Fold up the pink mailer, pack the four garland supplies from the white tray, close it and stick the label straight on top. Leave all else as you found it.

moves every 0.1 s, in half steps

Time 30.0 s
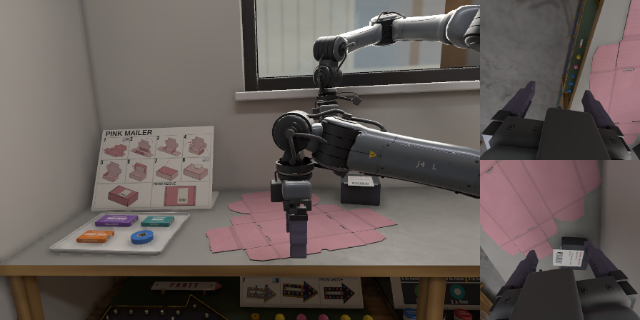C512 R570548494500600500509500600094e629455529 L525576389500600500509500600094e604539350

hold
B501501498
B502504492
B504509483
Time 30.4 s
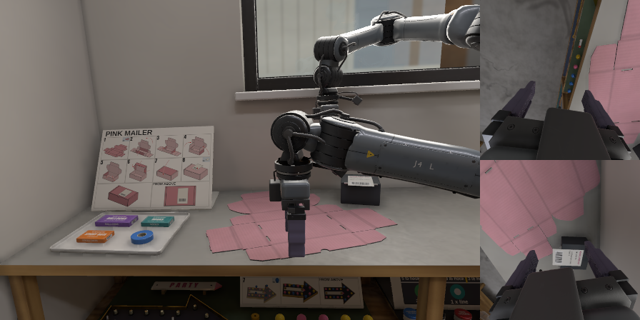C512 R571548494500600500511500599094e630455529 L524576390500600500511500599094e604539350

B506513475
B508517467
B509521460
B511525452
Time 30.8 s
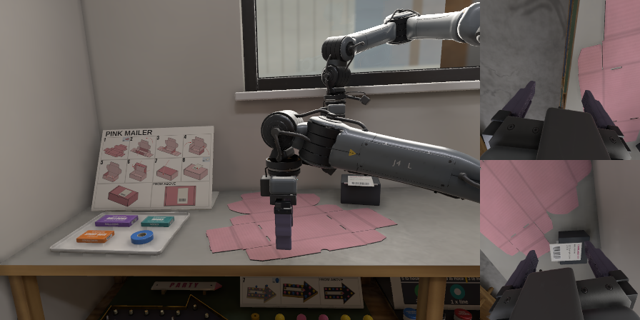C512 R579548496500600500522500598094e640455525 L520576398500600500522500598094e596539349

B514528446
B516530440
B516533435
B517535430
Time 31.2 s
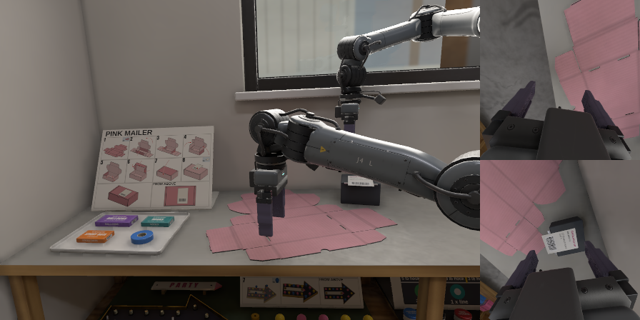C512 R592548498500600500540500591094e657455515 L516576413500600500540500591094e581539351

B519537427
B520539424
B521540421
B521540420
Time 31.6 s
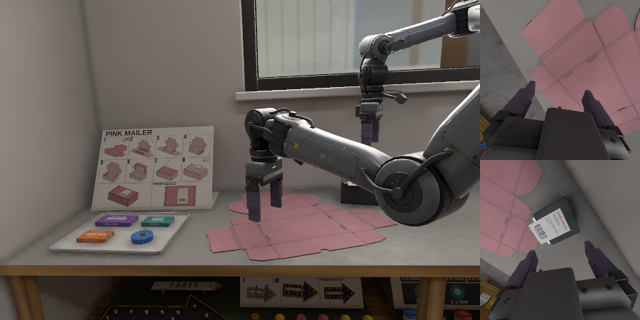C512 R608548497500600500561500579094e676455497 L514576432500600500561500579094e563539356

B521540420
B521540421
B520539422
B520538424
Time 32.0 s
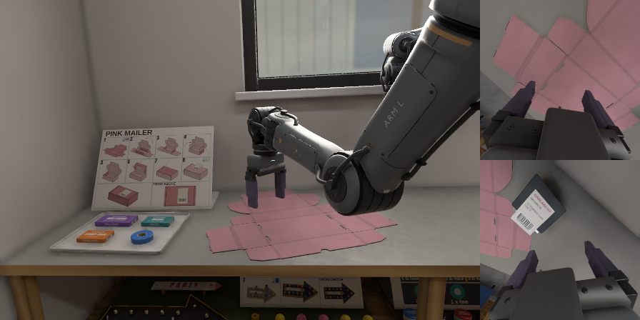C512 R625548491500600500579500562094e690455475 L518576452500600500579500562094e546539366

B519537426
B518535430
B516533436
B515530441
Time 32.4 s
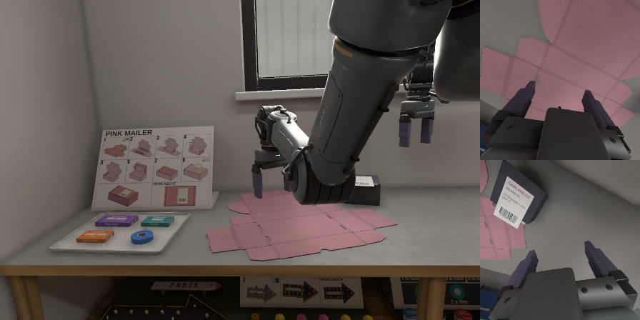C512 R637548483500600500590500544094e698455454 L524576467500600500590500544094e534539378

B513527446
B511524453
B510521460
B508517468
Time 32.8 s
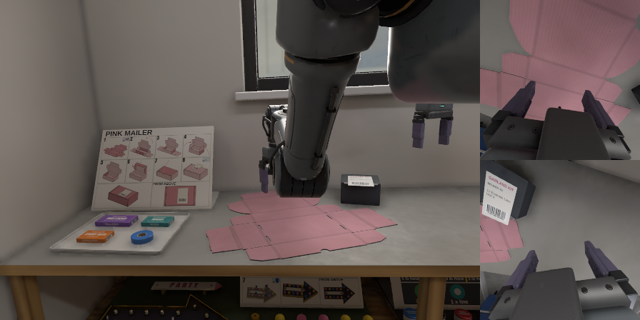C512 R644548477500600500595500531094e700455438 L530576477500600500595500531094e527539387

B506512475
B504508484
B501504492
hold
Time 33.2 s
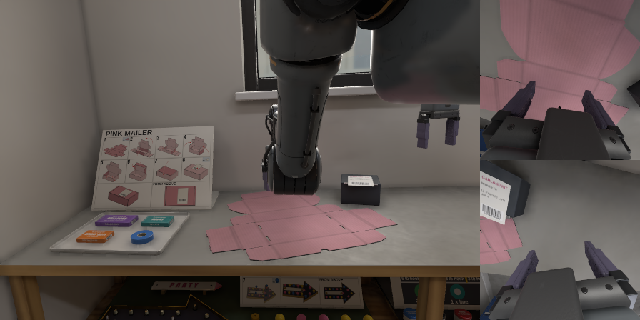C512 R646548475500600500596500527094e701455432 L532576479500600500596500527094e525539391

hold
hold
hold
hold
hold
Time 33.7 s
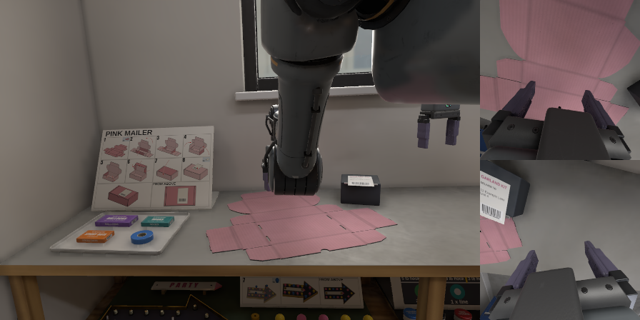C512 R646548475500600500596500527094e701455432 L532576479500600500596500527094e525539391

R500496500 L500496500
R500486500e500486500 L500486500e500486500
R500474500e500472500 L500474500e500472500
R501462502e500462500 L501462502e500462500
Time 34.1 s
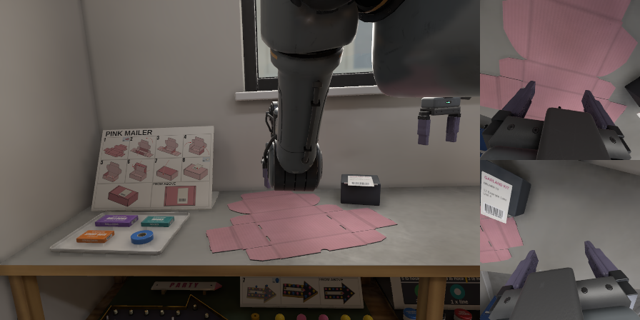C512 R646544475500600500596500527094e701452432 L533572479500600500596500527094e525536391

R500452500e502458499 L500452500e501460502
R500450500e501458497 L500448500e499458503
R500456500e500460500 L500456500e498460501
R500460500e500460500 L500462500e500460500
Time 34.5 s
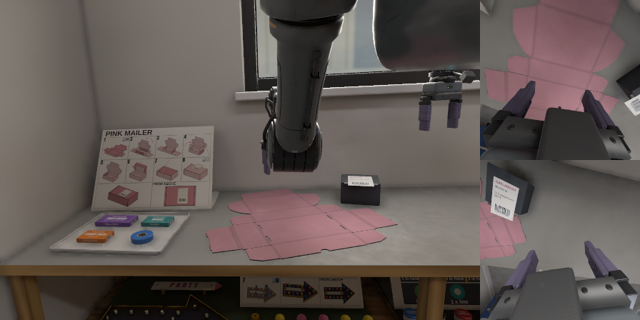C512 R647534475500600500596500527094e701443432 L533562479500600500596500527094e525527391

R500462500e500460500 L500462500e500460500
R500462500e500460500 L500462500e500460500
R500460500e500460500 L500460500e500460500
R500462500e500460500 L500462500e500460500
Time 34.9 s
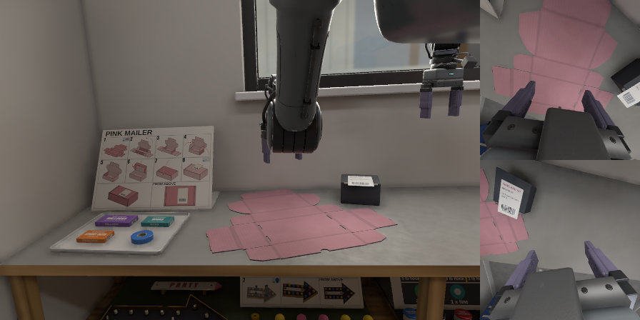C512 R647525475500600500596500527094e701434432 L533553479500600500596500527094e525518391

R500460500e500460500 L500460500e500460500
R500460500e500460500 L500460500e500460500
R500462500e500462500 L500462500e500460500
R500462500e498460501 L500462500e500460500
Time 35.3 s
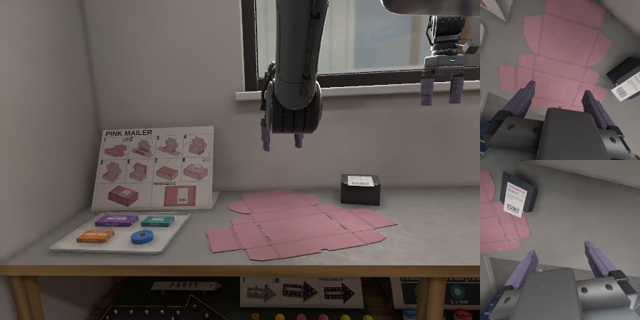C512 R646516475500600500596500527094e701425432 L533544479500600500596500527094e525509391

R500466500e499462503 L500468500e501462497
R500478500e499470503 L500478500e501468497
R500492500e499484503 Le501484497
hold
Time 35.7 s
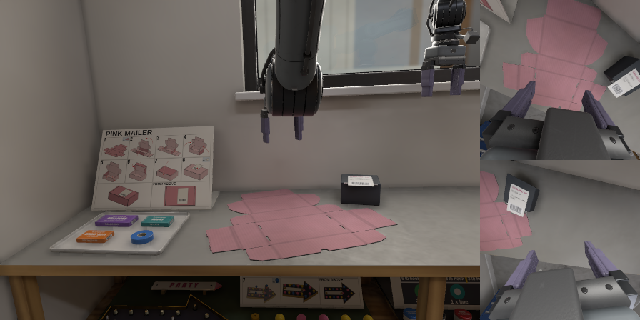C512 R647511475500600500596500527094e701418432 L533539479500600500596500527094e525502391

hold
hold
hold
R479542492500500500487 L500498500500500500462
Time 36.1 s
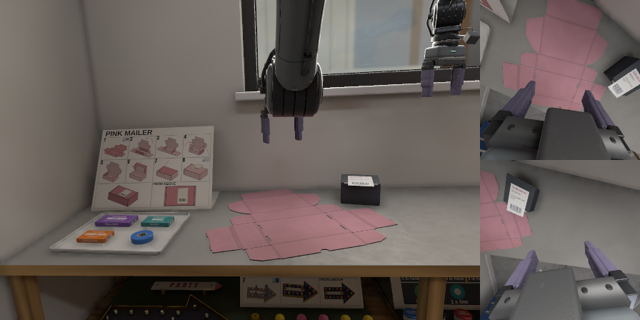C512 R646512475500600500596500527094e701418432 L533539479500600500596500527094e525502391

R458584486500500500474
R449598482497498499500e460542543
R452596483497498499461e458556542
R452598483
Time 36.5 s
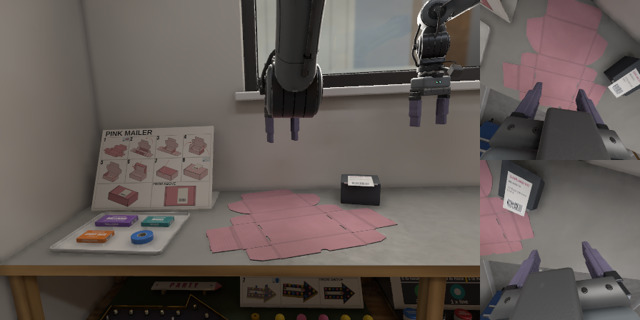C512 R635534471501600498596500528077e692427441 L533539479500600500596500527061e525503391

R451598485501500502460
R453596484500500500473e455566527
R452596483498500501474e450568526
R450598483
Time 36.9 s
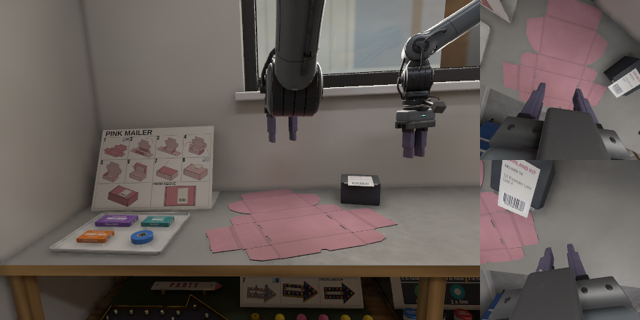C512 R624556467501600497596500528029e681441448 L533539479500600500596500527056e525502391

R453596484500498500487
R452594483
R452596483500500500491e430564511
R452596483e427562505
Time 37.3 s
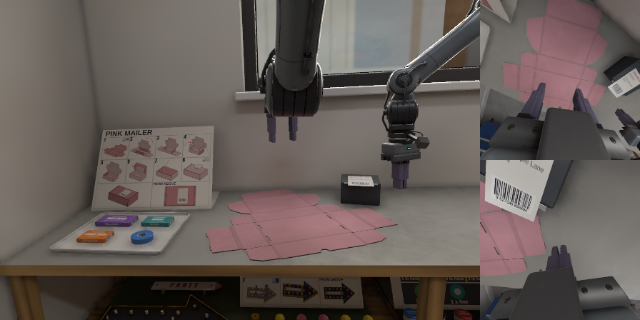C512 R613578464501600496596500528004e666455452 L533539479500600500596500527056e525502391

R456588485498500501500
R473554490
R490516498
hold
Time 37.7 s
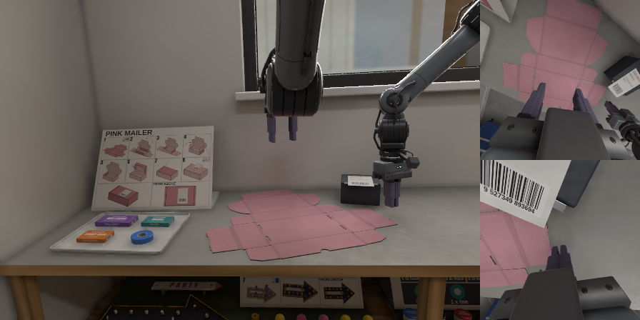C512 R609588462501600495596500528004e657464452 L533539479500600500596500527056e525502391

hold
hold
L499500503501500502500
L498502510504500505500
L495502518509500509500
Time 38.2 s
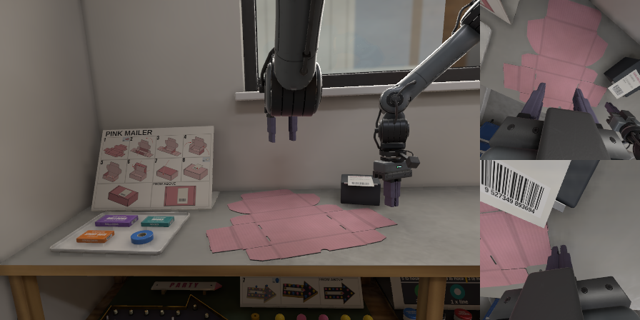C512 R609588462501600496596500528004e657464452 L532539480498600501596501527056e524502391

L495502527514498516500
L498504534519500518500
L502508537524502518500
L510510540527502516500
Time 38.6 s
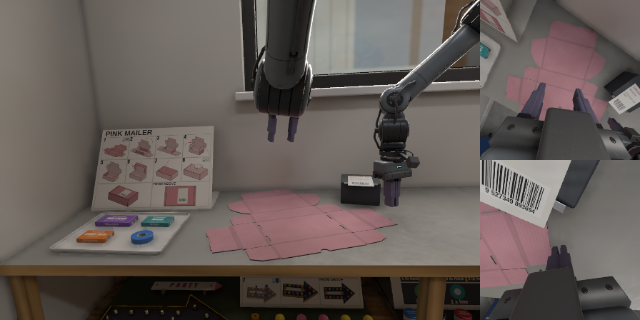C512 R609588462501600496596500528004e657464452 L532540487486598515596510528056e520501392

L518516538528504513500e470498501
L526524532528508507500e461496503
L533536520527512501500e457494502
L540548501520512495500e460494499
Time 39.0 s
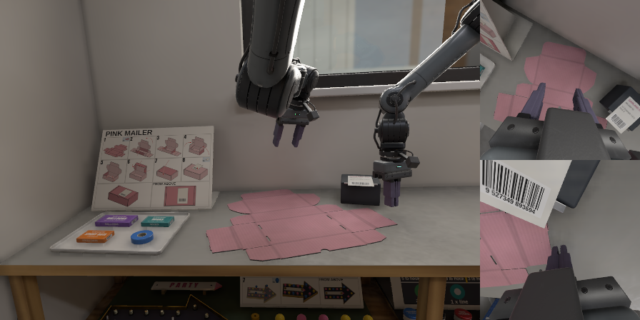C512 R608588462501600496596500528004e657464452 L538546494481591536596511525056e512500393

L542560481511512490500e462494498
L536572459500512487500e460492499
L525582440492508482500e460492499
L512584422483504482500e461492496
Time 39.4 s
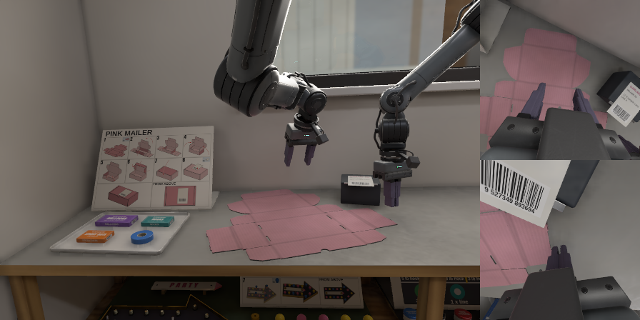C512 R609588462501600496596500528004e657464452 L545561486492592539598501518056e503499393

L500582405475502485500e463490497
L486576399470498488500e466490498
L474566397467494491500e470490497
L469554400469492495500e474490497
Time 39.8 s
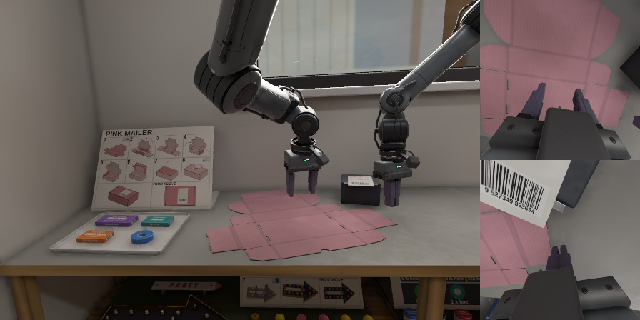C512 R609588462501600496596500528004e658464452 L543578464500598520598496519056e495497392

L468542413472492497500e479492499
L470530430475492498500e485494500
L475518447480492500500e489494501
L486510469489496501500e496496500
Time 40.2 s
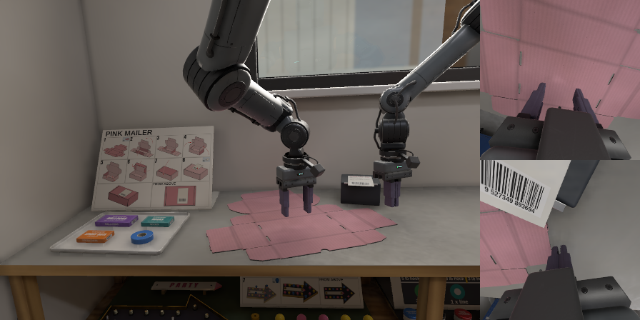C512 R609588462501600496596500528004e658464452 L536585448500600502597499526056e491495391

L494504487
L498500496498500501500
hold
hold
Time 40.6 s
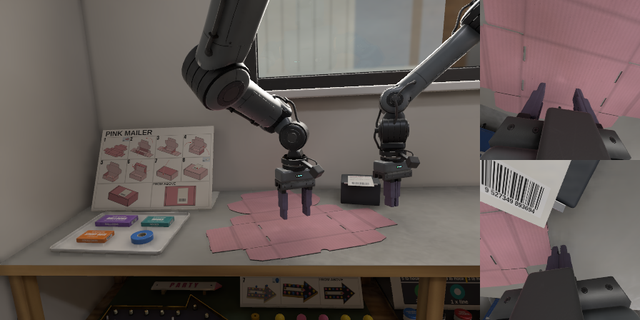C512 R609588462501600496596500528004e657464452 L535586447500600500596500526056e491495391

hold
Re510512493
Re521528484
Re526534479
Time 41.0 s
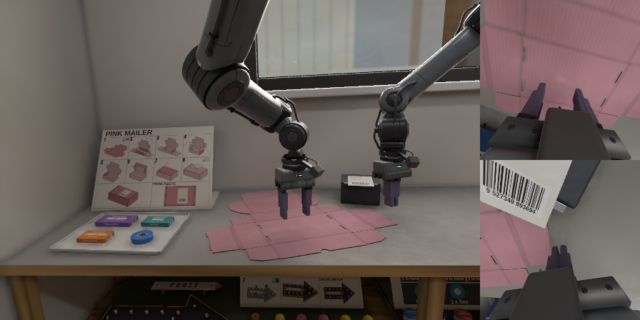C512 R608587462501600495596500528004e660467450 L535586447500600500596500526056e491495391

Re522536476
Re519536475
Re518534476
Re515536475
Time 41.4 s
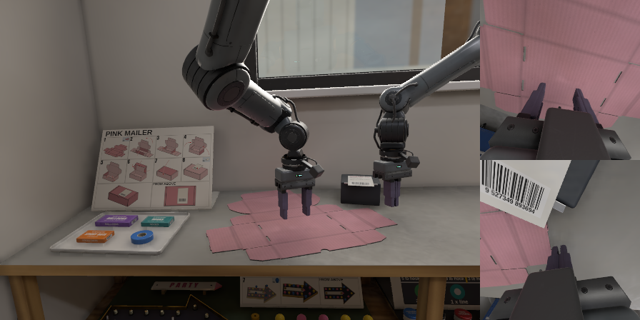C512 R609588462501600495596500528004e664475445 L535586447500600500596500526056e491495391

Re514536474
Re511534473
Re509534472
hold
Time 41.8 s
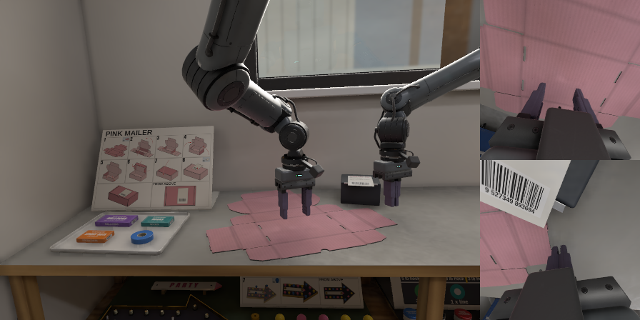C512 R609587462501600495596500528004e667482438 L535586447500600500596500526056e491495391

hold
hold
R500500500
hold
hold
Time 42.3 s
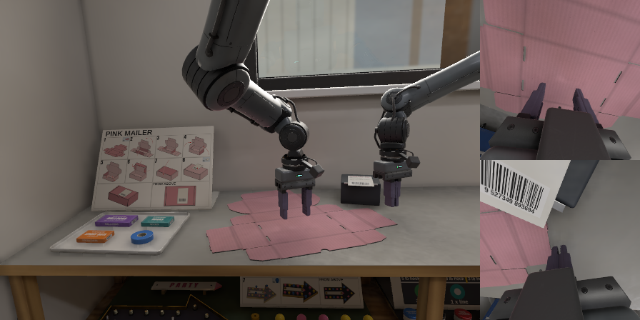C512 R609588462501600496596500528004e667483438 L535586447500600500596500526056e491495391

R494524505502498499500 L499534503
R487546510 L497562504
R489540505 L498554496500498500500
R495524503 L501530497
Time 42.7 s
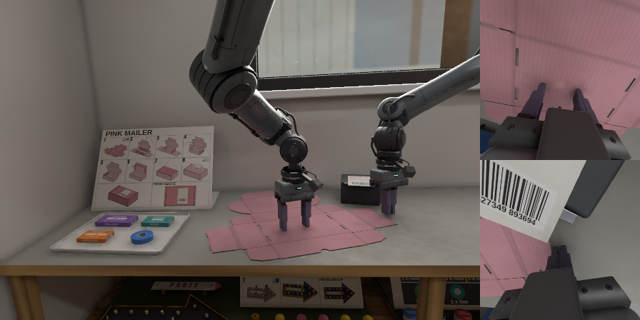C512 R607595463501600496596500529004e662486438 L535595447500600500596500527056e494497391

R499514503 L501514497
R500510500 L499512498500500500500
hold
hold
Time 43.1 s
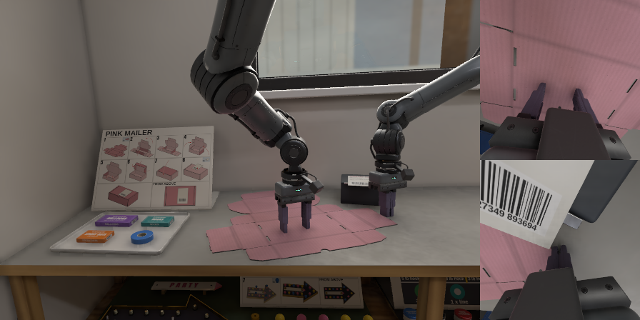C512 R606596464501600496596500529004e661486437 L535595447500600500596500527056e495497391

R500504500 L502516495
R498500501 L503518492
R495500498 L503520492
R492500497
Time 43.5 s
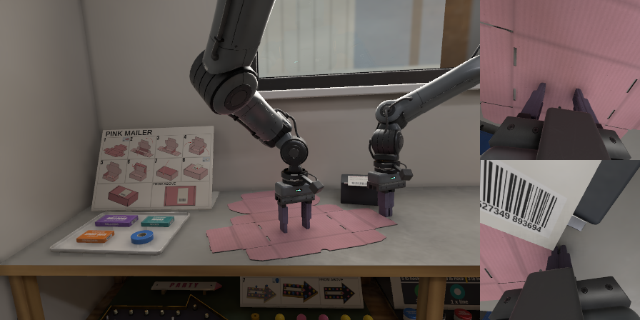C512 R606596464502600497596500529004e661487437 L535595447500600500596500527056e494497390

R493500494
R491500495504500503500
R491498495527502510500
R491492495549508515500
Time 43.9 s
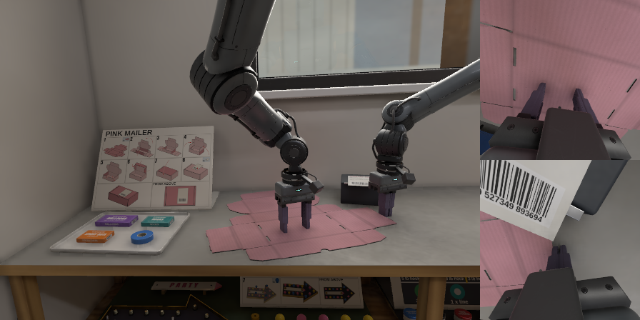C512 R605596464498599511596498527004e665487436 L535595447500600500596500527055e494497390

R491484491545520512500
R491476486528528509500
R488468488514518507500
R482462489503506505500
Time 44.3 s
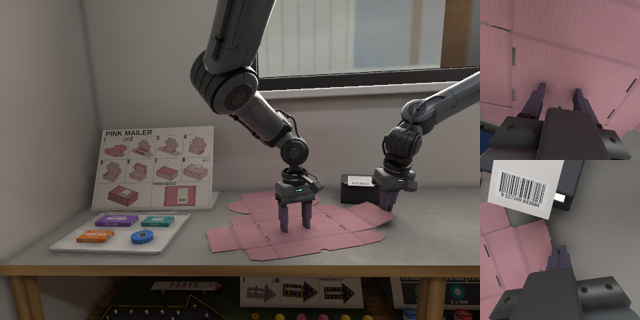C512 R604590463498595531599498512003e675488430 L535595447500600500596500527056e495497390

R475460490496498511500
R470464488492494517500
R465470487491492519500
R466478489491490519500
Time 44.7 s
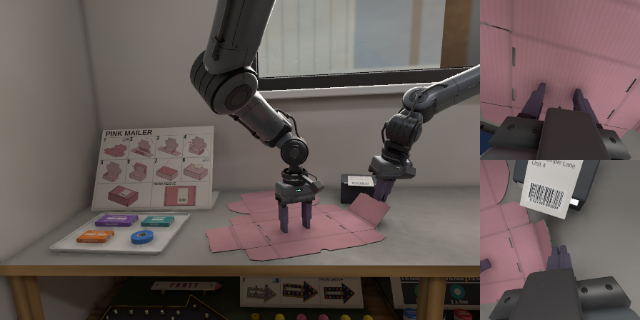C512 R598582462486595526598510516004e678485430 L535595447500600500596500527056e494497390

R503490496479488516500
R537498505468486513540e522470510
R536500507470490512540e514474511
R514502502476494511540
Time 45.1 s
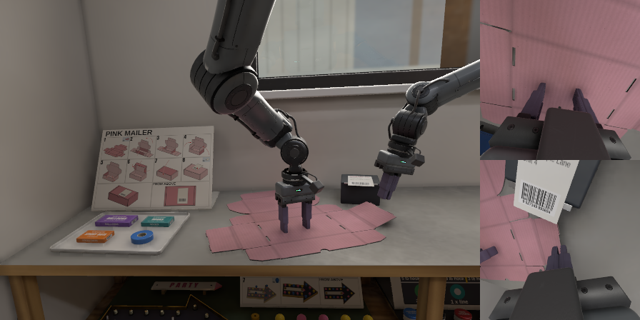C512 R603582463475597506595523521004e682480432 L535595447500600500596500527056e495497390

R498518496482496508540
R492534497488498508540
R489540494488498508526
R483536492490498507500
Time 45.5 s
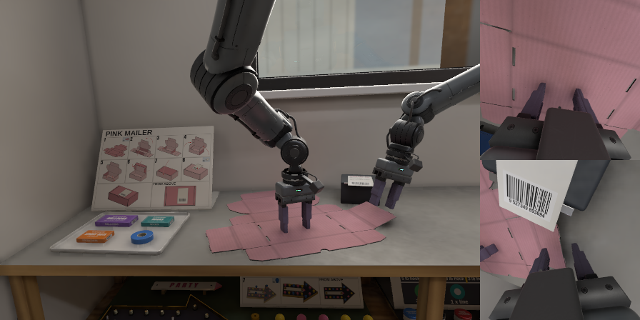C512 R601589463469595495593531520046e677483432 L535595447500600500596500527056e495497390

R469520490493498510500
R458502486496498511500
R460486490
R464474490501500497500
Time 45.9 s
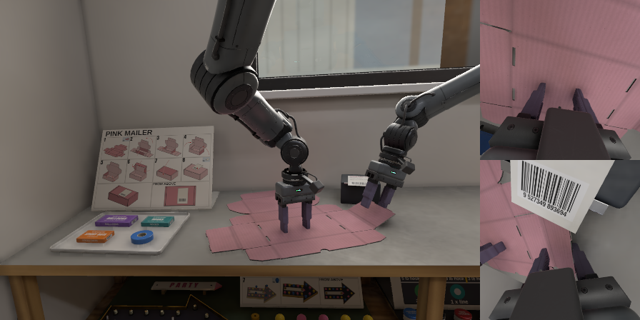C512 R593588461465593493591536520047e673486432 L535595447500600500596500527056e495497390

R456470490501500493500
R457476489502500490474
R484488494
R509500500501500497460
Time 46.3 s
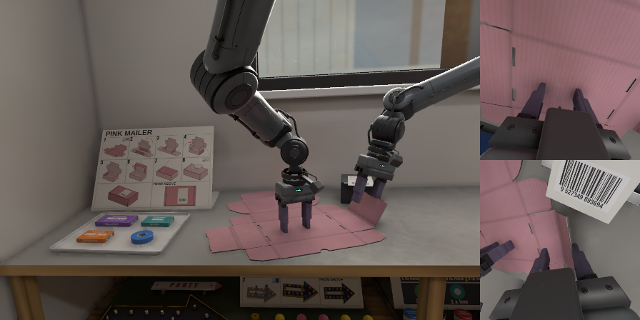C512 R588584460470595494593531520038e669486435 L535595447500600500596500527056e495497390

R514506502500500500460
R504504498500500500469
R501500497
hold
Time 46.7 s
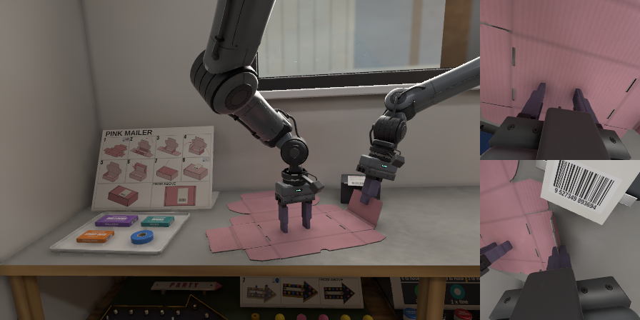C512 R589584460470595494593530520002e670486435 L535595447500600500596500527056e495497390

hold
R502502499500500500500
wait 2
L498492490
R501502497501500497500 L488468488499502498492
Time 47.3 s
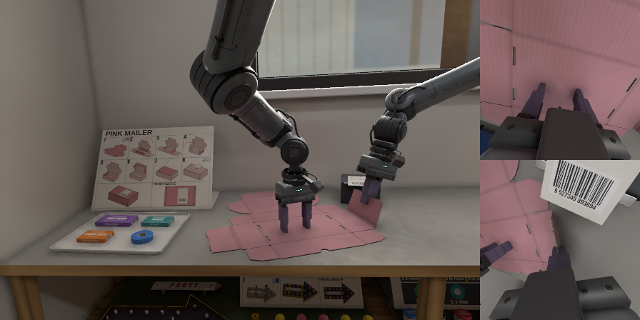C512 R589584460470595494593531520002e670486435 L535595446500600500596500527056e494497390

R494500487503502483500e474498515 L459468488499504498500
R485498478506502466500 L431488484498506501485
R482500466507502459500 L414500476498508501500e442482476
R482500457507502459500 L414502476497508499483
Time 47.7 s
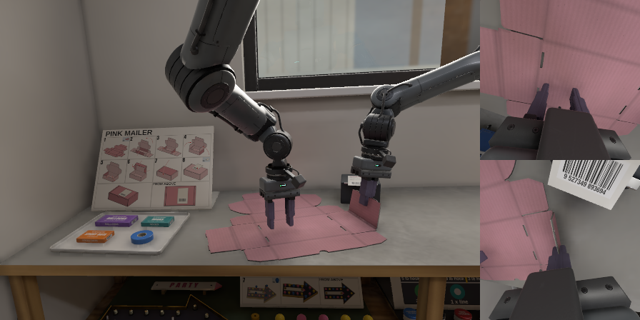C512 R586584456489599498598511518002e660486438 L522591442500600499597500523041e483495385

R483502455507504459500 L415502478497508499500
R484502457505504464500 L416504475500510500493
R489502457503502479500 L414504476500510500500
R497502460500504491500 L416504477497508499492
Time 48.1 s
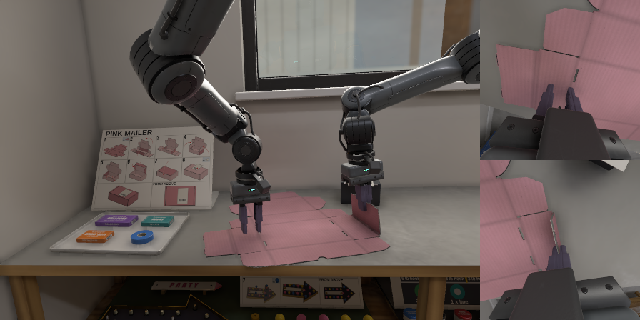C512 R583584447513599503598487514002e643489438 L503591438500600498599500516027e472491379

R501502469 L416504477497508499500
R498502477499502498500 L416504475498508501493
R498502486 L416504475498508501500
L417502479499508498495
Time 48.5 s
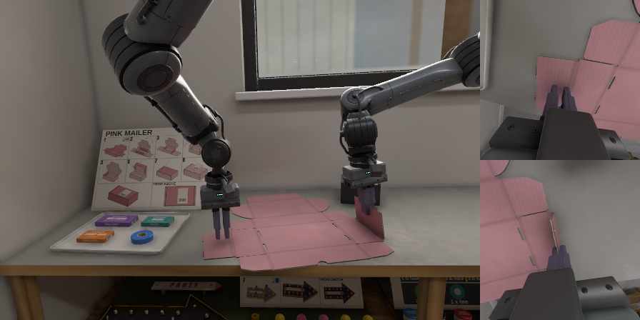C512 R583584442514599502598486512002e642491437 L484592432500600496600500509012e464487373

L415502478499508498500
L419502478498508501500e474478488
L452502487
L486500498500502500500
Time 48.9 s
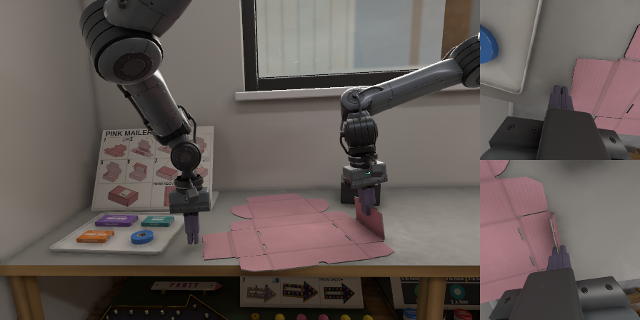C512 R583584442514599502598486512002e642491437 L468592429500600496600500504003e459483370

L502502499
hold
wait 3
R502502499 L502502499
hold
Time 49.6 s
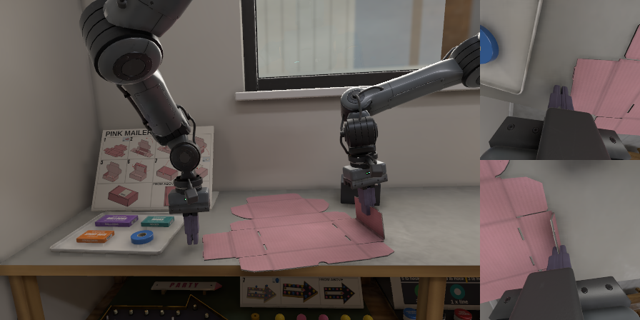C512 R583584442514599502598486512002e642491437 L468592429501600495600500504003e459483370

hold
hold
hold
L509510500
L515518500
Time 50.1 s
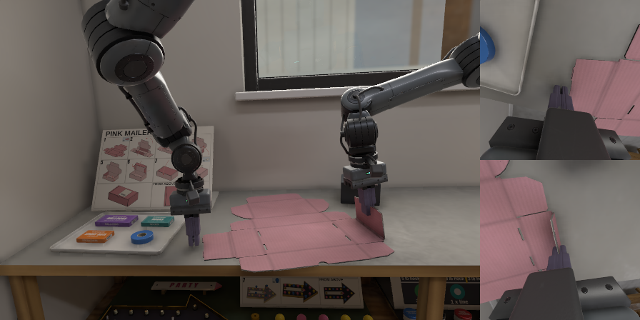C512 R583584442514599502598486512002e642491437 L470594429501600495600500504003e459484370

L513516499
L504510500501500502500
L508506503
L514502502
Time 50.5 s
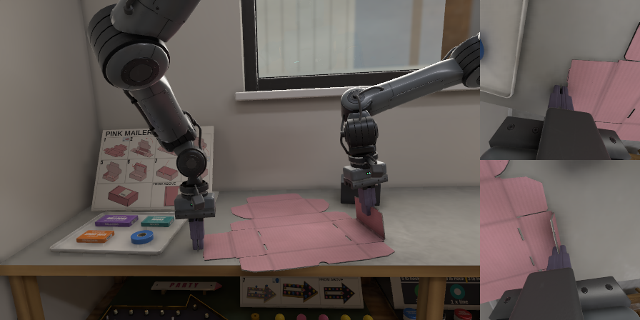C512 R583584442514599502598486512002e642491437 L471596429500600496600501504003e461485371

L512500501
L512500501504500500500
L510498502529496500500
L509494500552490502500
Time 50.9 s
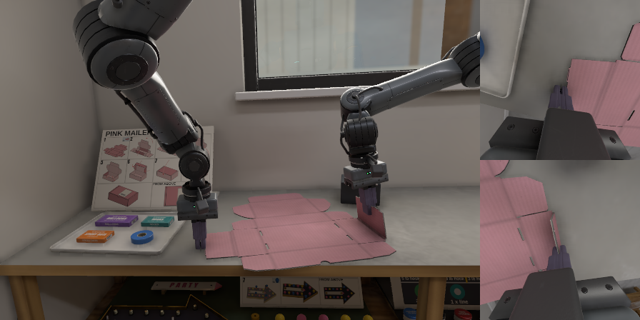C512 R584584442515599502598484512002e642491437 L473596429498599510600501507003e458485365

L507484492548480504500
L509476496532474503500
L512468503517482499500
L519464502
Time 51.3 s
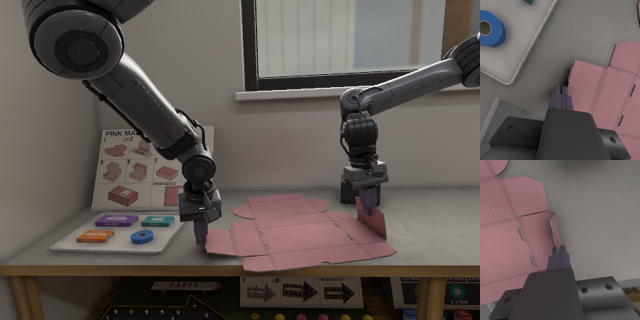C512 R584584442516599503598484512002e641491437 L473590428493595529598501521002e452482350

L524462504502502490500
L529466504500504482500
L536472505501506479500
L541478507501510478500
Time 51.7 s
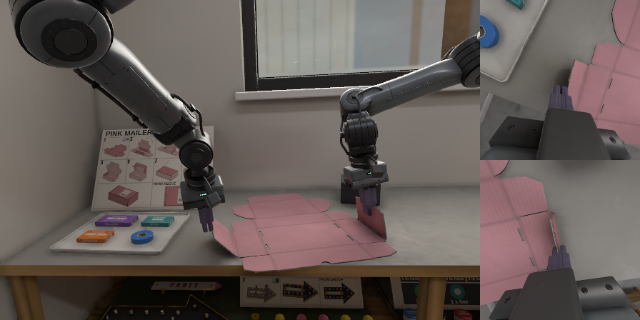C512 R584584442516599503598484512002e641491437 L479583429504595529598490518002e450479348

L548486508494510474500
L555492509488508475500e508504532
L559494508486504493500
R497502499499500507500 L550494508487502515500
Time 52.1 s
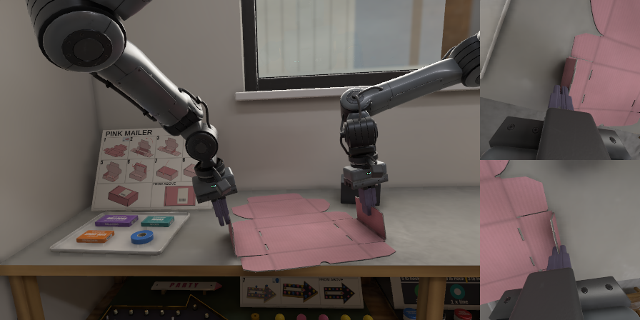C512 R583584442515599502598485512002e642491437 L490580431514597521598483514003e451479354

R508504498495500531500 L506496499490504516500
R519506498491500557500e662488479 L455494494493506508500
R528510498489500571500e684478458 L429494494491504504500
R529514500487500577540 L429496500487502506500
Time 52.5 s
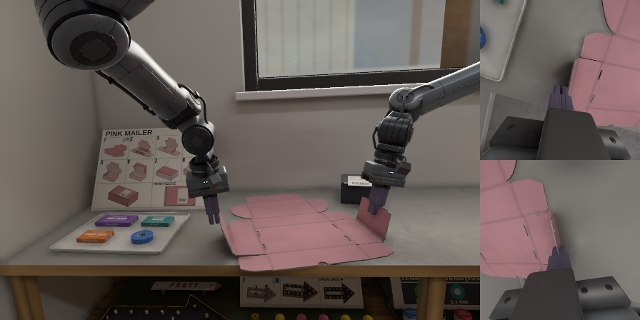C512 R587585442471596497595529512002e670488432 L480579430507599513599491512003e452479357

R525510502491500557540 L474498521486500507500
R516506501496500524540 L548504546483500506500
R504502505498500505540 L588512565485502505500
R500498504500502500530 L594520569490500502500
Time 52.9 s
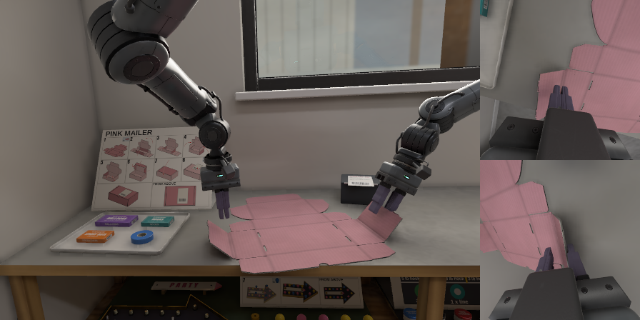C512 R590586442453588495587547511037e684486424 L490581441504600502599496512003e461483373

R510480502500502496500 L590532564494500501500
R522448505501500493483 L584542562
R514450540503498479500 L583544565
R489486580505496458461 L582544561501500502500
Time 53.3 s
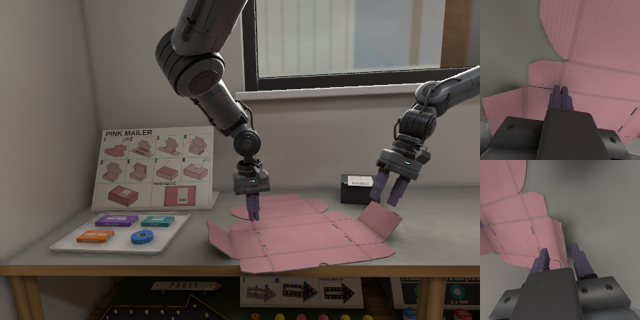C512 R593578448465593496593535512046e685483427 L510591454504600500599496512003e480489390

R464506607508496446500e347502587 L552530546
R460510613509496443500e314488585 L521512521
R466522582506494455500e338486556
R477542535501494478500e394502519 Le495496503
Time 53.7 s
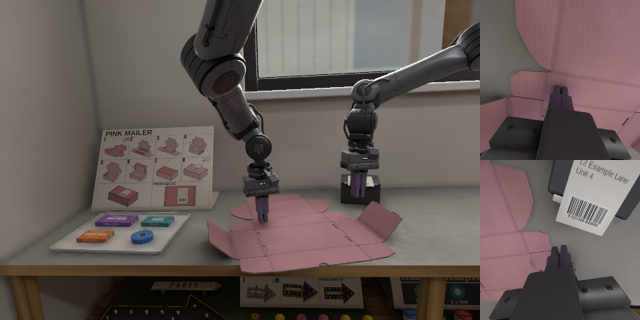C512 R585582468499600499599502517004e651481444 L514593459503600500599497512003e490490397

R491558504496494491500
R491562495496492495500
R489546494497494499500
R496520497
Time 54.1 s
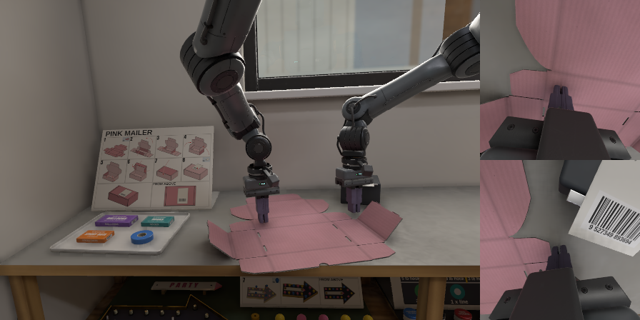C512 R583593467501600496598500521004e639485442 L514593459503600501599497512003e490489397

R501504502
hold
R499500498
hold
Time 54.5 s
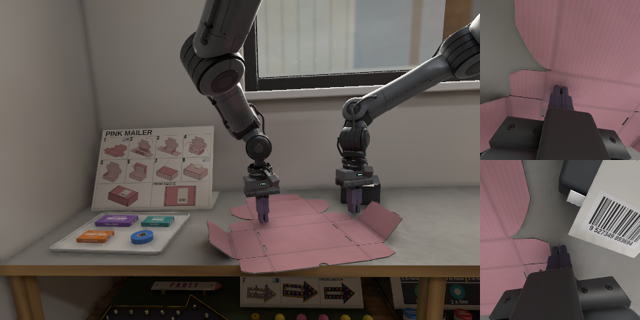C512 R583593468501600496598500521004e639485442 L515593459503600501599497512003e490489397

R500502500 L501502497
R497510493498500501500 L501516488
R493518486 L500528482
R488512488 L500520487
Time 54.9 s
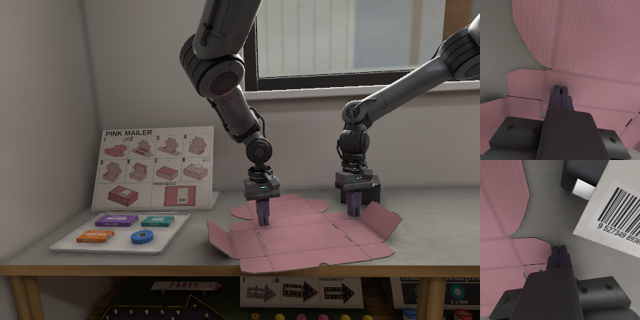C512 R582596466501600496598500521004e638486441 L515595458503600501599497512003e489490396

R487504495
R490502498
R489500496505502502500 L501516488
R490498498528504507500
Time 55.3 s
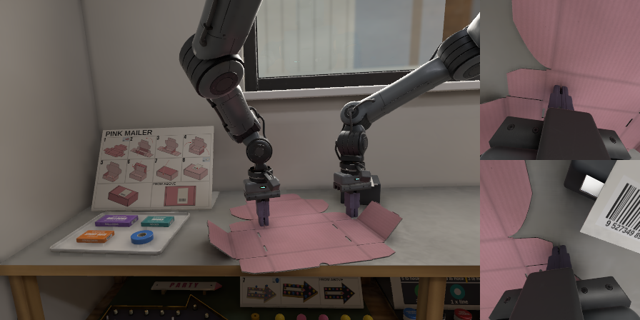C512 R581596466501600501598499520003e637487440 L515595458503600501599497512003e489490396

R489494496547508511500 L501516488
R490486489544518510500e559508490
R490480487530526508500
R487474491516520506500
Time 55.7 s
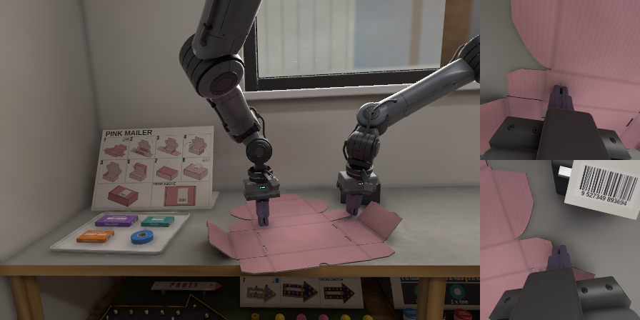C512 R581593466499596529600499505003e649489438 L514595457503600501599497512003e489490396

R481468491
R470464492497498508500
R458462491493492512500
R447466490492490515500
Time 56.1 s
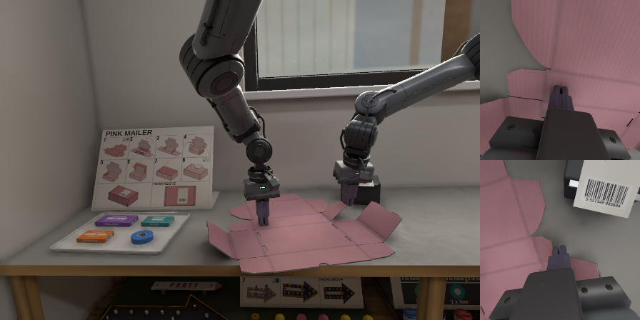C512 R576584465495596527600504507002e650488439 L514595457503600501599497512003e489490396

R435474488492492517500
R429494489488492508500e451498508
R436508490483492497500e418498505
R445520491484496499500e428504496
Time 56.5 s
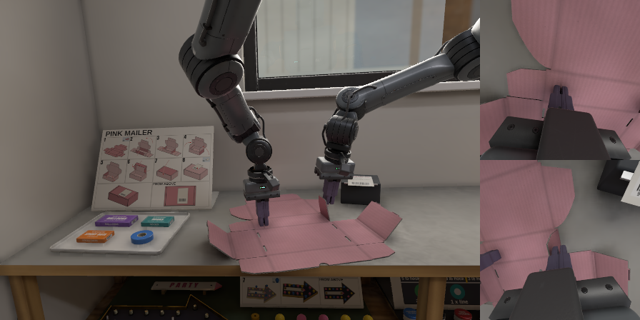C512 R561584463490598517599508512004e640487440 L514595457503600501599497512003e489490396

R458534491485498505500
R472540493486498507500
R478538495487498506500
R487536491491500500500 L501500493
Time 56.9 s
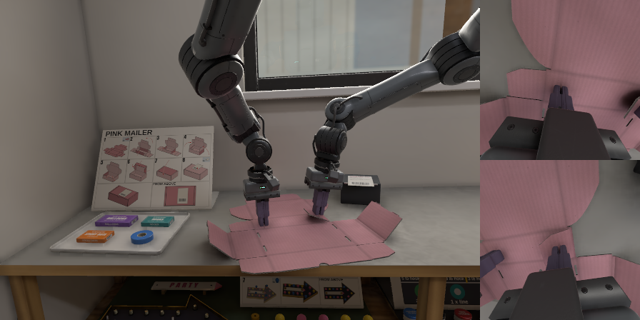C512 R554592463486599506598513512004e629489437 L514595457503600501599497512003e489490396

R495534489493500494500 L496480497
R498522492495498494500 L459478497497502499500
R502504504500500500500 L503506501500500500500
hold
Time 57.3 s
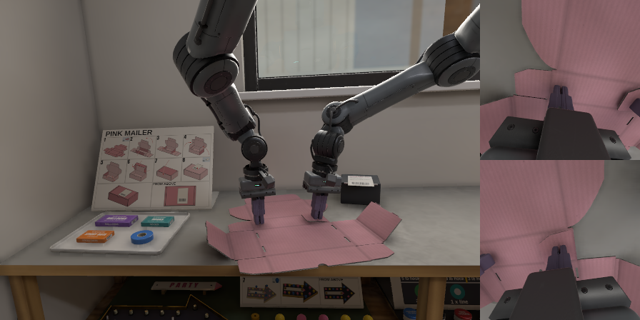C512 R553594461486599504598513512004e626490436 L514594457503600500599497512003e487489395

hold
hold
hold
hold
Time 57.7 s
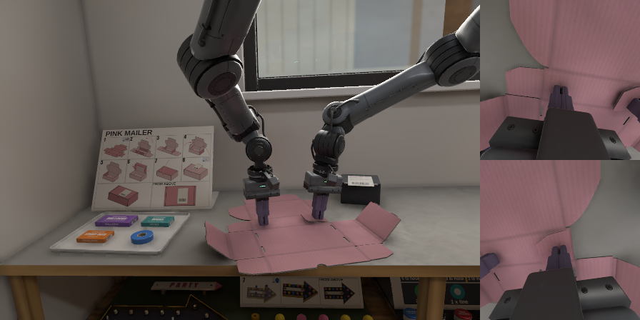C512 R554594462487599505598513512004e626490436 L514594457503600500599497512003e488490395

R500502500 L495492498
R500504500 L480484496
R501506497 L441490492498504501500
L406500489495508503500
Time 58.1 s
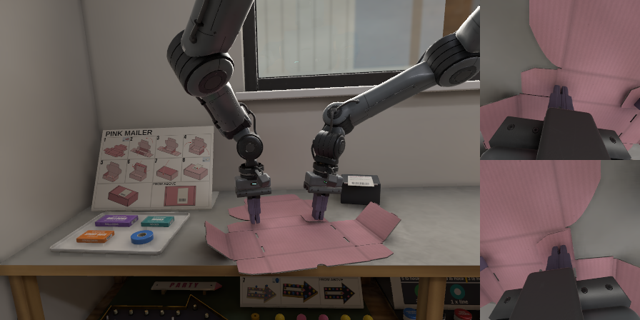C512 R554594461487599505598513512004e626490436 L505592455502600499599498510003e484489394

R503508496 L390502487495510503500
L397502487495510503500
R505510496 L422510488496506502500
R505512496 L455516493
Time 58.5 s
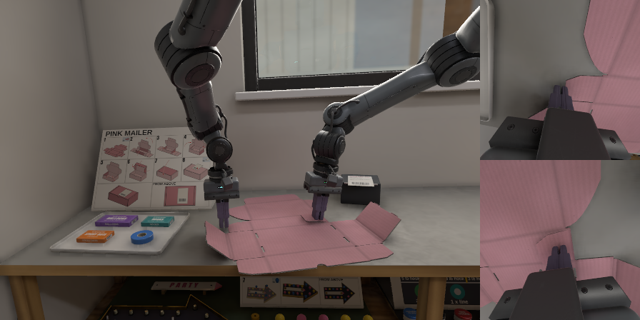C512 R554594461486599505598513512004e626490436 L485594453501600496600499504003e479485393

L485516496
L504512498
L511506499
L513502499
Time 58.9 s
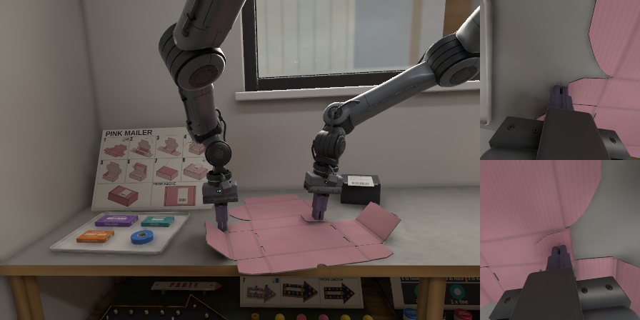C512 R554594461486599504598513512004e626490436 L486596453501600496600499504003e481486394

L512502501
L509502500503500501500
L509500500516498501500
L510498498531496501500e429508425
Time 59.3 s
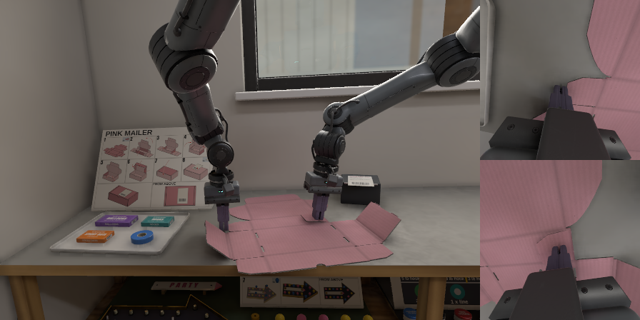C512 R554594462486599504598513512004e626490436 L486596454499600505600501506003e478487390

R504512494 L509496496538494500500
L511490495536486501500
L510484493529476502500
L513478494520478500500
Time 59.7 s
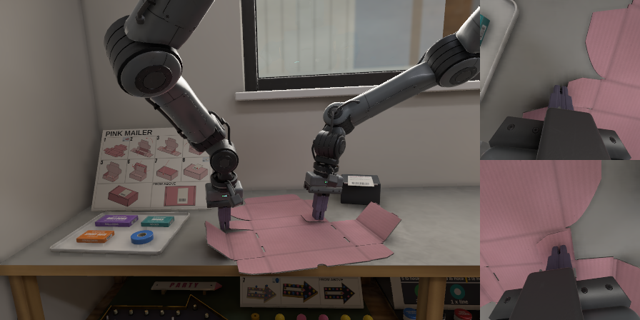C512 R554594461486599504598513512004e627490436 L487593453494596528598501519003e465488374

L517470499
L528466503502500495500
L540464506497506488500
L553468509497510484500
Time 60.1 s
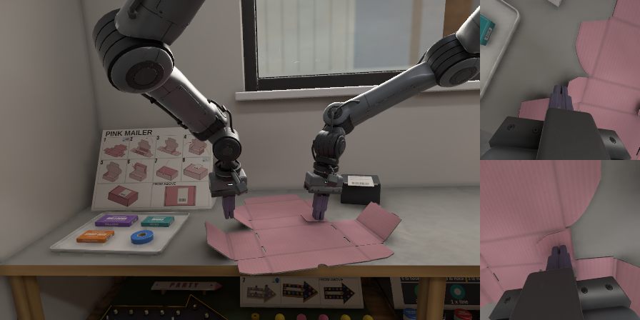C512 R554594461487599504598513512004e627490436 L491585454498596528598497519002e463487371

L564476510499512483500
L574492507491510486500
L568506508485506496500
L557518509483504497500
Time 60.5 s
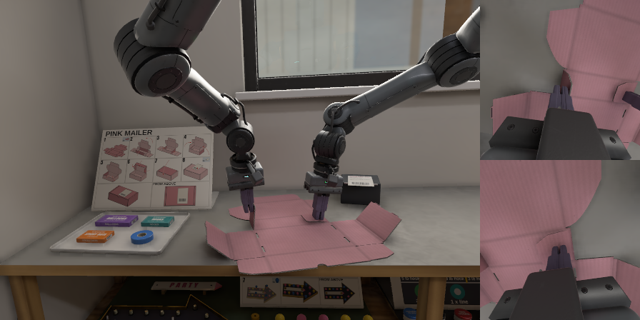C512 R554594461486599504598513512004e626490436 L506584456506598520599491513003e468488378

L548532504485504492500
L536538501489502490500
L525538502489500492500e538506533
L518532500489502501500
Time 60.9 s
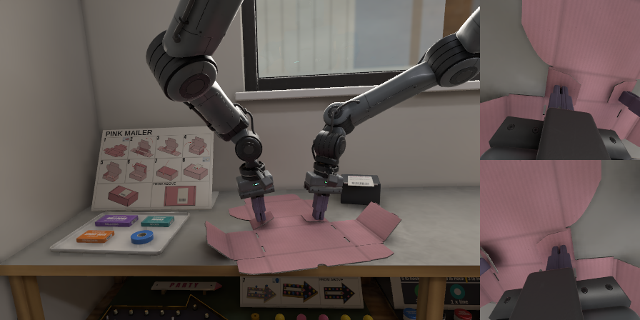C512 R554594461486599504598513512004e626490436 L513591457512599511598487513003e477491386

L512522501489502510500
L506512499492500511500
hold
hold
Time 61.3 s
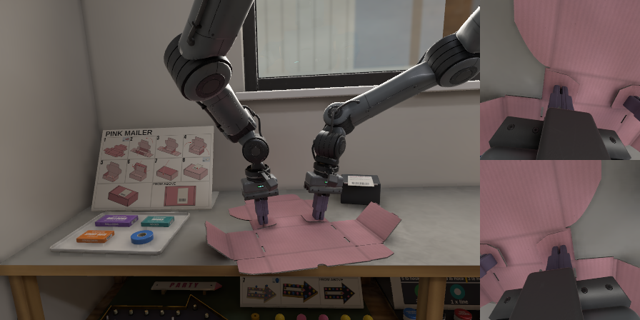C512 R554594461486599504598513512004e626490436 L514594457507600506599493513003e483491391

hold
hold
L498502496
hold
L498502496
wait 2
R503508496501500497500 L499500498
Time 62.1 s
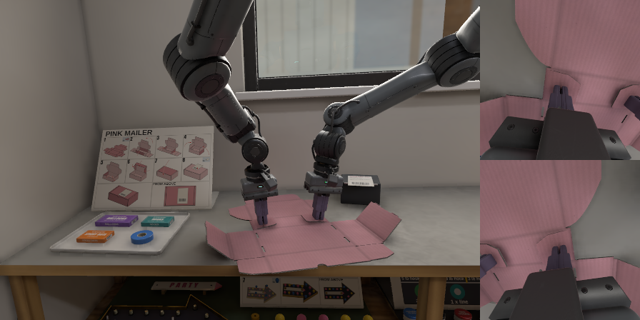C512 R554594461487599505598513512004e626490436 L514594457507600506599492513003e483491391

R498490501502500495500 L495488498502500499500
R497468504503498492500 L488472497504500498500
R510456507504498494500 L474464497
R532460507 L463466495
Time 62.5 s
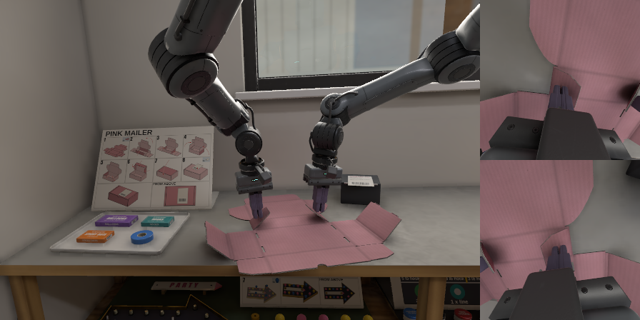C512 R556587462491599506599508513004e627488438 L509587456507599508599492513003e478489388

R550476508 L455478494
R553488500 L453488484
R548498456496500497500e553504500 L475498441495500503500
R541502408495500494500e545514488 L504508395489500505500
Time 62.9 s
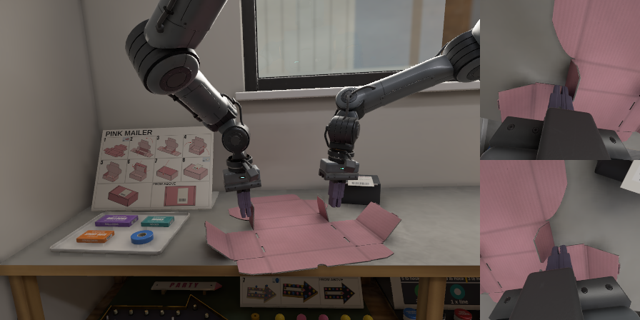C512 R567584456492600505599507513004e640488439 L502585447506600505599493513003e471487382

R540506387494500492500e539524480 L523514379489500505500
R538504387497500493500e533524476 L533518385493500503500e476510443
R538502392497500493500e526524475 L544522400
R538506392494500492500e521524475 L552526409
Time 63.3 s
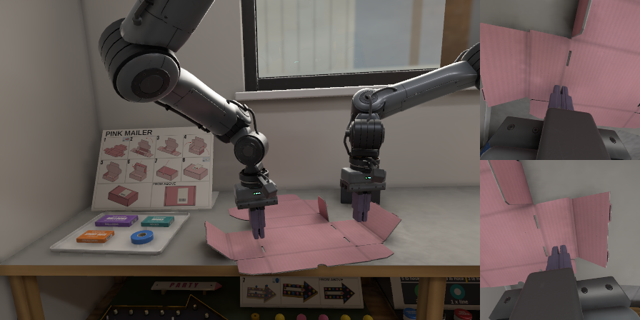C512 R575585431498600502599502513004e647493434 L510589422504600501599496513003e465490369

R543516412495496494500e523520478 L555528410
R545524437494492496500 L550524419
R549534459492490497500 L533514452
R548536471492488497500 L510504484
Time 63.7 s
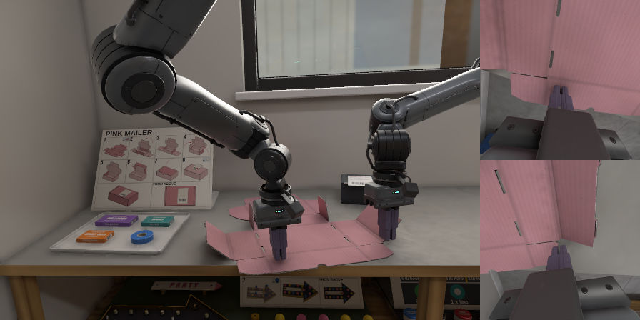C512 R586591418501600497598499519004e654497430 L519593408504600501599496513003e465494361

R529522486497492499500
hold
hold
L501500502
hold
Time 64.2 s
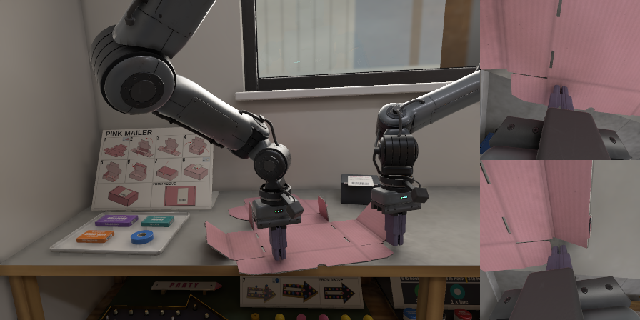C512 R588593416501600497598500521004e657497429 L519593408504600501599496513003e465494361

hold
L499500503
R499500503
L501500502
hold
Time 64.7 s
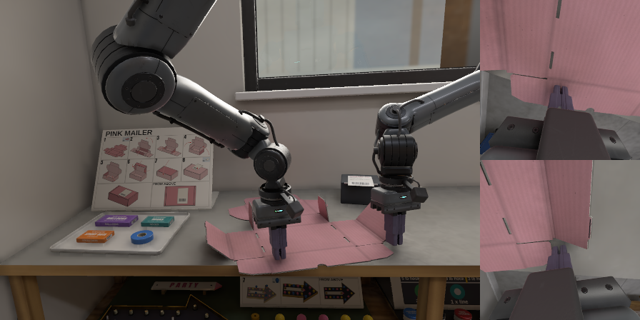C512 R588593417501600497598500521004e657497429 L519593409504600501599496513003e465494361

hold
hold
R501508497498500501500 L500506500496502502500
R502514495 L500512500494502501500
R502514495 L502512499
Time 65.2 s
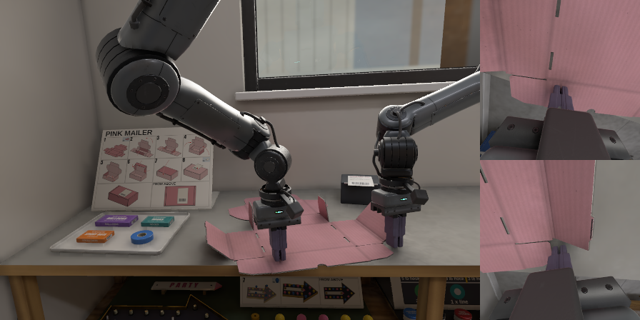C512 R588595416501600496598500521004e657497428 L519595409504600498599497512003e466495362

R496510497 L500512496
R490504498 L499514494
R488502499 L499518489
R490500498
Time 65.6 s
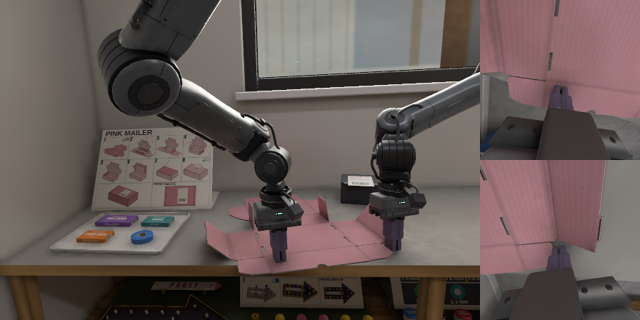C512 R587596416501600496598500521003e655498428 L519595409504600499599496512003e466495362

R490500498503500501500 L499518489
R488498499528504507500
R488494497550510512500e524500491
R491486491544520510500e519508484
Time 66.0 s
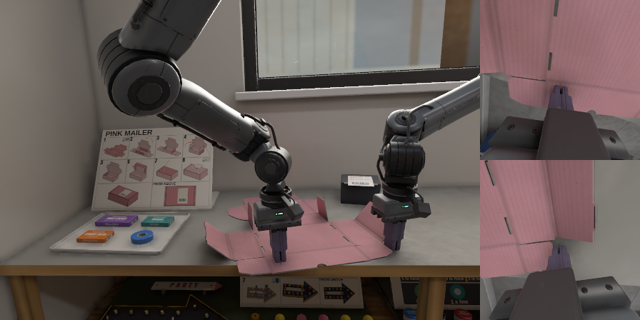C512 R586595416499599516598498517002e658498426 L519595409503600499599497512003e466495362

R489478490530526508500e517520470
R484470490515518504500e514522465
R479464492504506505500e513518467
R468462493495498509500e513512476
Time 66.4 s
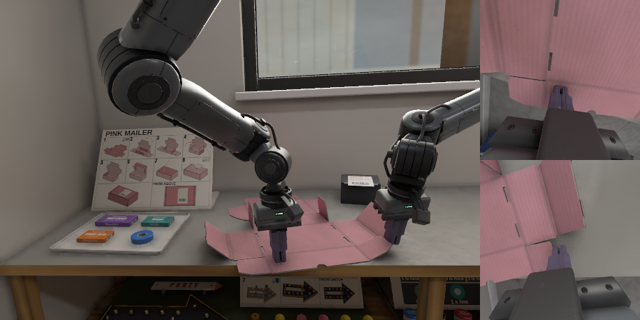C512 R585590415500595530600499505002e661503419 L519595409503600499599497512003e466495362

R457462494493494512500e508506489
R443466491492492517500
R433476489492490515500
R430496491487492506500
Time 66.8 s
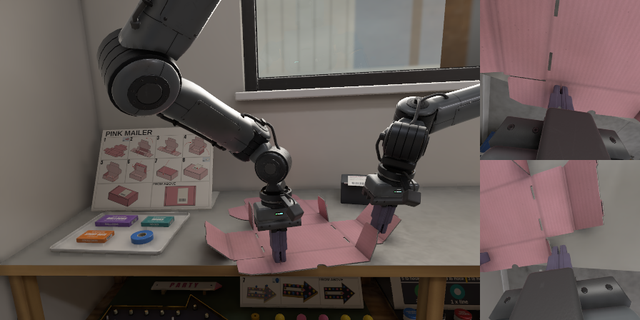C512 R574583414489596524599508511003e660504417 L519595409503600499599497512003e466495362

R437510492483494497500e434530471
R448524489482496500500e445514491
R461534492486498507500
R473538495488498508500
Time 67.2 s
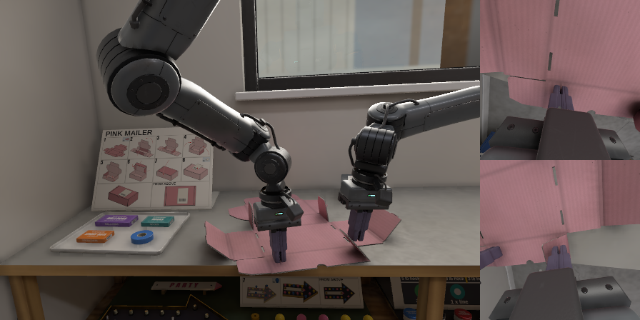C512 R562588413488599511599511513004e649508414 L519595409503600499599497512003e466495362

R479534497488498503500
R488526497490500493500
R492518497494500487500
R496512497498500490500
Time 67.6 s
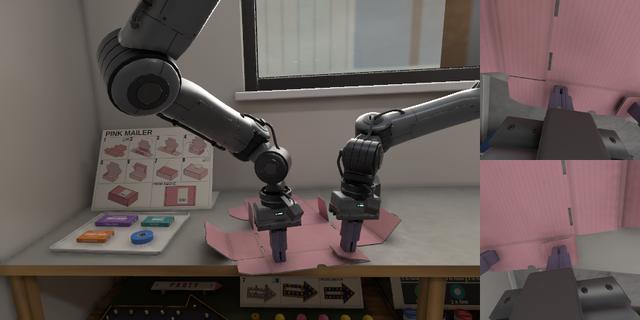C512 R558594412491599504599508513004e642509413 L519595409503600499599497512003e466495362

R501506497498500496500 L500516491
R505506497 L500500496
R505510497 L493482499
R507512497 L454480495496504502500
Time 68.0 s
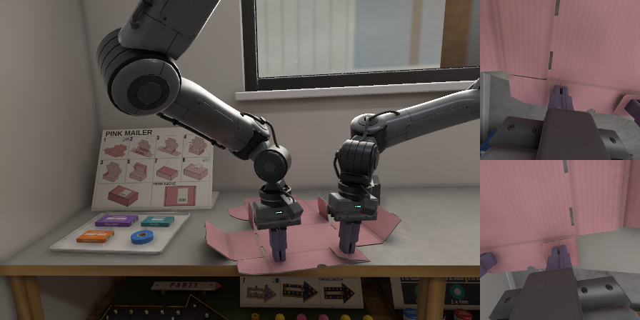C512 R558594412492600504599508513004e640509413 L519594408504600498599497512003e466494362

R508514494 L409492490497508504500
R508516494 L390500483495510504500
R510518493 L396502480495512504500e459460479
L421508486
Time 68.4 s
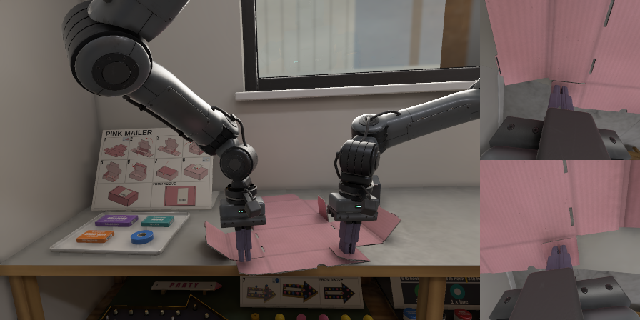C512 R558594412491600504599508513004e641509413 L497593406500600496600500504003e457486357

L449514491
L478510495
hold
L501500497
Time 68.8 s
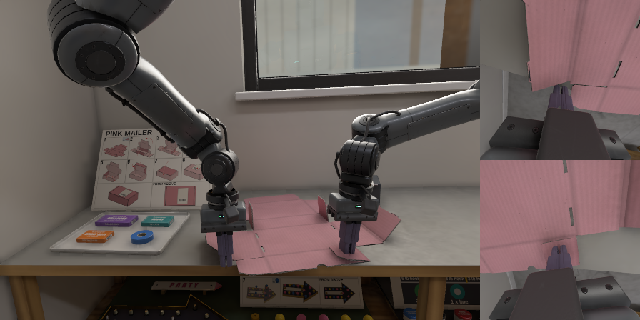C512 R558594412491600503599508513004e641509413 L489594405500600495600500504003e455484356

hold
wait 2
L503502496
L504502494
hold
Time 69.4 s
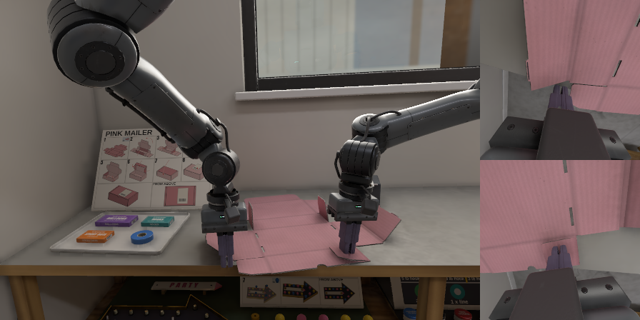C512 R558594412491600503599508513004e641509413 L490595405500600495600500504003e455484355

hold
hold
L507506497
L512510497
L514508498
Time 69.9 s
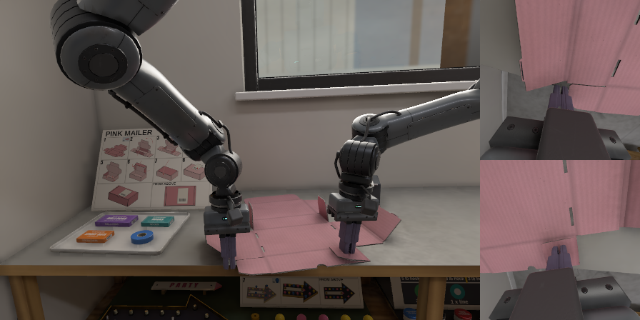C512 R558594412491600503599508513004e641509413 L491596405500600495600500504003e456485356

L515504500
L513502499
L511502499504498498500
L513500499523496498500
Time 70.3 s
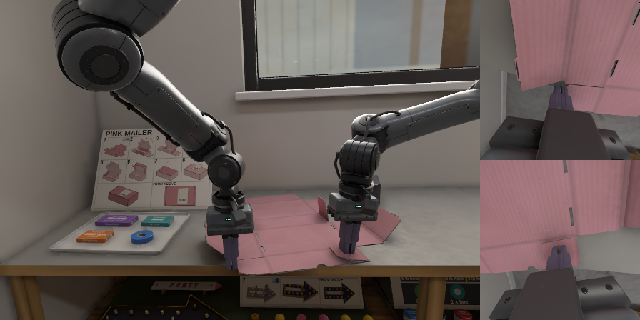C512 R558594412491600503599508513004e641509413 L492596405499600499600501505002e456486355

L514498498545494501500e475484408
L512490492546486503500e486488399
R508518494 L512482492534476502500e493490424
L512476497522478501500
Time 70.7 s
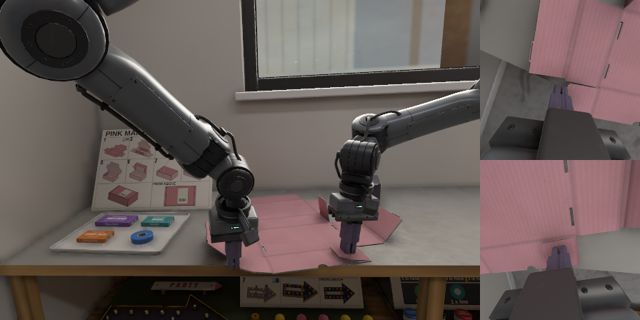C512 R559594412492600503599508513004e641509413 L493593404494596527598501519003e453483338

L517470499511488499500
L527464501502500495500
L537464505497506488500
L549468506497510484500
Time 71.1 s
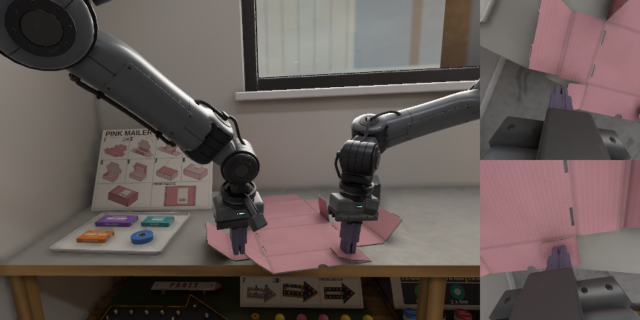C512 R559594412492600503599508513004e641509413 L497585405497596528598497519002e451480336

L562474509498510481500
L572488508493508486500
L569504510485506496500
L558518510484506499500
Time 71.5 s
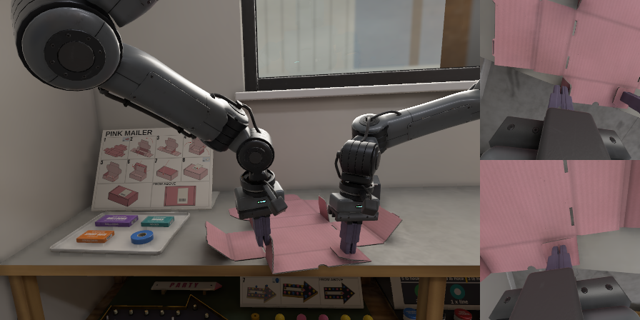C512 R559594412492600503599508513004e641509413 L512584407506598520599491513003e454485341

L547530507486504493500
L536538501488502488500
L528540503489500490500
L519532502488500499500
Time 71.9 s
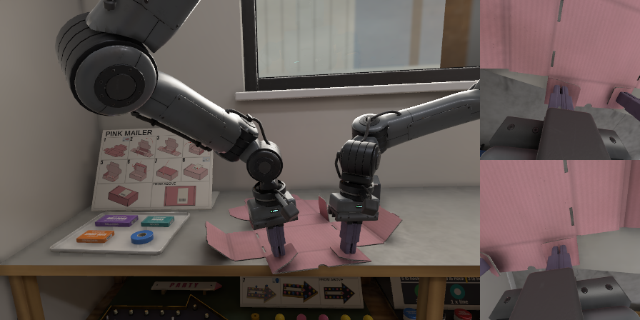C512 R559594412492600503599508513004e641509413 L519592408512599510598487513003e461493347

L512522501489502510500
L506512499493502512500
L504504498
hold
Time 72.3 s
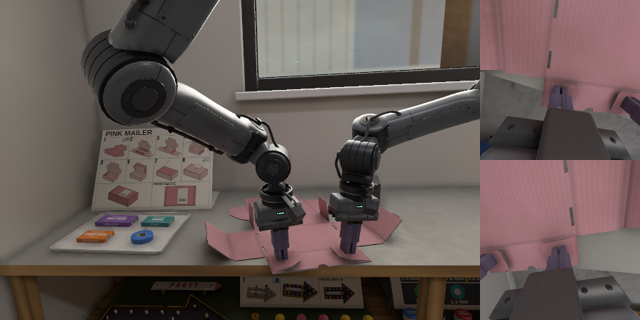C512 R559594412492600503599508513004e641509413 L520594408506600506599493513003e466497352

hold
hold
R504506498
R502494499 L501500497
R508482498503500501500e509496505 L496486497501500497500e486488498
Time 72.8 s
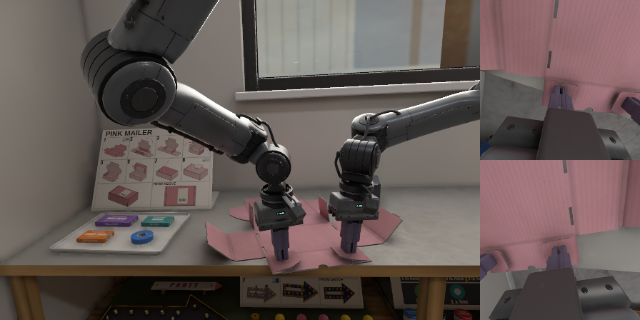C512 R559593412492600503599507513004e641510412 L520593408507600506599493512003e466497352

R514470502504500505500 L488472497503500496500e476478491
R527468505 L472466497e472474487
R537468505 L464468495502500499500
R547478507 L453478493
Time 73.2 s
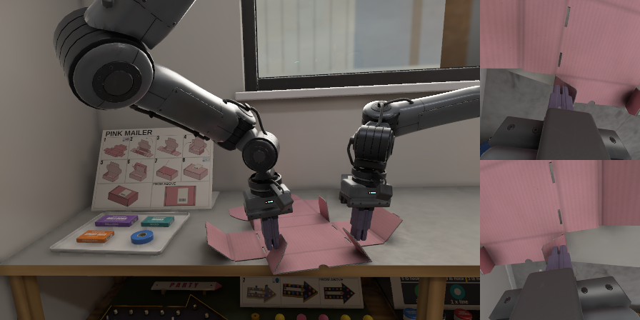C512 R566586413490599505599509513004e648509413 L514586407508599508599491512003e460491350

R550488503501494497505 L449488500500506500518
R540498481499458494500 L462494527497542504500
R523502460500420491508 L476496558495580509536
R519502451499404489500e476488529 L490496573497596508500
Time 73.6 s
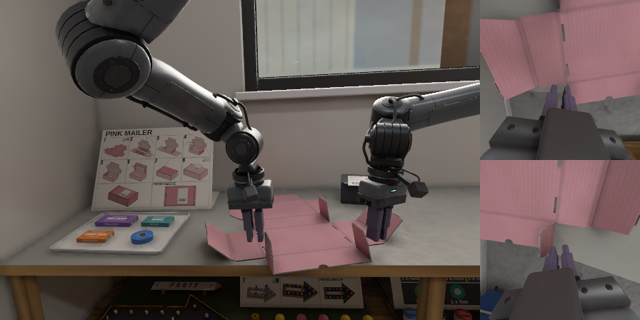C512 R574585407494600502585504552012e653507415 L506584415506600504596495471020e458488355

R518504449499404487500e465488530 L504500571500598504540
R509506458499410489500 L536510563510596493531
R498506468497416493500 L573518556517592479533
R485510478496426495500 L586522548517586474500
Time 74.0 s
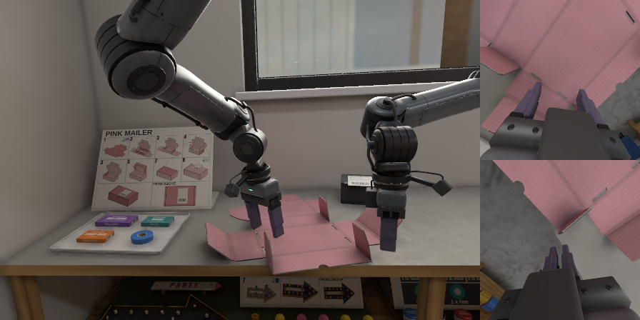C512 R574586398500600499533501594012e646505421 L517587428518598504552494415075e464489369

R474510492496434500503 L589520544517576474508e534506548
R470510497494438501500 L586518528515552480500
R473510495494442501500 L585516516511528486503
R484506494496464502500 L585516507507518488500
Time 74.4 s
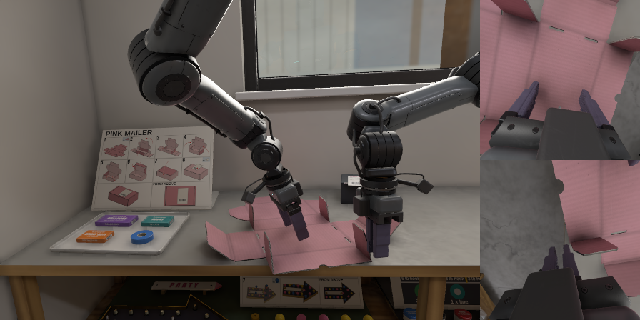C512 R568588397501600495489505599015e637502424 L536591434533594504518498402082e472492378

R496502500 L579514507508516489500
L548510504
L513504500501502497500
L498500501
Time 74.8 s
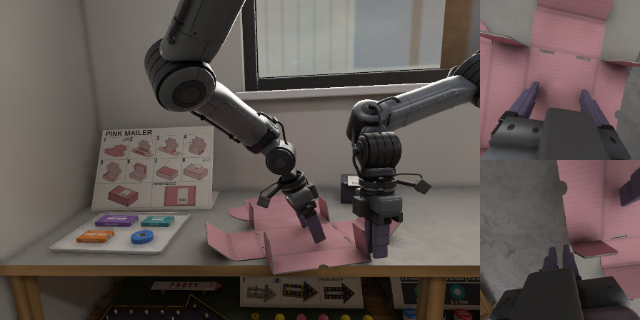C512 R568588397501600495487505599015e636502425 L545593435537593504512500401082e477495380

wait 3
L498500501
hold
L498500501
hold
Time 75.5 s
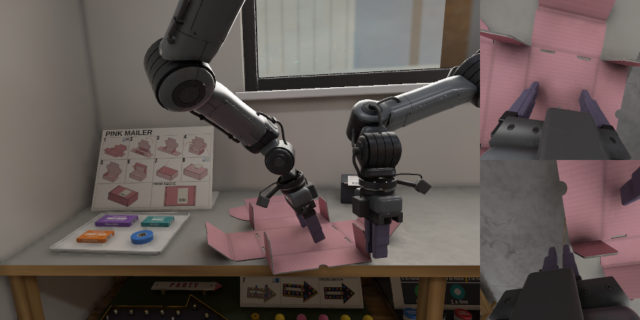C512 R568588397501600495487505599015e636502425 L545593435537593504512500401082e477495380

hold
hold
R501500502 L502504499
R500498504500498500500 L504510498
R501498506 L503512496
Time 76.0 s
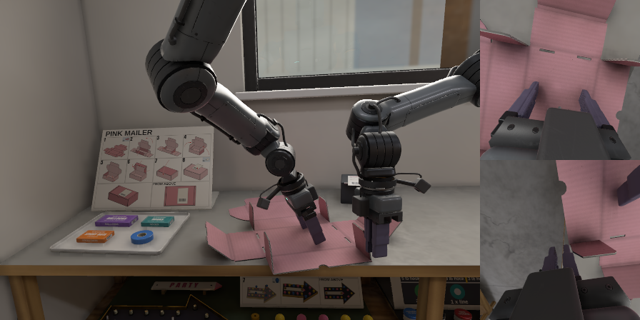C512 R568588398501600495487505599015e636502425 L545594435537593504512500401082e478495380

R499500507 L500512496
R500502509 L499514494
R500500509 L498518490
R500494509
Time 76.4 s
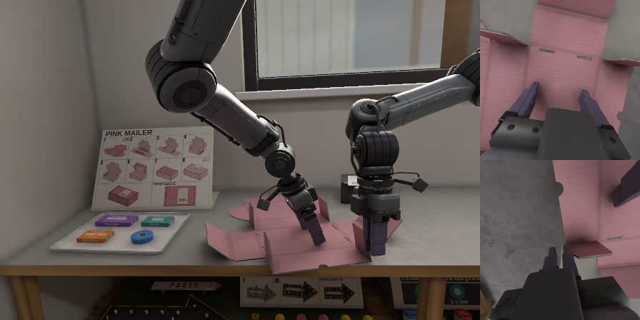C512 R568588399501600494486506599014e637501425 L545594435538592505512500401081e478495380

R499490512 L499518489
R498484514499500503500 L499518487
R499478521500502504500
R497474526503502505500e512484521
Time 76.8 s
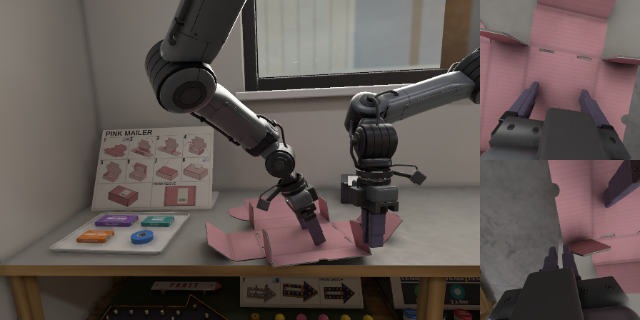C512 R568584402499600493487507599014e638500427 L545594435538592505512500401081e478495379

R495472531503500505500e508474532
R495474537501500506500e506468537
R494478540501500506500e510472531
R494484540501500506500
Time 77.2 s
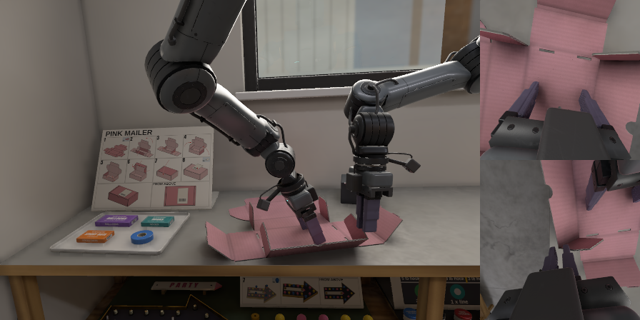C512 R567579409494600493486506599014e640494433 L545594435538592505512500401081e477495379

R493488541501502506500
R494492543503502505500
R494496545503500505500
R495502542500500504500
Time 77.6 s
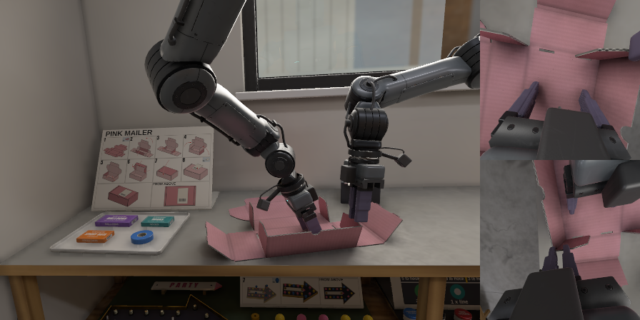C512 R566577418490599493486505599014e643492436 L545594435538592505512500401081e477495379

R494508540500500504500
R495512536500500504500
R497512530500500504500
R500512520
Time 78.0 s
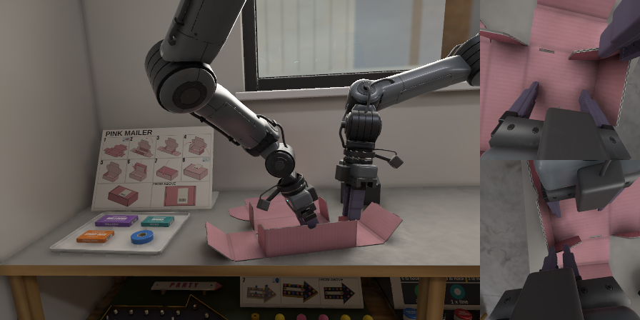C512 R565579425487599492486506599015e645491437 L545594435538592505512500401081e477495379

R503512512501500502500
R505512506
hold
R504490500504502498500 L499518487499498503500
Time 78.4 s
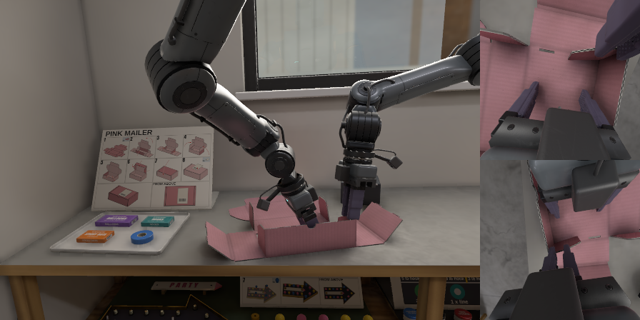C512 R565579426487599491486507599015e645490437 L545594435538592505513500401081e478495379

R503468501 L499518489
R497464517505500497500 L498518490
R493476547506500495500
R487490581506500495500 L497518493
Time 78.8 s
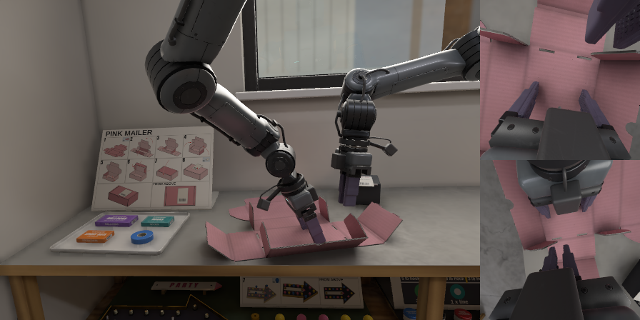C512 R564573434489599496486503599015e644487440 L545594435537593505513500401081e478495379

R482502603508500494500e458470524
R485506613509500491500
R484506616509500491500
R484506616510502493500
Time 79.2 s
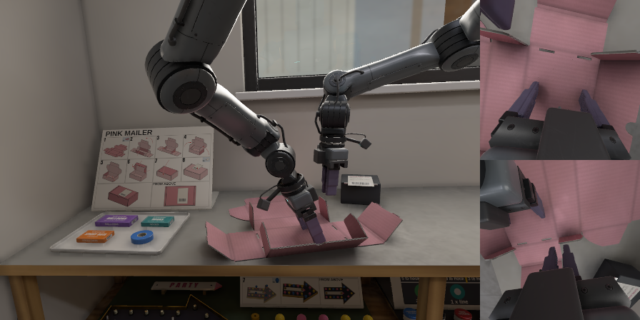C512 R560574460495600502486497599015e633481444 L545594435537593505513500401081e478495379

R485508611512502492500
R488514592510500493500
R489522567507500497500
R496536533
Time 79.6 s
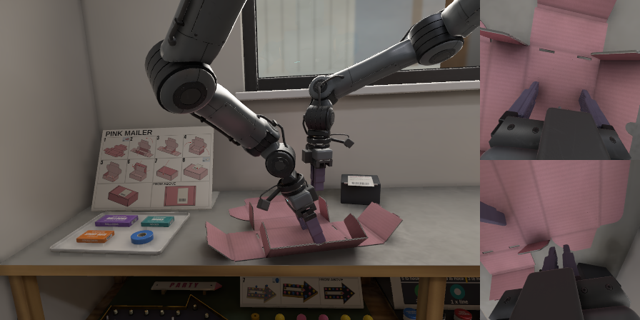C512 R558578478499600508487492599015e620477444 L545594435537593505513500401081e478495379

R500546504
R503550492
R501546493
R502528495
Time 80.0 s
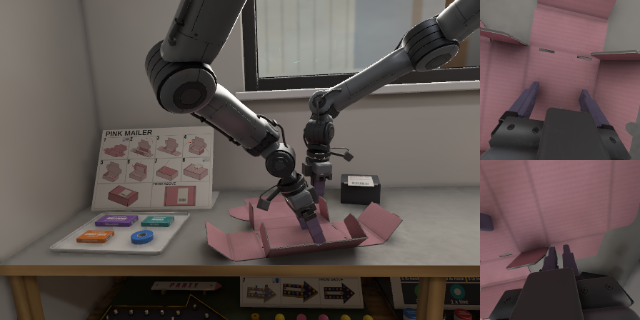C512 R558588478499600508487492599015e614481440 L545594435537593505513500401081e478495379

R501508497
hold
hold
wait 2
R500502496
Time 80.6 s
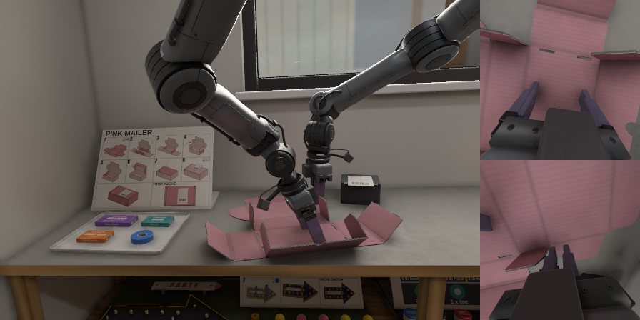C512 R558588478499600509487491599015e614481440 L545594435537593505513500401081e478495379

hold
R501502497
hold
R501502497
hold
R502500490
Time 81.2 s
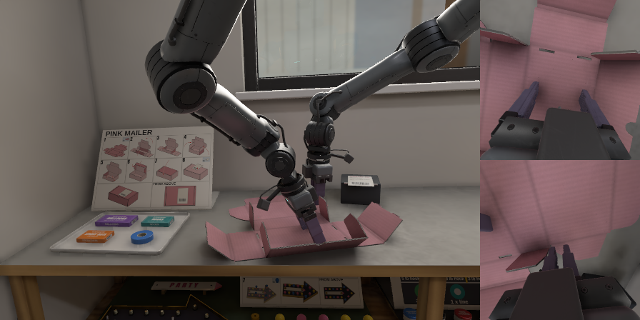C512 R558588477499600509487491599015e614481440 L545594435537593505513500401081e478495379

R503500483
R503496483503500501500
R501490484505500502500
R502484481509500505500
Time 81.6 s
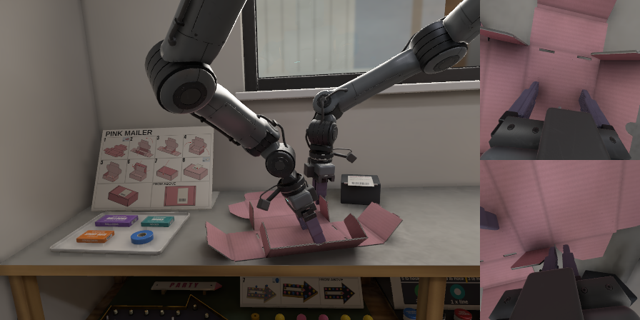C512 R559586474498599512487487598014e620482441 L545594435537593505513500401081e477495379

R502478477511500506500
R504474471514500507500
R504474465515500508500
R504476461513500509500
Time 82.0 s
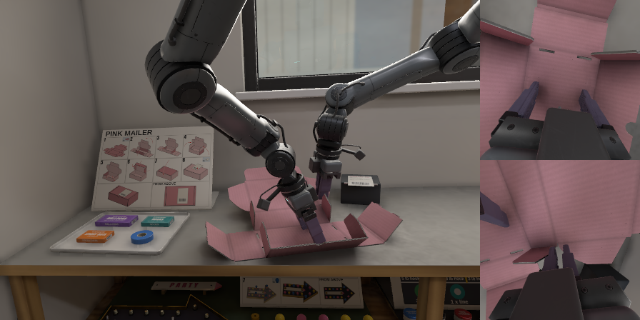C512 R559580470492597525489474596014e632483443 L545594435537593505513500401081e477495379

R505480458512500507500
R505484454514500507500
R506488451514500507500
R506494451512500507500
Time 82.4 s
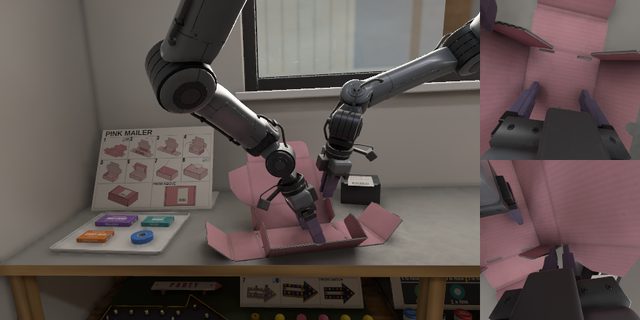C512 R561576461488592537491462592014e641484443 L545594435537593505513500401081e477495379

R506500451512500507500
R507506453507500506500
R507510453500500504500
R506514460498500505500
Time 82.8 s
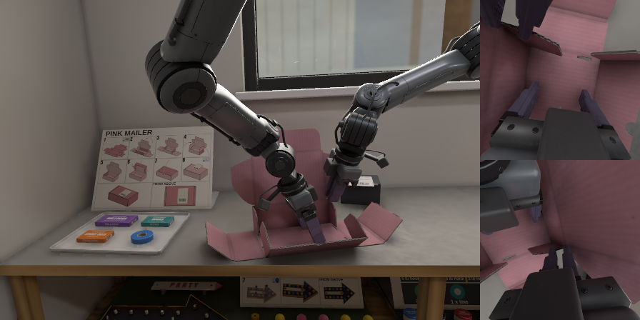C512 R562576452483590541494457590014e645486441 L545594435537593505513500401081e478495379

R504514467
R507516477497500504500
R506516484
R507516492
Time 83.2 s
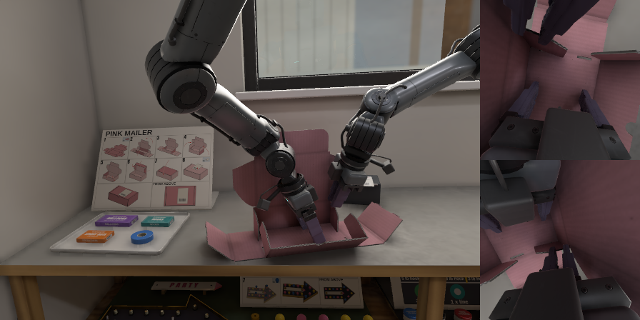C512 R562579449481589541495458590014e647486441 L545594435537593505513500401081e478495379

R506518495
R506518495
Re492498502
hold
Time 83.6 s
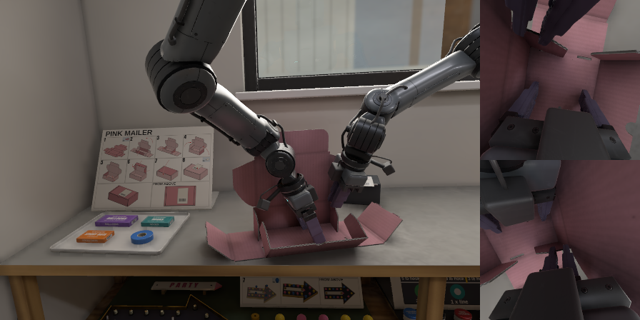C512 R562579449481589541495458590014e647486441 L545594435537593505513500401081e478495379

hold
L498504496
L498490496499500503487
L483466488500500509500
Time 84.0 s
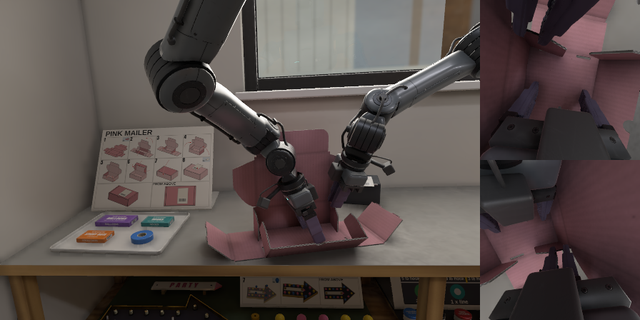C512 R562579449480589541495458590013e647485441 L544592434536593504513500401082e477495380

L466446479499500521500
L441438464494500534500
L424434451494500543500
L414440443494500540500e462462504
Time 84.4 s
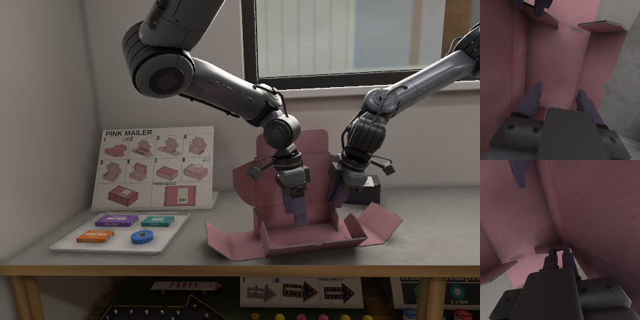C512 R562579449480589541495458590013e647485441 L530578426511599503513501401068e469489379

L412452440494500529500e455454499
L413468437495500518500e445452477
L423486439e443460454
L452518463
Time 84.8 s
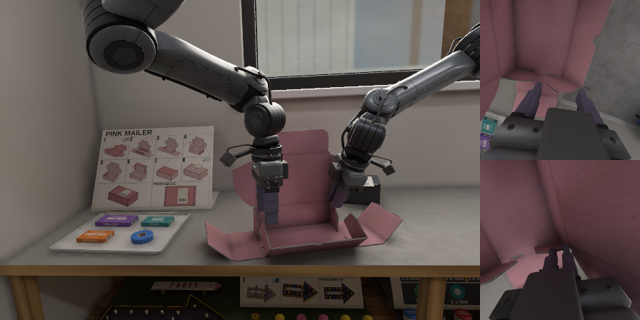C512 R562579449481589541495458590013e647485441 L512572414499600501513501401068e458479373

L482542495
L497534517
L497512530
L495502537
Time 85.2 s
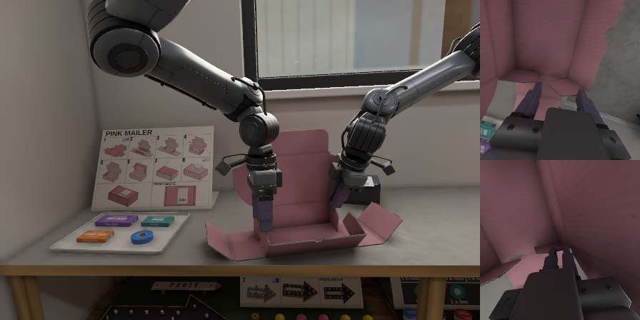C512 R562579449481589541495458590013e647485441 L511577419500600500513500401069e459480374

L497504537
L498508534
L497512532
L498512525
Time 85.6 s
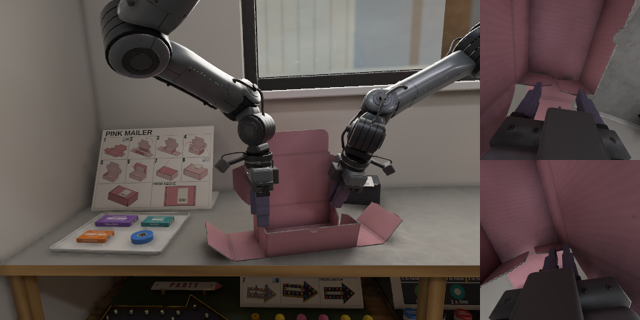C512 R562579449481589541495458590013e647485441 L510578427500600499513500401068e462481378

L499512516
L499510512
L498510510
L500512504
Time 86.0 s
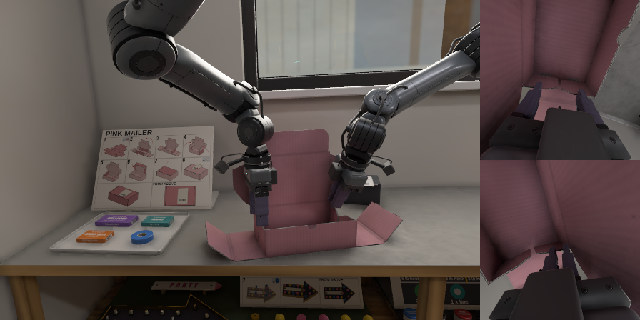C512 R562579449481589541495458590013e647485441 L510580430500600499513500401068e463481380

L502512499
L502514495
L502518495502500499489
L505522491
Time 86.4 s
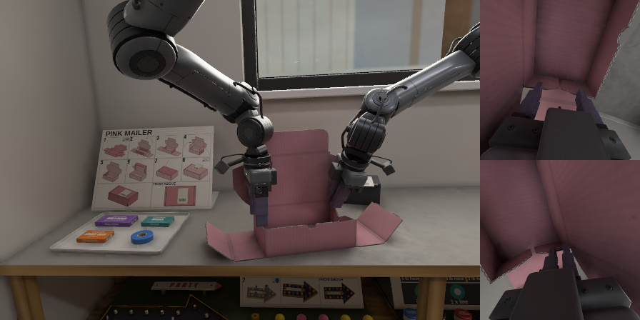C512 R562579449481589541495458590013e647485441 L510580430500600500513500401067e463481380

L506526489
hold
hold
hold
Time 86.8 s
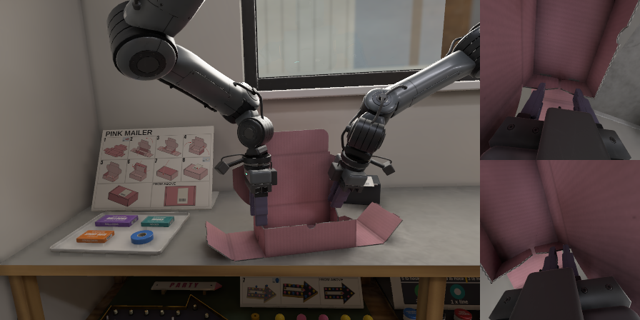C512 R562579449481589541495458590013e647486441 L510580430500600500513500401056e464482380

hold
hold
R515492491494506496497 L505524487
R532472483484518494486 L502524486
R558474473468538493500e523532469
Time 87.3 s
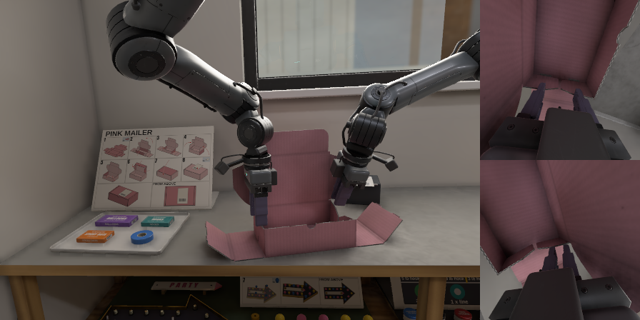C512 R565576447485592537500463593015e650488439 L510580430500600500513500401056e463482380

R582490459456556490500e520532467
R596504464454570497500
R594512483465584510500
R592516499475592518500
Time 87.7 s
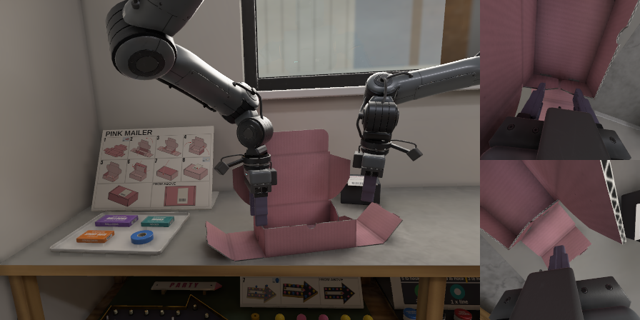C512 R584575441495599511549492587000e661493431 L510580430500600500513500401056e463481380

R588518505480594523500
R579524507480590523500
R565536507480584523500
R540562506480572523500
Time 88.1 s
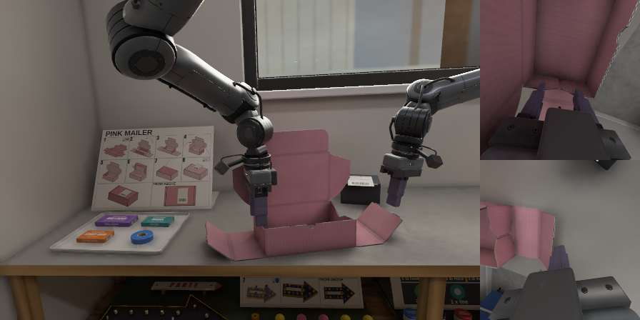C512 R600581443482598503593515535000e682492420 L510580430500600500513500401056e463481380

R515588500480558523500e517518461
R500574496486536518500
R501534497494514507500
R501508497499502503500
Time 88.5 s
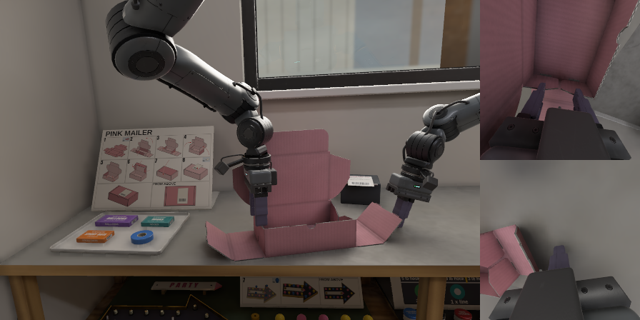C512 R602594443471596500596529504000e684495414 L510580430500600500513500401056e463481380

hold
hold
R489500496499500503500
R469500495498498505500
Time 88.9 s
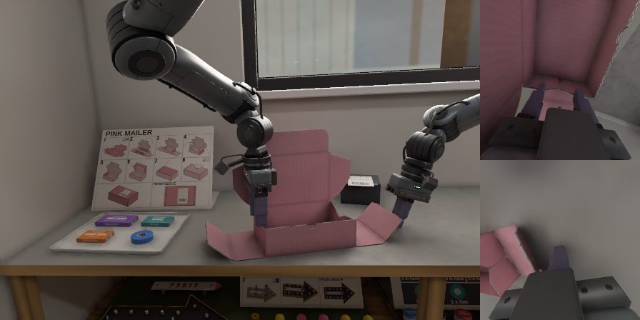C512 R601594443470595499595530504000e684495414 L510580430500600500513500401056e463481380

R455500493501500511500
R453498489504502518500
R459496488506506522500
R465492492508512523500
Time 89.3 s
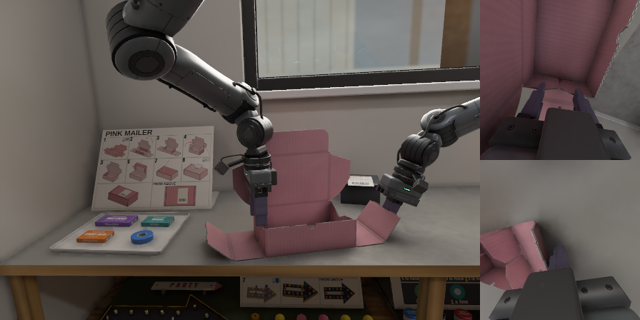C512 R591594442458591502591541503000e682498411 L510580430500600500513500401056e463482380

R476482491507512514500
R485470492504508505520
R482462495504502489500
R475458494503496474540
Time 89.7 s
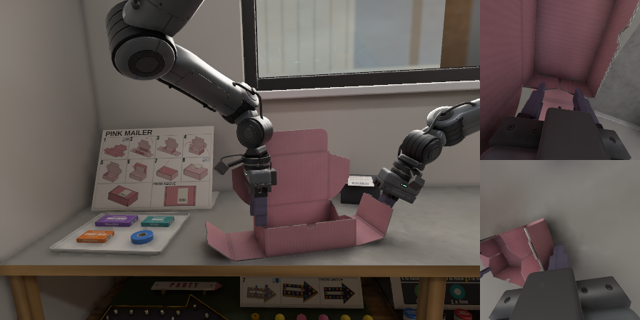C512 R586588441456590509590544500000e684498409 L509580430500600500513500401056e463481380

R465456492505492464500
R463458491507492459540e406520549
R463464491507492459538
R468472493507490464500
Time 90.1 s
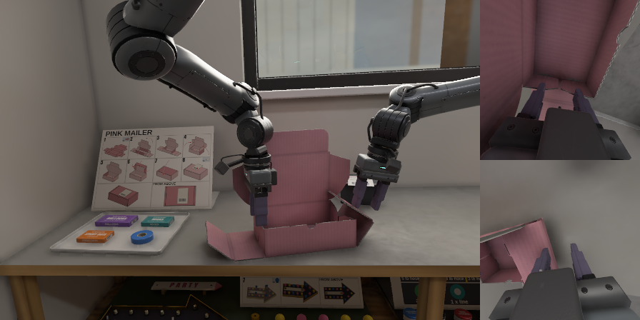C512 R579578440483598511598517507049e666502418 L510580430500600500513500401056e463482380

R474478492506490471500
R480486494506490480500e421498526
R478492495509492487500e447492523
R471496498515498495500e462498509
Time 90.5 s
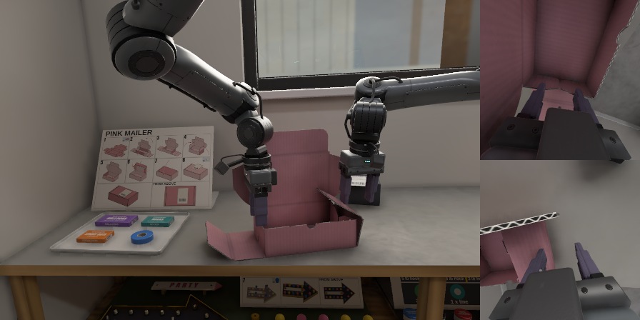C512 R573574439497599517599501514058e649503423 L510580430500600500513500401056e463481380

R460502503521500501500e477500502
R455512508526500503500e486496509
R459520511530500503500e489484523
R466530512531500505500
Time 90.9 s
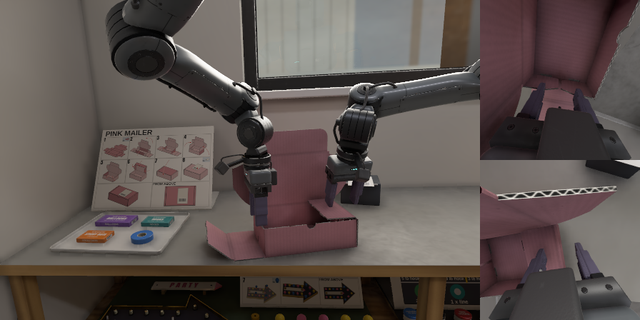C512 R563576441496593535599499514058e644502425 L510580430500600501513501401057e463481380

R477538513531500505500
R490544516531500505494
R500548518529500504500 L503522488
R507546514521500503480 L503518492498500501503
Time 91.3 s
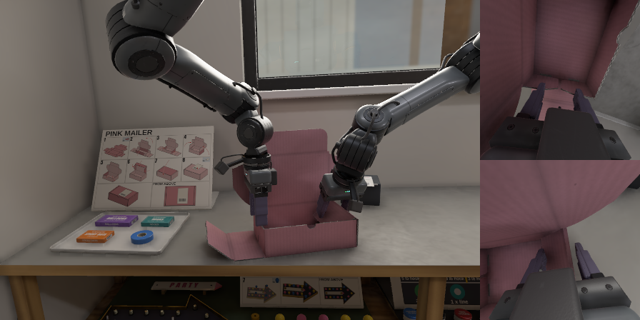C512 R559585445493583556599500513056e637494434 L510580430500600500513500401057e463481380

R509534509514498502500 L505512496
R506520504504498500484 L504508500500498500500
R505508502500500500500 L505506502
R501504497500500500474
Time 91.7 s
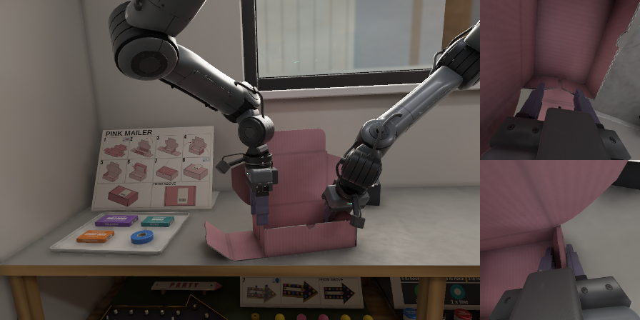C512 R561589447492579561599500514026e633492436 L510579430500600500514500401060e464481381

R505504497
R504502498 L501508497
R505502497
R508502498
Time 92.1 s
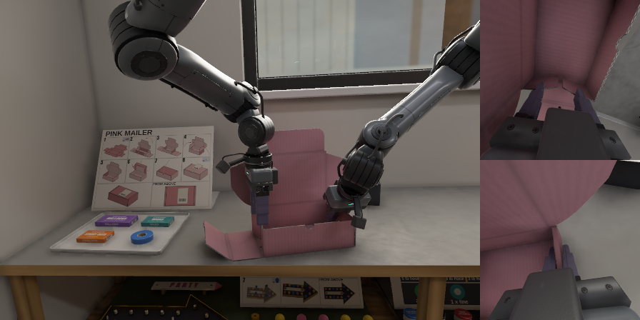C512 R562590447491578561599500514013e633492436 L510579431500600500514500401060e464481381

R510502498
hold
R508502498
hold
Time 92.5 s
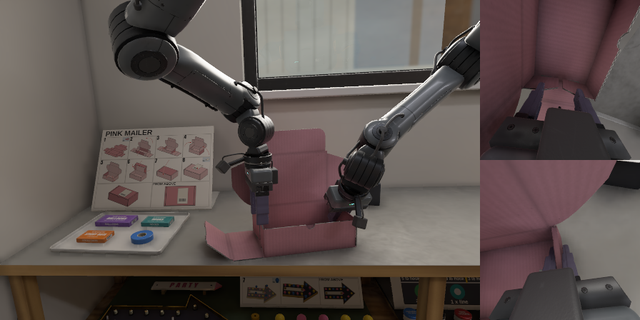C512 R562590447492578561599500513012e634492436 L510579431500600500514500401060e464481381

hold
hold
hold
hold
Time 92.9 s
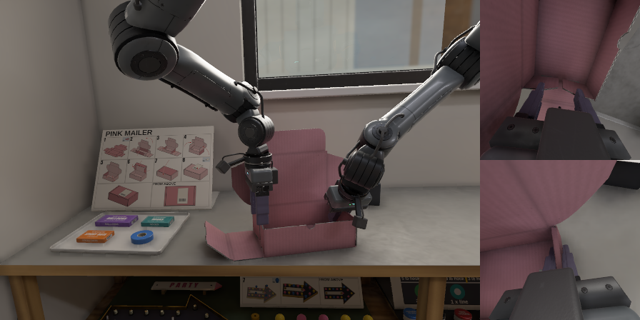C512 R562590447492578562599500513012e634492436 L510579431500600500514500401060e464481381

R506504499498498501508
R506508499
R507514497
R509522496
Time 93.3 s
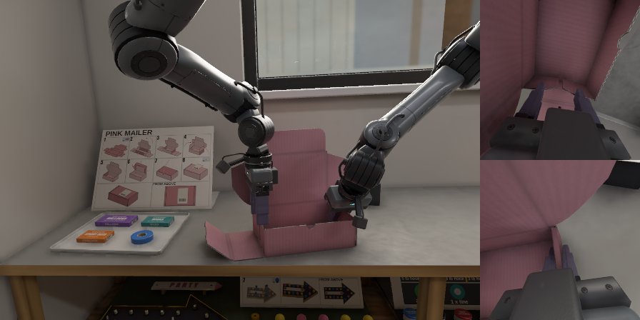C512 R562590447492578561599500513013e634492436 L510579431500600500514500401060e464481381

R513528494499498498508
R514532493
R515534491
R515534491502498499508
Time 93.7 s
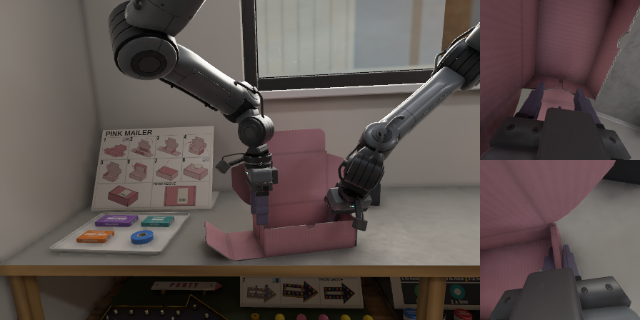C512 R562592446492580560599500513014e634493435 L510579431500600500513500401060e464481381

hold
R516528492
hold
hold
hold
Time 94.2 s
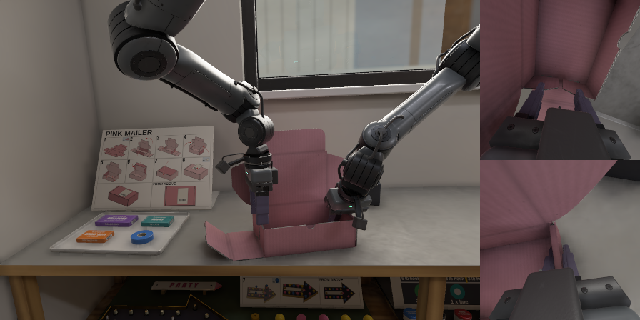C512 R562592446492581558599501513014e635493435 L510579431500600501513501401060e464481381

R512518497509498500490 L489484496502490499489
R509510500e479490508 L471462496506476499460
R507510501 L438470489515446500460
L406492484521418497460
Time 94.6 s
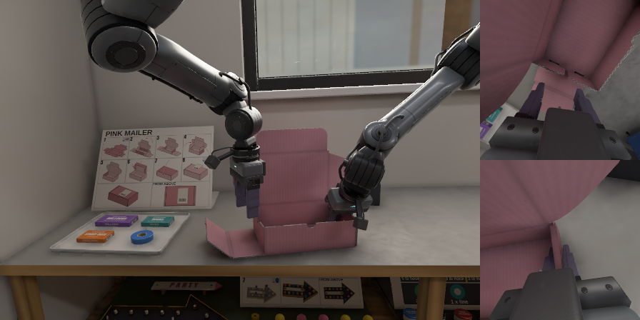C512 R563592446492581558599501513013e634492435 L500574430499600509543508410059e457479374

L400508480510408489500e454476420
L411514484496406478460
L417516488492406473462
R507510501 L421520486489408472500
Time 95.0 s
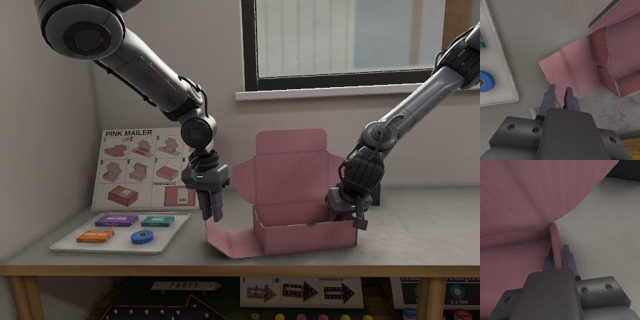C512 R563592446492581558599501513013e634492435 L479577427508599509592495462020e450475360

L437532488489416472500
L456550492488426475500
R507510501508498498500 L480572494486440475500
L500582500488456475500
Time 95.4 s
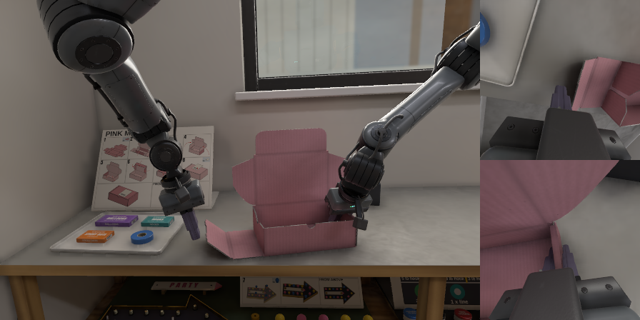C512 R563592446492581558599501513013e634492435 L471590425524597507596475515000e452480358

L506556499493476486500
L502518499498492496500
hold
hold
hold
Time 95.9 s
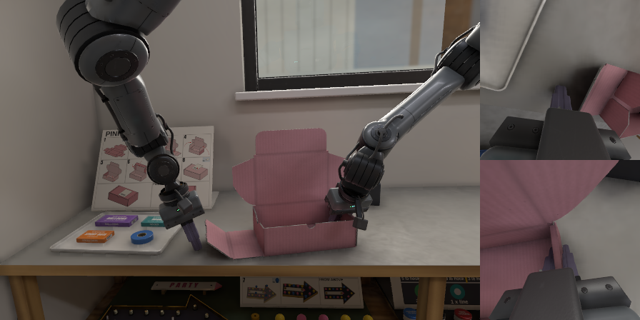C512 R563592446492581558599501513013e634492435 L471594426528596507593471522000e456484361

hold
L503502496
hold
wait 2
L522502505500502496500
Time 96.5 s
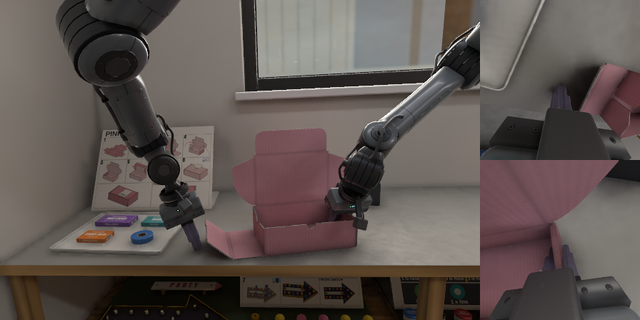C512 R563592446492581558599501513013e634492435 L472594425528596507593471522000e456484361

L544502508502502490500
L553500509507500486500
L551498505509498482500e498504486
L545492506513492481500
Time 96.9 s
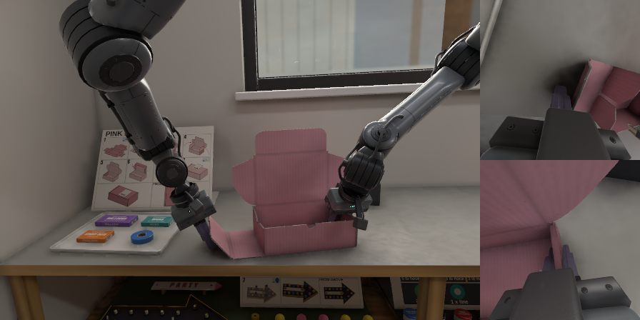C512 R563592446492581558599501513013e634492435 L482594427537592511590461520000e457486360

L535488504514486482500
L524478500509488491500
L521466501504494503520
L523458502499500516500
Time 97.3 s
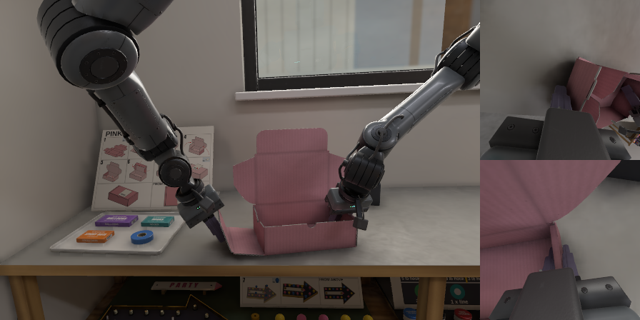C512 R563592446492581558599501513013e634492436 L487589428541589520586455524000e454484353

L533458504497506528540
L542458505495510537500
L544460504494510540540
L539468504495510537540
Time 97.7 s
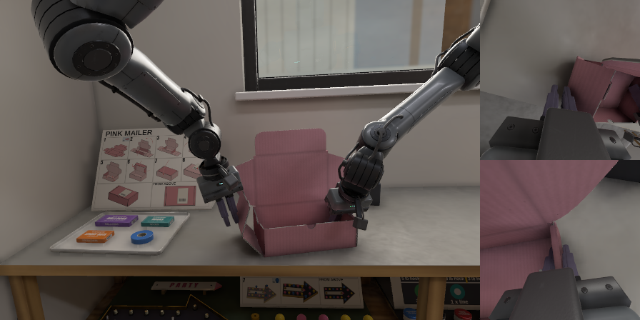C512 R563592446492581558599500513013e634493435 L494579429518597516596479520019e453482355

L535476504497510532539
L528484503500510524500
L523488502502508519500
L527492505508504512500
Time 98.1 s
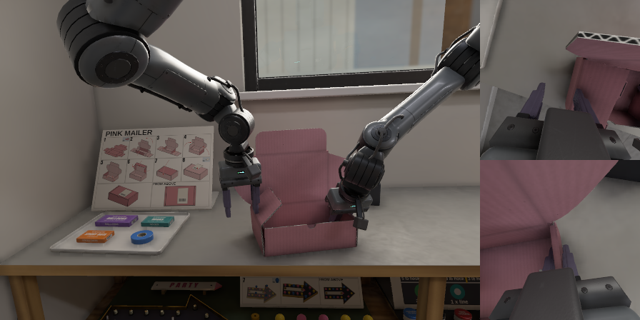C512 R563592446492581558599501513013e634492436 L500574430499599516599499513057e457485361

L536498512516502506500
L542508518523502502500
L547516524529500502500
L539526526532500503500
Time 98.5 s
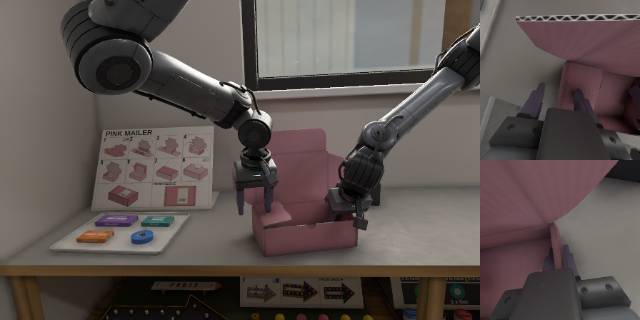C512 R563592446492581558599500513013e634493435 L508575433496595532599500512057e458488358

L529534524532500503500e503506488
L516540521533500504500
L503542521531500505494
L494544516527500505500
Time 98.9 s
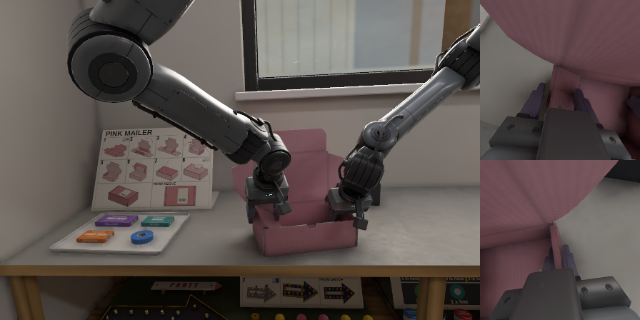C512 R563592446493581558599500512013e634493435 L513583438494585553599499512058e460490356

L490542511521500503480
L491528504512500503500
L495514503505500502467
L494506501
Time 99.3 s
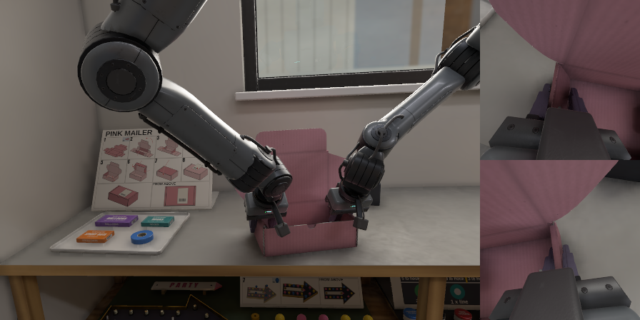C512 R563592446492581558599500512013e634493435 L511590440492579561599500513032e462493357

L500502500500500500490
L502502499500500500490
L499502498500500500490
L499502498500500500490
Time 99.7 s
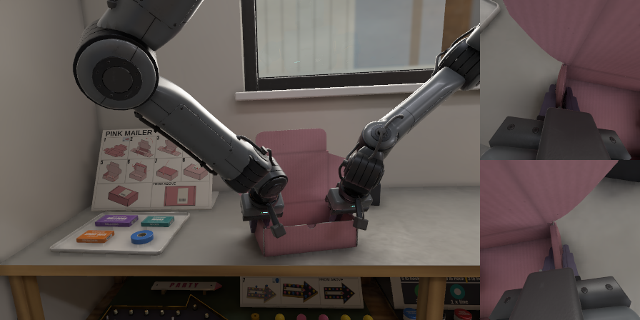C512 R563592446492581558599500512013e635493435 L509590440493579561599499512018e462492356

L499502498501500502491
L499502498501500502492
L500502500501498502493
L502502499499498503493
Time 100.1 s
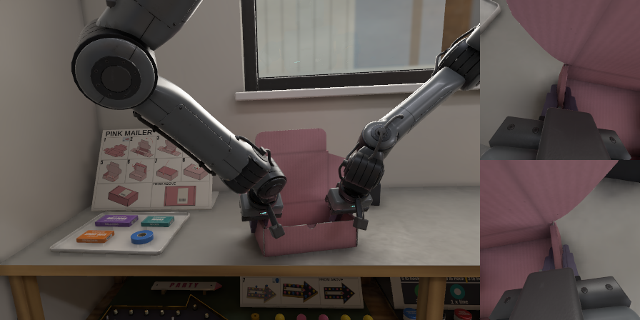C512 R563592446493581558599500513013e634493435 L509590440493579561599499512014e461492356

hold
L502502499500500500500
hold
hold
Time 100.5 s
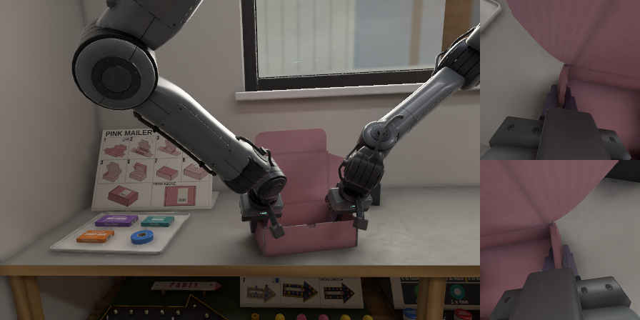C512 R563592446493581558599500513013e634493435 L509590440493579561599500512013e461492356

hold
hold
hold
hold
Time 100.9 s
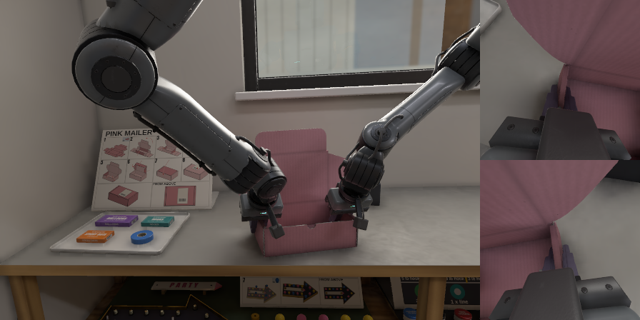C512 R563592446492581558599500513013e634493435 L509590440493579561599500512013e461492356

hold
hold
hold
hold
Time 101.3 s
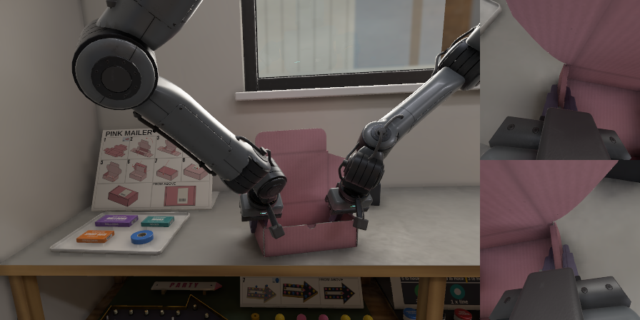C512 R563592446492581558599500513013e634493435 L509590440492579561599500512012e461492356

hold
L502504499500500500508
L502508499
L503514496
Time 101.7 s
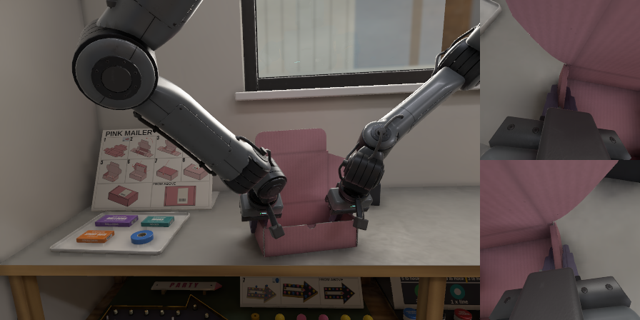C512 R563592446492581558599500513013e634492435 L509590440492579561599500512012e462492356

L502520495
L503528492500500500508
L503532488
L505534487
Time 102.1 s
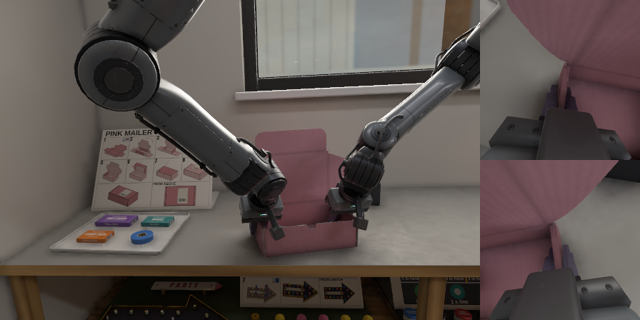C512 R563592446492581558599500513013e635492435 L509591440492579561599500513014e462493356

L504536485e511512506
L504534485503502501508
hold
hold
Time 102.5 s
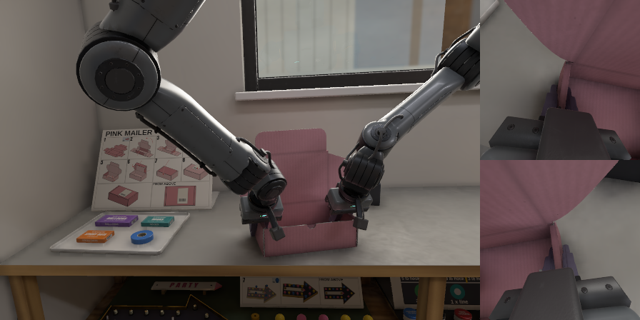C512 R563592446492581558599500513013e635493435 L509592439492580559599500513014e462492357

hold
hold
R503504501 L503514496507502501490
R501500502509500500500 L500502504
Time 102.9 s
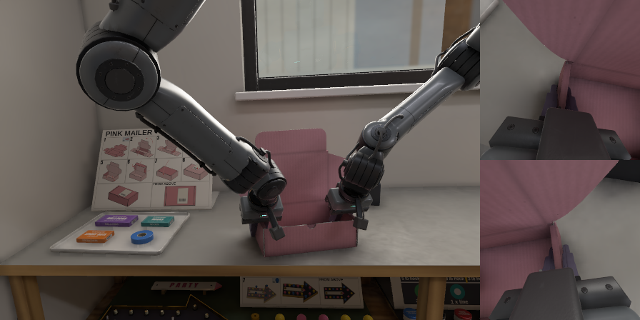C512 R563592446492581558599500513013e635493435 L509592439492581558599500513014e462492357

R495500504 L494500507509500500500
R488500512506496499500 L488502508506496499500
R475502523505490502500 L479502508505490502500
R465502530505484502500 L470502507505484502500
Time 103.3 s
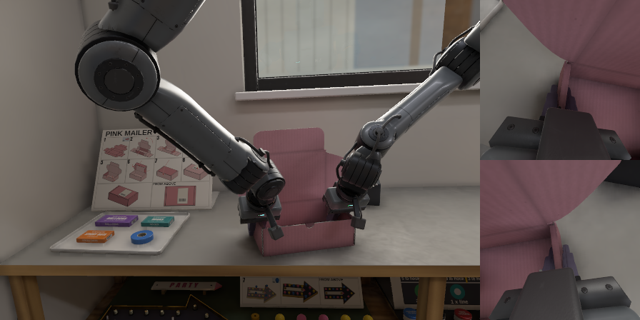C512 R561592449491580559599500516013e633492436 L507592440490580559599500516013e462492356

R458502533504482500500 L467504505504482500500
R451504536503480501500e455474512 L460504503504480500500
R445502539504478503500 L458504504505478502500
R444502541504476503500 L458502504505476502500
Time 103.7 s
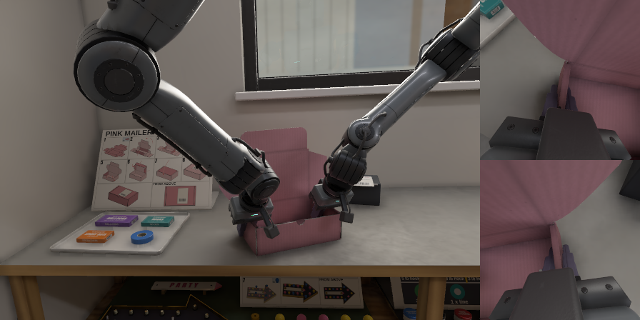C512 R551592457482580557595499530013e625486439 L499592440482580558595500530013e462493355

R445504539504478503500 L460504503503476501500
R446502536504478503500 L462504504504478503500
R451502532504480503500 L465502505504480503500e504502505
R457502527504484503500 L470502503504484503500
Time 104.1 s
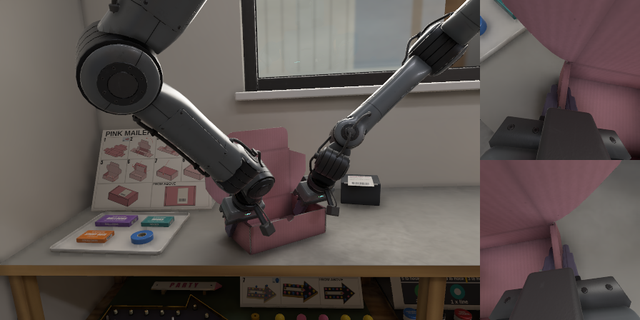C512 R541592465473580553589500545013e618483440 L492592440473580554589500545013e462493354

R466502518504488503500 L478502504504488503500
R478504510504492503500 L486504502503492501500
hold
R494502501
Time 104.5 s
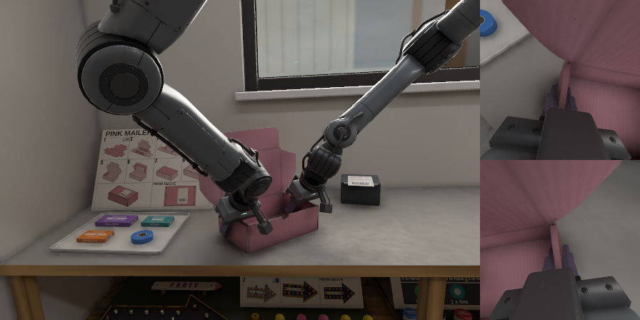C512 R536592468470580552586499551013e615482439 L489592440470580552586500550013e463493354

hold
hold
R500500500500500500500 L500500500500500500500
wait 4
R500500500500500500517 L500500500500500500517
hold
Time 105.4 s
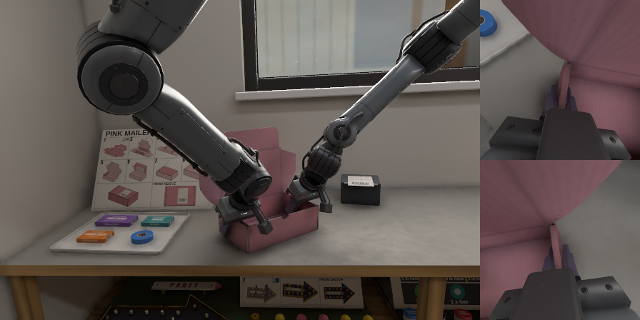C512 R536591468470580552586500551013e615482439 L489591440470580552586500550013e463493354

hold
hold
hold
hold
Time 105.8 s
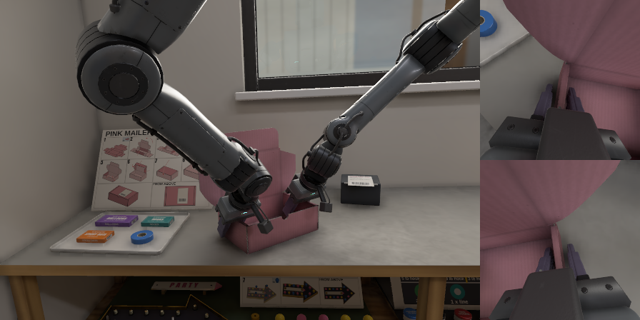C512 R536591468470580552586500551030e615482439 L489591440470580552586500550030e463493353

R499492498503500501500 L497492499501500502500
R497448499504500503500 L496448502504498503500
R500408500503498501504e535450546 L494408501503498501506
R515400500497490495500e543436550 L483404492499496498500
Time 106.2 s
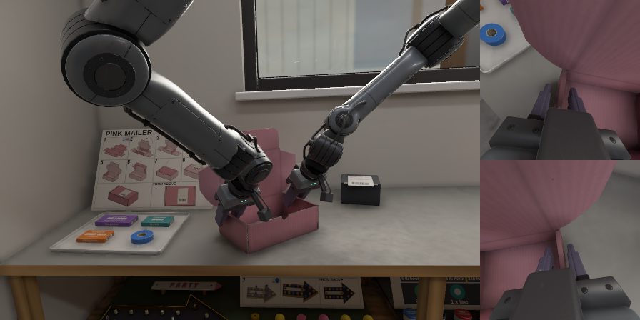C512 R536581468469579553586500551030e619476444 L489580440469579553586500551036e458489351

R538412487491478486500e553434548 L470418474496492495506
R572434475486462475500e566428546 L455446451491488491500
R597452468480448467500e570424540 L438466434487482491506
R609460464478444462500e564422532 L430474427486480489500
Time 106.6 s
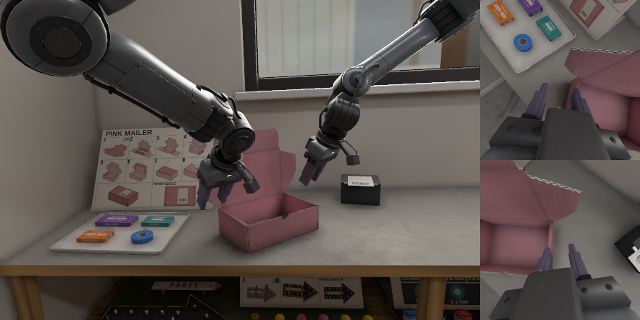C512 R551565463471589536568493573034e633461454 L479567430469584545581499559048e451480339

R614460464478442462500e553422524 L429474425485478487506
R613460463478442462500e543424517 L429474423485478487500
R604462467479448465500 L429474425485478487506
R561476480488470479500 L429476423483478488500
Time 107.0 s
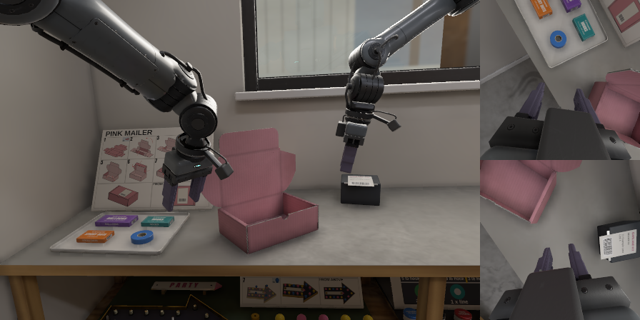C512 R574556455486598512530493595034e644445458 L463561414471591531570498571060e444467331

R522494494496490491500 L437478430486482489500
L462486461490488493500
L488496488
hold
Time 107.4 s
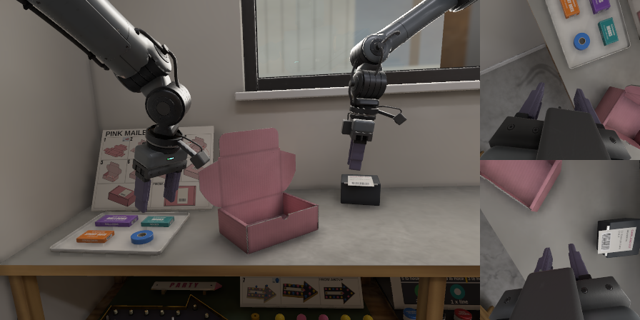C512 R577555454490599509525494597034e644444458 L454557405473594522563500577060e441459328

hold
hold
hold
R501498502
R499498503
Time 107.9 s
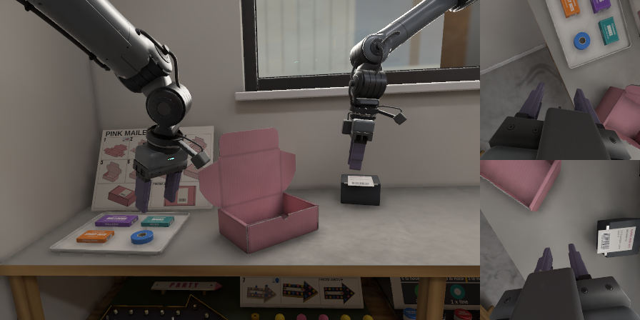C512 R577555454490599509525494597034e644443459 L454558405473594521563500577060e442459328

hold
hold
hold
B504498501
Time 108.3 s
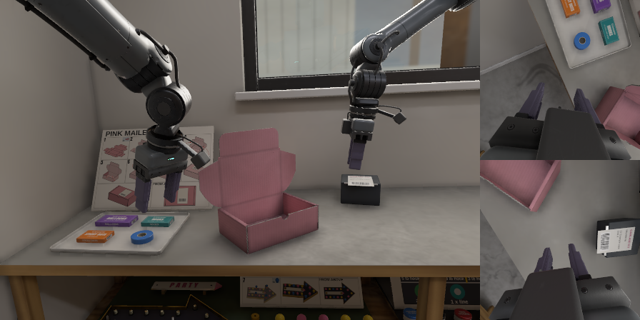C512 R577555454490599509525494597034e644443459 L454558405473594521563500577060e442459328

B513495503
L500500504 B526490505
B538485508
B547481510
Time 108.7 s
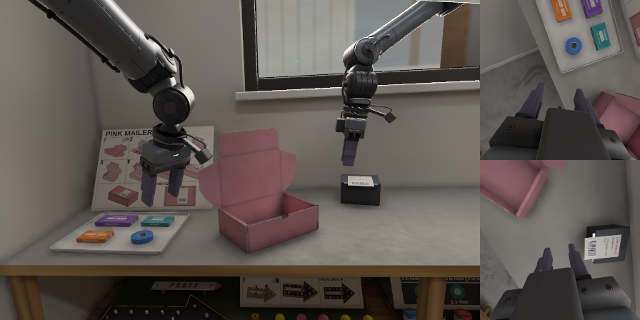C512 R576555468490599509523493597034e643443471 L455558416473594521562500579060e443459337

B552478511
B554477511
B554478511
R500500500 B550480510
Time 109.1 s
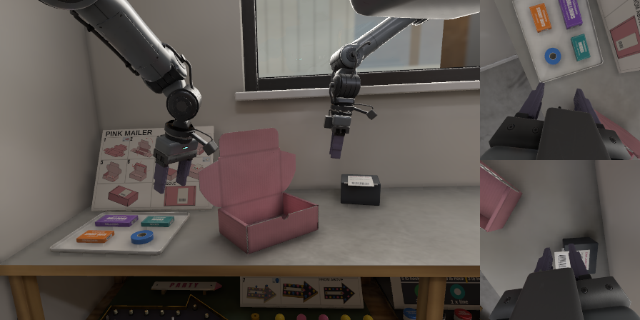C512 R575555494489599509520493598034e642443498 L455558438472594520559500581060e446459358

B542483509
B532487507
B520492505
B508497502
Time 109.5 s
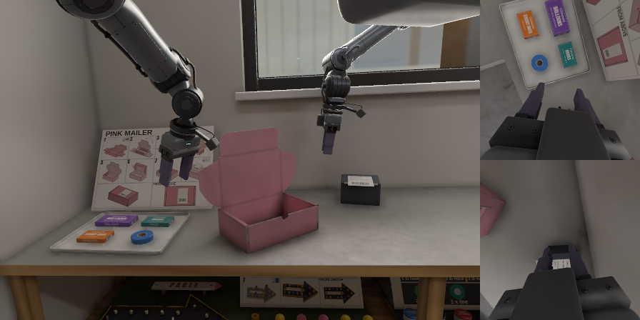C512 R574555508489599509518493598034e641443516 L455558449472594520557500582060e448459371

hold
hold
hold
hold
hold
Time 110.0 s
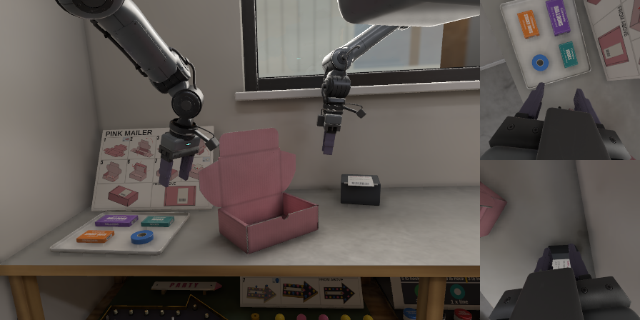C512 R574555507489599508518494598034e641443516 L455558449472594519558500582060e448459371

L499516445502496504507
L498532388504492505515
L499538366504492505500
L497536376505492506522
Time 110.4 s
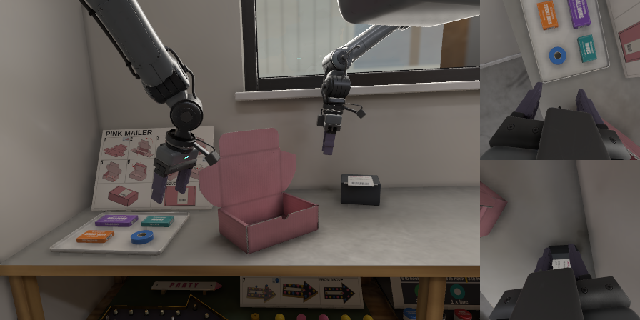C512 R574555507489599508518494598034e641443516 L455563429468593520554500584075e447446365

L490532394505492506500
L480530419505492506500
L464526470503488505500
L453524522501486502500
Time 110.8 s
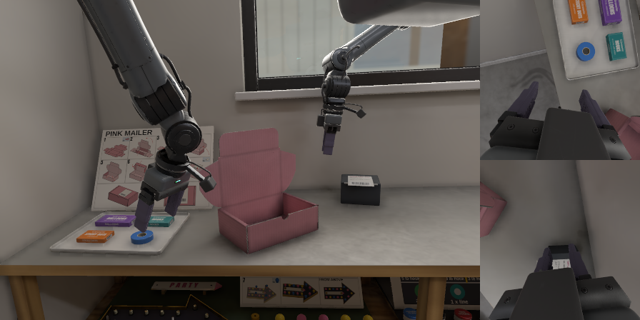C512 R574555507489599508518494598034e641443516 L450570412462591520547500588083e447442363

L437518569501486502500
L429516593500484500500
L427514603500484500500
L427514603500484500500
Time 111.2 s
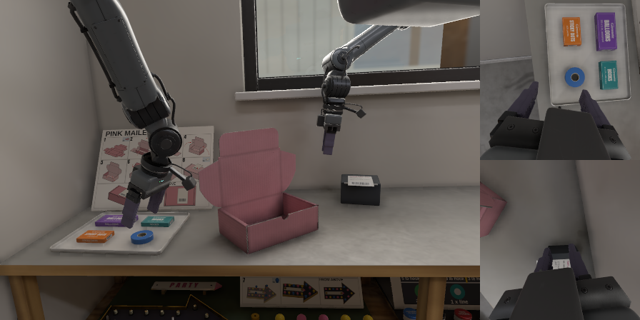C512 R574555507489599509518493598034e640443516 L435574431460590516537500593083e449456366

L426514601500484500500
L427514603500484500500e519582568
L427514603500484500500
L425514604500486500500
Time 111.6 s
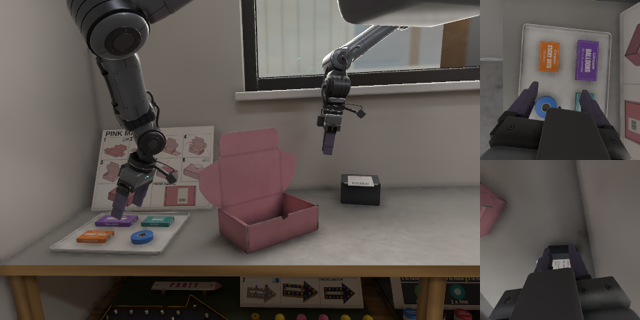C512 R574555507489599509518493598034e640443516 L418578454459590511525500597083e453475380

L428516600500486500500
L433514593501486502500
L459506559499492503500
L485500520
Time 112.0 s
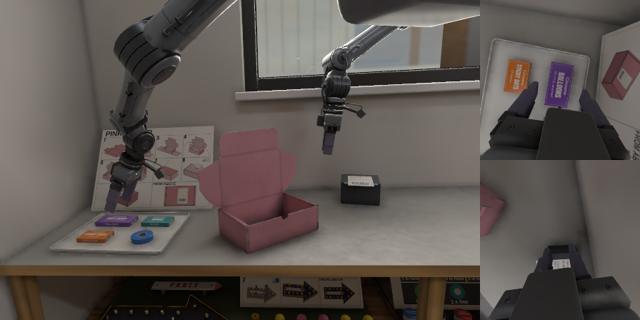C512 R574555507489599509518493598034e640443516 L406580473458591507516500599083e459484403

hold
hold
L498500501
hold
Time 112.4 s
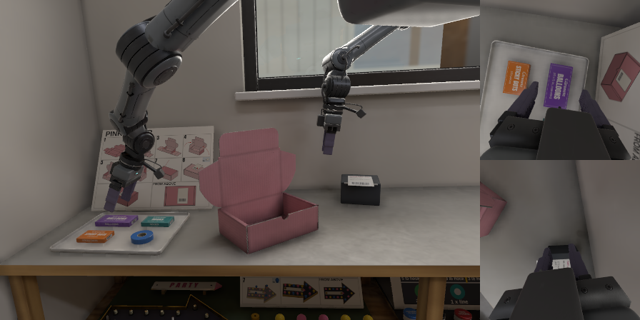C512 R574555507489599509518494598034e641443516 L405581473458590506516500599083e460484404

L497514499500500500496
L490542498
L490558498502500499495
L495552498
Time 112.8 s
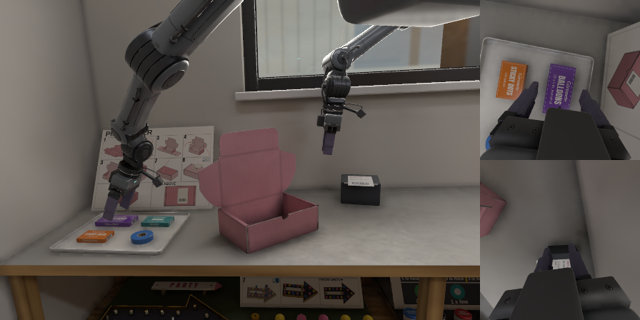C512 R574555507489599509518494598034e641443516 L404588473458591507516500599082e463486409

L497534499
L500514500
hold
hold
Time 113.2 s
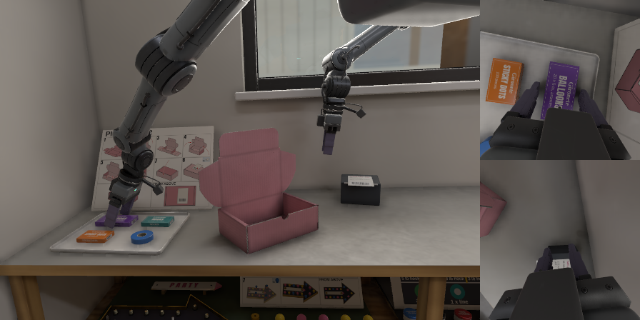C512 R574555507489599509518494598034e640443516 L403593473458590507516500599078e465488412

L500500500498500501495
hold
hold
L500500500500500500495
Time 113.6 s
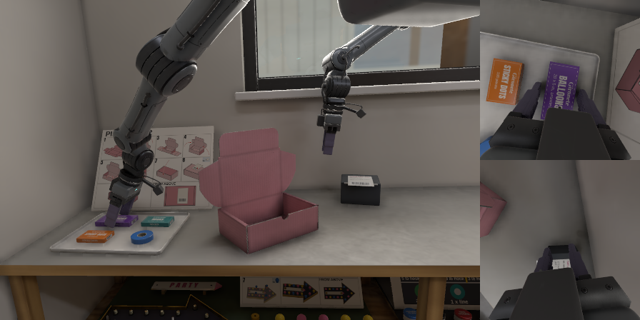C512 R574555507489599509518494598034e641443516 L403593473458590506516501599073e465488412

hold
L500500500500500500495
hold
L500500500500500500495
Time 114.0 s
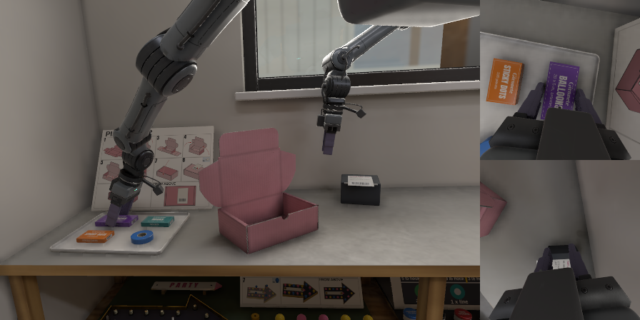C512 R574555507489599508518494598034e641443516 L403593473458590506516500599063e465488412

hold
L500500500500500500495
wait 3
L500500500500500500495
hold
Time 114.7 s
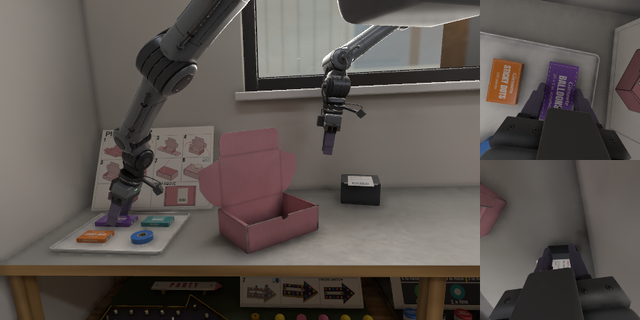C512 R574555507489599509518494598034e641443516 L403593473458590506516500599056e465488412

hold
L511464495e474484459
L526430485500502500500e457470417
L547438458500514500500e456466392
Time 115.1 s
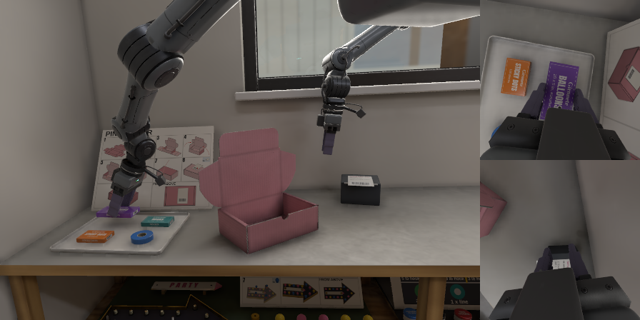C512 R574555507489599508518494598034e641443516 L407583471457590508518500598056e460485403

L572464437502526499500e463460383
L589480421499532498500e468448385
L595482416499534498500e470434399
L601482413499536498500
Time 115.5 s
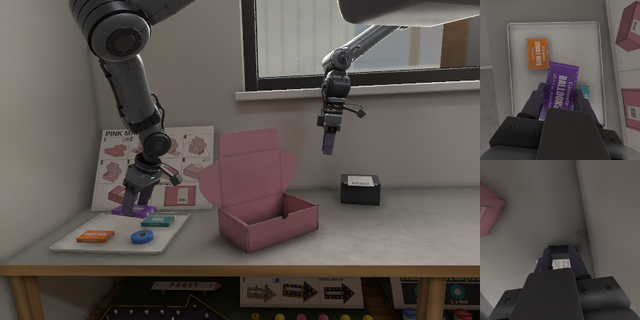C512 R574555507489599508518494598034e641443516 L427578453460590518541500591056e453473379

L603482412499536498500
L603482412502536499500
L603482412502536499500
L602482410500534500500
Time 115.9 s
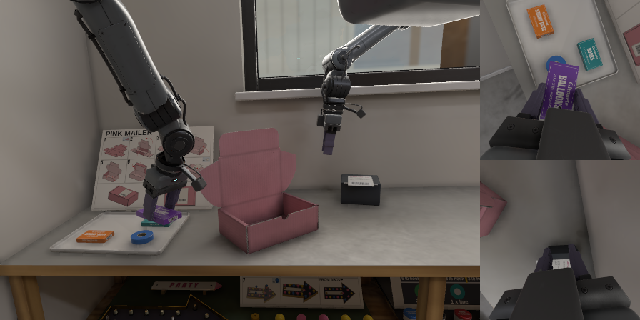C512 R574555507489599508518494598034e641443516 L449574433467590528564500576056e449456366

L601482413500534500500
L602484430500534500500
L603488452500532500500
L607492488500522500500
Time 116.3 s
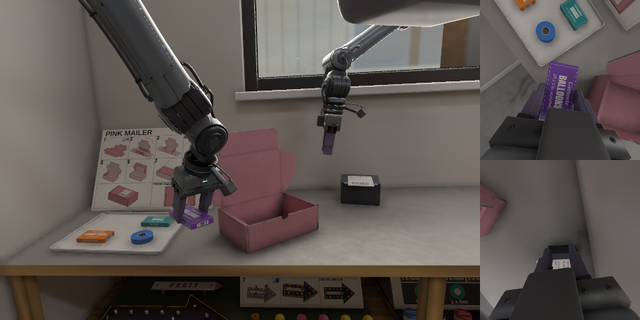C512 R574555507489599508518494598034e641443516 L472571419474590534581501559056e448448362

L610496523502512499500
L611498549500506500500
L612500565500504500500
L614500573500504500500e555622514
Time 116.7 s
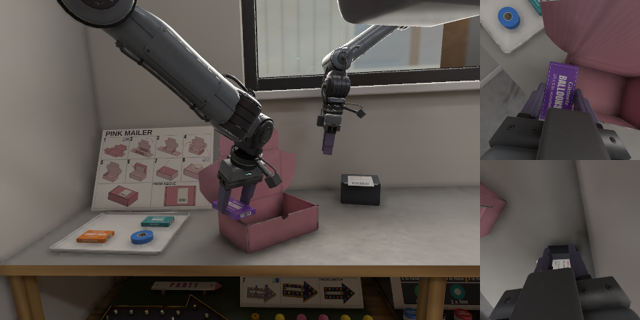C512 R574555507489599508518494598034e640443516 L497570431476590536584500555056e455468359

L614500575500506500500e564626532
L613500575e575628556
L612502569500504500500
L587522559500506500500
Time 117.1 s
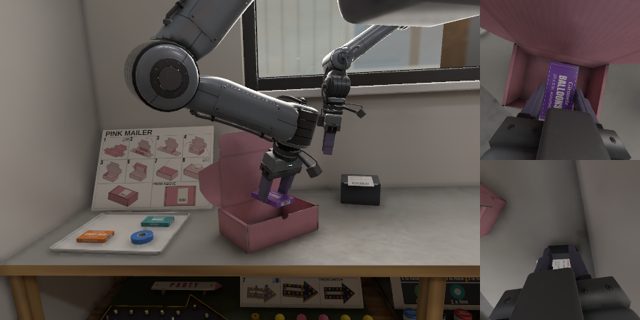C512 R574555507489599509518493598034e640443516 L523571447479591537586499551056e471495372

L550548545
L518572529
L501586517
L494578507
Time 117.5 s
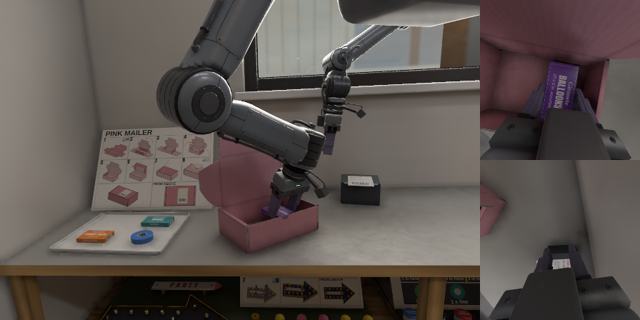C512 R574555507489599509518494598034e640443516 L526587453478590536586501551056e483504374

L494556501502500499514
L497530499
L497510499
hold
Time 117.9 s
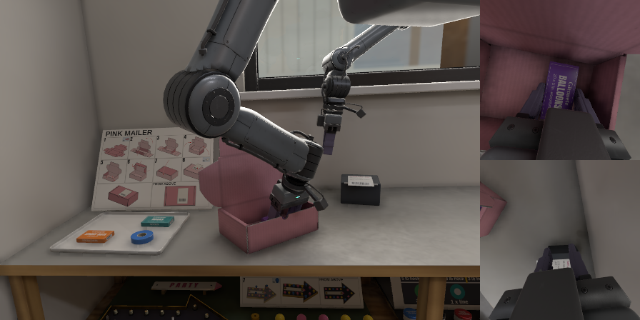C512 R574555507489599509518494598034e640443516 L526593453478590537586500551066e486506372

hold
hold
hold
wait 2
L504454494e477488507
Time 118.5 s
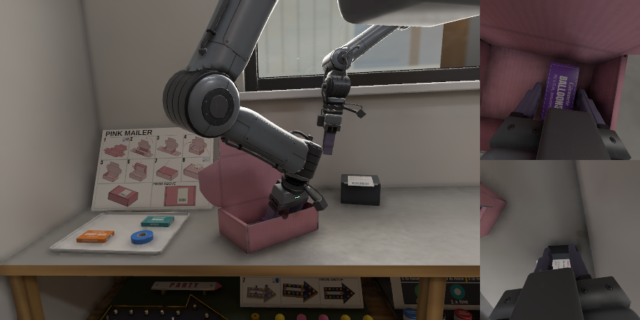C512 R574555507489599508518494598034e641443516 L526592453478590537586500551070e486506372

L506408489e458478515
L500400485e456478525
L489412476498498501503e460478532
L448446456498488501500e453460493
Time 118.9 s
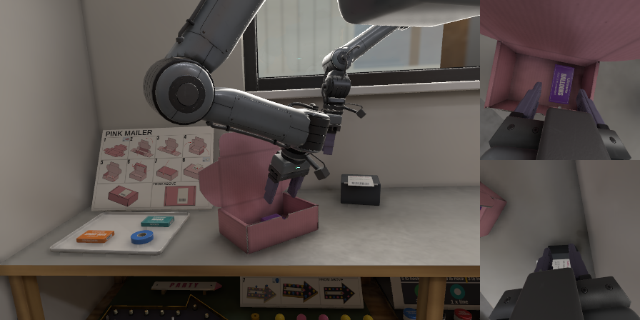C512 R574555507489599509518494598034e641443516 L524571448478590537585499552070e476501377

L407480438501476502505e444436442
L386496425501474502500e442414423
L384498426501474502503e437398428
L383500429503474501500e440390447
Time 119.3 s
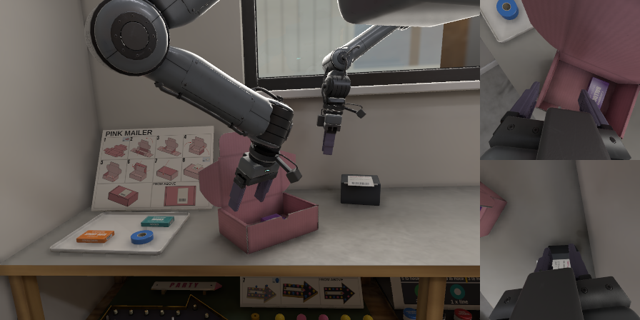C512 R574555507489599508518494598034e641443516 L499570432470590532573500568078e463483363

L385500428503474501500e444386469
L385500434501474502500
L386502445500474500503
L386506469500474500500
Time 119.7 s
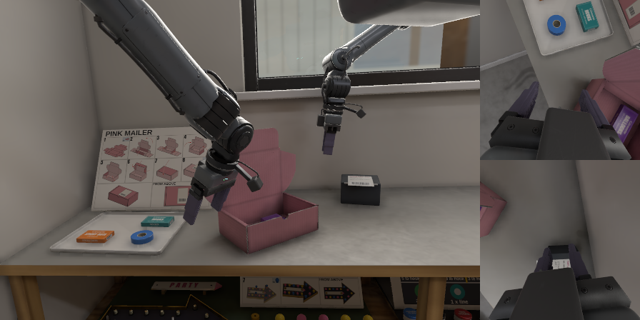C512 R574555507489599508518494598034e641443516 L473571419463589526559500581081e452459359

L388508497500476500500
L389512523500478500500
L388514539500480500500
L390516547499480498500
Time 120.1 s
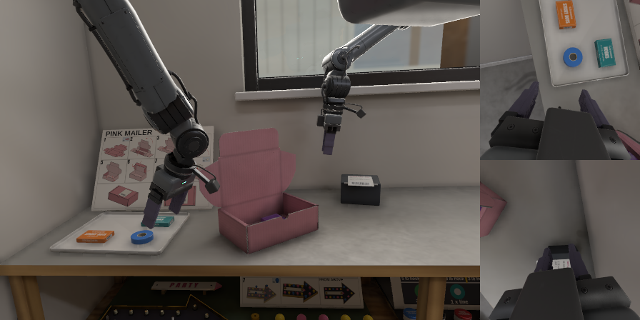C512 R574555507489599509518494598034e640443516 L448574425459589520544500590081e449453362

L390516549499480498500
L390514549500480500500
L392516548500480500500
L390516549500480500500
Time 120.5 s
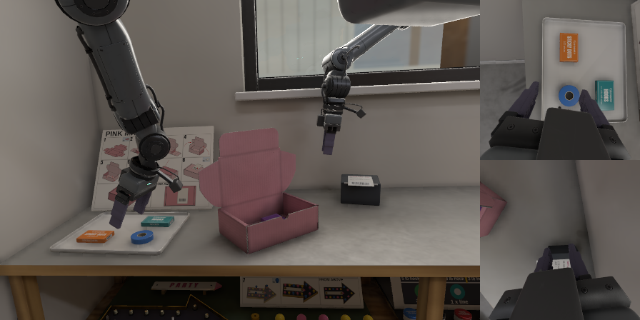C512 R574555507489599509518493598034e640443516 L423577437457589514530500595081e451462367

L390516549498480501500
L390514549498480501500e512558563
L400514547500482500500
L438506529
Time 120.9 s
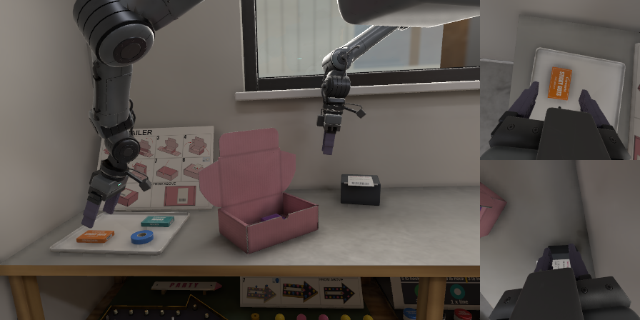C512 R574555507489599509518493598034e641443516 L401580447456589507516500599081e454476380

L482502508
hold
L500500500501500502500
hold
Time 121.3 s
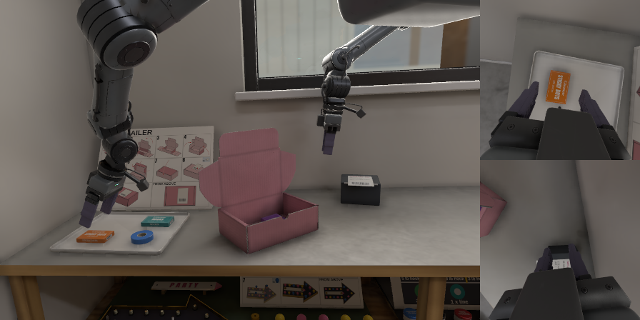C512 R574555507489599509518494598034e641443516 L400581447455589507516500599081e454477382

L500504500500500500495
L495530498
L493556499
L497558499
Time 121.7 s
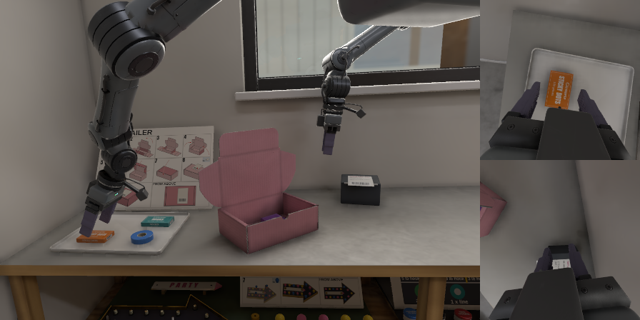C512 R574555507489599509518494598034e641443516 L399589447456589507516500599076e456481385

L500544500501500502495
L500522500
hold
hold
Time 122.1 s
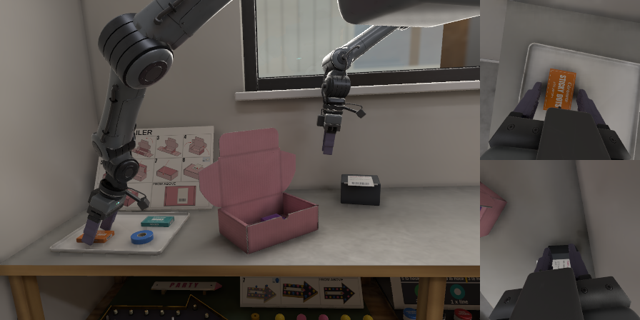C512 R574555507489599509518494598034e641443516 L399593447455589508516500599071e459484387

L499500498500500500495
L500500500
L500500500500500500495
hold
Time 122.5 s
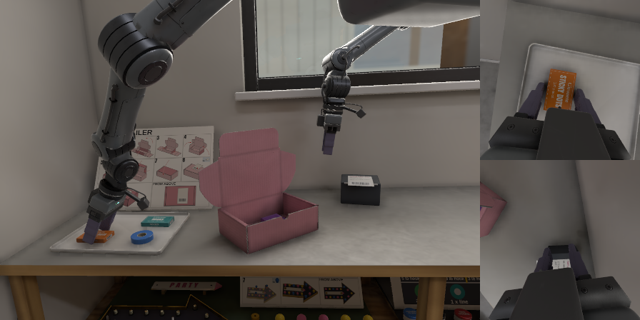C512 R574555507489599509518494598034e641443516 L399593447455589508516500599061e459484387

L500500500500500500495
hold
L500500500500500500495
hold
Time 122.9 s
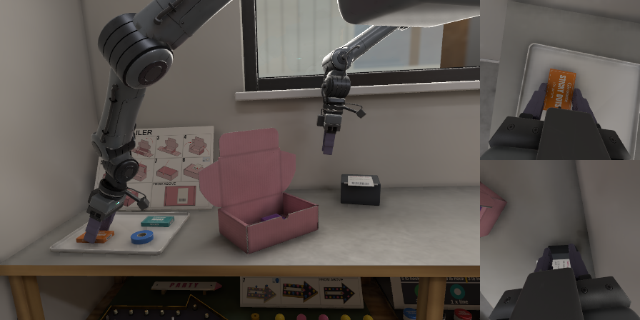C512 R574555507489599509518494598034e641443516 L399593447455589508516500599052e459484387

L500500500500500500495
hold
L500500500500500500495
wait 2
L512462497
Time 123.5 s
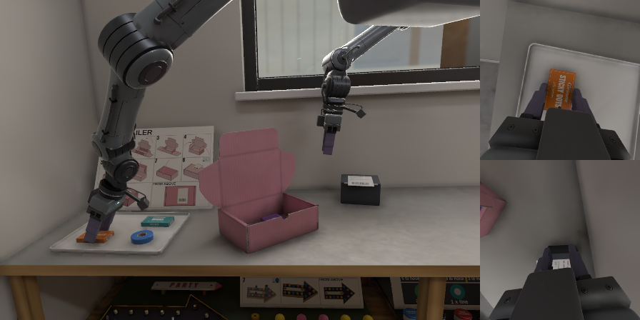C512 R574555507489599509518494598034e641443516 L399593447455589508516500599050e459484387

L531428490
L560436472498510501500e470436432
L598462459499518498500e475430432
L617476448499522498500
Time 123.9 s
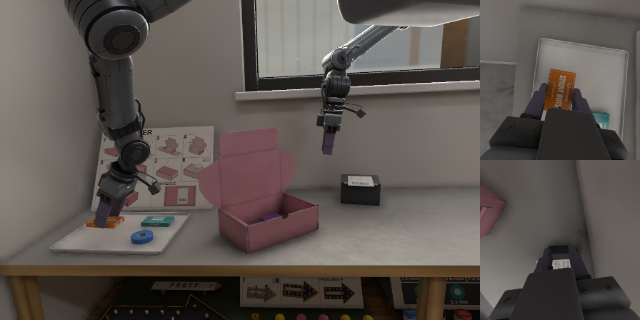C512 R574555507489599508518494598034e641443516 L413580442455589510523500597050e453471373

L620480446500522500500
L623480447499522498500
L624482444499522498500
L622480445500522500500
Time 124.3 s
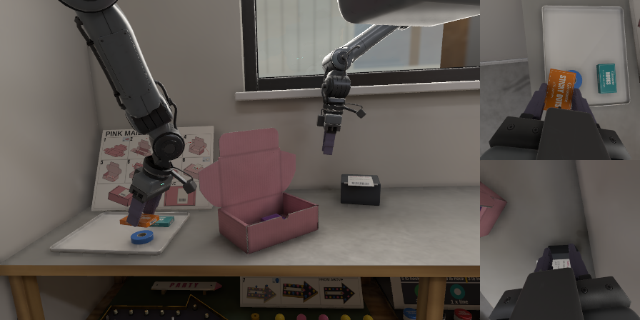C512 R574555507489599508518494598034e641443516 L439576430458589517539500592050e450457364

L623480447500522500500
L622482454500522500500
L621484466502524499500
L620488492502528499500
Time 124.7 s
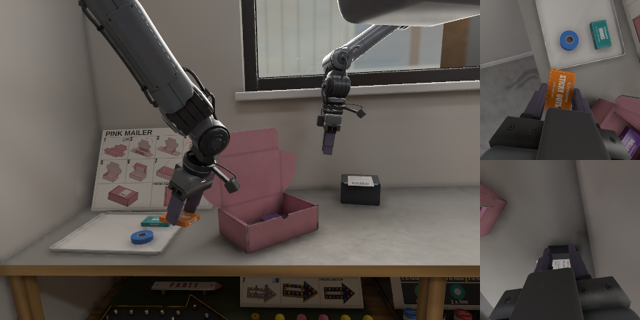C512 R574555507489599508518494598034e640443516 L466571419462589525554500584050e450454360

L618492522500532500500
L619496551500536500500
L616500569501538502500e545602506
L614502575501538502500
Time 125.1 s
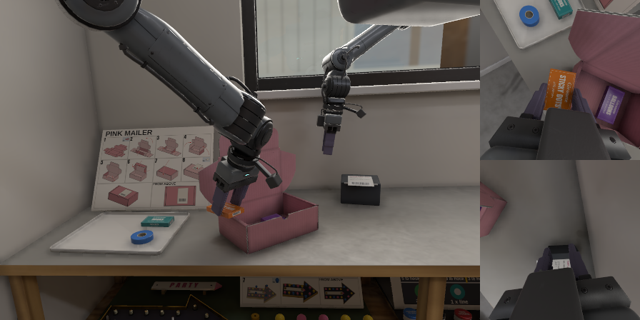C512 R574555507489599508518494598034e640443516 L493570429470589534575500567050e458472358

L606508572500538500500
L570536551500526500500
L530566535500512500500
L506584522
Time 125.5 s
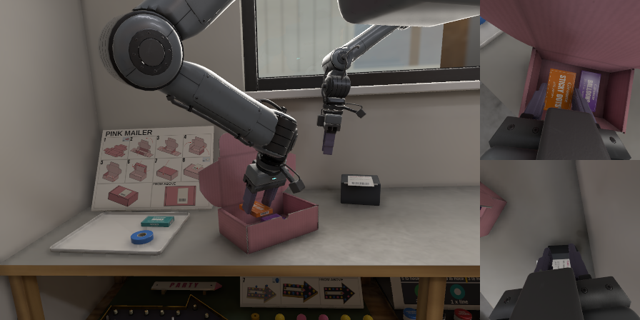C512 R574555507489599509518494598034e640443516 L509578441477589539586500551050e468489363

L495586513
L495564504
L498538501500500500514
L497516499
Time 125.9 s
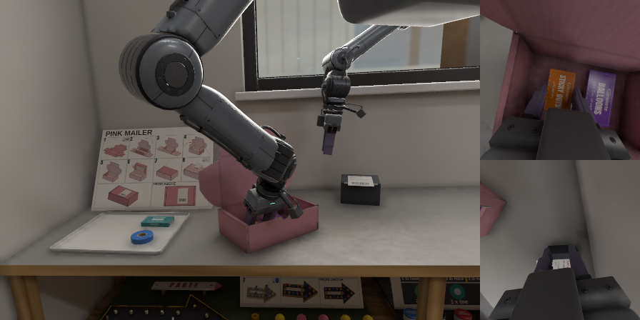C512 R574555507489599509518494598034e640443516 L508593443477589539586500551050e474495365

hold
hold
hold
hold
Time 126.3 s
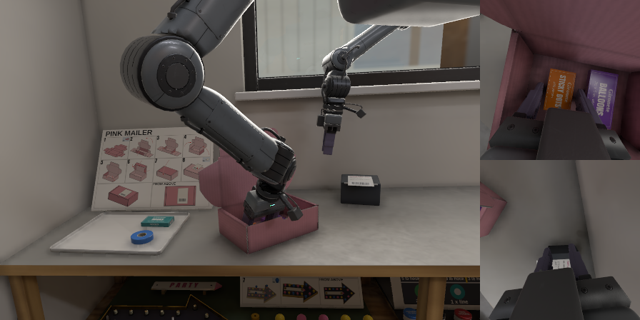C512 R574555507489599508518494598034e640443516 L508593443477589539586500551064e474495365

hold
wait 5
L504454494e477478498
L507408486
L500398480
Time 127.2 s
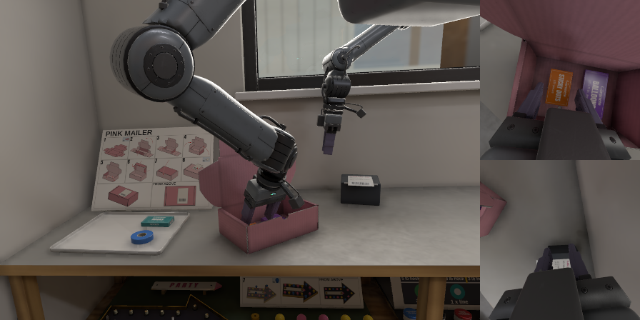C512 R574555507489599509518494598034e641443516 L509583441477589539586500551064e469490364

L489414476500500500503
L451446457497500499500
L411480438496500497504
L391496427496500495500
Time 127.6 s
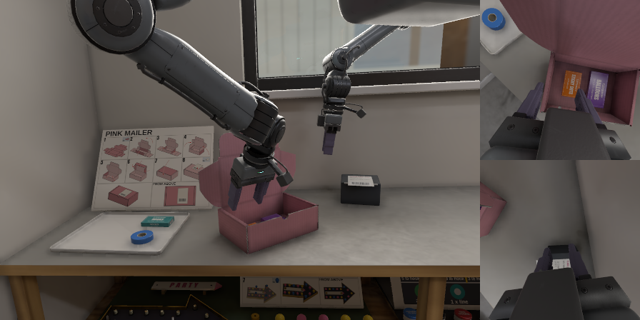C512 R574555507489599508518494598034e641443516 L498570432477590538586500551064e458472359

L390500426494502496506
L388500426494502496500
L387500425494500496500
L387500425494500496500
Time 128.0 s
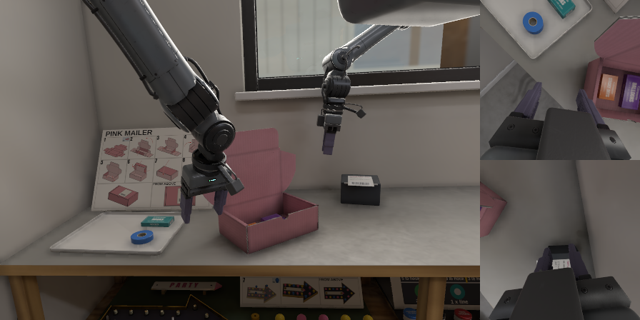C512 R574555507489599508518494598034e641443516 L473570415480592534586500550070e448445361

L389502428494500496504
L390502443495498498500
L394500468495494498500
L402500517496480497500
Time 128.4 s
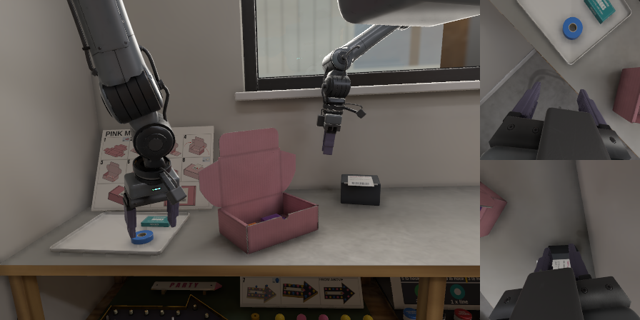C512 R574555507489599508518494598034e641443516 L449570403482594530585500552074e446432365

L408500563499466498500
L414500591500460500500
L423500600498460501500
L448506602498460501500
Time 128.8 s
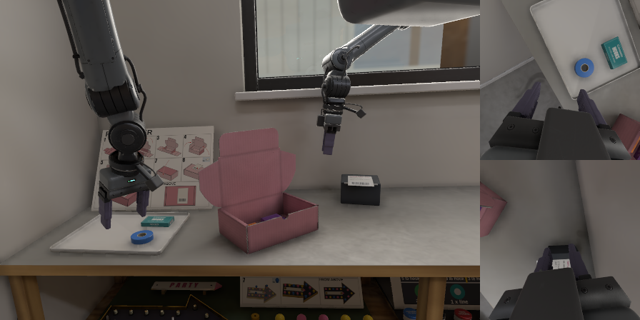C512 R574555507489599509518494598034e640443516 L429571421475594523567499574074e446440365

L479514601498460501500
L509522600497460499500e516612534
L526524603499460498500
L533524604499462498500
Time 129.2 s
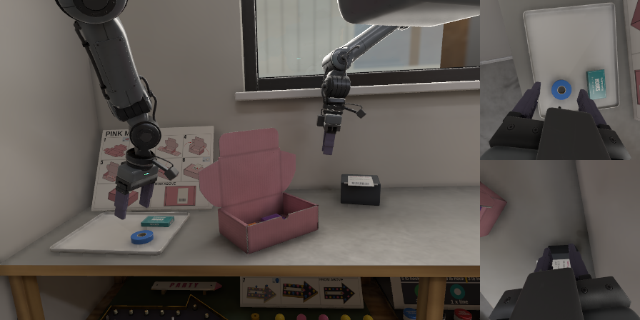C512 R574555507489599509518493598034e640443516 L429575444470594514541499591074e450464372

L536526600499462498500
L536526600499460498500
L532524593497462499500
L521514559497478499500
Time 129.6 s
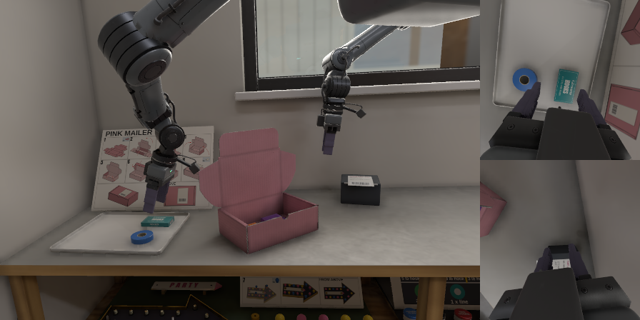C512 R574555507489599509518493598034e640443516 L437580466469595504512500599074e459485392

hold
L498500496
hold
hold
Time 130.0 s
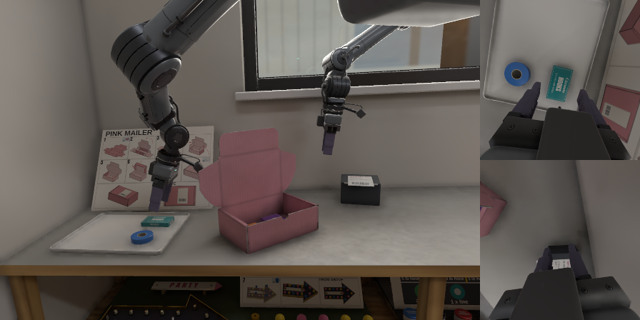C512 R574555507489599509518494598034e640443516 L438581468469595503509500600074e461486395

hold
L492530497500508500495
L489560496500514500500
L495560498500510500500
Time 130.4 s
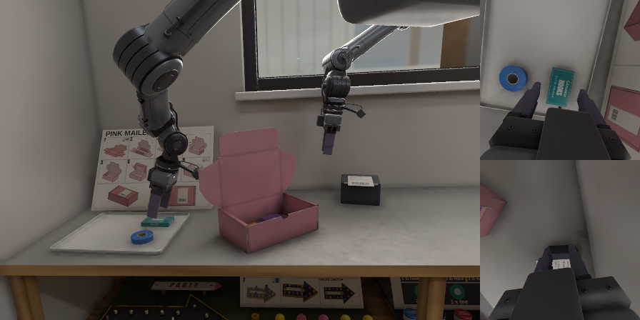C512 R574555507489599508518494598034e640443516 L437587467470595504515501599074e462487396

L498542501
L500522500503502501497
hold
L500500500500500500500
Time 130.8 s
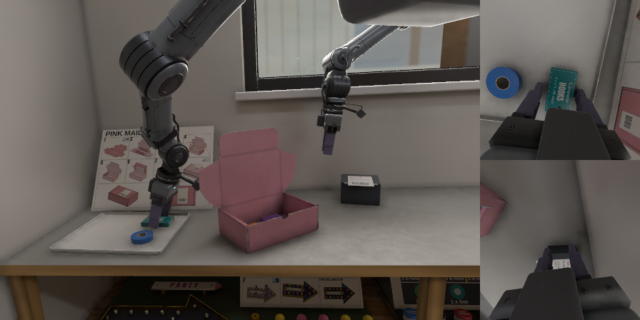C512 R574555507489599508518494598034e640443516 L437593467469595505517500599066e463489396

L498498501500500500495
hold
L500500500500500500495
hold
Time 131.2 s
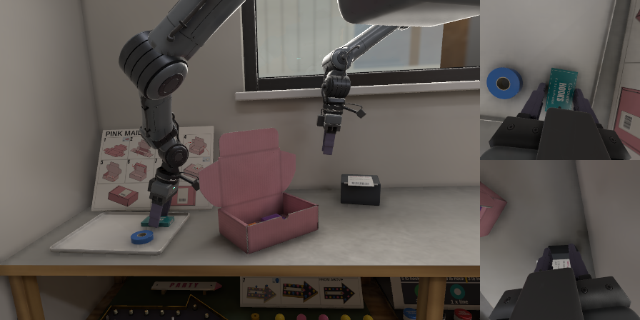C512 R574555507489599508518494598034e640443516 L436593468469595505517500599056e463489396

L500500500500500500495
hold
L500500500500500500495
L500500500
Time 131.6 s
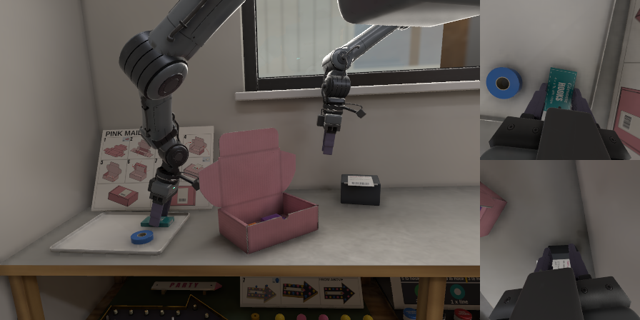C512 R574555507489599508518494598034e641443516 L436593468469595505517500599049e463489396

hold
hold
L506462493500500500495e482482486
L506426480500502500500
L484428443500518500500
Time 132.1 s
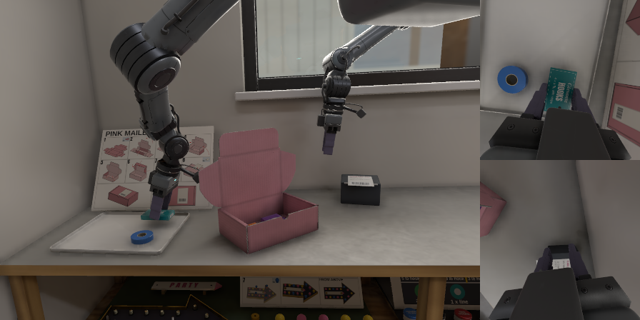C512 R574555507489599509518494598034e641443516 L437585466469595506517499598049e459485392

L471450405499536503500
L462462385501544502500
L460464382501546502500
L467466383501546502500
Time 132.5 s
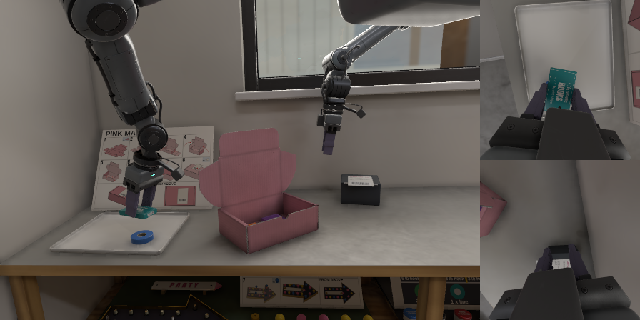C512 R574555507489599508518494598034e641443516 L429575443470594515546500589049e449463371

L483470384501544502500
L515478389503542501500
L550490395502538499500
L573498397500536500500
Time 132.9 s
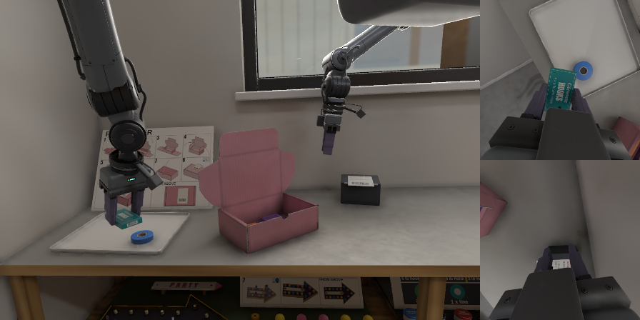C512 R574555507489599508518494598034e641443516 L432571418477594525572500569049e446437365

L584500406500536500500
L591500440500528500500
L598500478500518500500
L606500523500510500500
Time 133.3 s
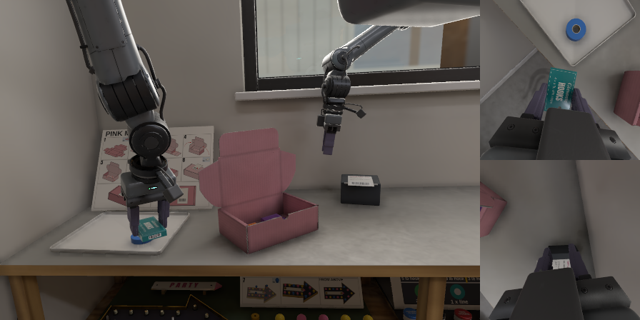C512 R574555507489599508518494598034e641443516 L453570404482594529586500552049e446433365

L609500557
L612502574499500498500
L613502575
L612500574499500498500
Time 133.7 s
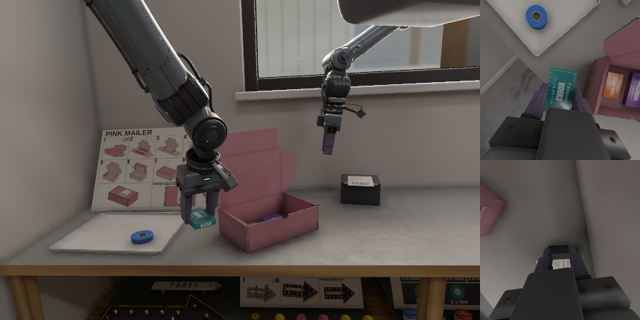C512 R574555507489599509518494598034e640443516 L477571418483594529586500551049e448447362

L614500573
L612500574497500499500e536614512
L612500574e547620524
L613498575e558622530
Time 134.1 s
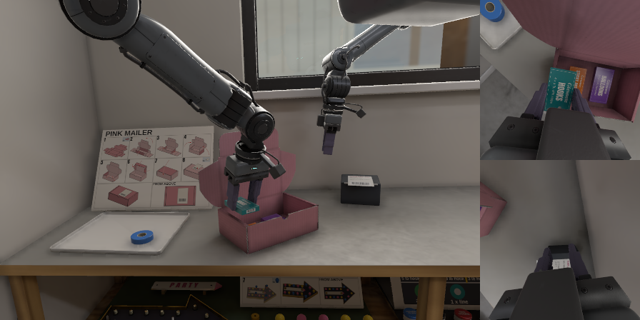C512 R574555507489599509518493598034e640443516 L503570434484595527586500551049e456473364

L613502571499500498500e572620535
L600508568e572604546
L583522560e561580555
L545552541e531544561
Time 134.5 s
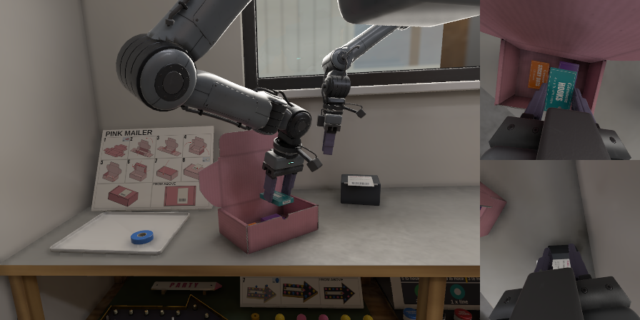C512 R574555507489599509518493598034e640443516 L525573449484595527586500551049e471496374

L509576524e506516555
L489570514e500506538
L494550505e505506520
L498532501e505504511
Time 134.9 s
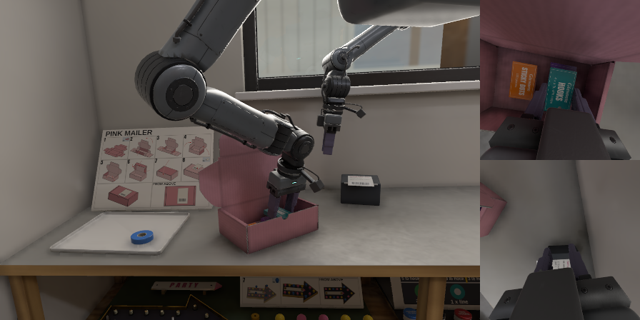C512 R574555507489599509518494598034e640443516 L526587453484595527586500551049e473499383

L498518501500500500514e503502507
L500508500e502502504
L500502500
hold
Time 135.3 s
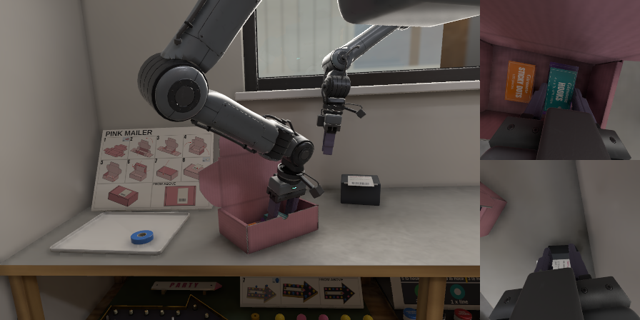C512 R574555507489599508518494598034e640443516 L526590453484595527586500551057e473499384

hold
hold
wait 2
L504454494
L506412484
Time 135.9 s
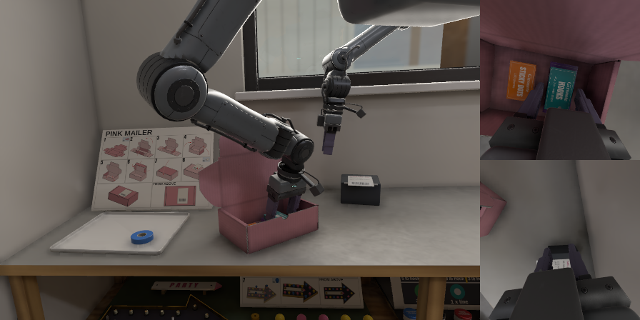C512 R574555507489599509518494598034e641443516 L526586453484595527586500551063e472498382

L489412472
L467432462500496500505
L432462448501492502500e452436450
L399488435502490504509e426402464
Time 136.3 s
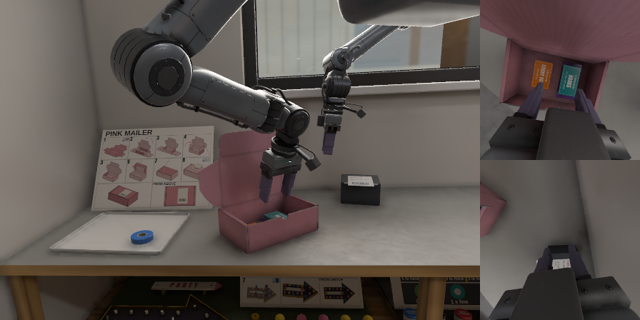C512 R574555507489599508518494598034e641443516 L519571444483595527585500553067e466489370

L383498429504488503500e425384467
L386500425503488501504e438382467
L386500425504490503500e452386474
L386500430504490503504
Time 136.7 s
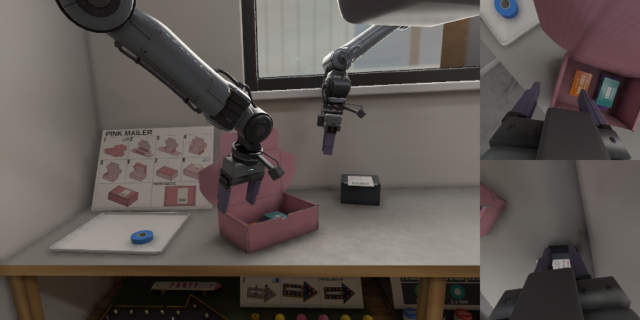C512 R574555507489599508518494598034e641443516 L493570428479594528580500560076e452464363

L389502442504488503500
L393504460504488503500
L399510488501490502500
L406516515500488500500
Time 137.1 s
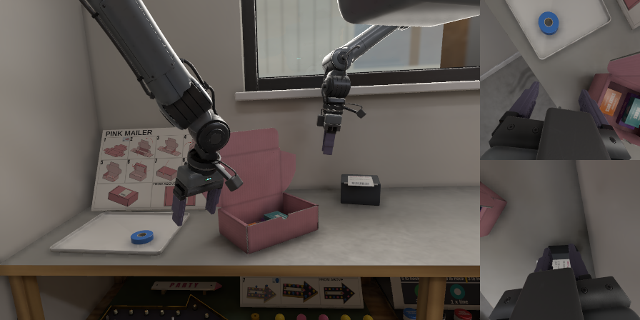C512 R574555507489599508518494598034e641443516 L469572420475593528574500567080e448448363

L410520540500488500500
L414522551498488501500
L414522558498488501500
L413522560500488500500
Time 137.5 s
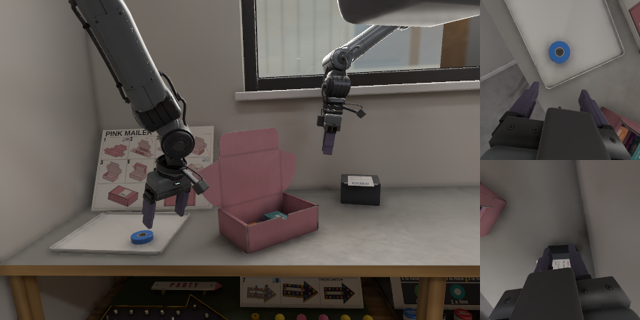C512 R574555507489599509518494598034e640443516 L449577430473593525568500574080e448453365

L415522560500488500500
L422520554500488500500
L454512533500492500500
L485504509
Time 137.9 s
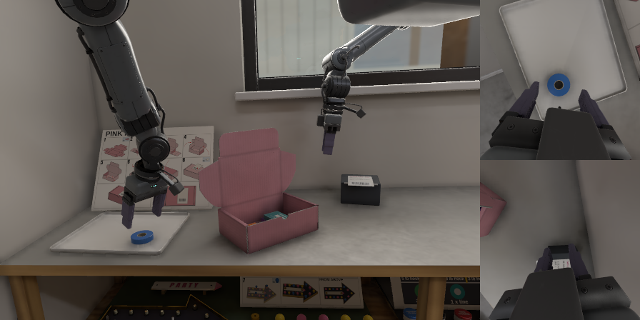C512 R574555507489599509518493598034e640443516 L433581441471593523562500579080e450462370

hold
hold
hold
hold
L498530501500500500495
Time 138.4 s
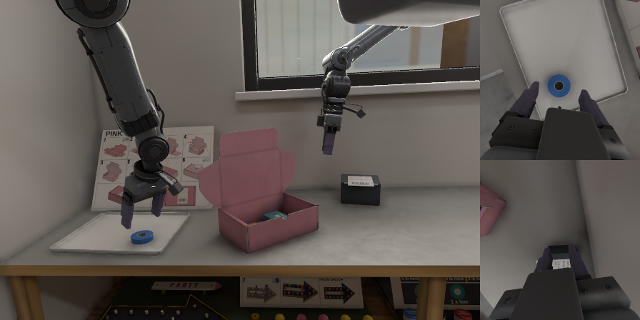C512 R574555507489599508518494598034e641443516 L433581441471593523562500579080e450462370

L495560504
L500560504
L498540501
L499522498500500500496
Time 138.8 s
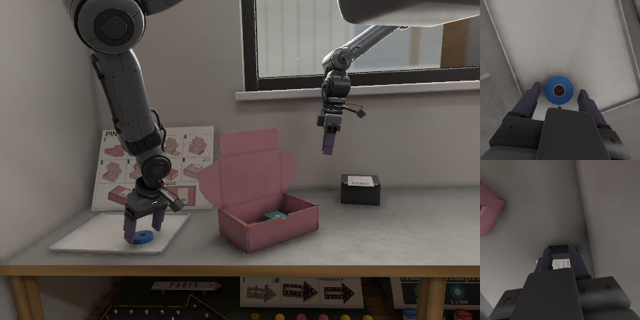C512 R574555507489599509518494598034e641443516 L432592442471593523561500579075e453472373

hold
hold
L499498498500500500495
hold
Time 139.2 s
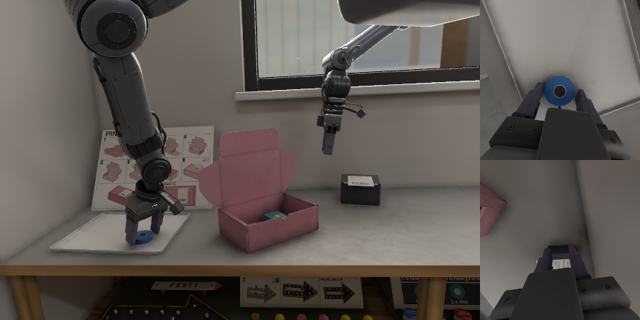C512 R574555507489599509518494598034e641443516 L433593442471593523562500579066e453473373

L500500500500500500495
hold
L500500500500500500495
hold
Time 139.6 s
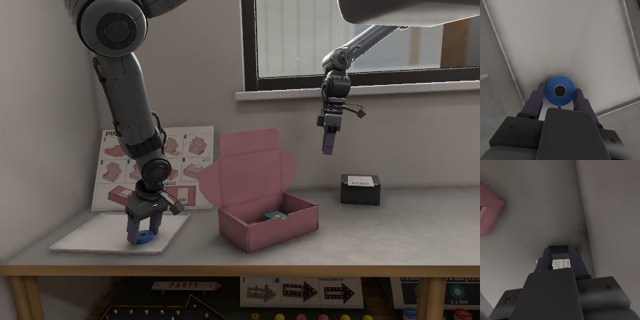C512 R574555507489599508518494598034e641443516 L433593442471593523562500579057e453473373

L500500500500500500495
hold
hold
hold
L510462493e484462490
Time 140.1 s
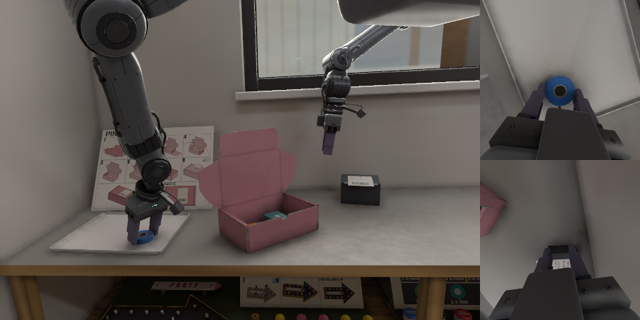C512 R574555507489599509518494598034e641443516 L433592442471593523561500579056e453473373

L526426481e472428478
L552428460500506500500
L587452441500514500500
L607464430500516500500
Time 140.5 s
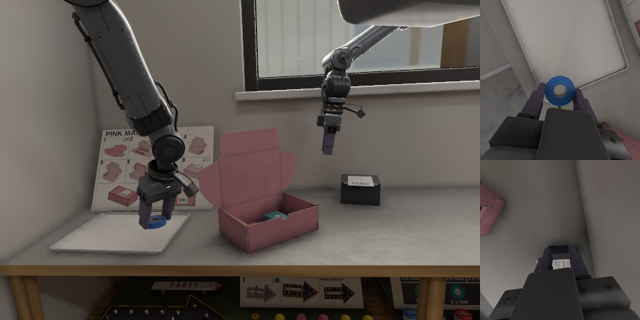C512 R574555507489599508518494598034e641443516 L447578432472593525567500575056e448457367

L608466429500516500500
L608468438500516500500
L609472455500516500500
L611480488500516500500
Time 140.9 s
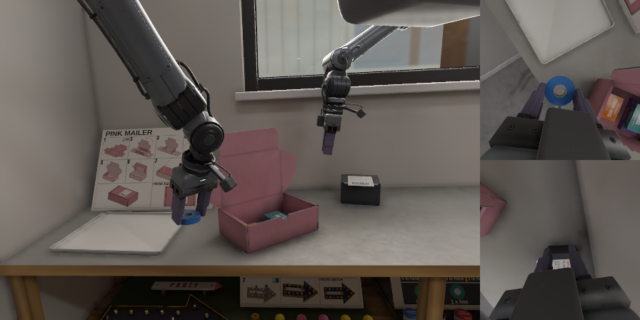C512 R574555507489599508518494598034e641443516 L471571420475593528575500566056e448448363

L614488517500516500500
L615494548500516500500
L613498566500516500500
L612502574502516499500
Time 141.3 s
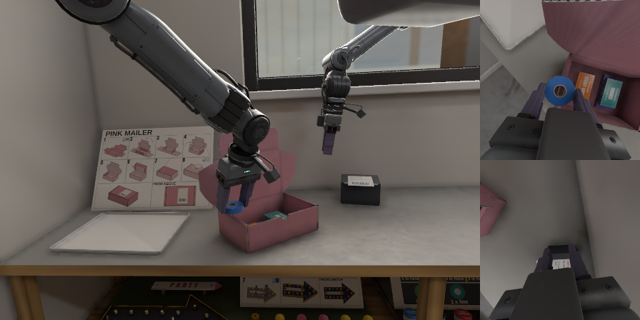C512 R574555507489599509518494598034e640443516 L497570431479593531583500556056e453465362

L603508569500516500500e544602528
L567536553500510500500e539582532
L526566536e534562526
L504578518
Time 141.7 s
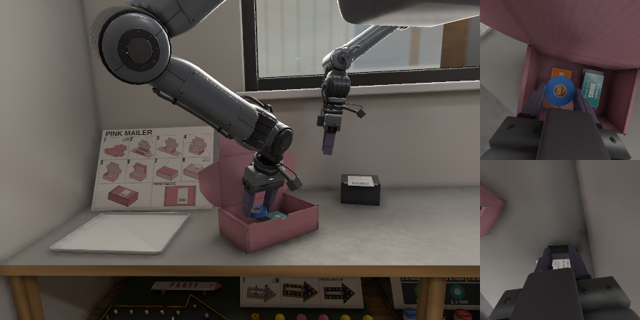C512 R574555507489599509518494598034e640443516 L509581441481593532586500551056e462484368

L494570511
L495550504
L498528501500502500514
L500512500
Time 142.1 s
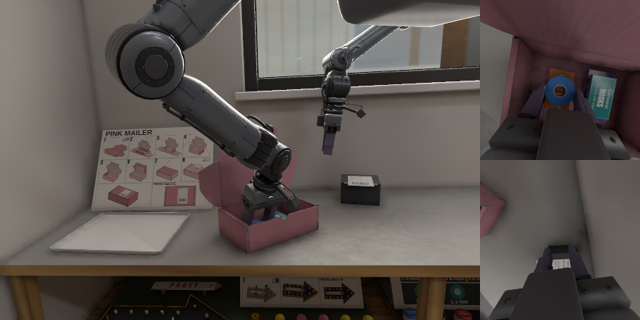C512 R574555507489599509518494598034e640443516 L508590443481593532587500550056e466490370

L498502501500500500500
hold
L499500498
hold
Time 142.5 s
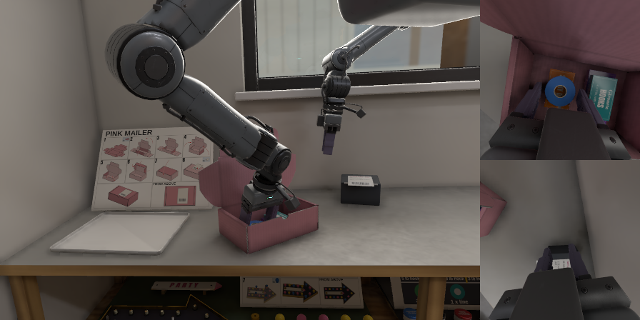C512 R574555507489599509518494598034e641443516 L508590442481593532586500550070e466490370

hold
hold
L504454494
L507410488500500500495
L504406485503506501500
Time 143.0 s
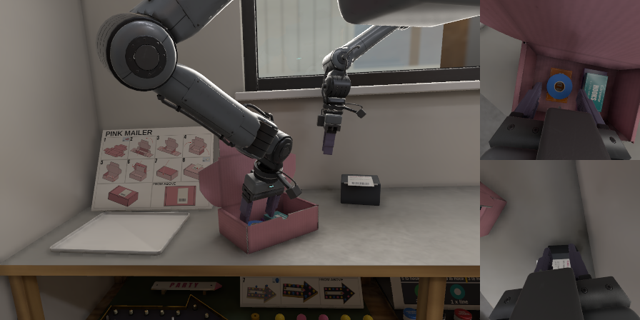C512 R574555507489599508518494598034e641443516 L509580441481593532586500550070e463485368

L503420488505514502480
L498442492511528506500
L492466497517540508500
L490484498511528506500
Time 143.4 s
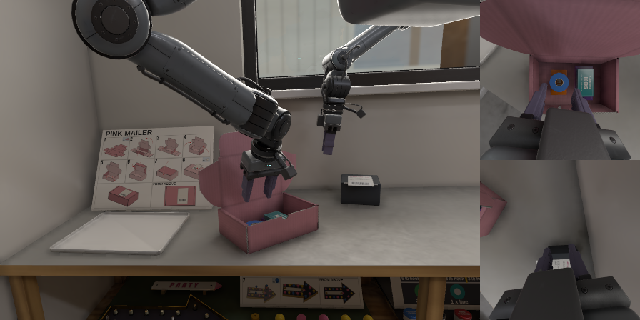C512 R574555507489599508518494598034e641443516 L509567439486589543595500532050e457475366

L496494500
hold
hold
hold
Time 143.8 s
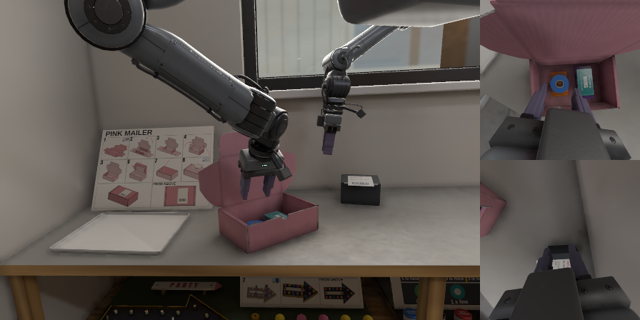C512 R574555507489599509518494598034e641443516 L508567439487588545596500528050e456474366

hold
B499501500
B494503502
B484508507
B473515512
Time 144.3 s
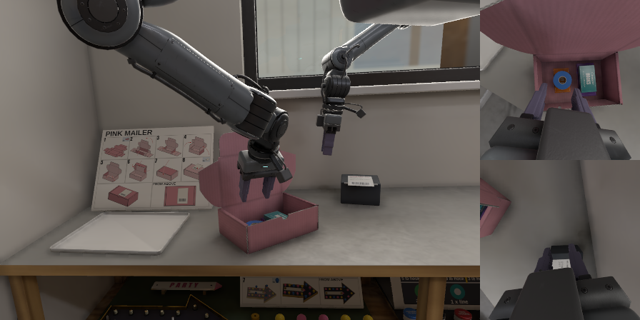C512 R572555502489599508517493598034e639443513 L507567433486588545596500529050e456474361

B463521516
B455524519
B449527522
B446528523
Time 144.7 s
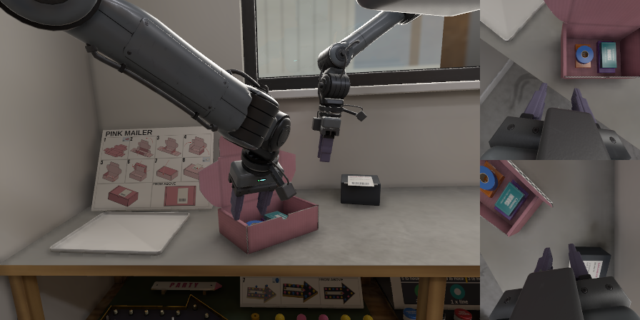C512 R562555477488599508510494599034e629443494 L502567404483588544594500535050e455474332

B445529523
B447528522
B452525521
B459522518
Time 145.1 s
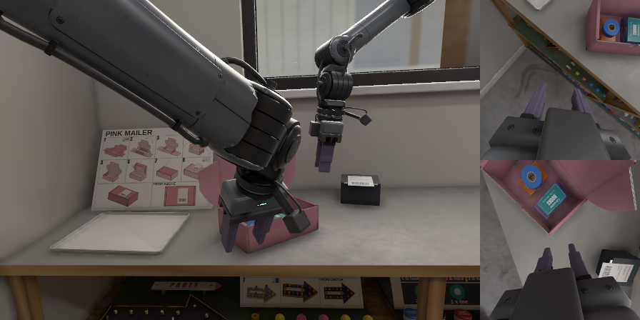C512 R554555449488599507504494600034e619443470 L499567372481588542591500542050e457474296

B467518514
B477513510
B488506505
hold
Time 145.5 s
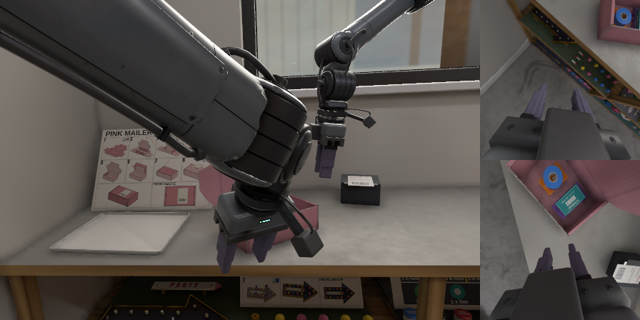C512 R551555438488599507501494600034e615443459 L498567360479588542590500544050e459474279

hold
hold
hold
hold
hold
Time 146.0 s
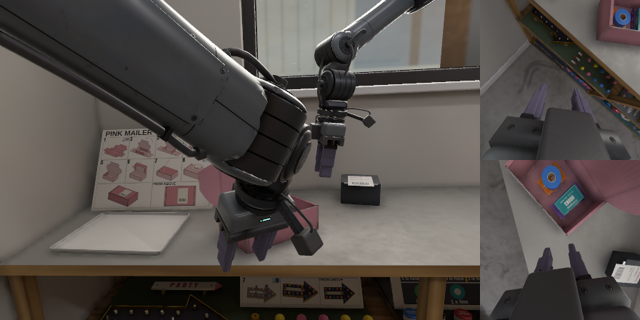C512 R551555439488599507501494600034e616443459 L498567361479588542590500544050e459474280

R513506532500508524500 L485490544505522497497e477476517
R527510562501516550500 L470480587510544498500e462458531
R535508581502520561500 L466476602509552496500
R535508579501522564500e687552466 L463474599508554494500
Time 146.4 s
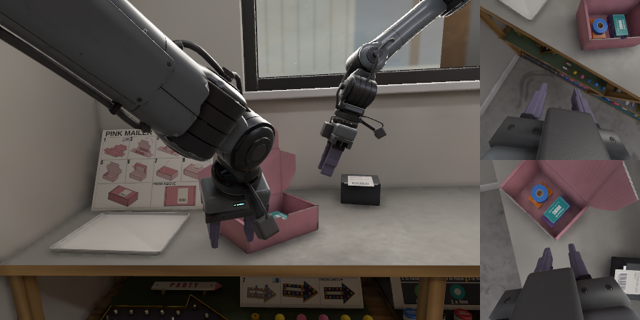C512 R556557450460591510513495599034e642447459 L493563376493586551598497519050e453468285

R527502582500512557500 L461474600510554493500
R514492582500498547500 L462474602511554495494
R489480576499474531500 L461472606511556495500
R473476566500452513500 L462472602511556495500
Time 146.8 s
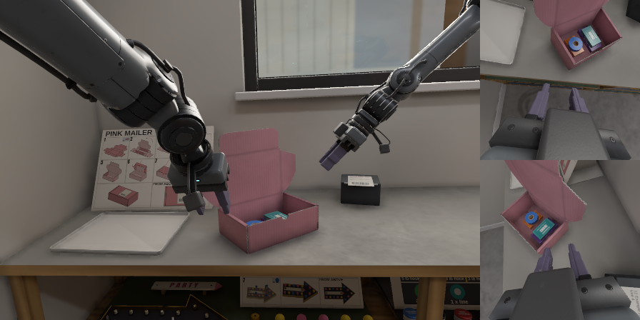C512 R558555467432573507510501599034e661453454 L485558399519581555597493476041e450468296

R463472562498442505500e432474525 L462472602511554495500
R461472558496440502500 L461474600511554495495
R462472560498440501500 L463474599512554497500
R463472557498442501500 L463476595511554495500
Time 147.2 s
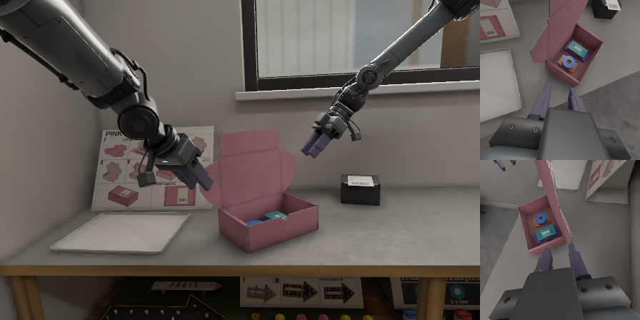C512 R550549480434571474465501594034e642449459 L477552421544576548578494438036e449472318

R473478537497462499500 L467476586509548496500e508480644
R489490514 L473480574509542496500e513458642
L475486560507536497500e526448640
R502500499500500500500 L479488541504520500497
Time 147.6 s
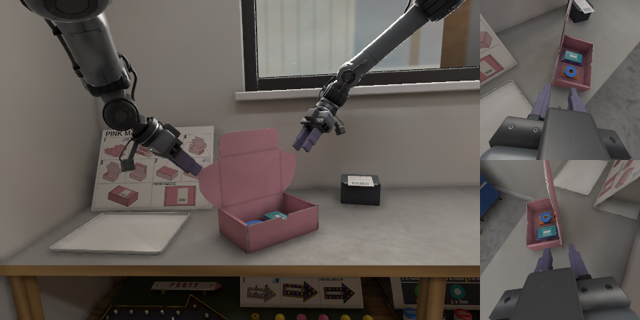C512 R547547485440571463450503586034e631449460 L471548438562570535552497415036e453465350

L487492515501506502497
L497504495498500501497
L500502500500500500497
hold
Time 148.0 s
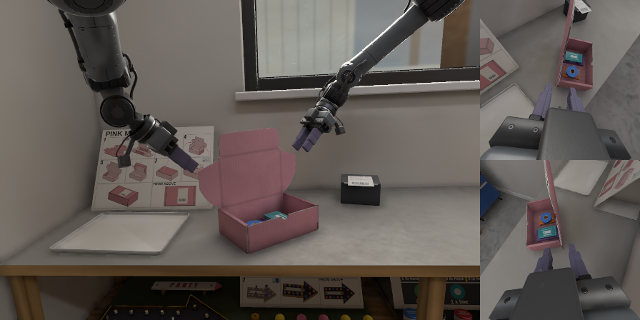C512 R547546485440571463450503586034e630449460 L469547440562570534550497413033e455463354

hold
hold
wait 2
L501500502
hold
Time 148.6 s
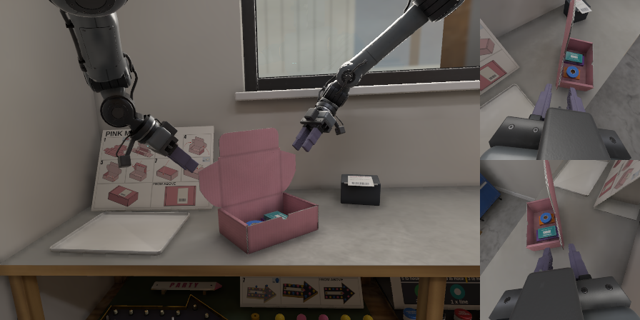C512 R547546485440571463450503586034e630449460 L469547440562570534550497413033e455463355

hold
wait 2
Re505510497
Re507520497
Re506522495
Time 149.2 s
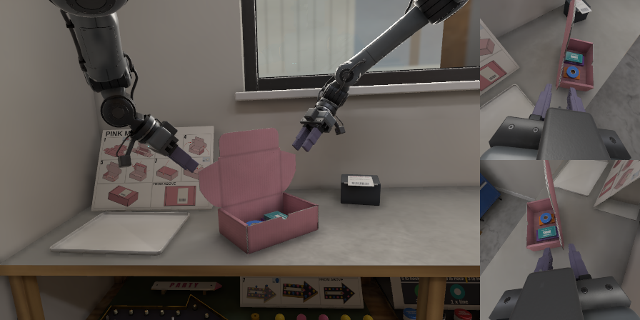C512 R547546485440571463450503586034e631451459 L469547440562570534550497413033e455463355

Re506522493
Re503526492
hold
Re497518495
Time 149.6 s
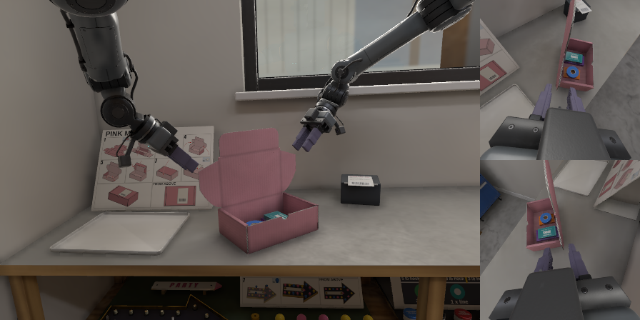C512 R547546485440571463450502586034e632456458 L469547440562571534550497413033e455463355

hold
hold
R500500500
hold
hold
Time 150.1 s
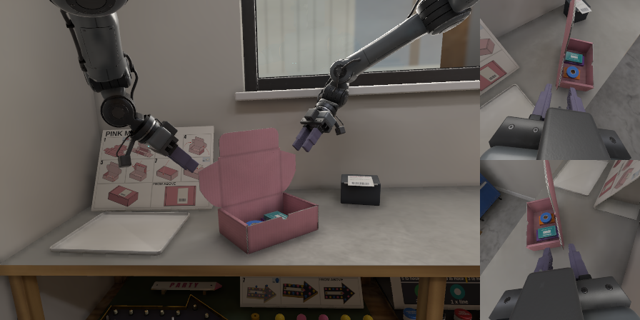C512 R547547485440571463450503586034e632458458 L469547440562570534550497413033e455463355

hold
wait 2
R484518490500500500493 L514516507501498502494
R469534481500500500486 L527534516501498502487
R464542475 L534540517
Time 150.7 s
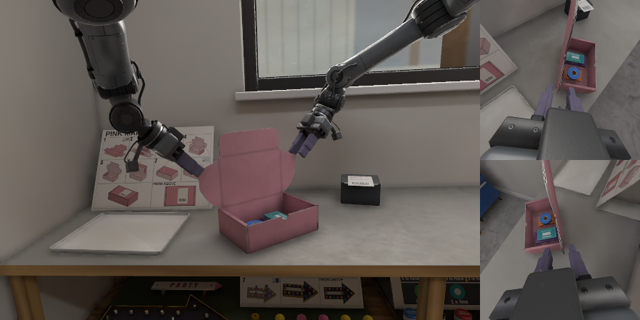C512 R542552482440571463449503586032e628460457 L473551442562571534550498414022e457465356

R467536482 L530536517
R482522489 L518522509
R494508496
hold
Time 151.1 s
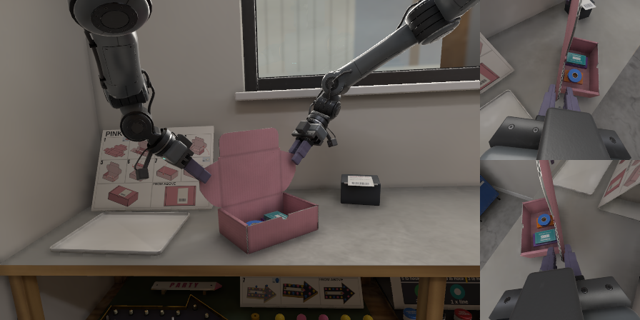C512 R539556480440571463450503586020e624464455 L477555444562571535551498414020e460468358

R500500500501500502480 L498500501500500500480
hold
hold
hold
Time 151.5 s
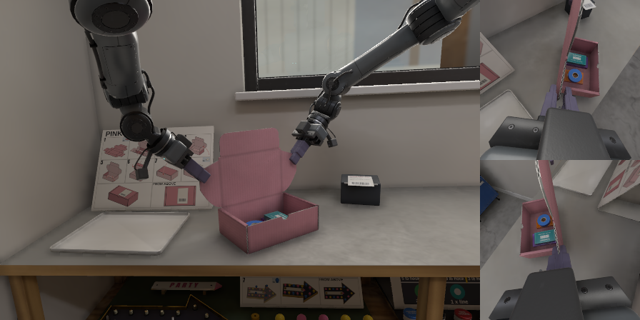C512 R539555481439570463450502586002e624464455 L477555444562571535551498414009e460468359

hold
hold
hold
hold
R503502492501516497500 L506502493498484501500
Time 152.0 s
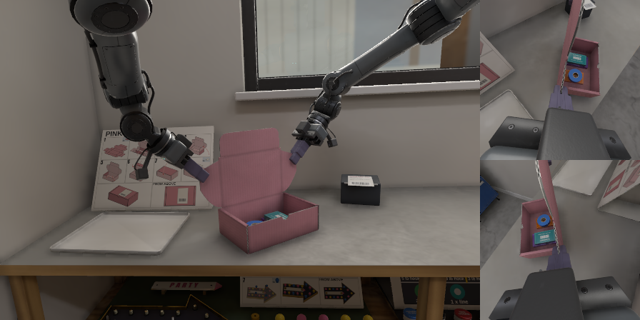C512 R539555481439570463450502586002e624464455 L477555444562571535551498414002e460468359

R505502487502532495500 L508502489497468504500
R507502481504542494500 L514502482496458506500
R506500480503550492500 L515502484496450506500
R504502476505556491500 L517502485495444509500
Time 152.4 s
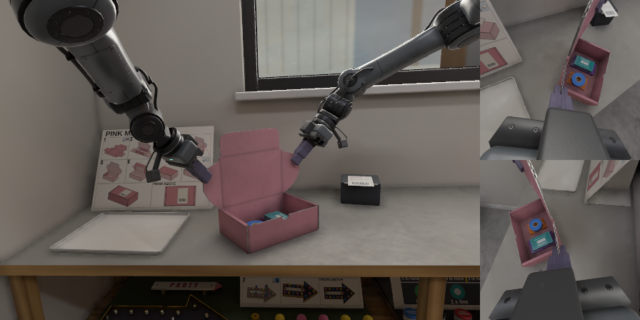C512 R540555477433573485479501598002e644468453 L479555442547573551575499433002e454475338

R502502475506558493500 L520502486495442509500e495518427
R499502474504558494500 L523502487497442508500e501518446
R498502472504558494500 L525502488497442508500e509524463
R496504473506558495500 L526504490499442507500e518530476
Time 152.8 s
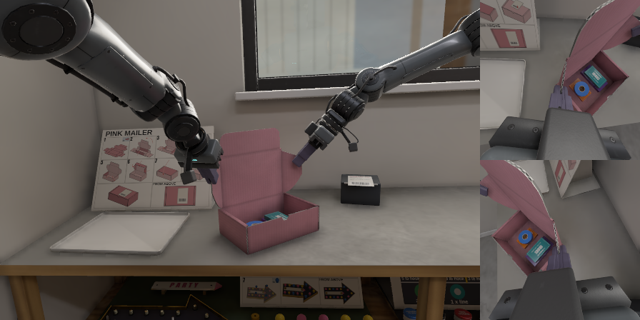C512 R541555472436575517525499597002e654474448 L483555439517575564596501474002e454480324

R494506474507556497500 L527508492501442506500e524536489
R492508473508556503500e481538482 L528508494505444506500
R492510473510554507500 L528510494509446505500
R492512473511548510500 L527514492513452505500
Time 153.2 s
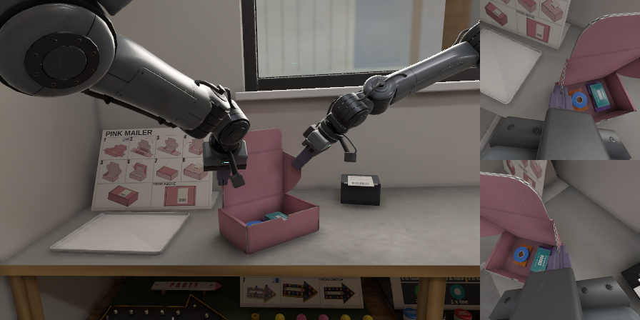C512 R539556466447571547564497577002e652482443 L489556437485571569598503519002e460489321

R494514474512544512500e452536483 L525514493516456506500
R496518473514536516500e433518498 L524518491520464506500
R500522476517530517500e419512502 L522520490523470507500
R502524475519524518500 L520524486524476509500
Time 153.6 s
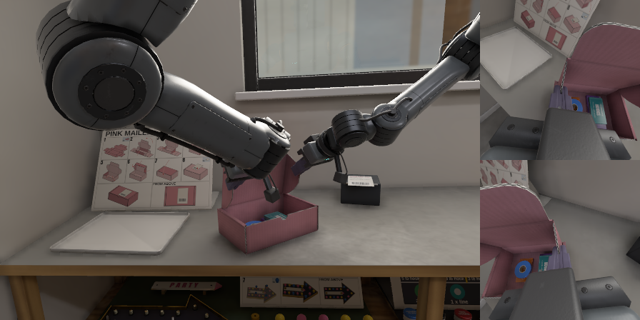C512 R539559461457558569584499554002e638487442 L494559435461557572588501547002e469497328

R505530478523516520500 L517528483527484511500
R509534476528508522500e433556441 L515532480531490514500e562538524
R510536478530504521500e465576415 L515534480532494516500e568540513
R510536480529502520500e486576405 L511532482530498517500e576544493
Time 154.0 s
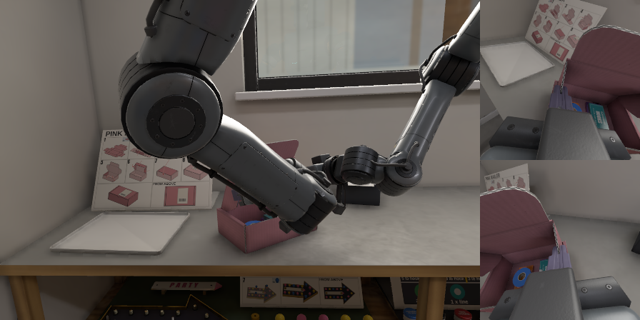C512 R540564457455532584589503546002e622499430 L497564431449532580584497554002e484506333

R509532482527500516500e498566406 L508530485526500517500e576542484
R509528487522500514500e503552412 L507524488519500513500e570532489
R507518490511500508500e505530445 L506514493511498508500e544518495
hold
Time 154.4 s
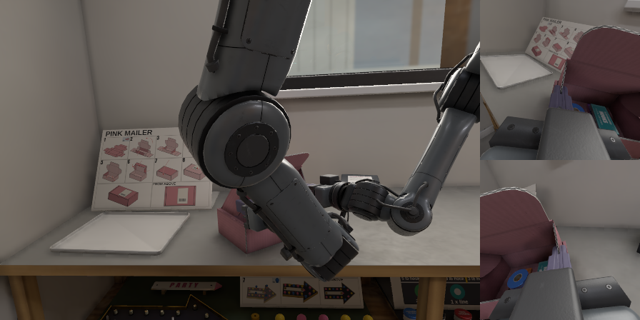C512 R541569454453511588588504547002e621510412 L499569429447511584584497553002e499513331

R501506497
L498502501
R502500499500500500500
hold
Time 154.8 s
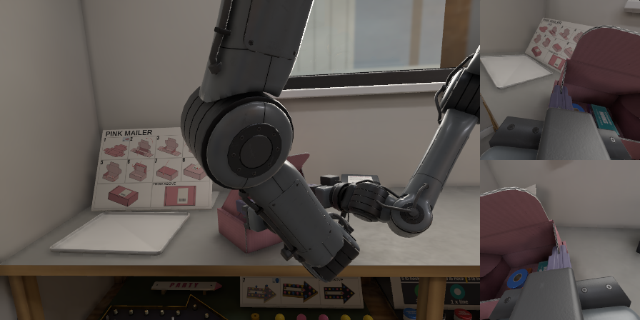C512 R542569454453511588588503547002e621510412 L498569429447511584584496553002e499513331

hold
hold
R500500500500500500500
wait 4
R502500499500500500516
hold
hold
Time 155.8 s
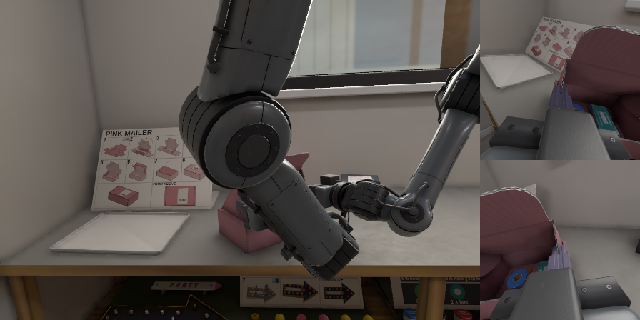C512 R542569454453512588588503547004e622510412 L498569429447512584585496553002e498513331

hold
hold
hold
R508500483497498499500e524510485 L500502500499500498500
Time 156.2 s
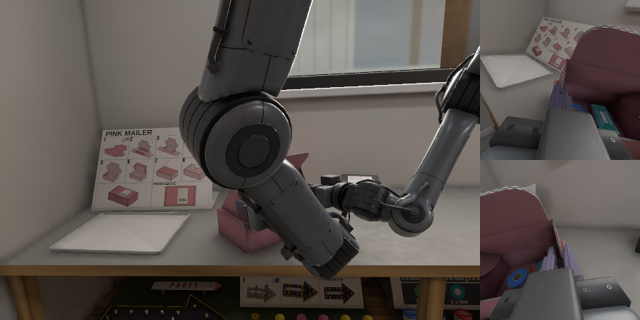C512 R542569454453512588588503547018e622510412 L498569429447512584584497554002e498513331

R524496456e558524459
R541492450499496487507e580520463
R543480482498490463500e598496507
R541468516498482444513e608474538
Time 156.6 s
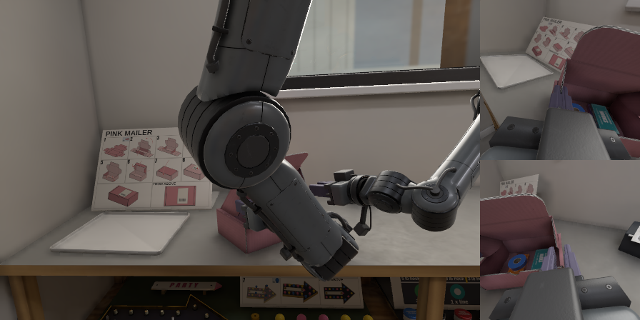C512 R550566447452524585585488552026e639512408 L498569429447512584584497554002e498513331

R541464527496480435500e601462546
R535462523497478437507
R521452521498474439500
R508442518498472439508
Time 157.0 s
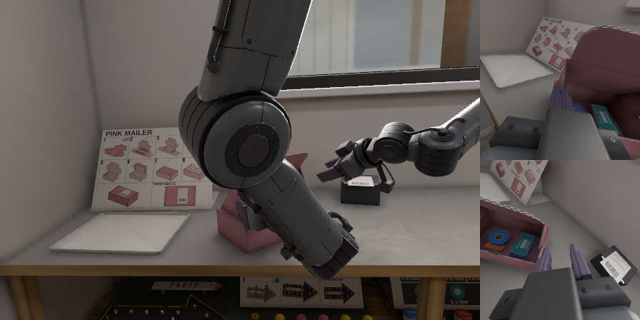C512 R557556452455549575559453566045e656503420 L498569429447512584584497554002e498513331

R492432511497468442500
R481426507497466446507
R480432505498468453500
R480438505498470457503
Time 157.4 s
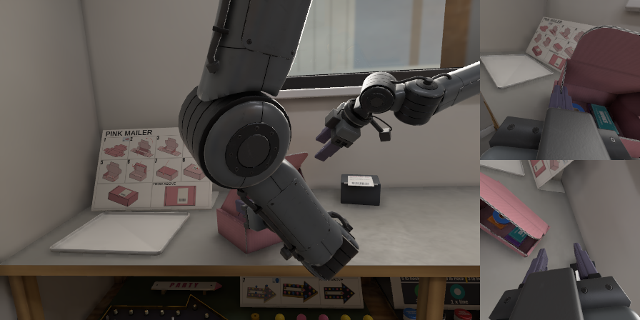C512 R553540454461567563518439577056e659493431 L498569429447512584584497554002e498513331

R464448499498470459500
R442464494498466459500
R416484486498462459500
R398502481497462460500
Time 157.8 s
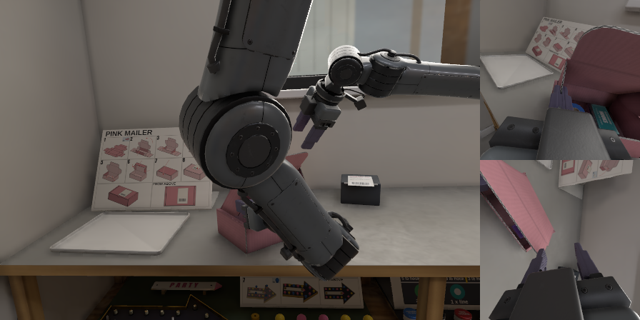C512 R538534452469579553477440577056e648505419 L498569429447512584584497554002e498513331

R399508477496468469500
R421512468496476478500
R449516466496488486500
R467518462493496494500
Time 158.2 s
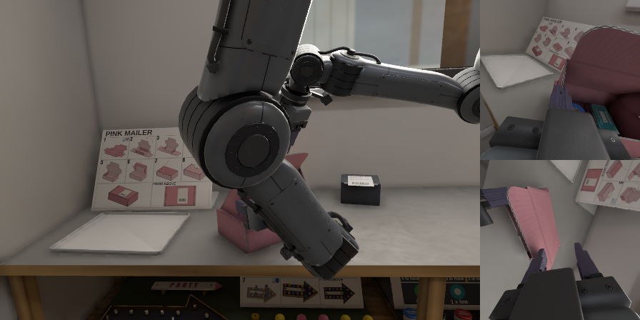C512 R522537446474585545457448574056e626510414 L498569429447512584584497554002e498513331

R481514469
R493506486497500499500
hold
hold
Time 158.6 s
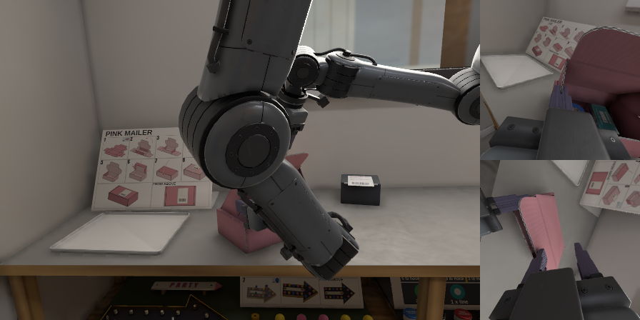C512 R521538443475587543457450575056e623510412 L498569429447512584584497554002e498513331

R504516485
R508532470
R509540472496498497500
R507544481494498496500
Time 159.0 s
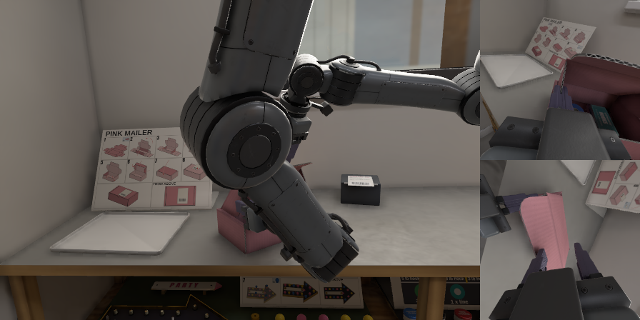C512 R522544438476587542456451575056e625510412 L498569429447511584584496554002e498513331

R506550489491500495500
R503550492491500495500
R499548498489500494500
R497544504489500494500
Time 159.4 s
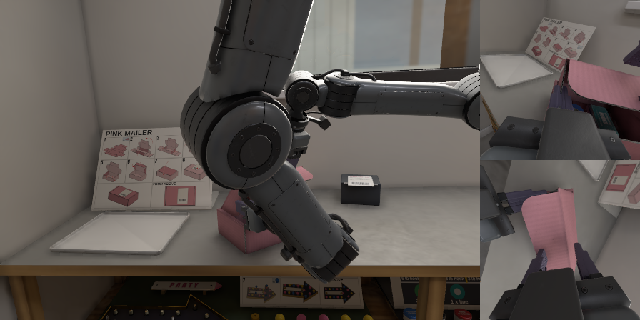C512 R522554438479591536454459579056e624512407 L498569429447511584584496554002e499513331

R498530501
R502514499497500499500
hold
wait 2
L500502500498500501516
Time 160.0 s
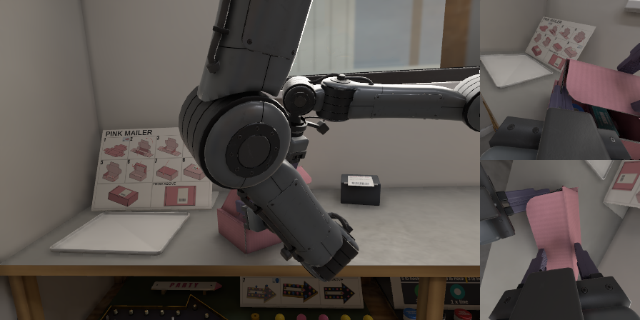C512 R522556438480592534453461579056e622513404 L498569429447512584584496553002e498513331

hold
hold
L501500502497498499500
L505498496
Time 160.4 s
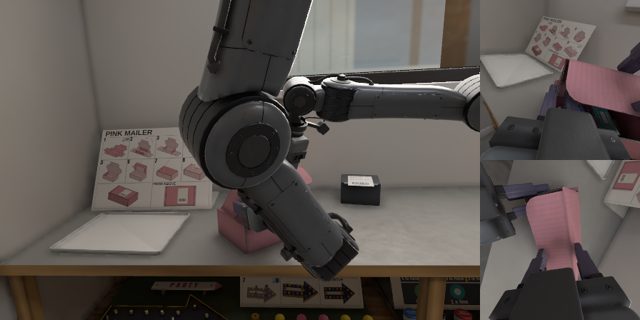C512 R522556438480592534453461579056e622513404 L498569429447512584584496554018e498513331

L523496465e508508465
L534494436497502499496e509512430
L501500440482506495500e465494417
L458504467470510492500e419472432
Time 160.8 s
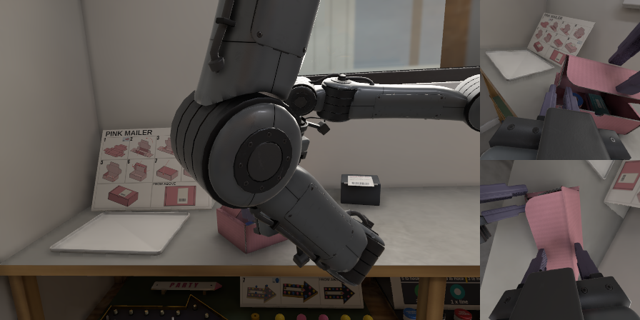C512 R523556437480592534453461579056e622513404 L502569418449519584585498552018e496514318

R495500504 L451508503473508490500
L470516530482504489500
L482520546484502490500
L480520542485500492500
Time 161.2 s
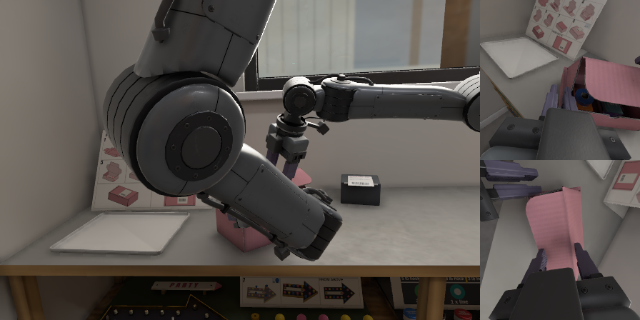C512 R522556438480592534454461579056e622513404 L494572423454536581587500549014e486509317

L490520520491500495500
L500520500
L503520492
L503520492
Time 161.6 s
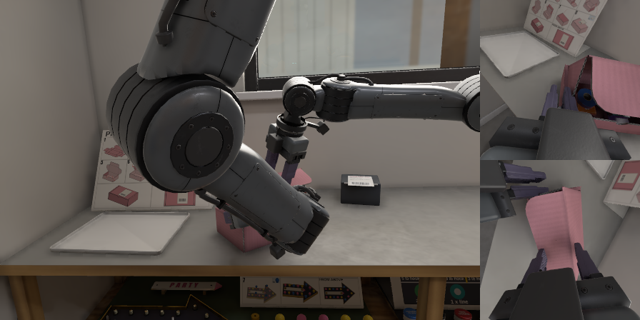C512 R522556438480592534453461579056e622513404 L492575426455539580587500549014e486509319

L502520490
L505520491
hold
hold
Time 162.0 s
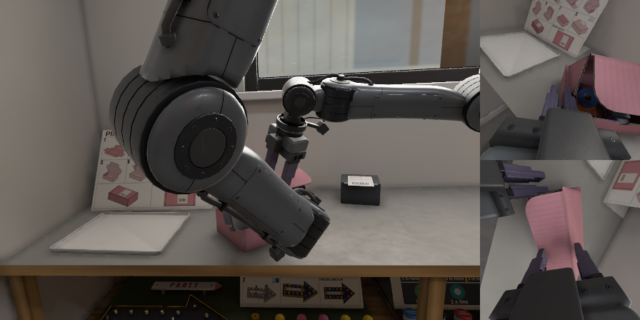C512 R522556438480592534453461579056e622513404 L492576426455538581587499549014e487510318

R494516507496502497500
R487532515491504495504
R487534515489502496500
R491534513492500497505
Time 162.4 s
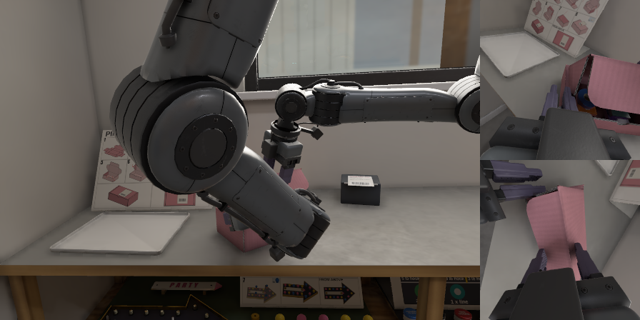C512 R520561441484594529453467582057e617513402 L492576426455538581587499549014e487510318

R493536512496502497500
R494536511499502498506
R495532509500500500500
R498526505501500502497
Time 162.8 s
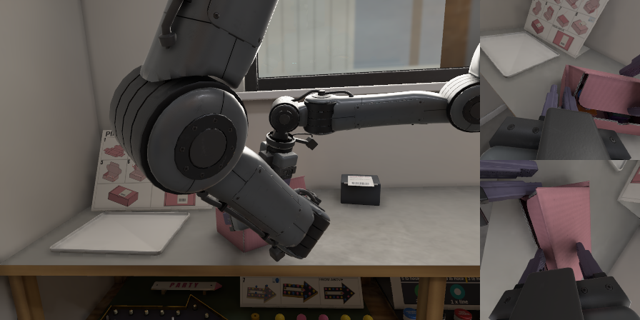C512 R519569443485595527453470583063e613513402 L492576426455538581587499549014e487510318

R503520496
R507516490503500501488
R509512487
R511512482497500499521
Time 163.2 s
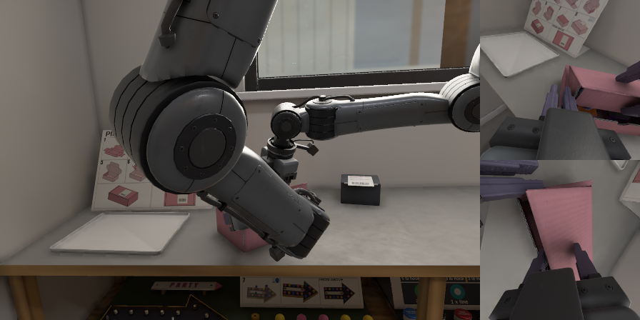C512 R519571443484595528454467583053e615513403 L492576426455538581587499549014e487510318

R514516478493500494500
R512520479489498492500 L505518491
R508520485487498491500
R507520490486500493503
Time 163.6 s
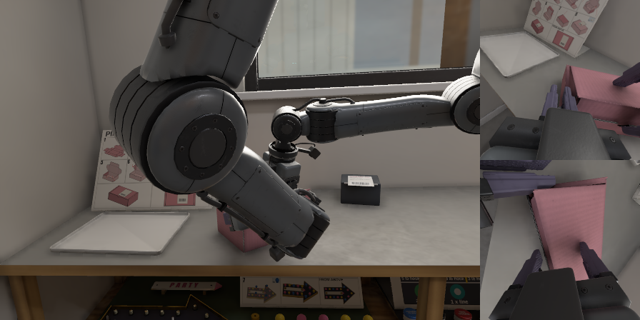C512 R521574439488597522453475584076e613513399 L492576426455538581587499549014e487510318

R506524493489500494500
R506524493490500493500
R505518496
R505516496
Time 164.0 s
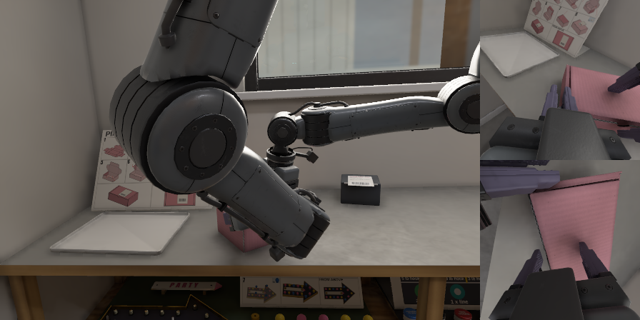C512 R521578439491598516452482586074e610513398 L492576426455538581587499549014e487510318

R503514496
R504512498
hold
hold
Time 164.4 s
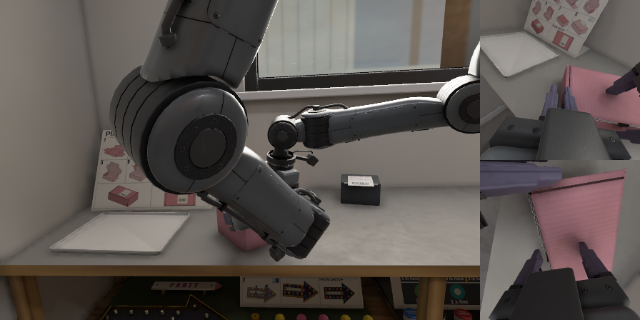C512 R521580438491598516452482586074e610513398 L492576426455538581587499549014e487510318

hold
R505462496 L503508496
R510422498502500499471 L502496499
R519414509513508505500 L507476497494502501500e481488498
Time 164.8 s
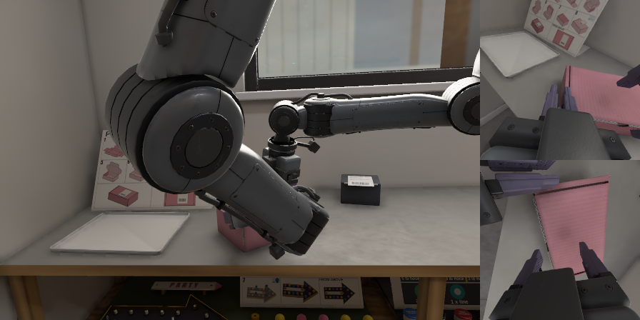C512 R522569438491598518453480586074e611514397 L493574426455540580587500549014e486509318

R532422521525516510460 L522460494496506506503e480488496
R540428525531518514460 L560466501497524526500e499498507
R541436523531518514460 L602482510498544547506e516508521
R528462513519512509461 L623490513499552555500e524510528
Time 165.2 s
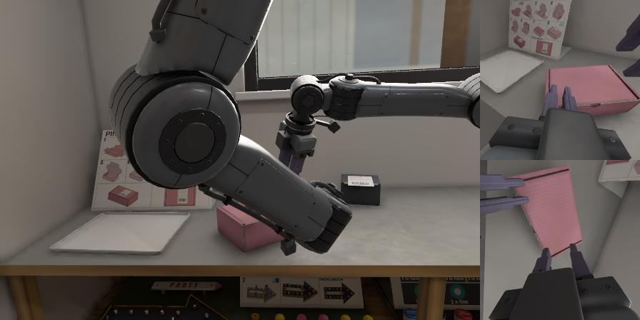C512 R531554443485590540467457584034e627512408 L509568426466532589593524527015e485509320

R509488505506504504500 L625492512498554558509e522508529
L624492510498554558500e517506532
L628496509498554556503e513502538
L628496509498552556500e509498542
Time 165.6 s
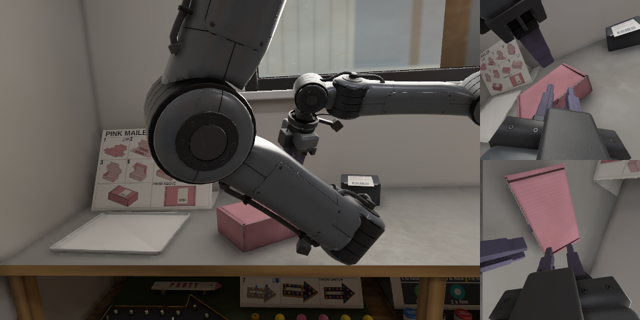C512 R531554443485590541468456584020e629511410 L537567428493524597577563490026e489510327

L627496507498554556500e506494546
L626498505498554556500e504490551
L626500505498554556505e507488558
L628502504496554557500e508484565
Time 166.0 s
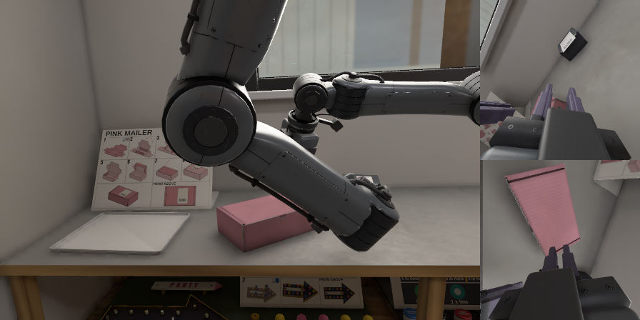C512 R531554443485590541468456584014e629511410 L566566429522528593533588466031e491508339

L625500503498554556503e513480571
L623500502498554556500e520476577
L614502502496550553500e526474574
L569502501497530532500e518482547
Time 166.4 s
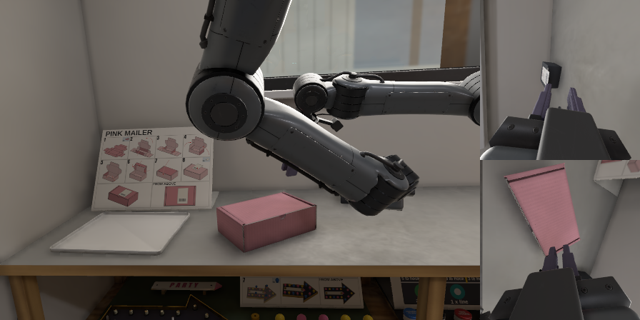C512 R531554443485590541468456584014e629511411 L591566430541542581482591462034e496504355

L522500499
hold
hold
B501499500
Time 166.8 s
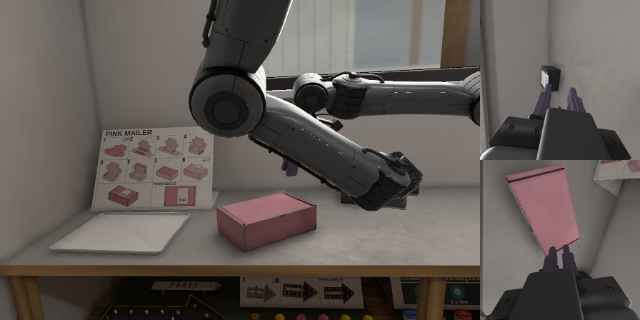C512 R531554443485590541468456584014e629512410 L592566429541543580480590462034e497503357

B506494504
B514484510
B524474516
B533465521
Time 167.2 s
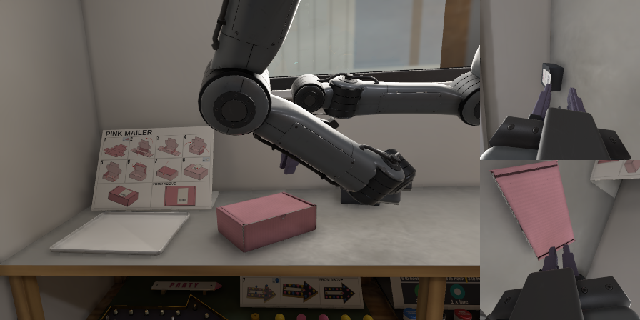C512 R531554452483590541465456583014e630511420 L592567440538543582482590461034e499503363

B538460525
B539459526
B537461524
B532466521
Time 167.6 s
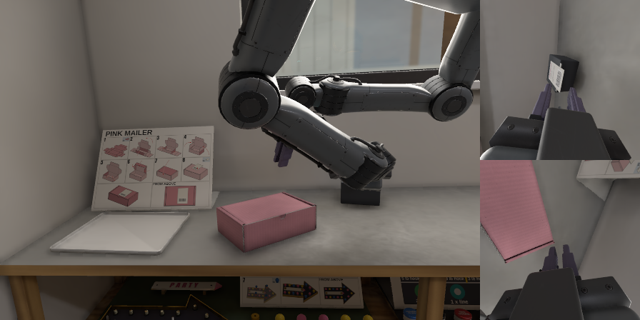C512 R529554472480590540459456580014e630511447 L591566465532543584485590460034e504503380

B524474516
B514485510
hold
hold
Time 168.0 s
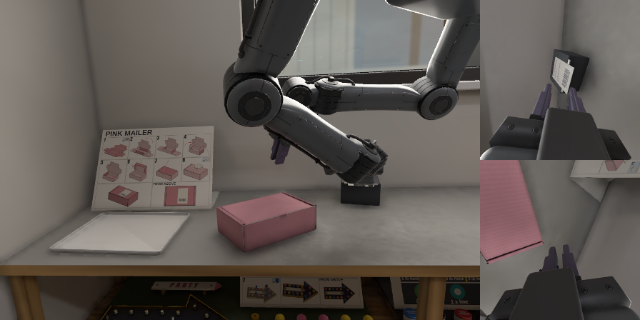C512 R528554478479590539457456579014e629512459 L590566472530543585486590459034e506503387

hold
hold
hold
hold
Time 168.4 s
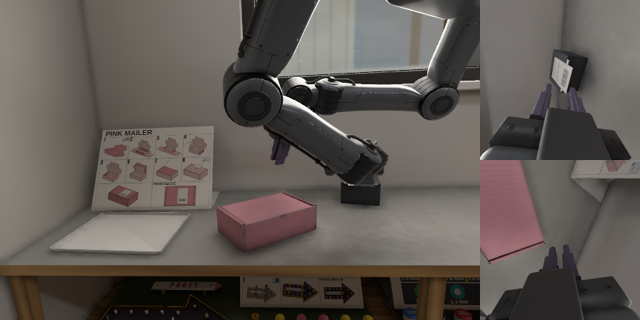C512 R528554477479590539457456579014e629512458 L590567472530543585486590459034e506503387

L506526517517500494497
L513552532534502488492e586544477
L517548532532502489500e595542476
L511530528521500492487
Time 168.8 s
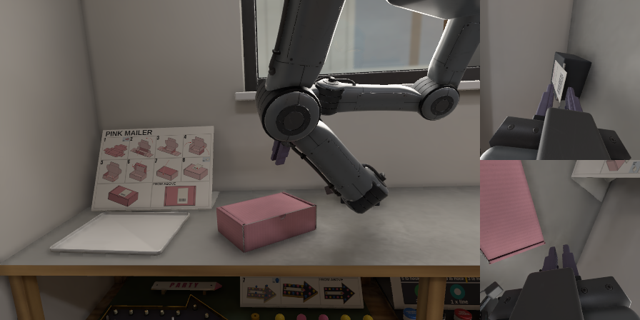C512 R528554477479590539457456579014e629512458 L593575478533524591492597478020e520510384

L508514532514500496500
L510508531510500498480
L508506521
hold
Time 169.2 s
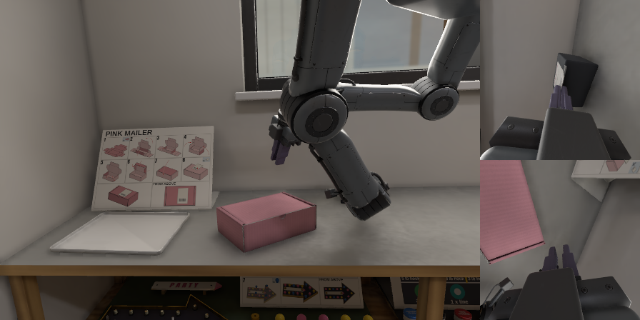C512 R527554477479590539457456579014e629512458 L594576483533517593494599484000e532511385

hold
hold
hold
L493478486
L484450466
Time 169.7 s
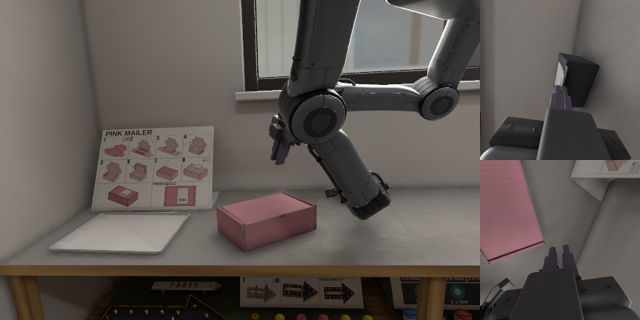C512 R528554478479590539457456579014e630512458 L594574483533516593495599485000e529511385

L465440444498494501500
L448438445498486501500
L421458449497474499500e438494456
L391486447497462499500e461504445
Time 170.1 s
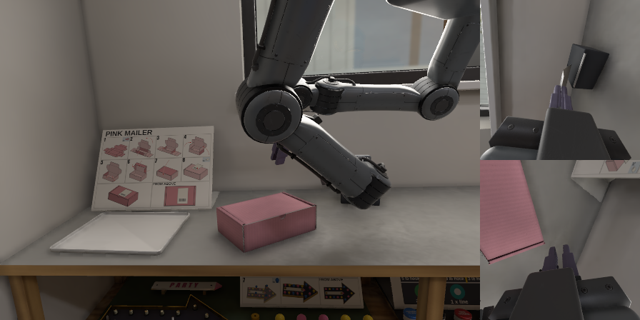C512 R528554477479590539457456579014e630512458 L582562471523518596496598482000e511509377

L378502442498456501500e477510438
L376504443498454501500e484510437
L374502444497454499500e493512424
L374504442497454499500e505516403
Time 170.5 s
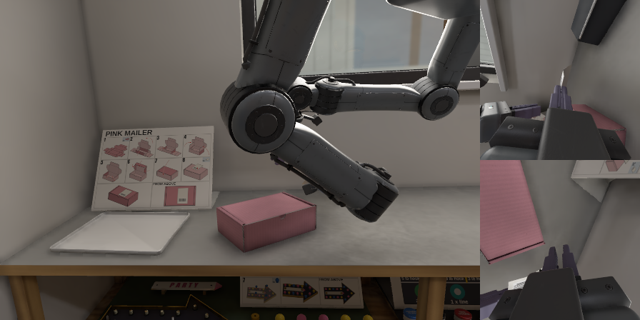C512 R528554477479590539457456579014e629512458 L555563459490521597503598480000e506511363

L372506438498454501500e520516391
L377506440498454501500e530512398
L398514446497462499500e533508420
R500504500497500499500 L424526456497472499500e535506444
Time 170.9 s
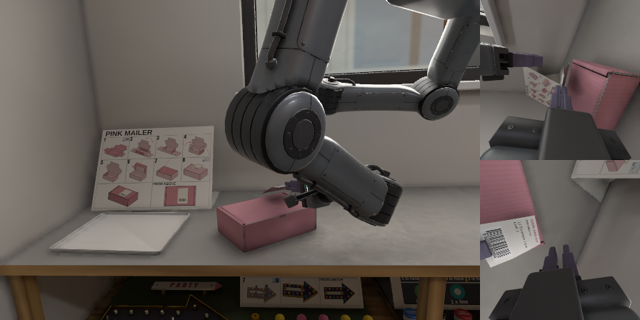C512 R528554477479590539457456579014e629512458 L530565447460523589510597479000e511514341

R504530494484500490500 L460534472497484499500e531506472
R507558488469500481500 L491536485e522506496
R509570482461502478500 L502530490
R509566482462502480500 L504524494
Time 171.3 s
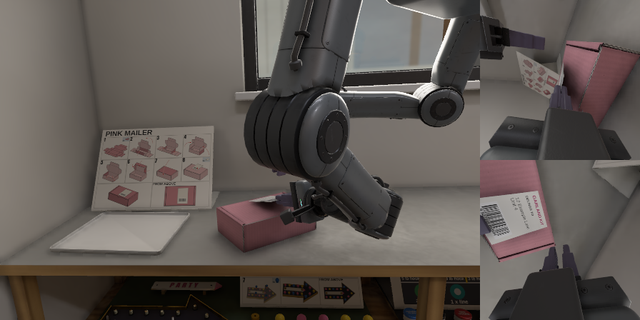C512 R529564475490598519454478586014e622515443 L525572442454524586511597479000e516515338

R507540488477500489500 L503514496
R502512495
hold
hold
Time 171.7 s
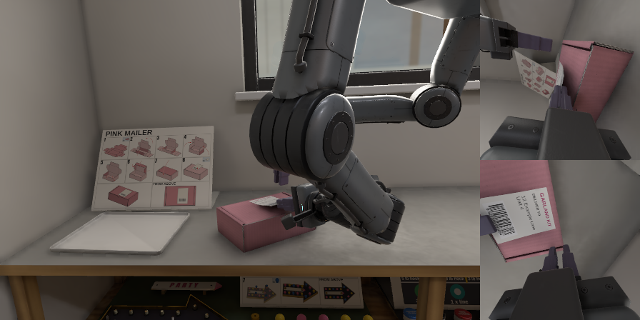C512 R530570473495599509453490587014e618515438 L525574442454524586511597479000e517515338

R500498500500500500500
hold
R500500500
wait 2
R459510479
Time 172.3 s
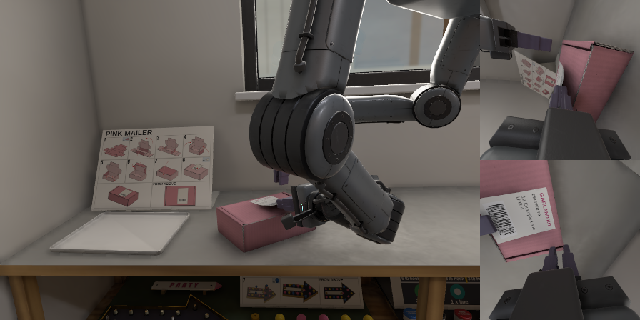C512 R529570473495599509453490588014e618515438 L525574442454524586511597479000e517515338

R423522459
R426522460
R452522472
R473522484
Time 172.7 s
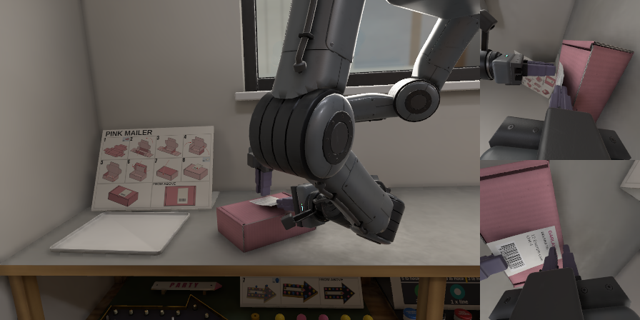C512 R515575465495599509453490587014e606511439 L525574442454524586511597479000e517515338

R485518492
R496516495
R501514497
R501510497
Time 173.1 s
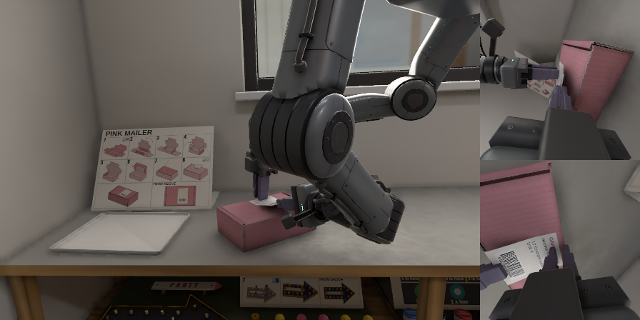C512 R513578464495599509453490587014e604510439 L525574442454524586511597479000e517515338

hold
hold
L500500500500500500512
hold
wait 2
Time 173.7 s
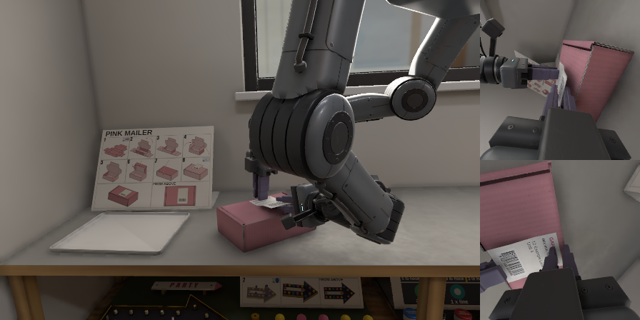C512 R513578464495599509453490587014e604510439 L525574442454524586511597479012e517515338

hold
hold
L508496485
L522490461e511498466
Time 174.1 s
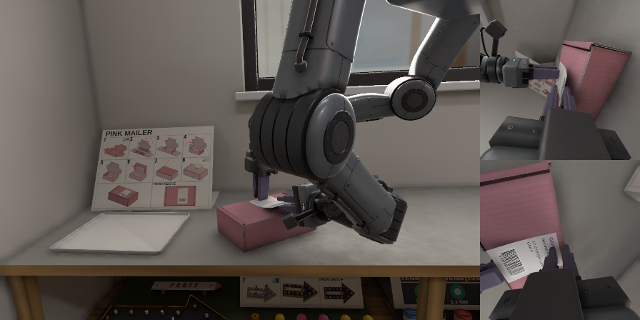C512 R513578464495599509453490587014e603510439 L527573440454524586511597479012e518515338

L510490478495500498500e507498468
L478492537491500495500
L454494581489500494500
L455498583489500494500
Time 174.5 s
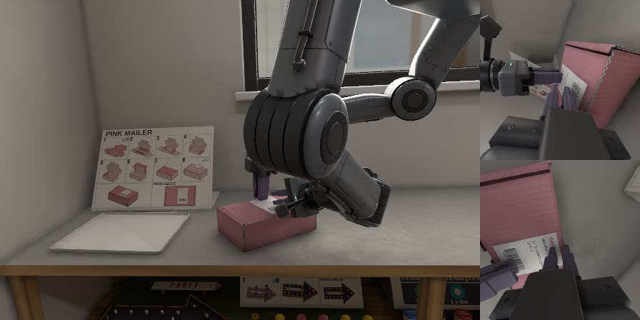C512 R513578464495599509453490587014e604511439 L521572449455531584515595472012e516515337

L468506559491500495500
L482512528
L494516507
L500514500
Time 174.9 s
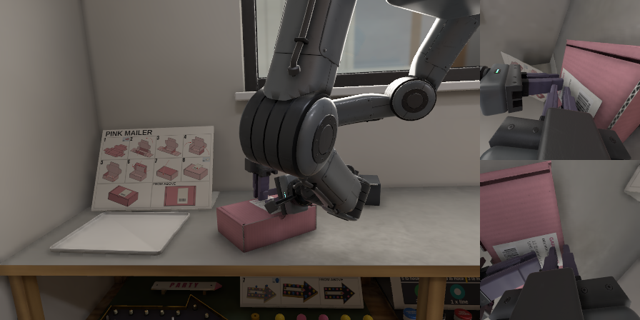C512 R513578464495599509453490587014e604511439 L518574455455534583516594470012e515515343

L505508491
L514508478
L521508464
L525508455
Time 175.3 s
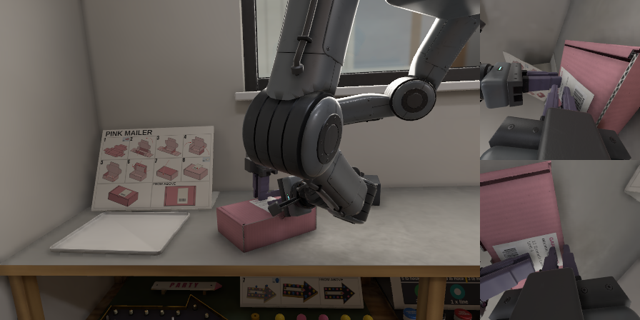C512 R513578464495599509453490587014e604511439 L520574452455533583516594471011e516515341

L524510453e503498479
L527510454e503498479
L524508456e505498478
L523506459
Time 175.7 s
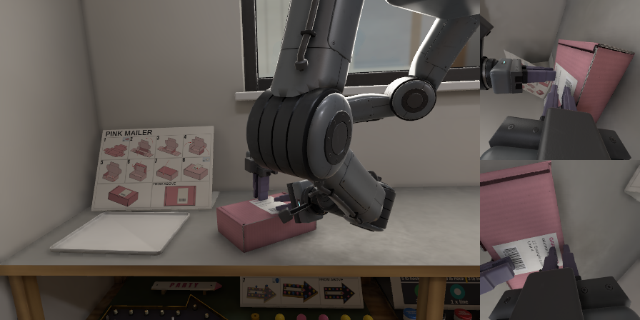C512 R513578464495599509453490587014e604511439 L525575443455533583516594471012e517515337

R504508494 L513506472
R510508484 L504504494
R515510475 L497502504
R517510470
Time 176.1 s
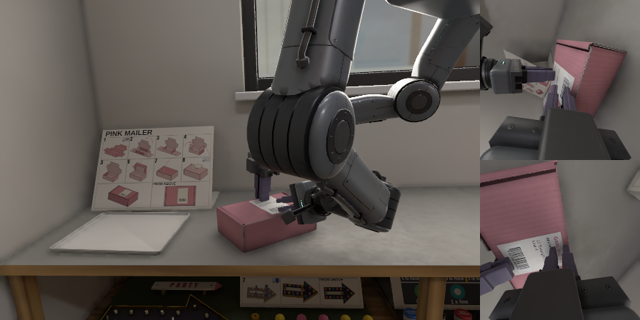C512 R515578462495599510453489587013e605511439 L525575442455534583516594470012e517514335

R519510469 L497504504
R519510469
R517510474
hold
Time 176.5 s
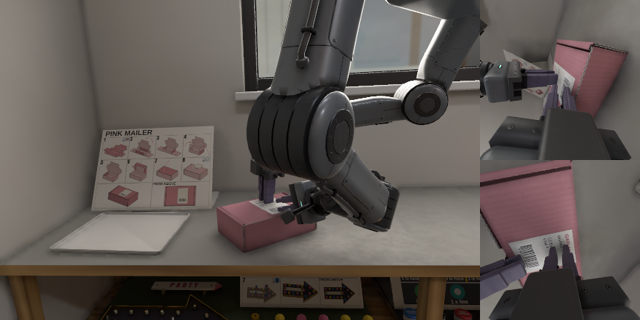C512 R517578457494599510453488587013e609513437 L525575442456534583516594470012e517514335

hold
hold
R504486498 L497482493500500500503
R508464503499500498514 L486462480497500499516
R532456512506500504500 L458460458494500496500
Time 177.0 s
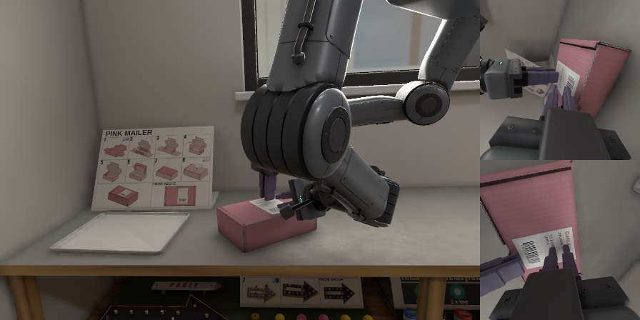C512 R518574457495599510453489587014e610513437 L524571440456535582517594469012e514513332

R566460518515500508527 L431468442491500495530
R585464517518500509500 L424472432489500494500
R590464518518500509525 L419472432489500494533e418432443
R591464515518500511500 L418472433490500493500e419424450
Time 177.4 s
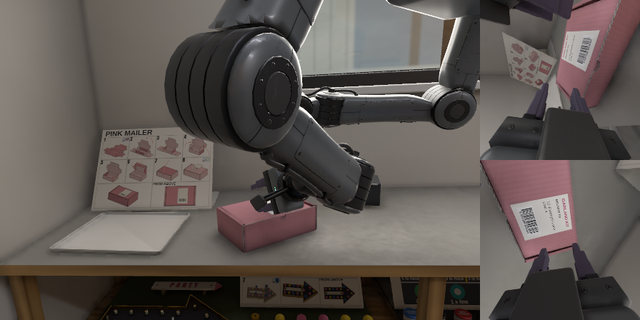C512 R535565461488597522454475585055e631517443 L508564426457544579521590461052e496501319

R592464517520500510515 L418472433490500493518
R593462519519500509500 L419474432489500494500
R585464517518500509500 L425474438489500494500
R553480510 L454484462
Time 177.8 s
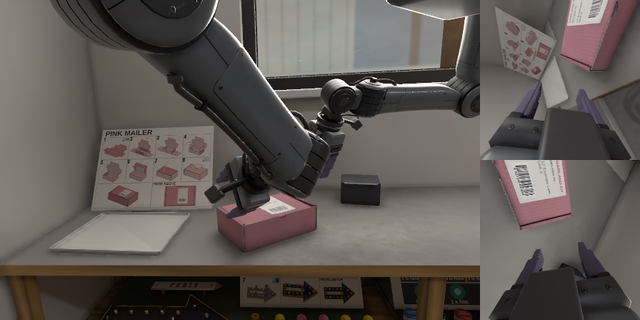C512 R554557464480591536457459580070e655509460 L490558411460552575525585454070e481480308

R518494505503500501500
hold
hold
L500500500
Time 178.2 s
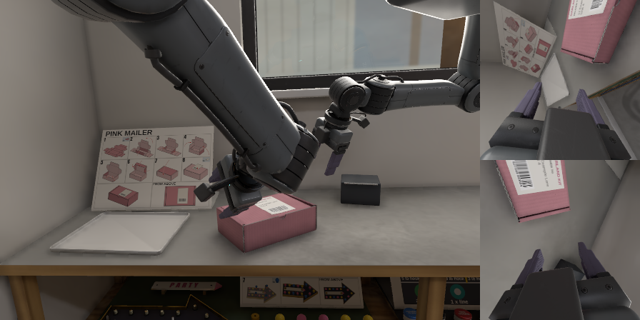C512 R557556465480591537457458580070e657508461 L488557410460553575525585453070e480478308

hold
R499502498
hold
hold
R502500499
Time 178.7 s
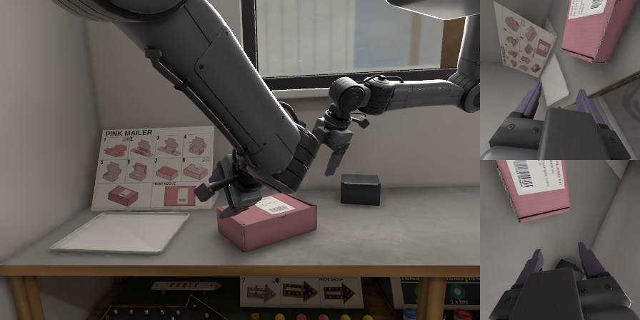C512 R556556465480591537457458580070e657508462 L488557410460553575525585453070e480478308

hold
hold
hold
hold
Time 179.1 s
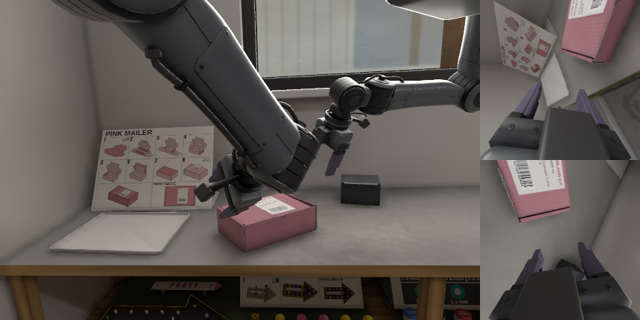C512 R557556465480591537457458580070e657508462 L488557410460553575525585453070e480478308

hold
hold
hold
hold
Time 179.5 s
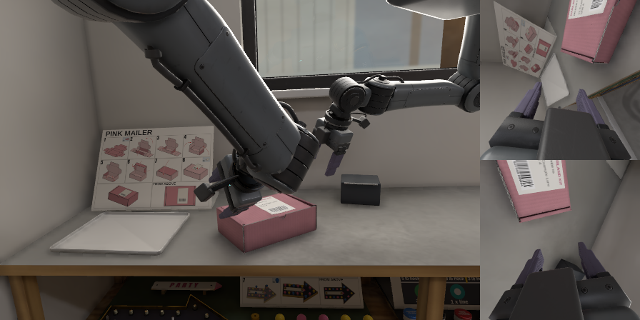C512 R557556465480591537457458580070e657508462 L488557410460553575525585453070e480478308

done
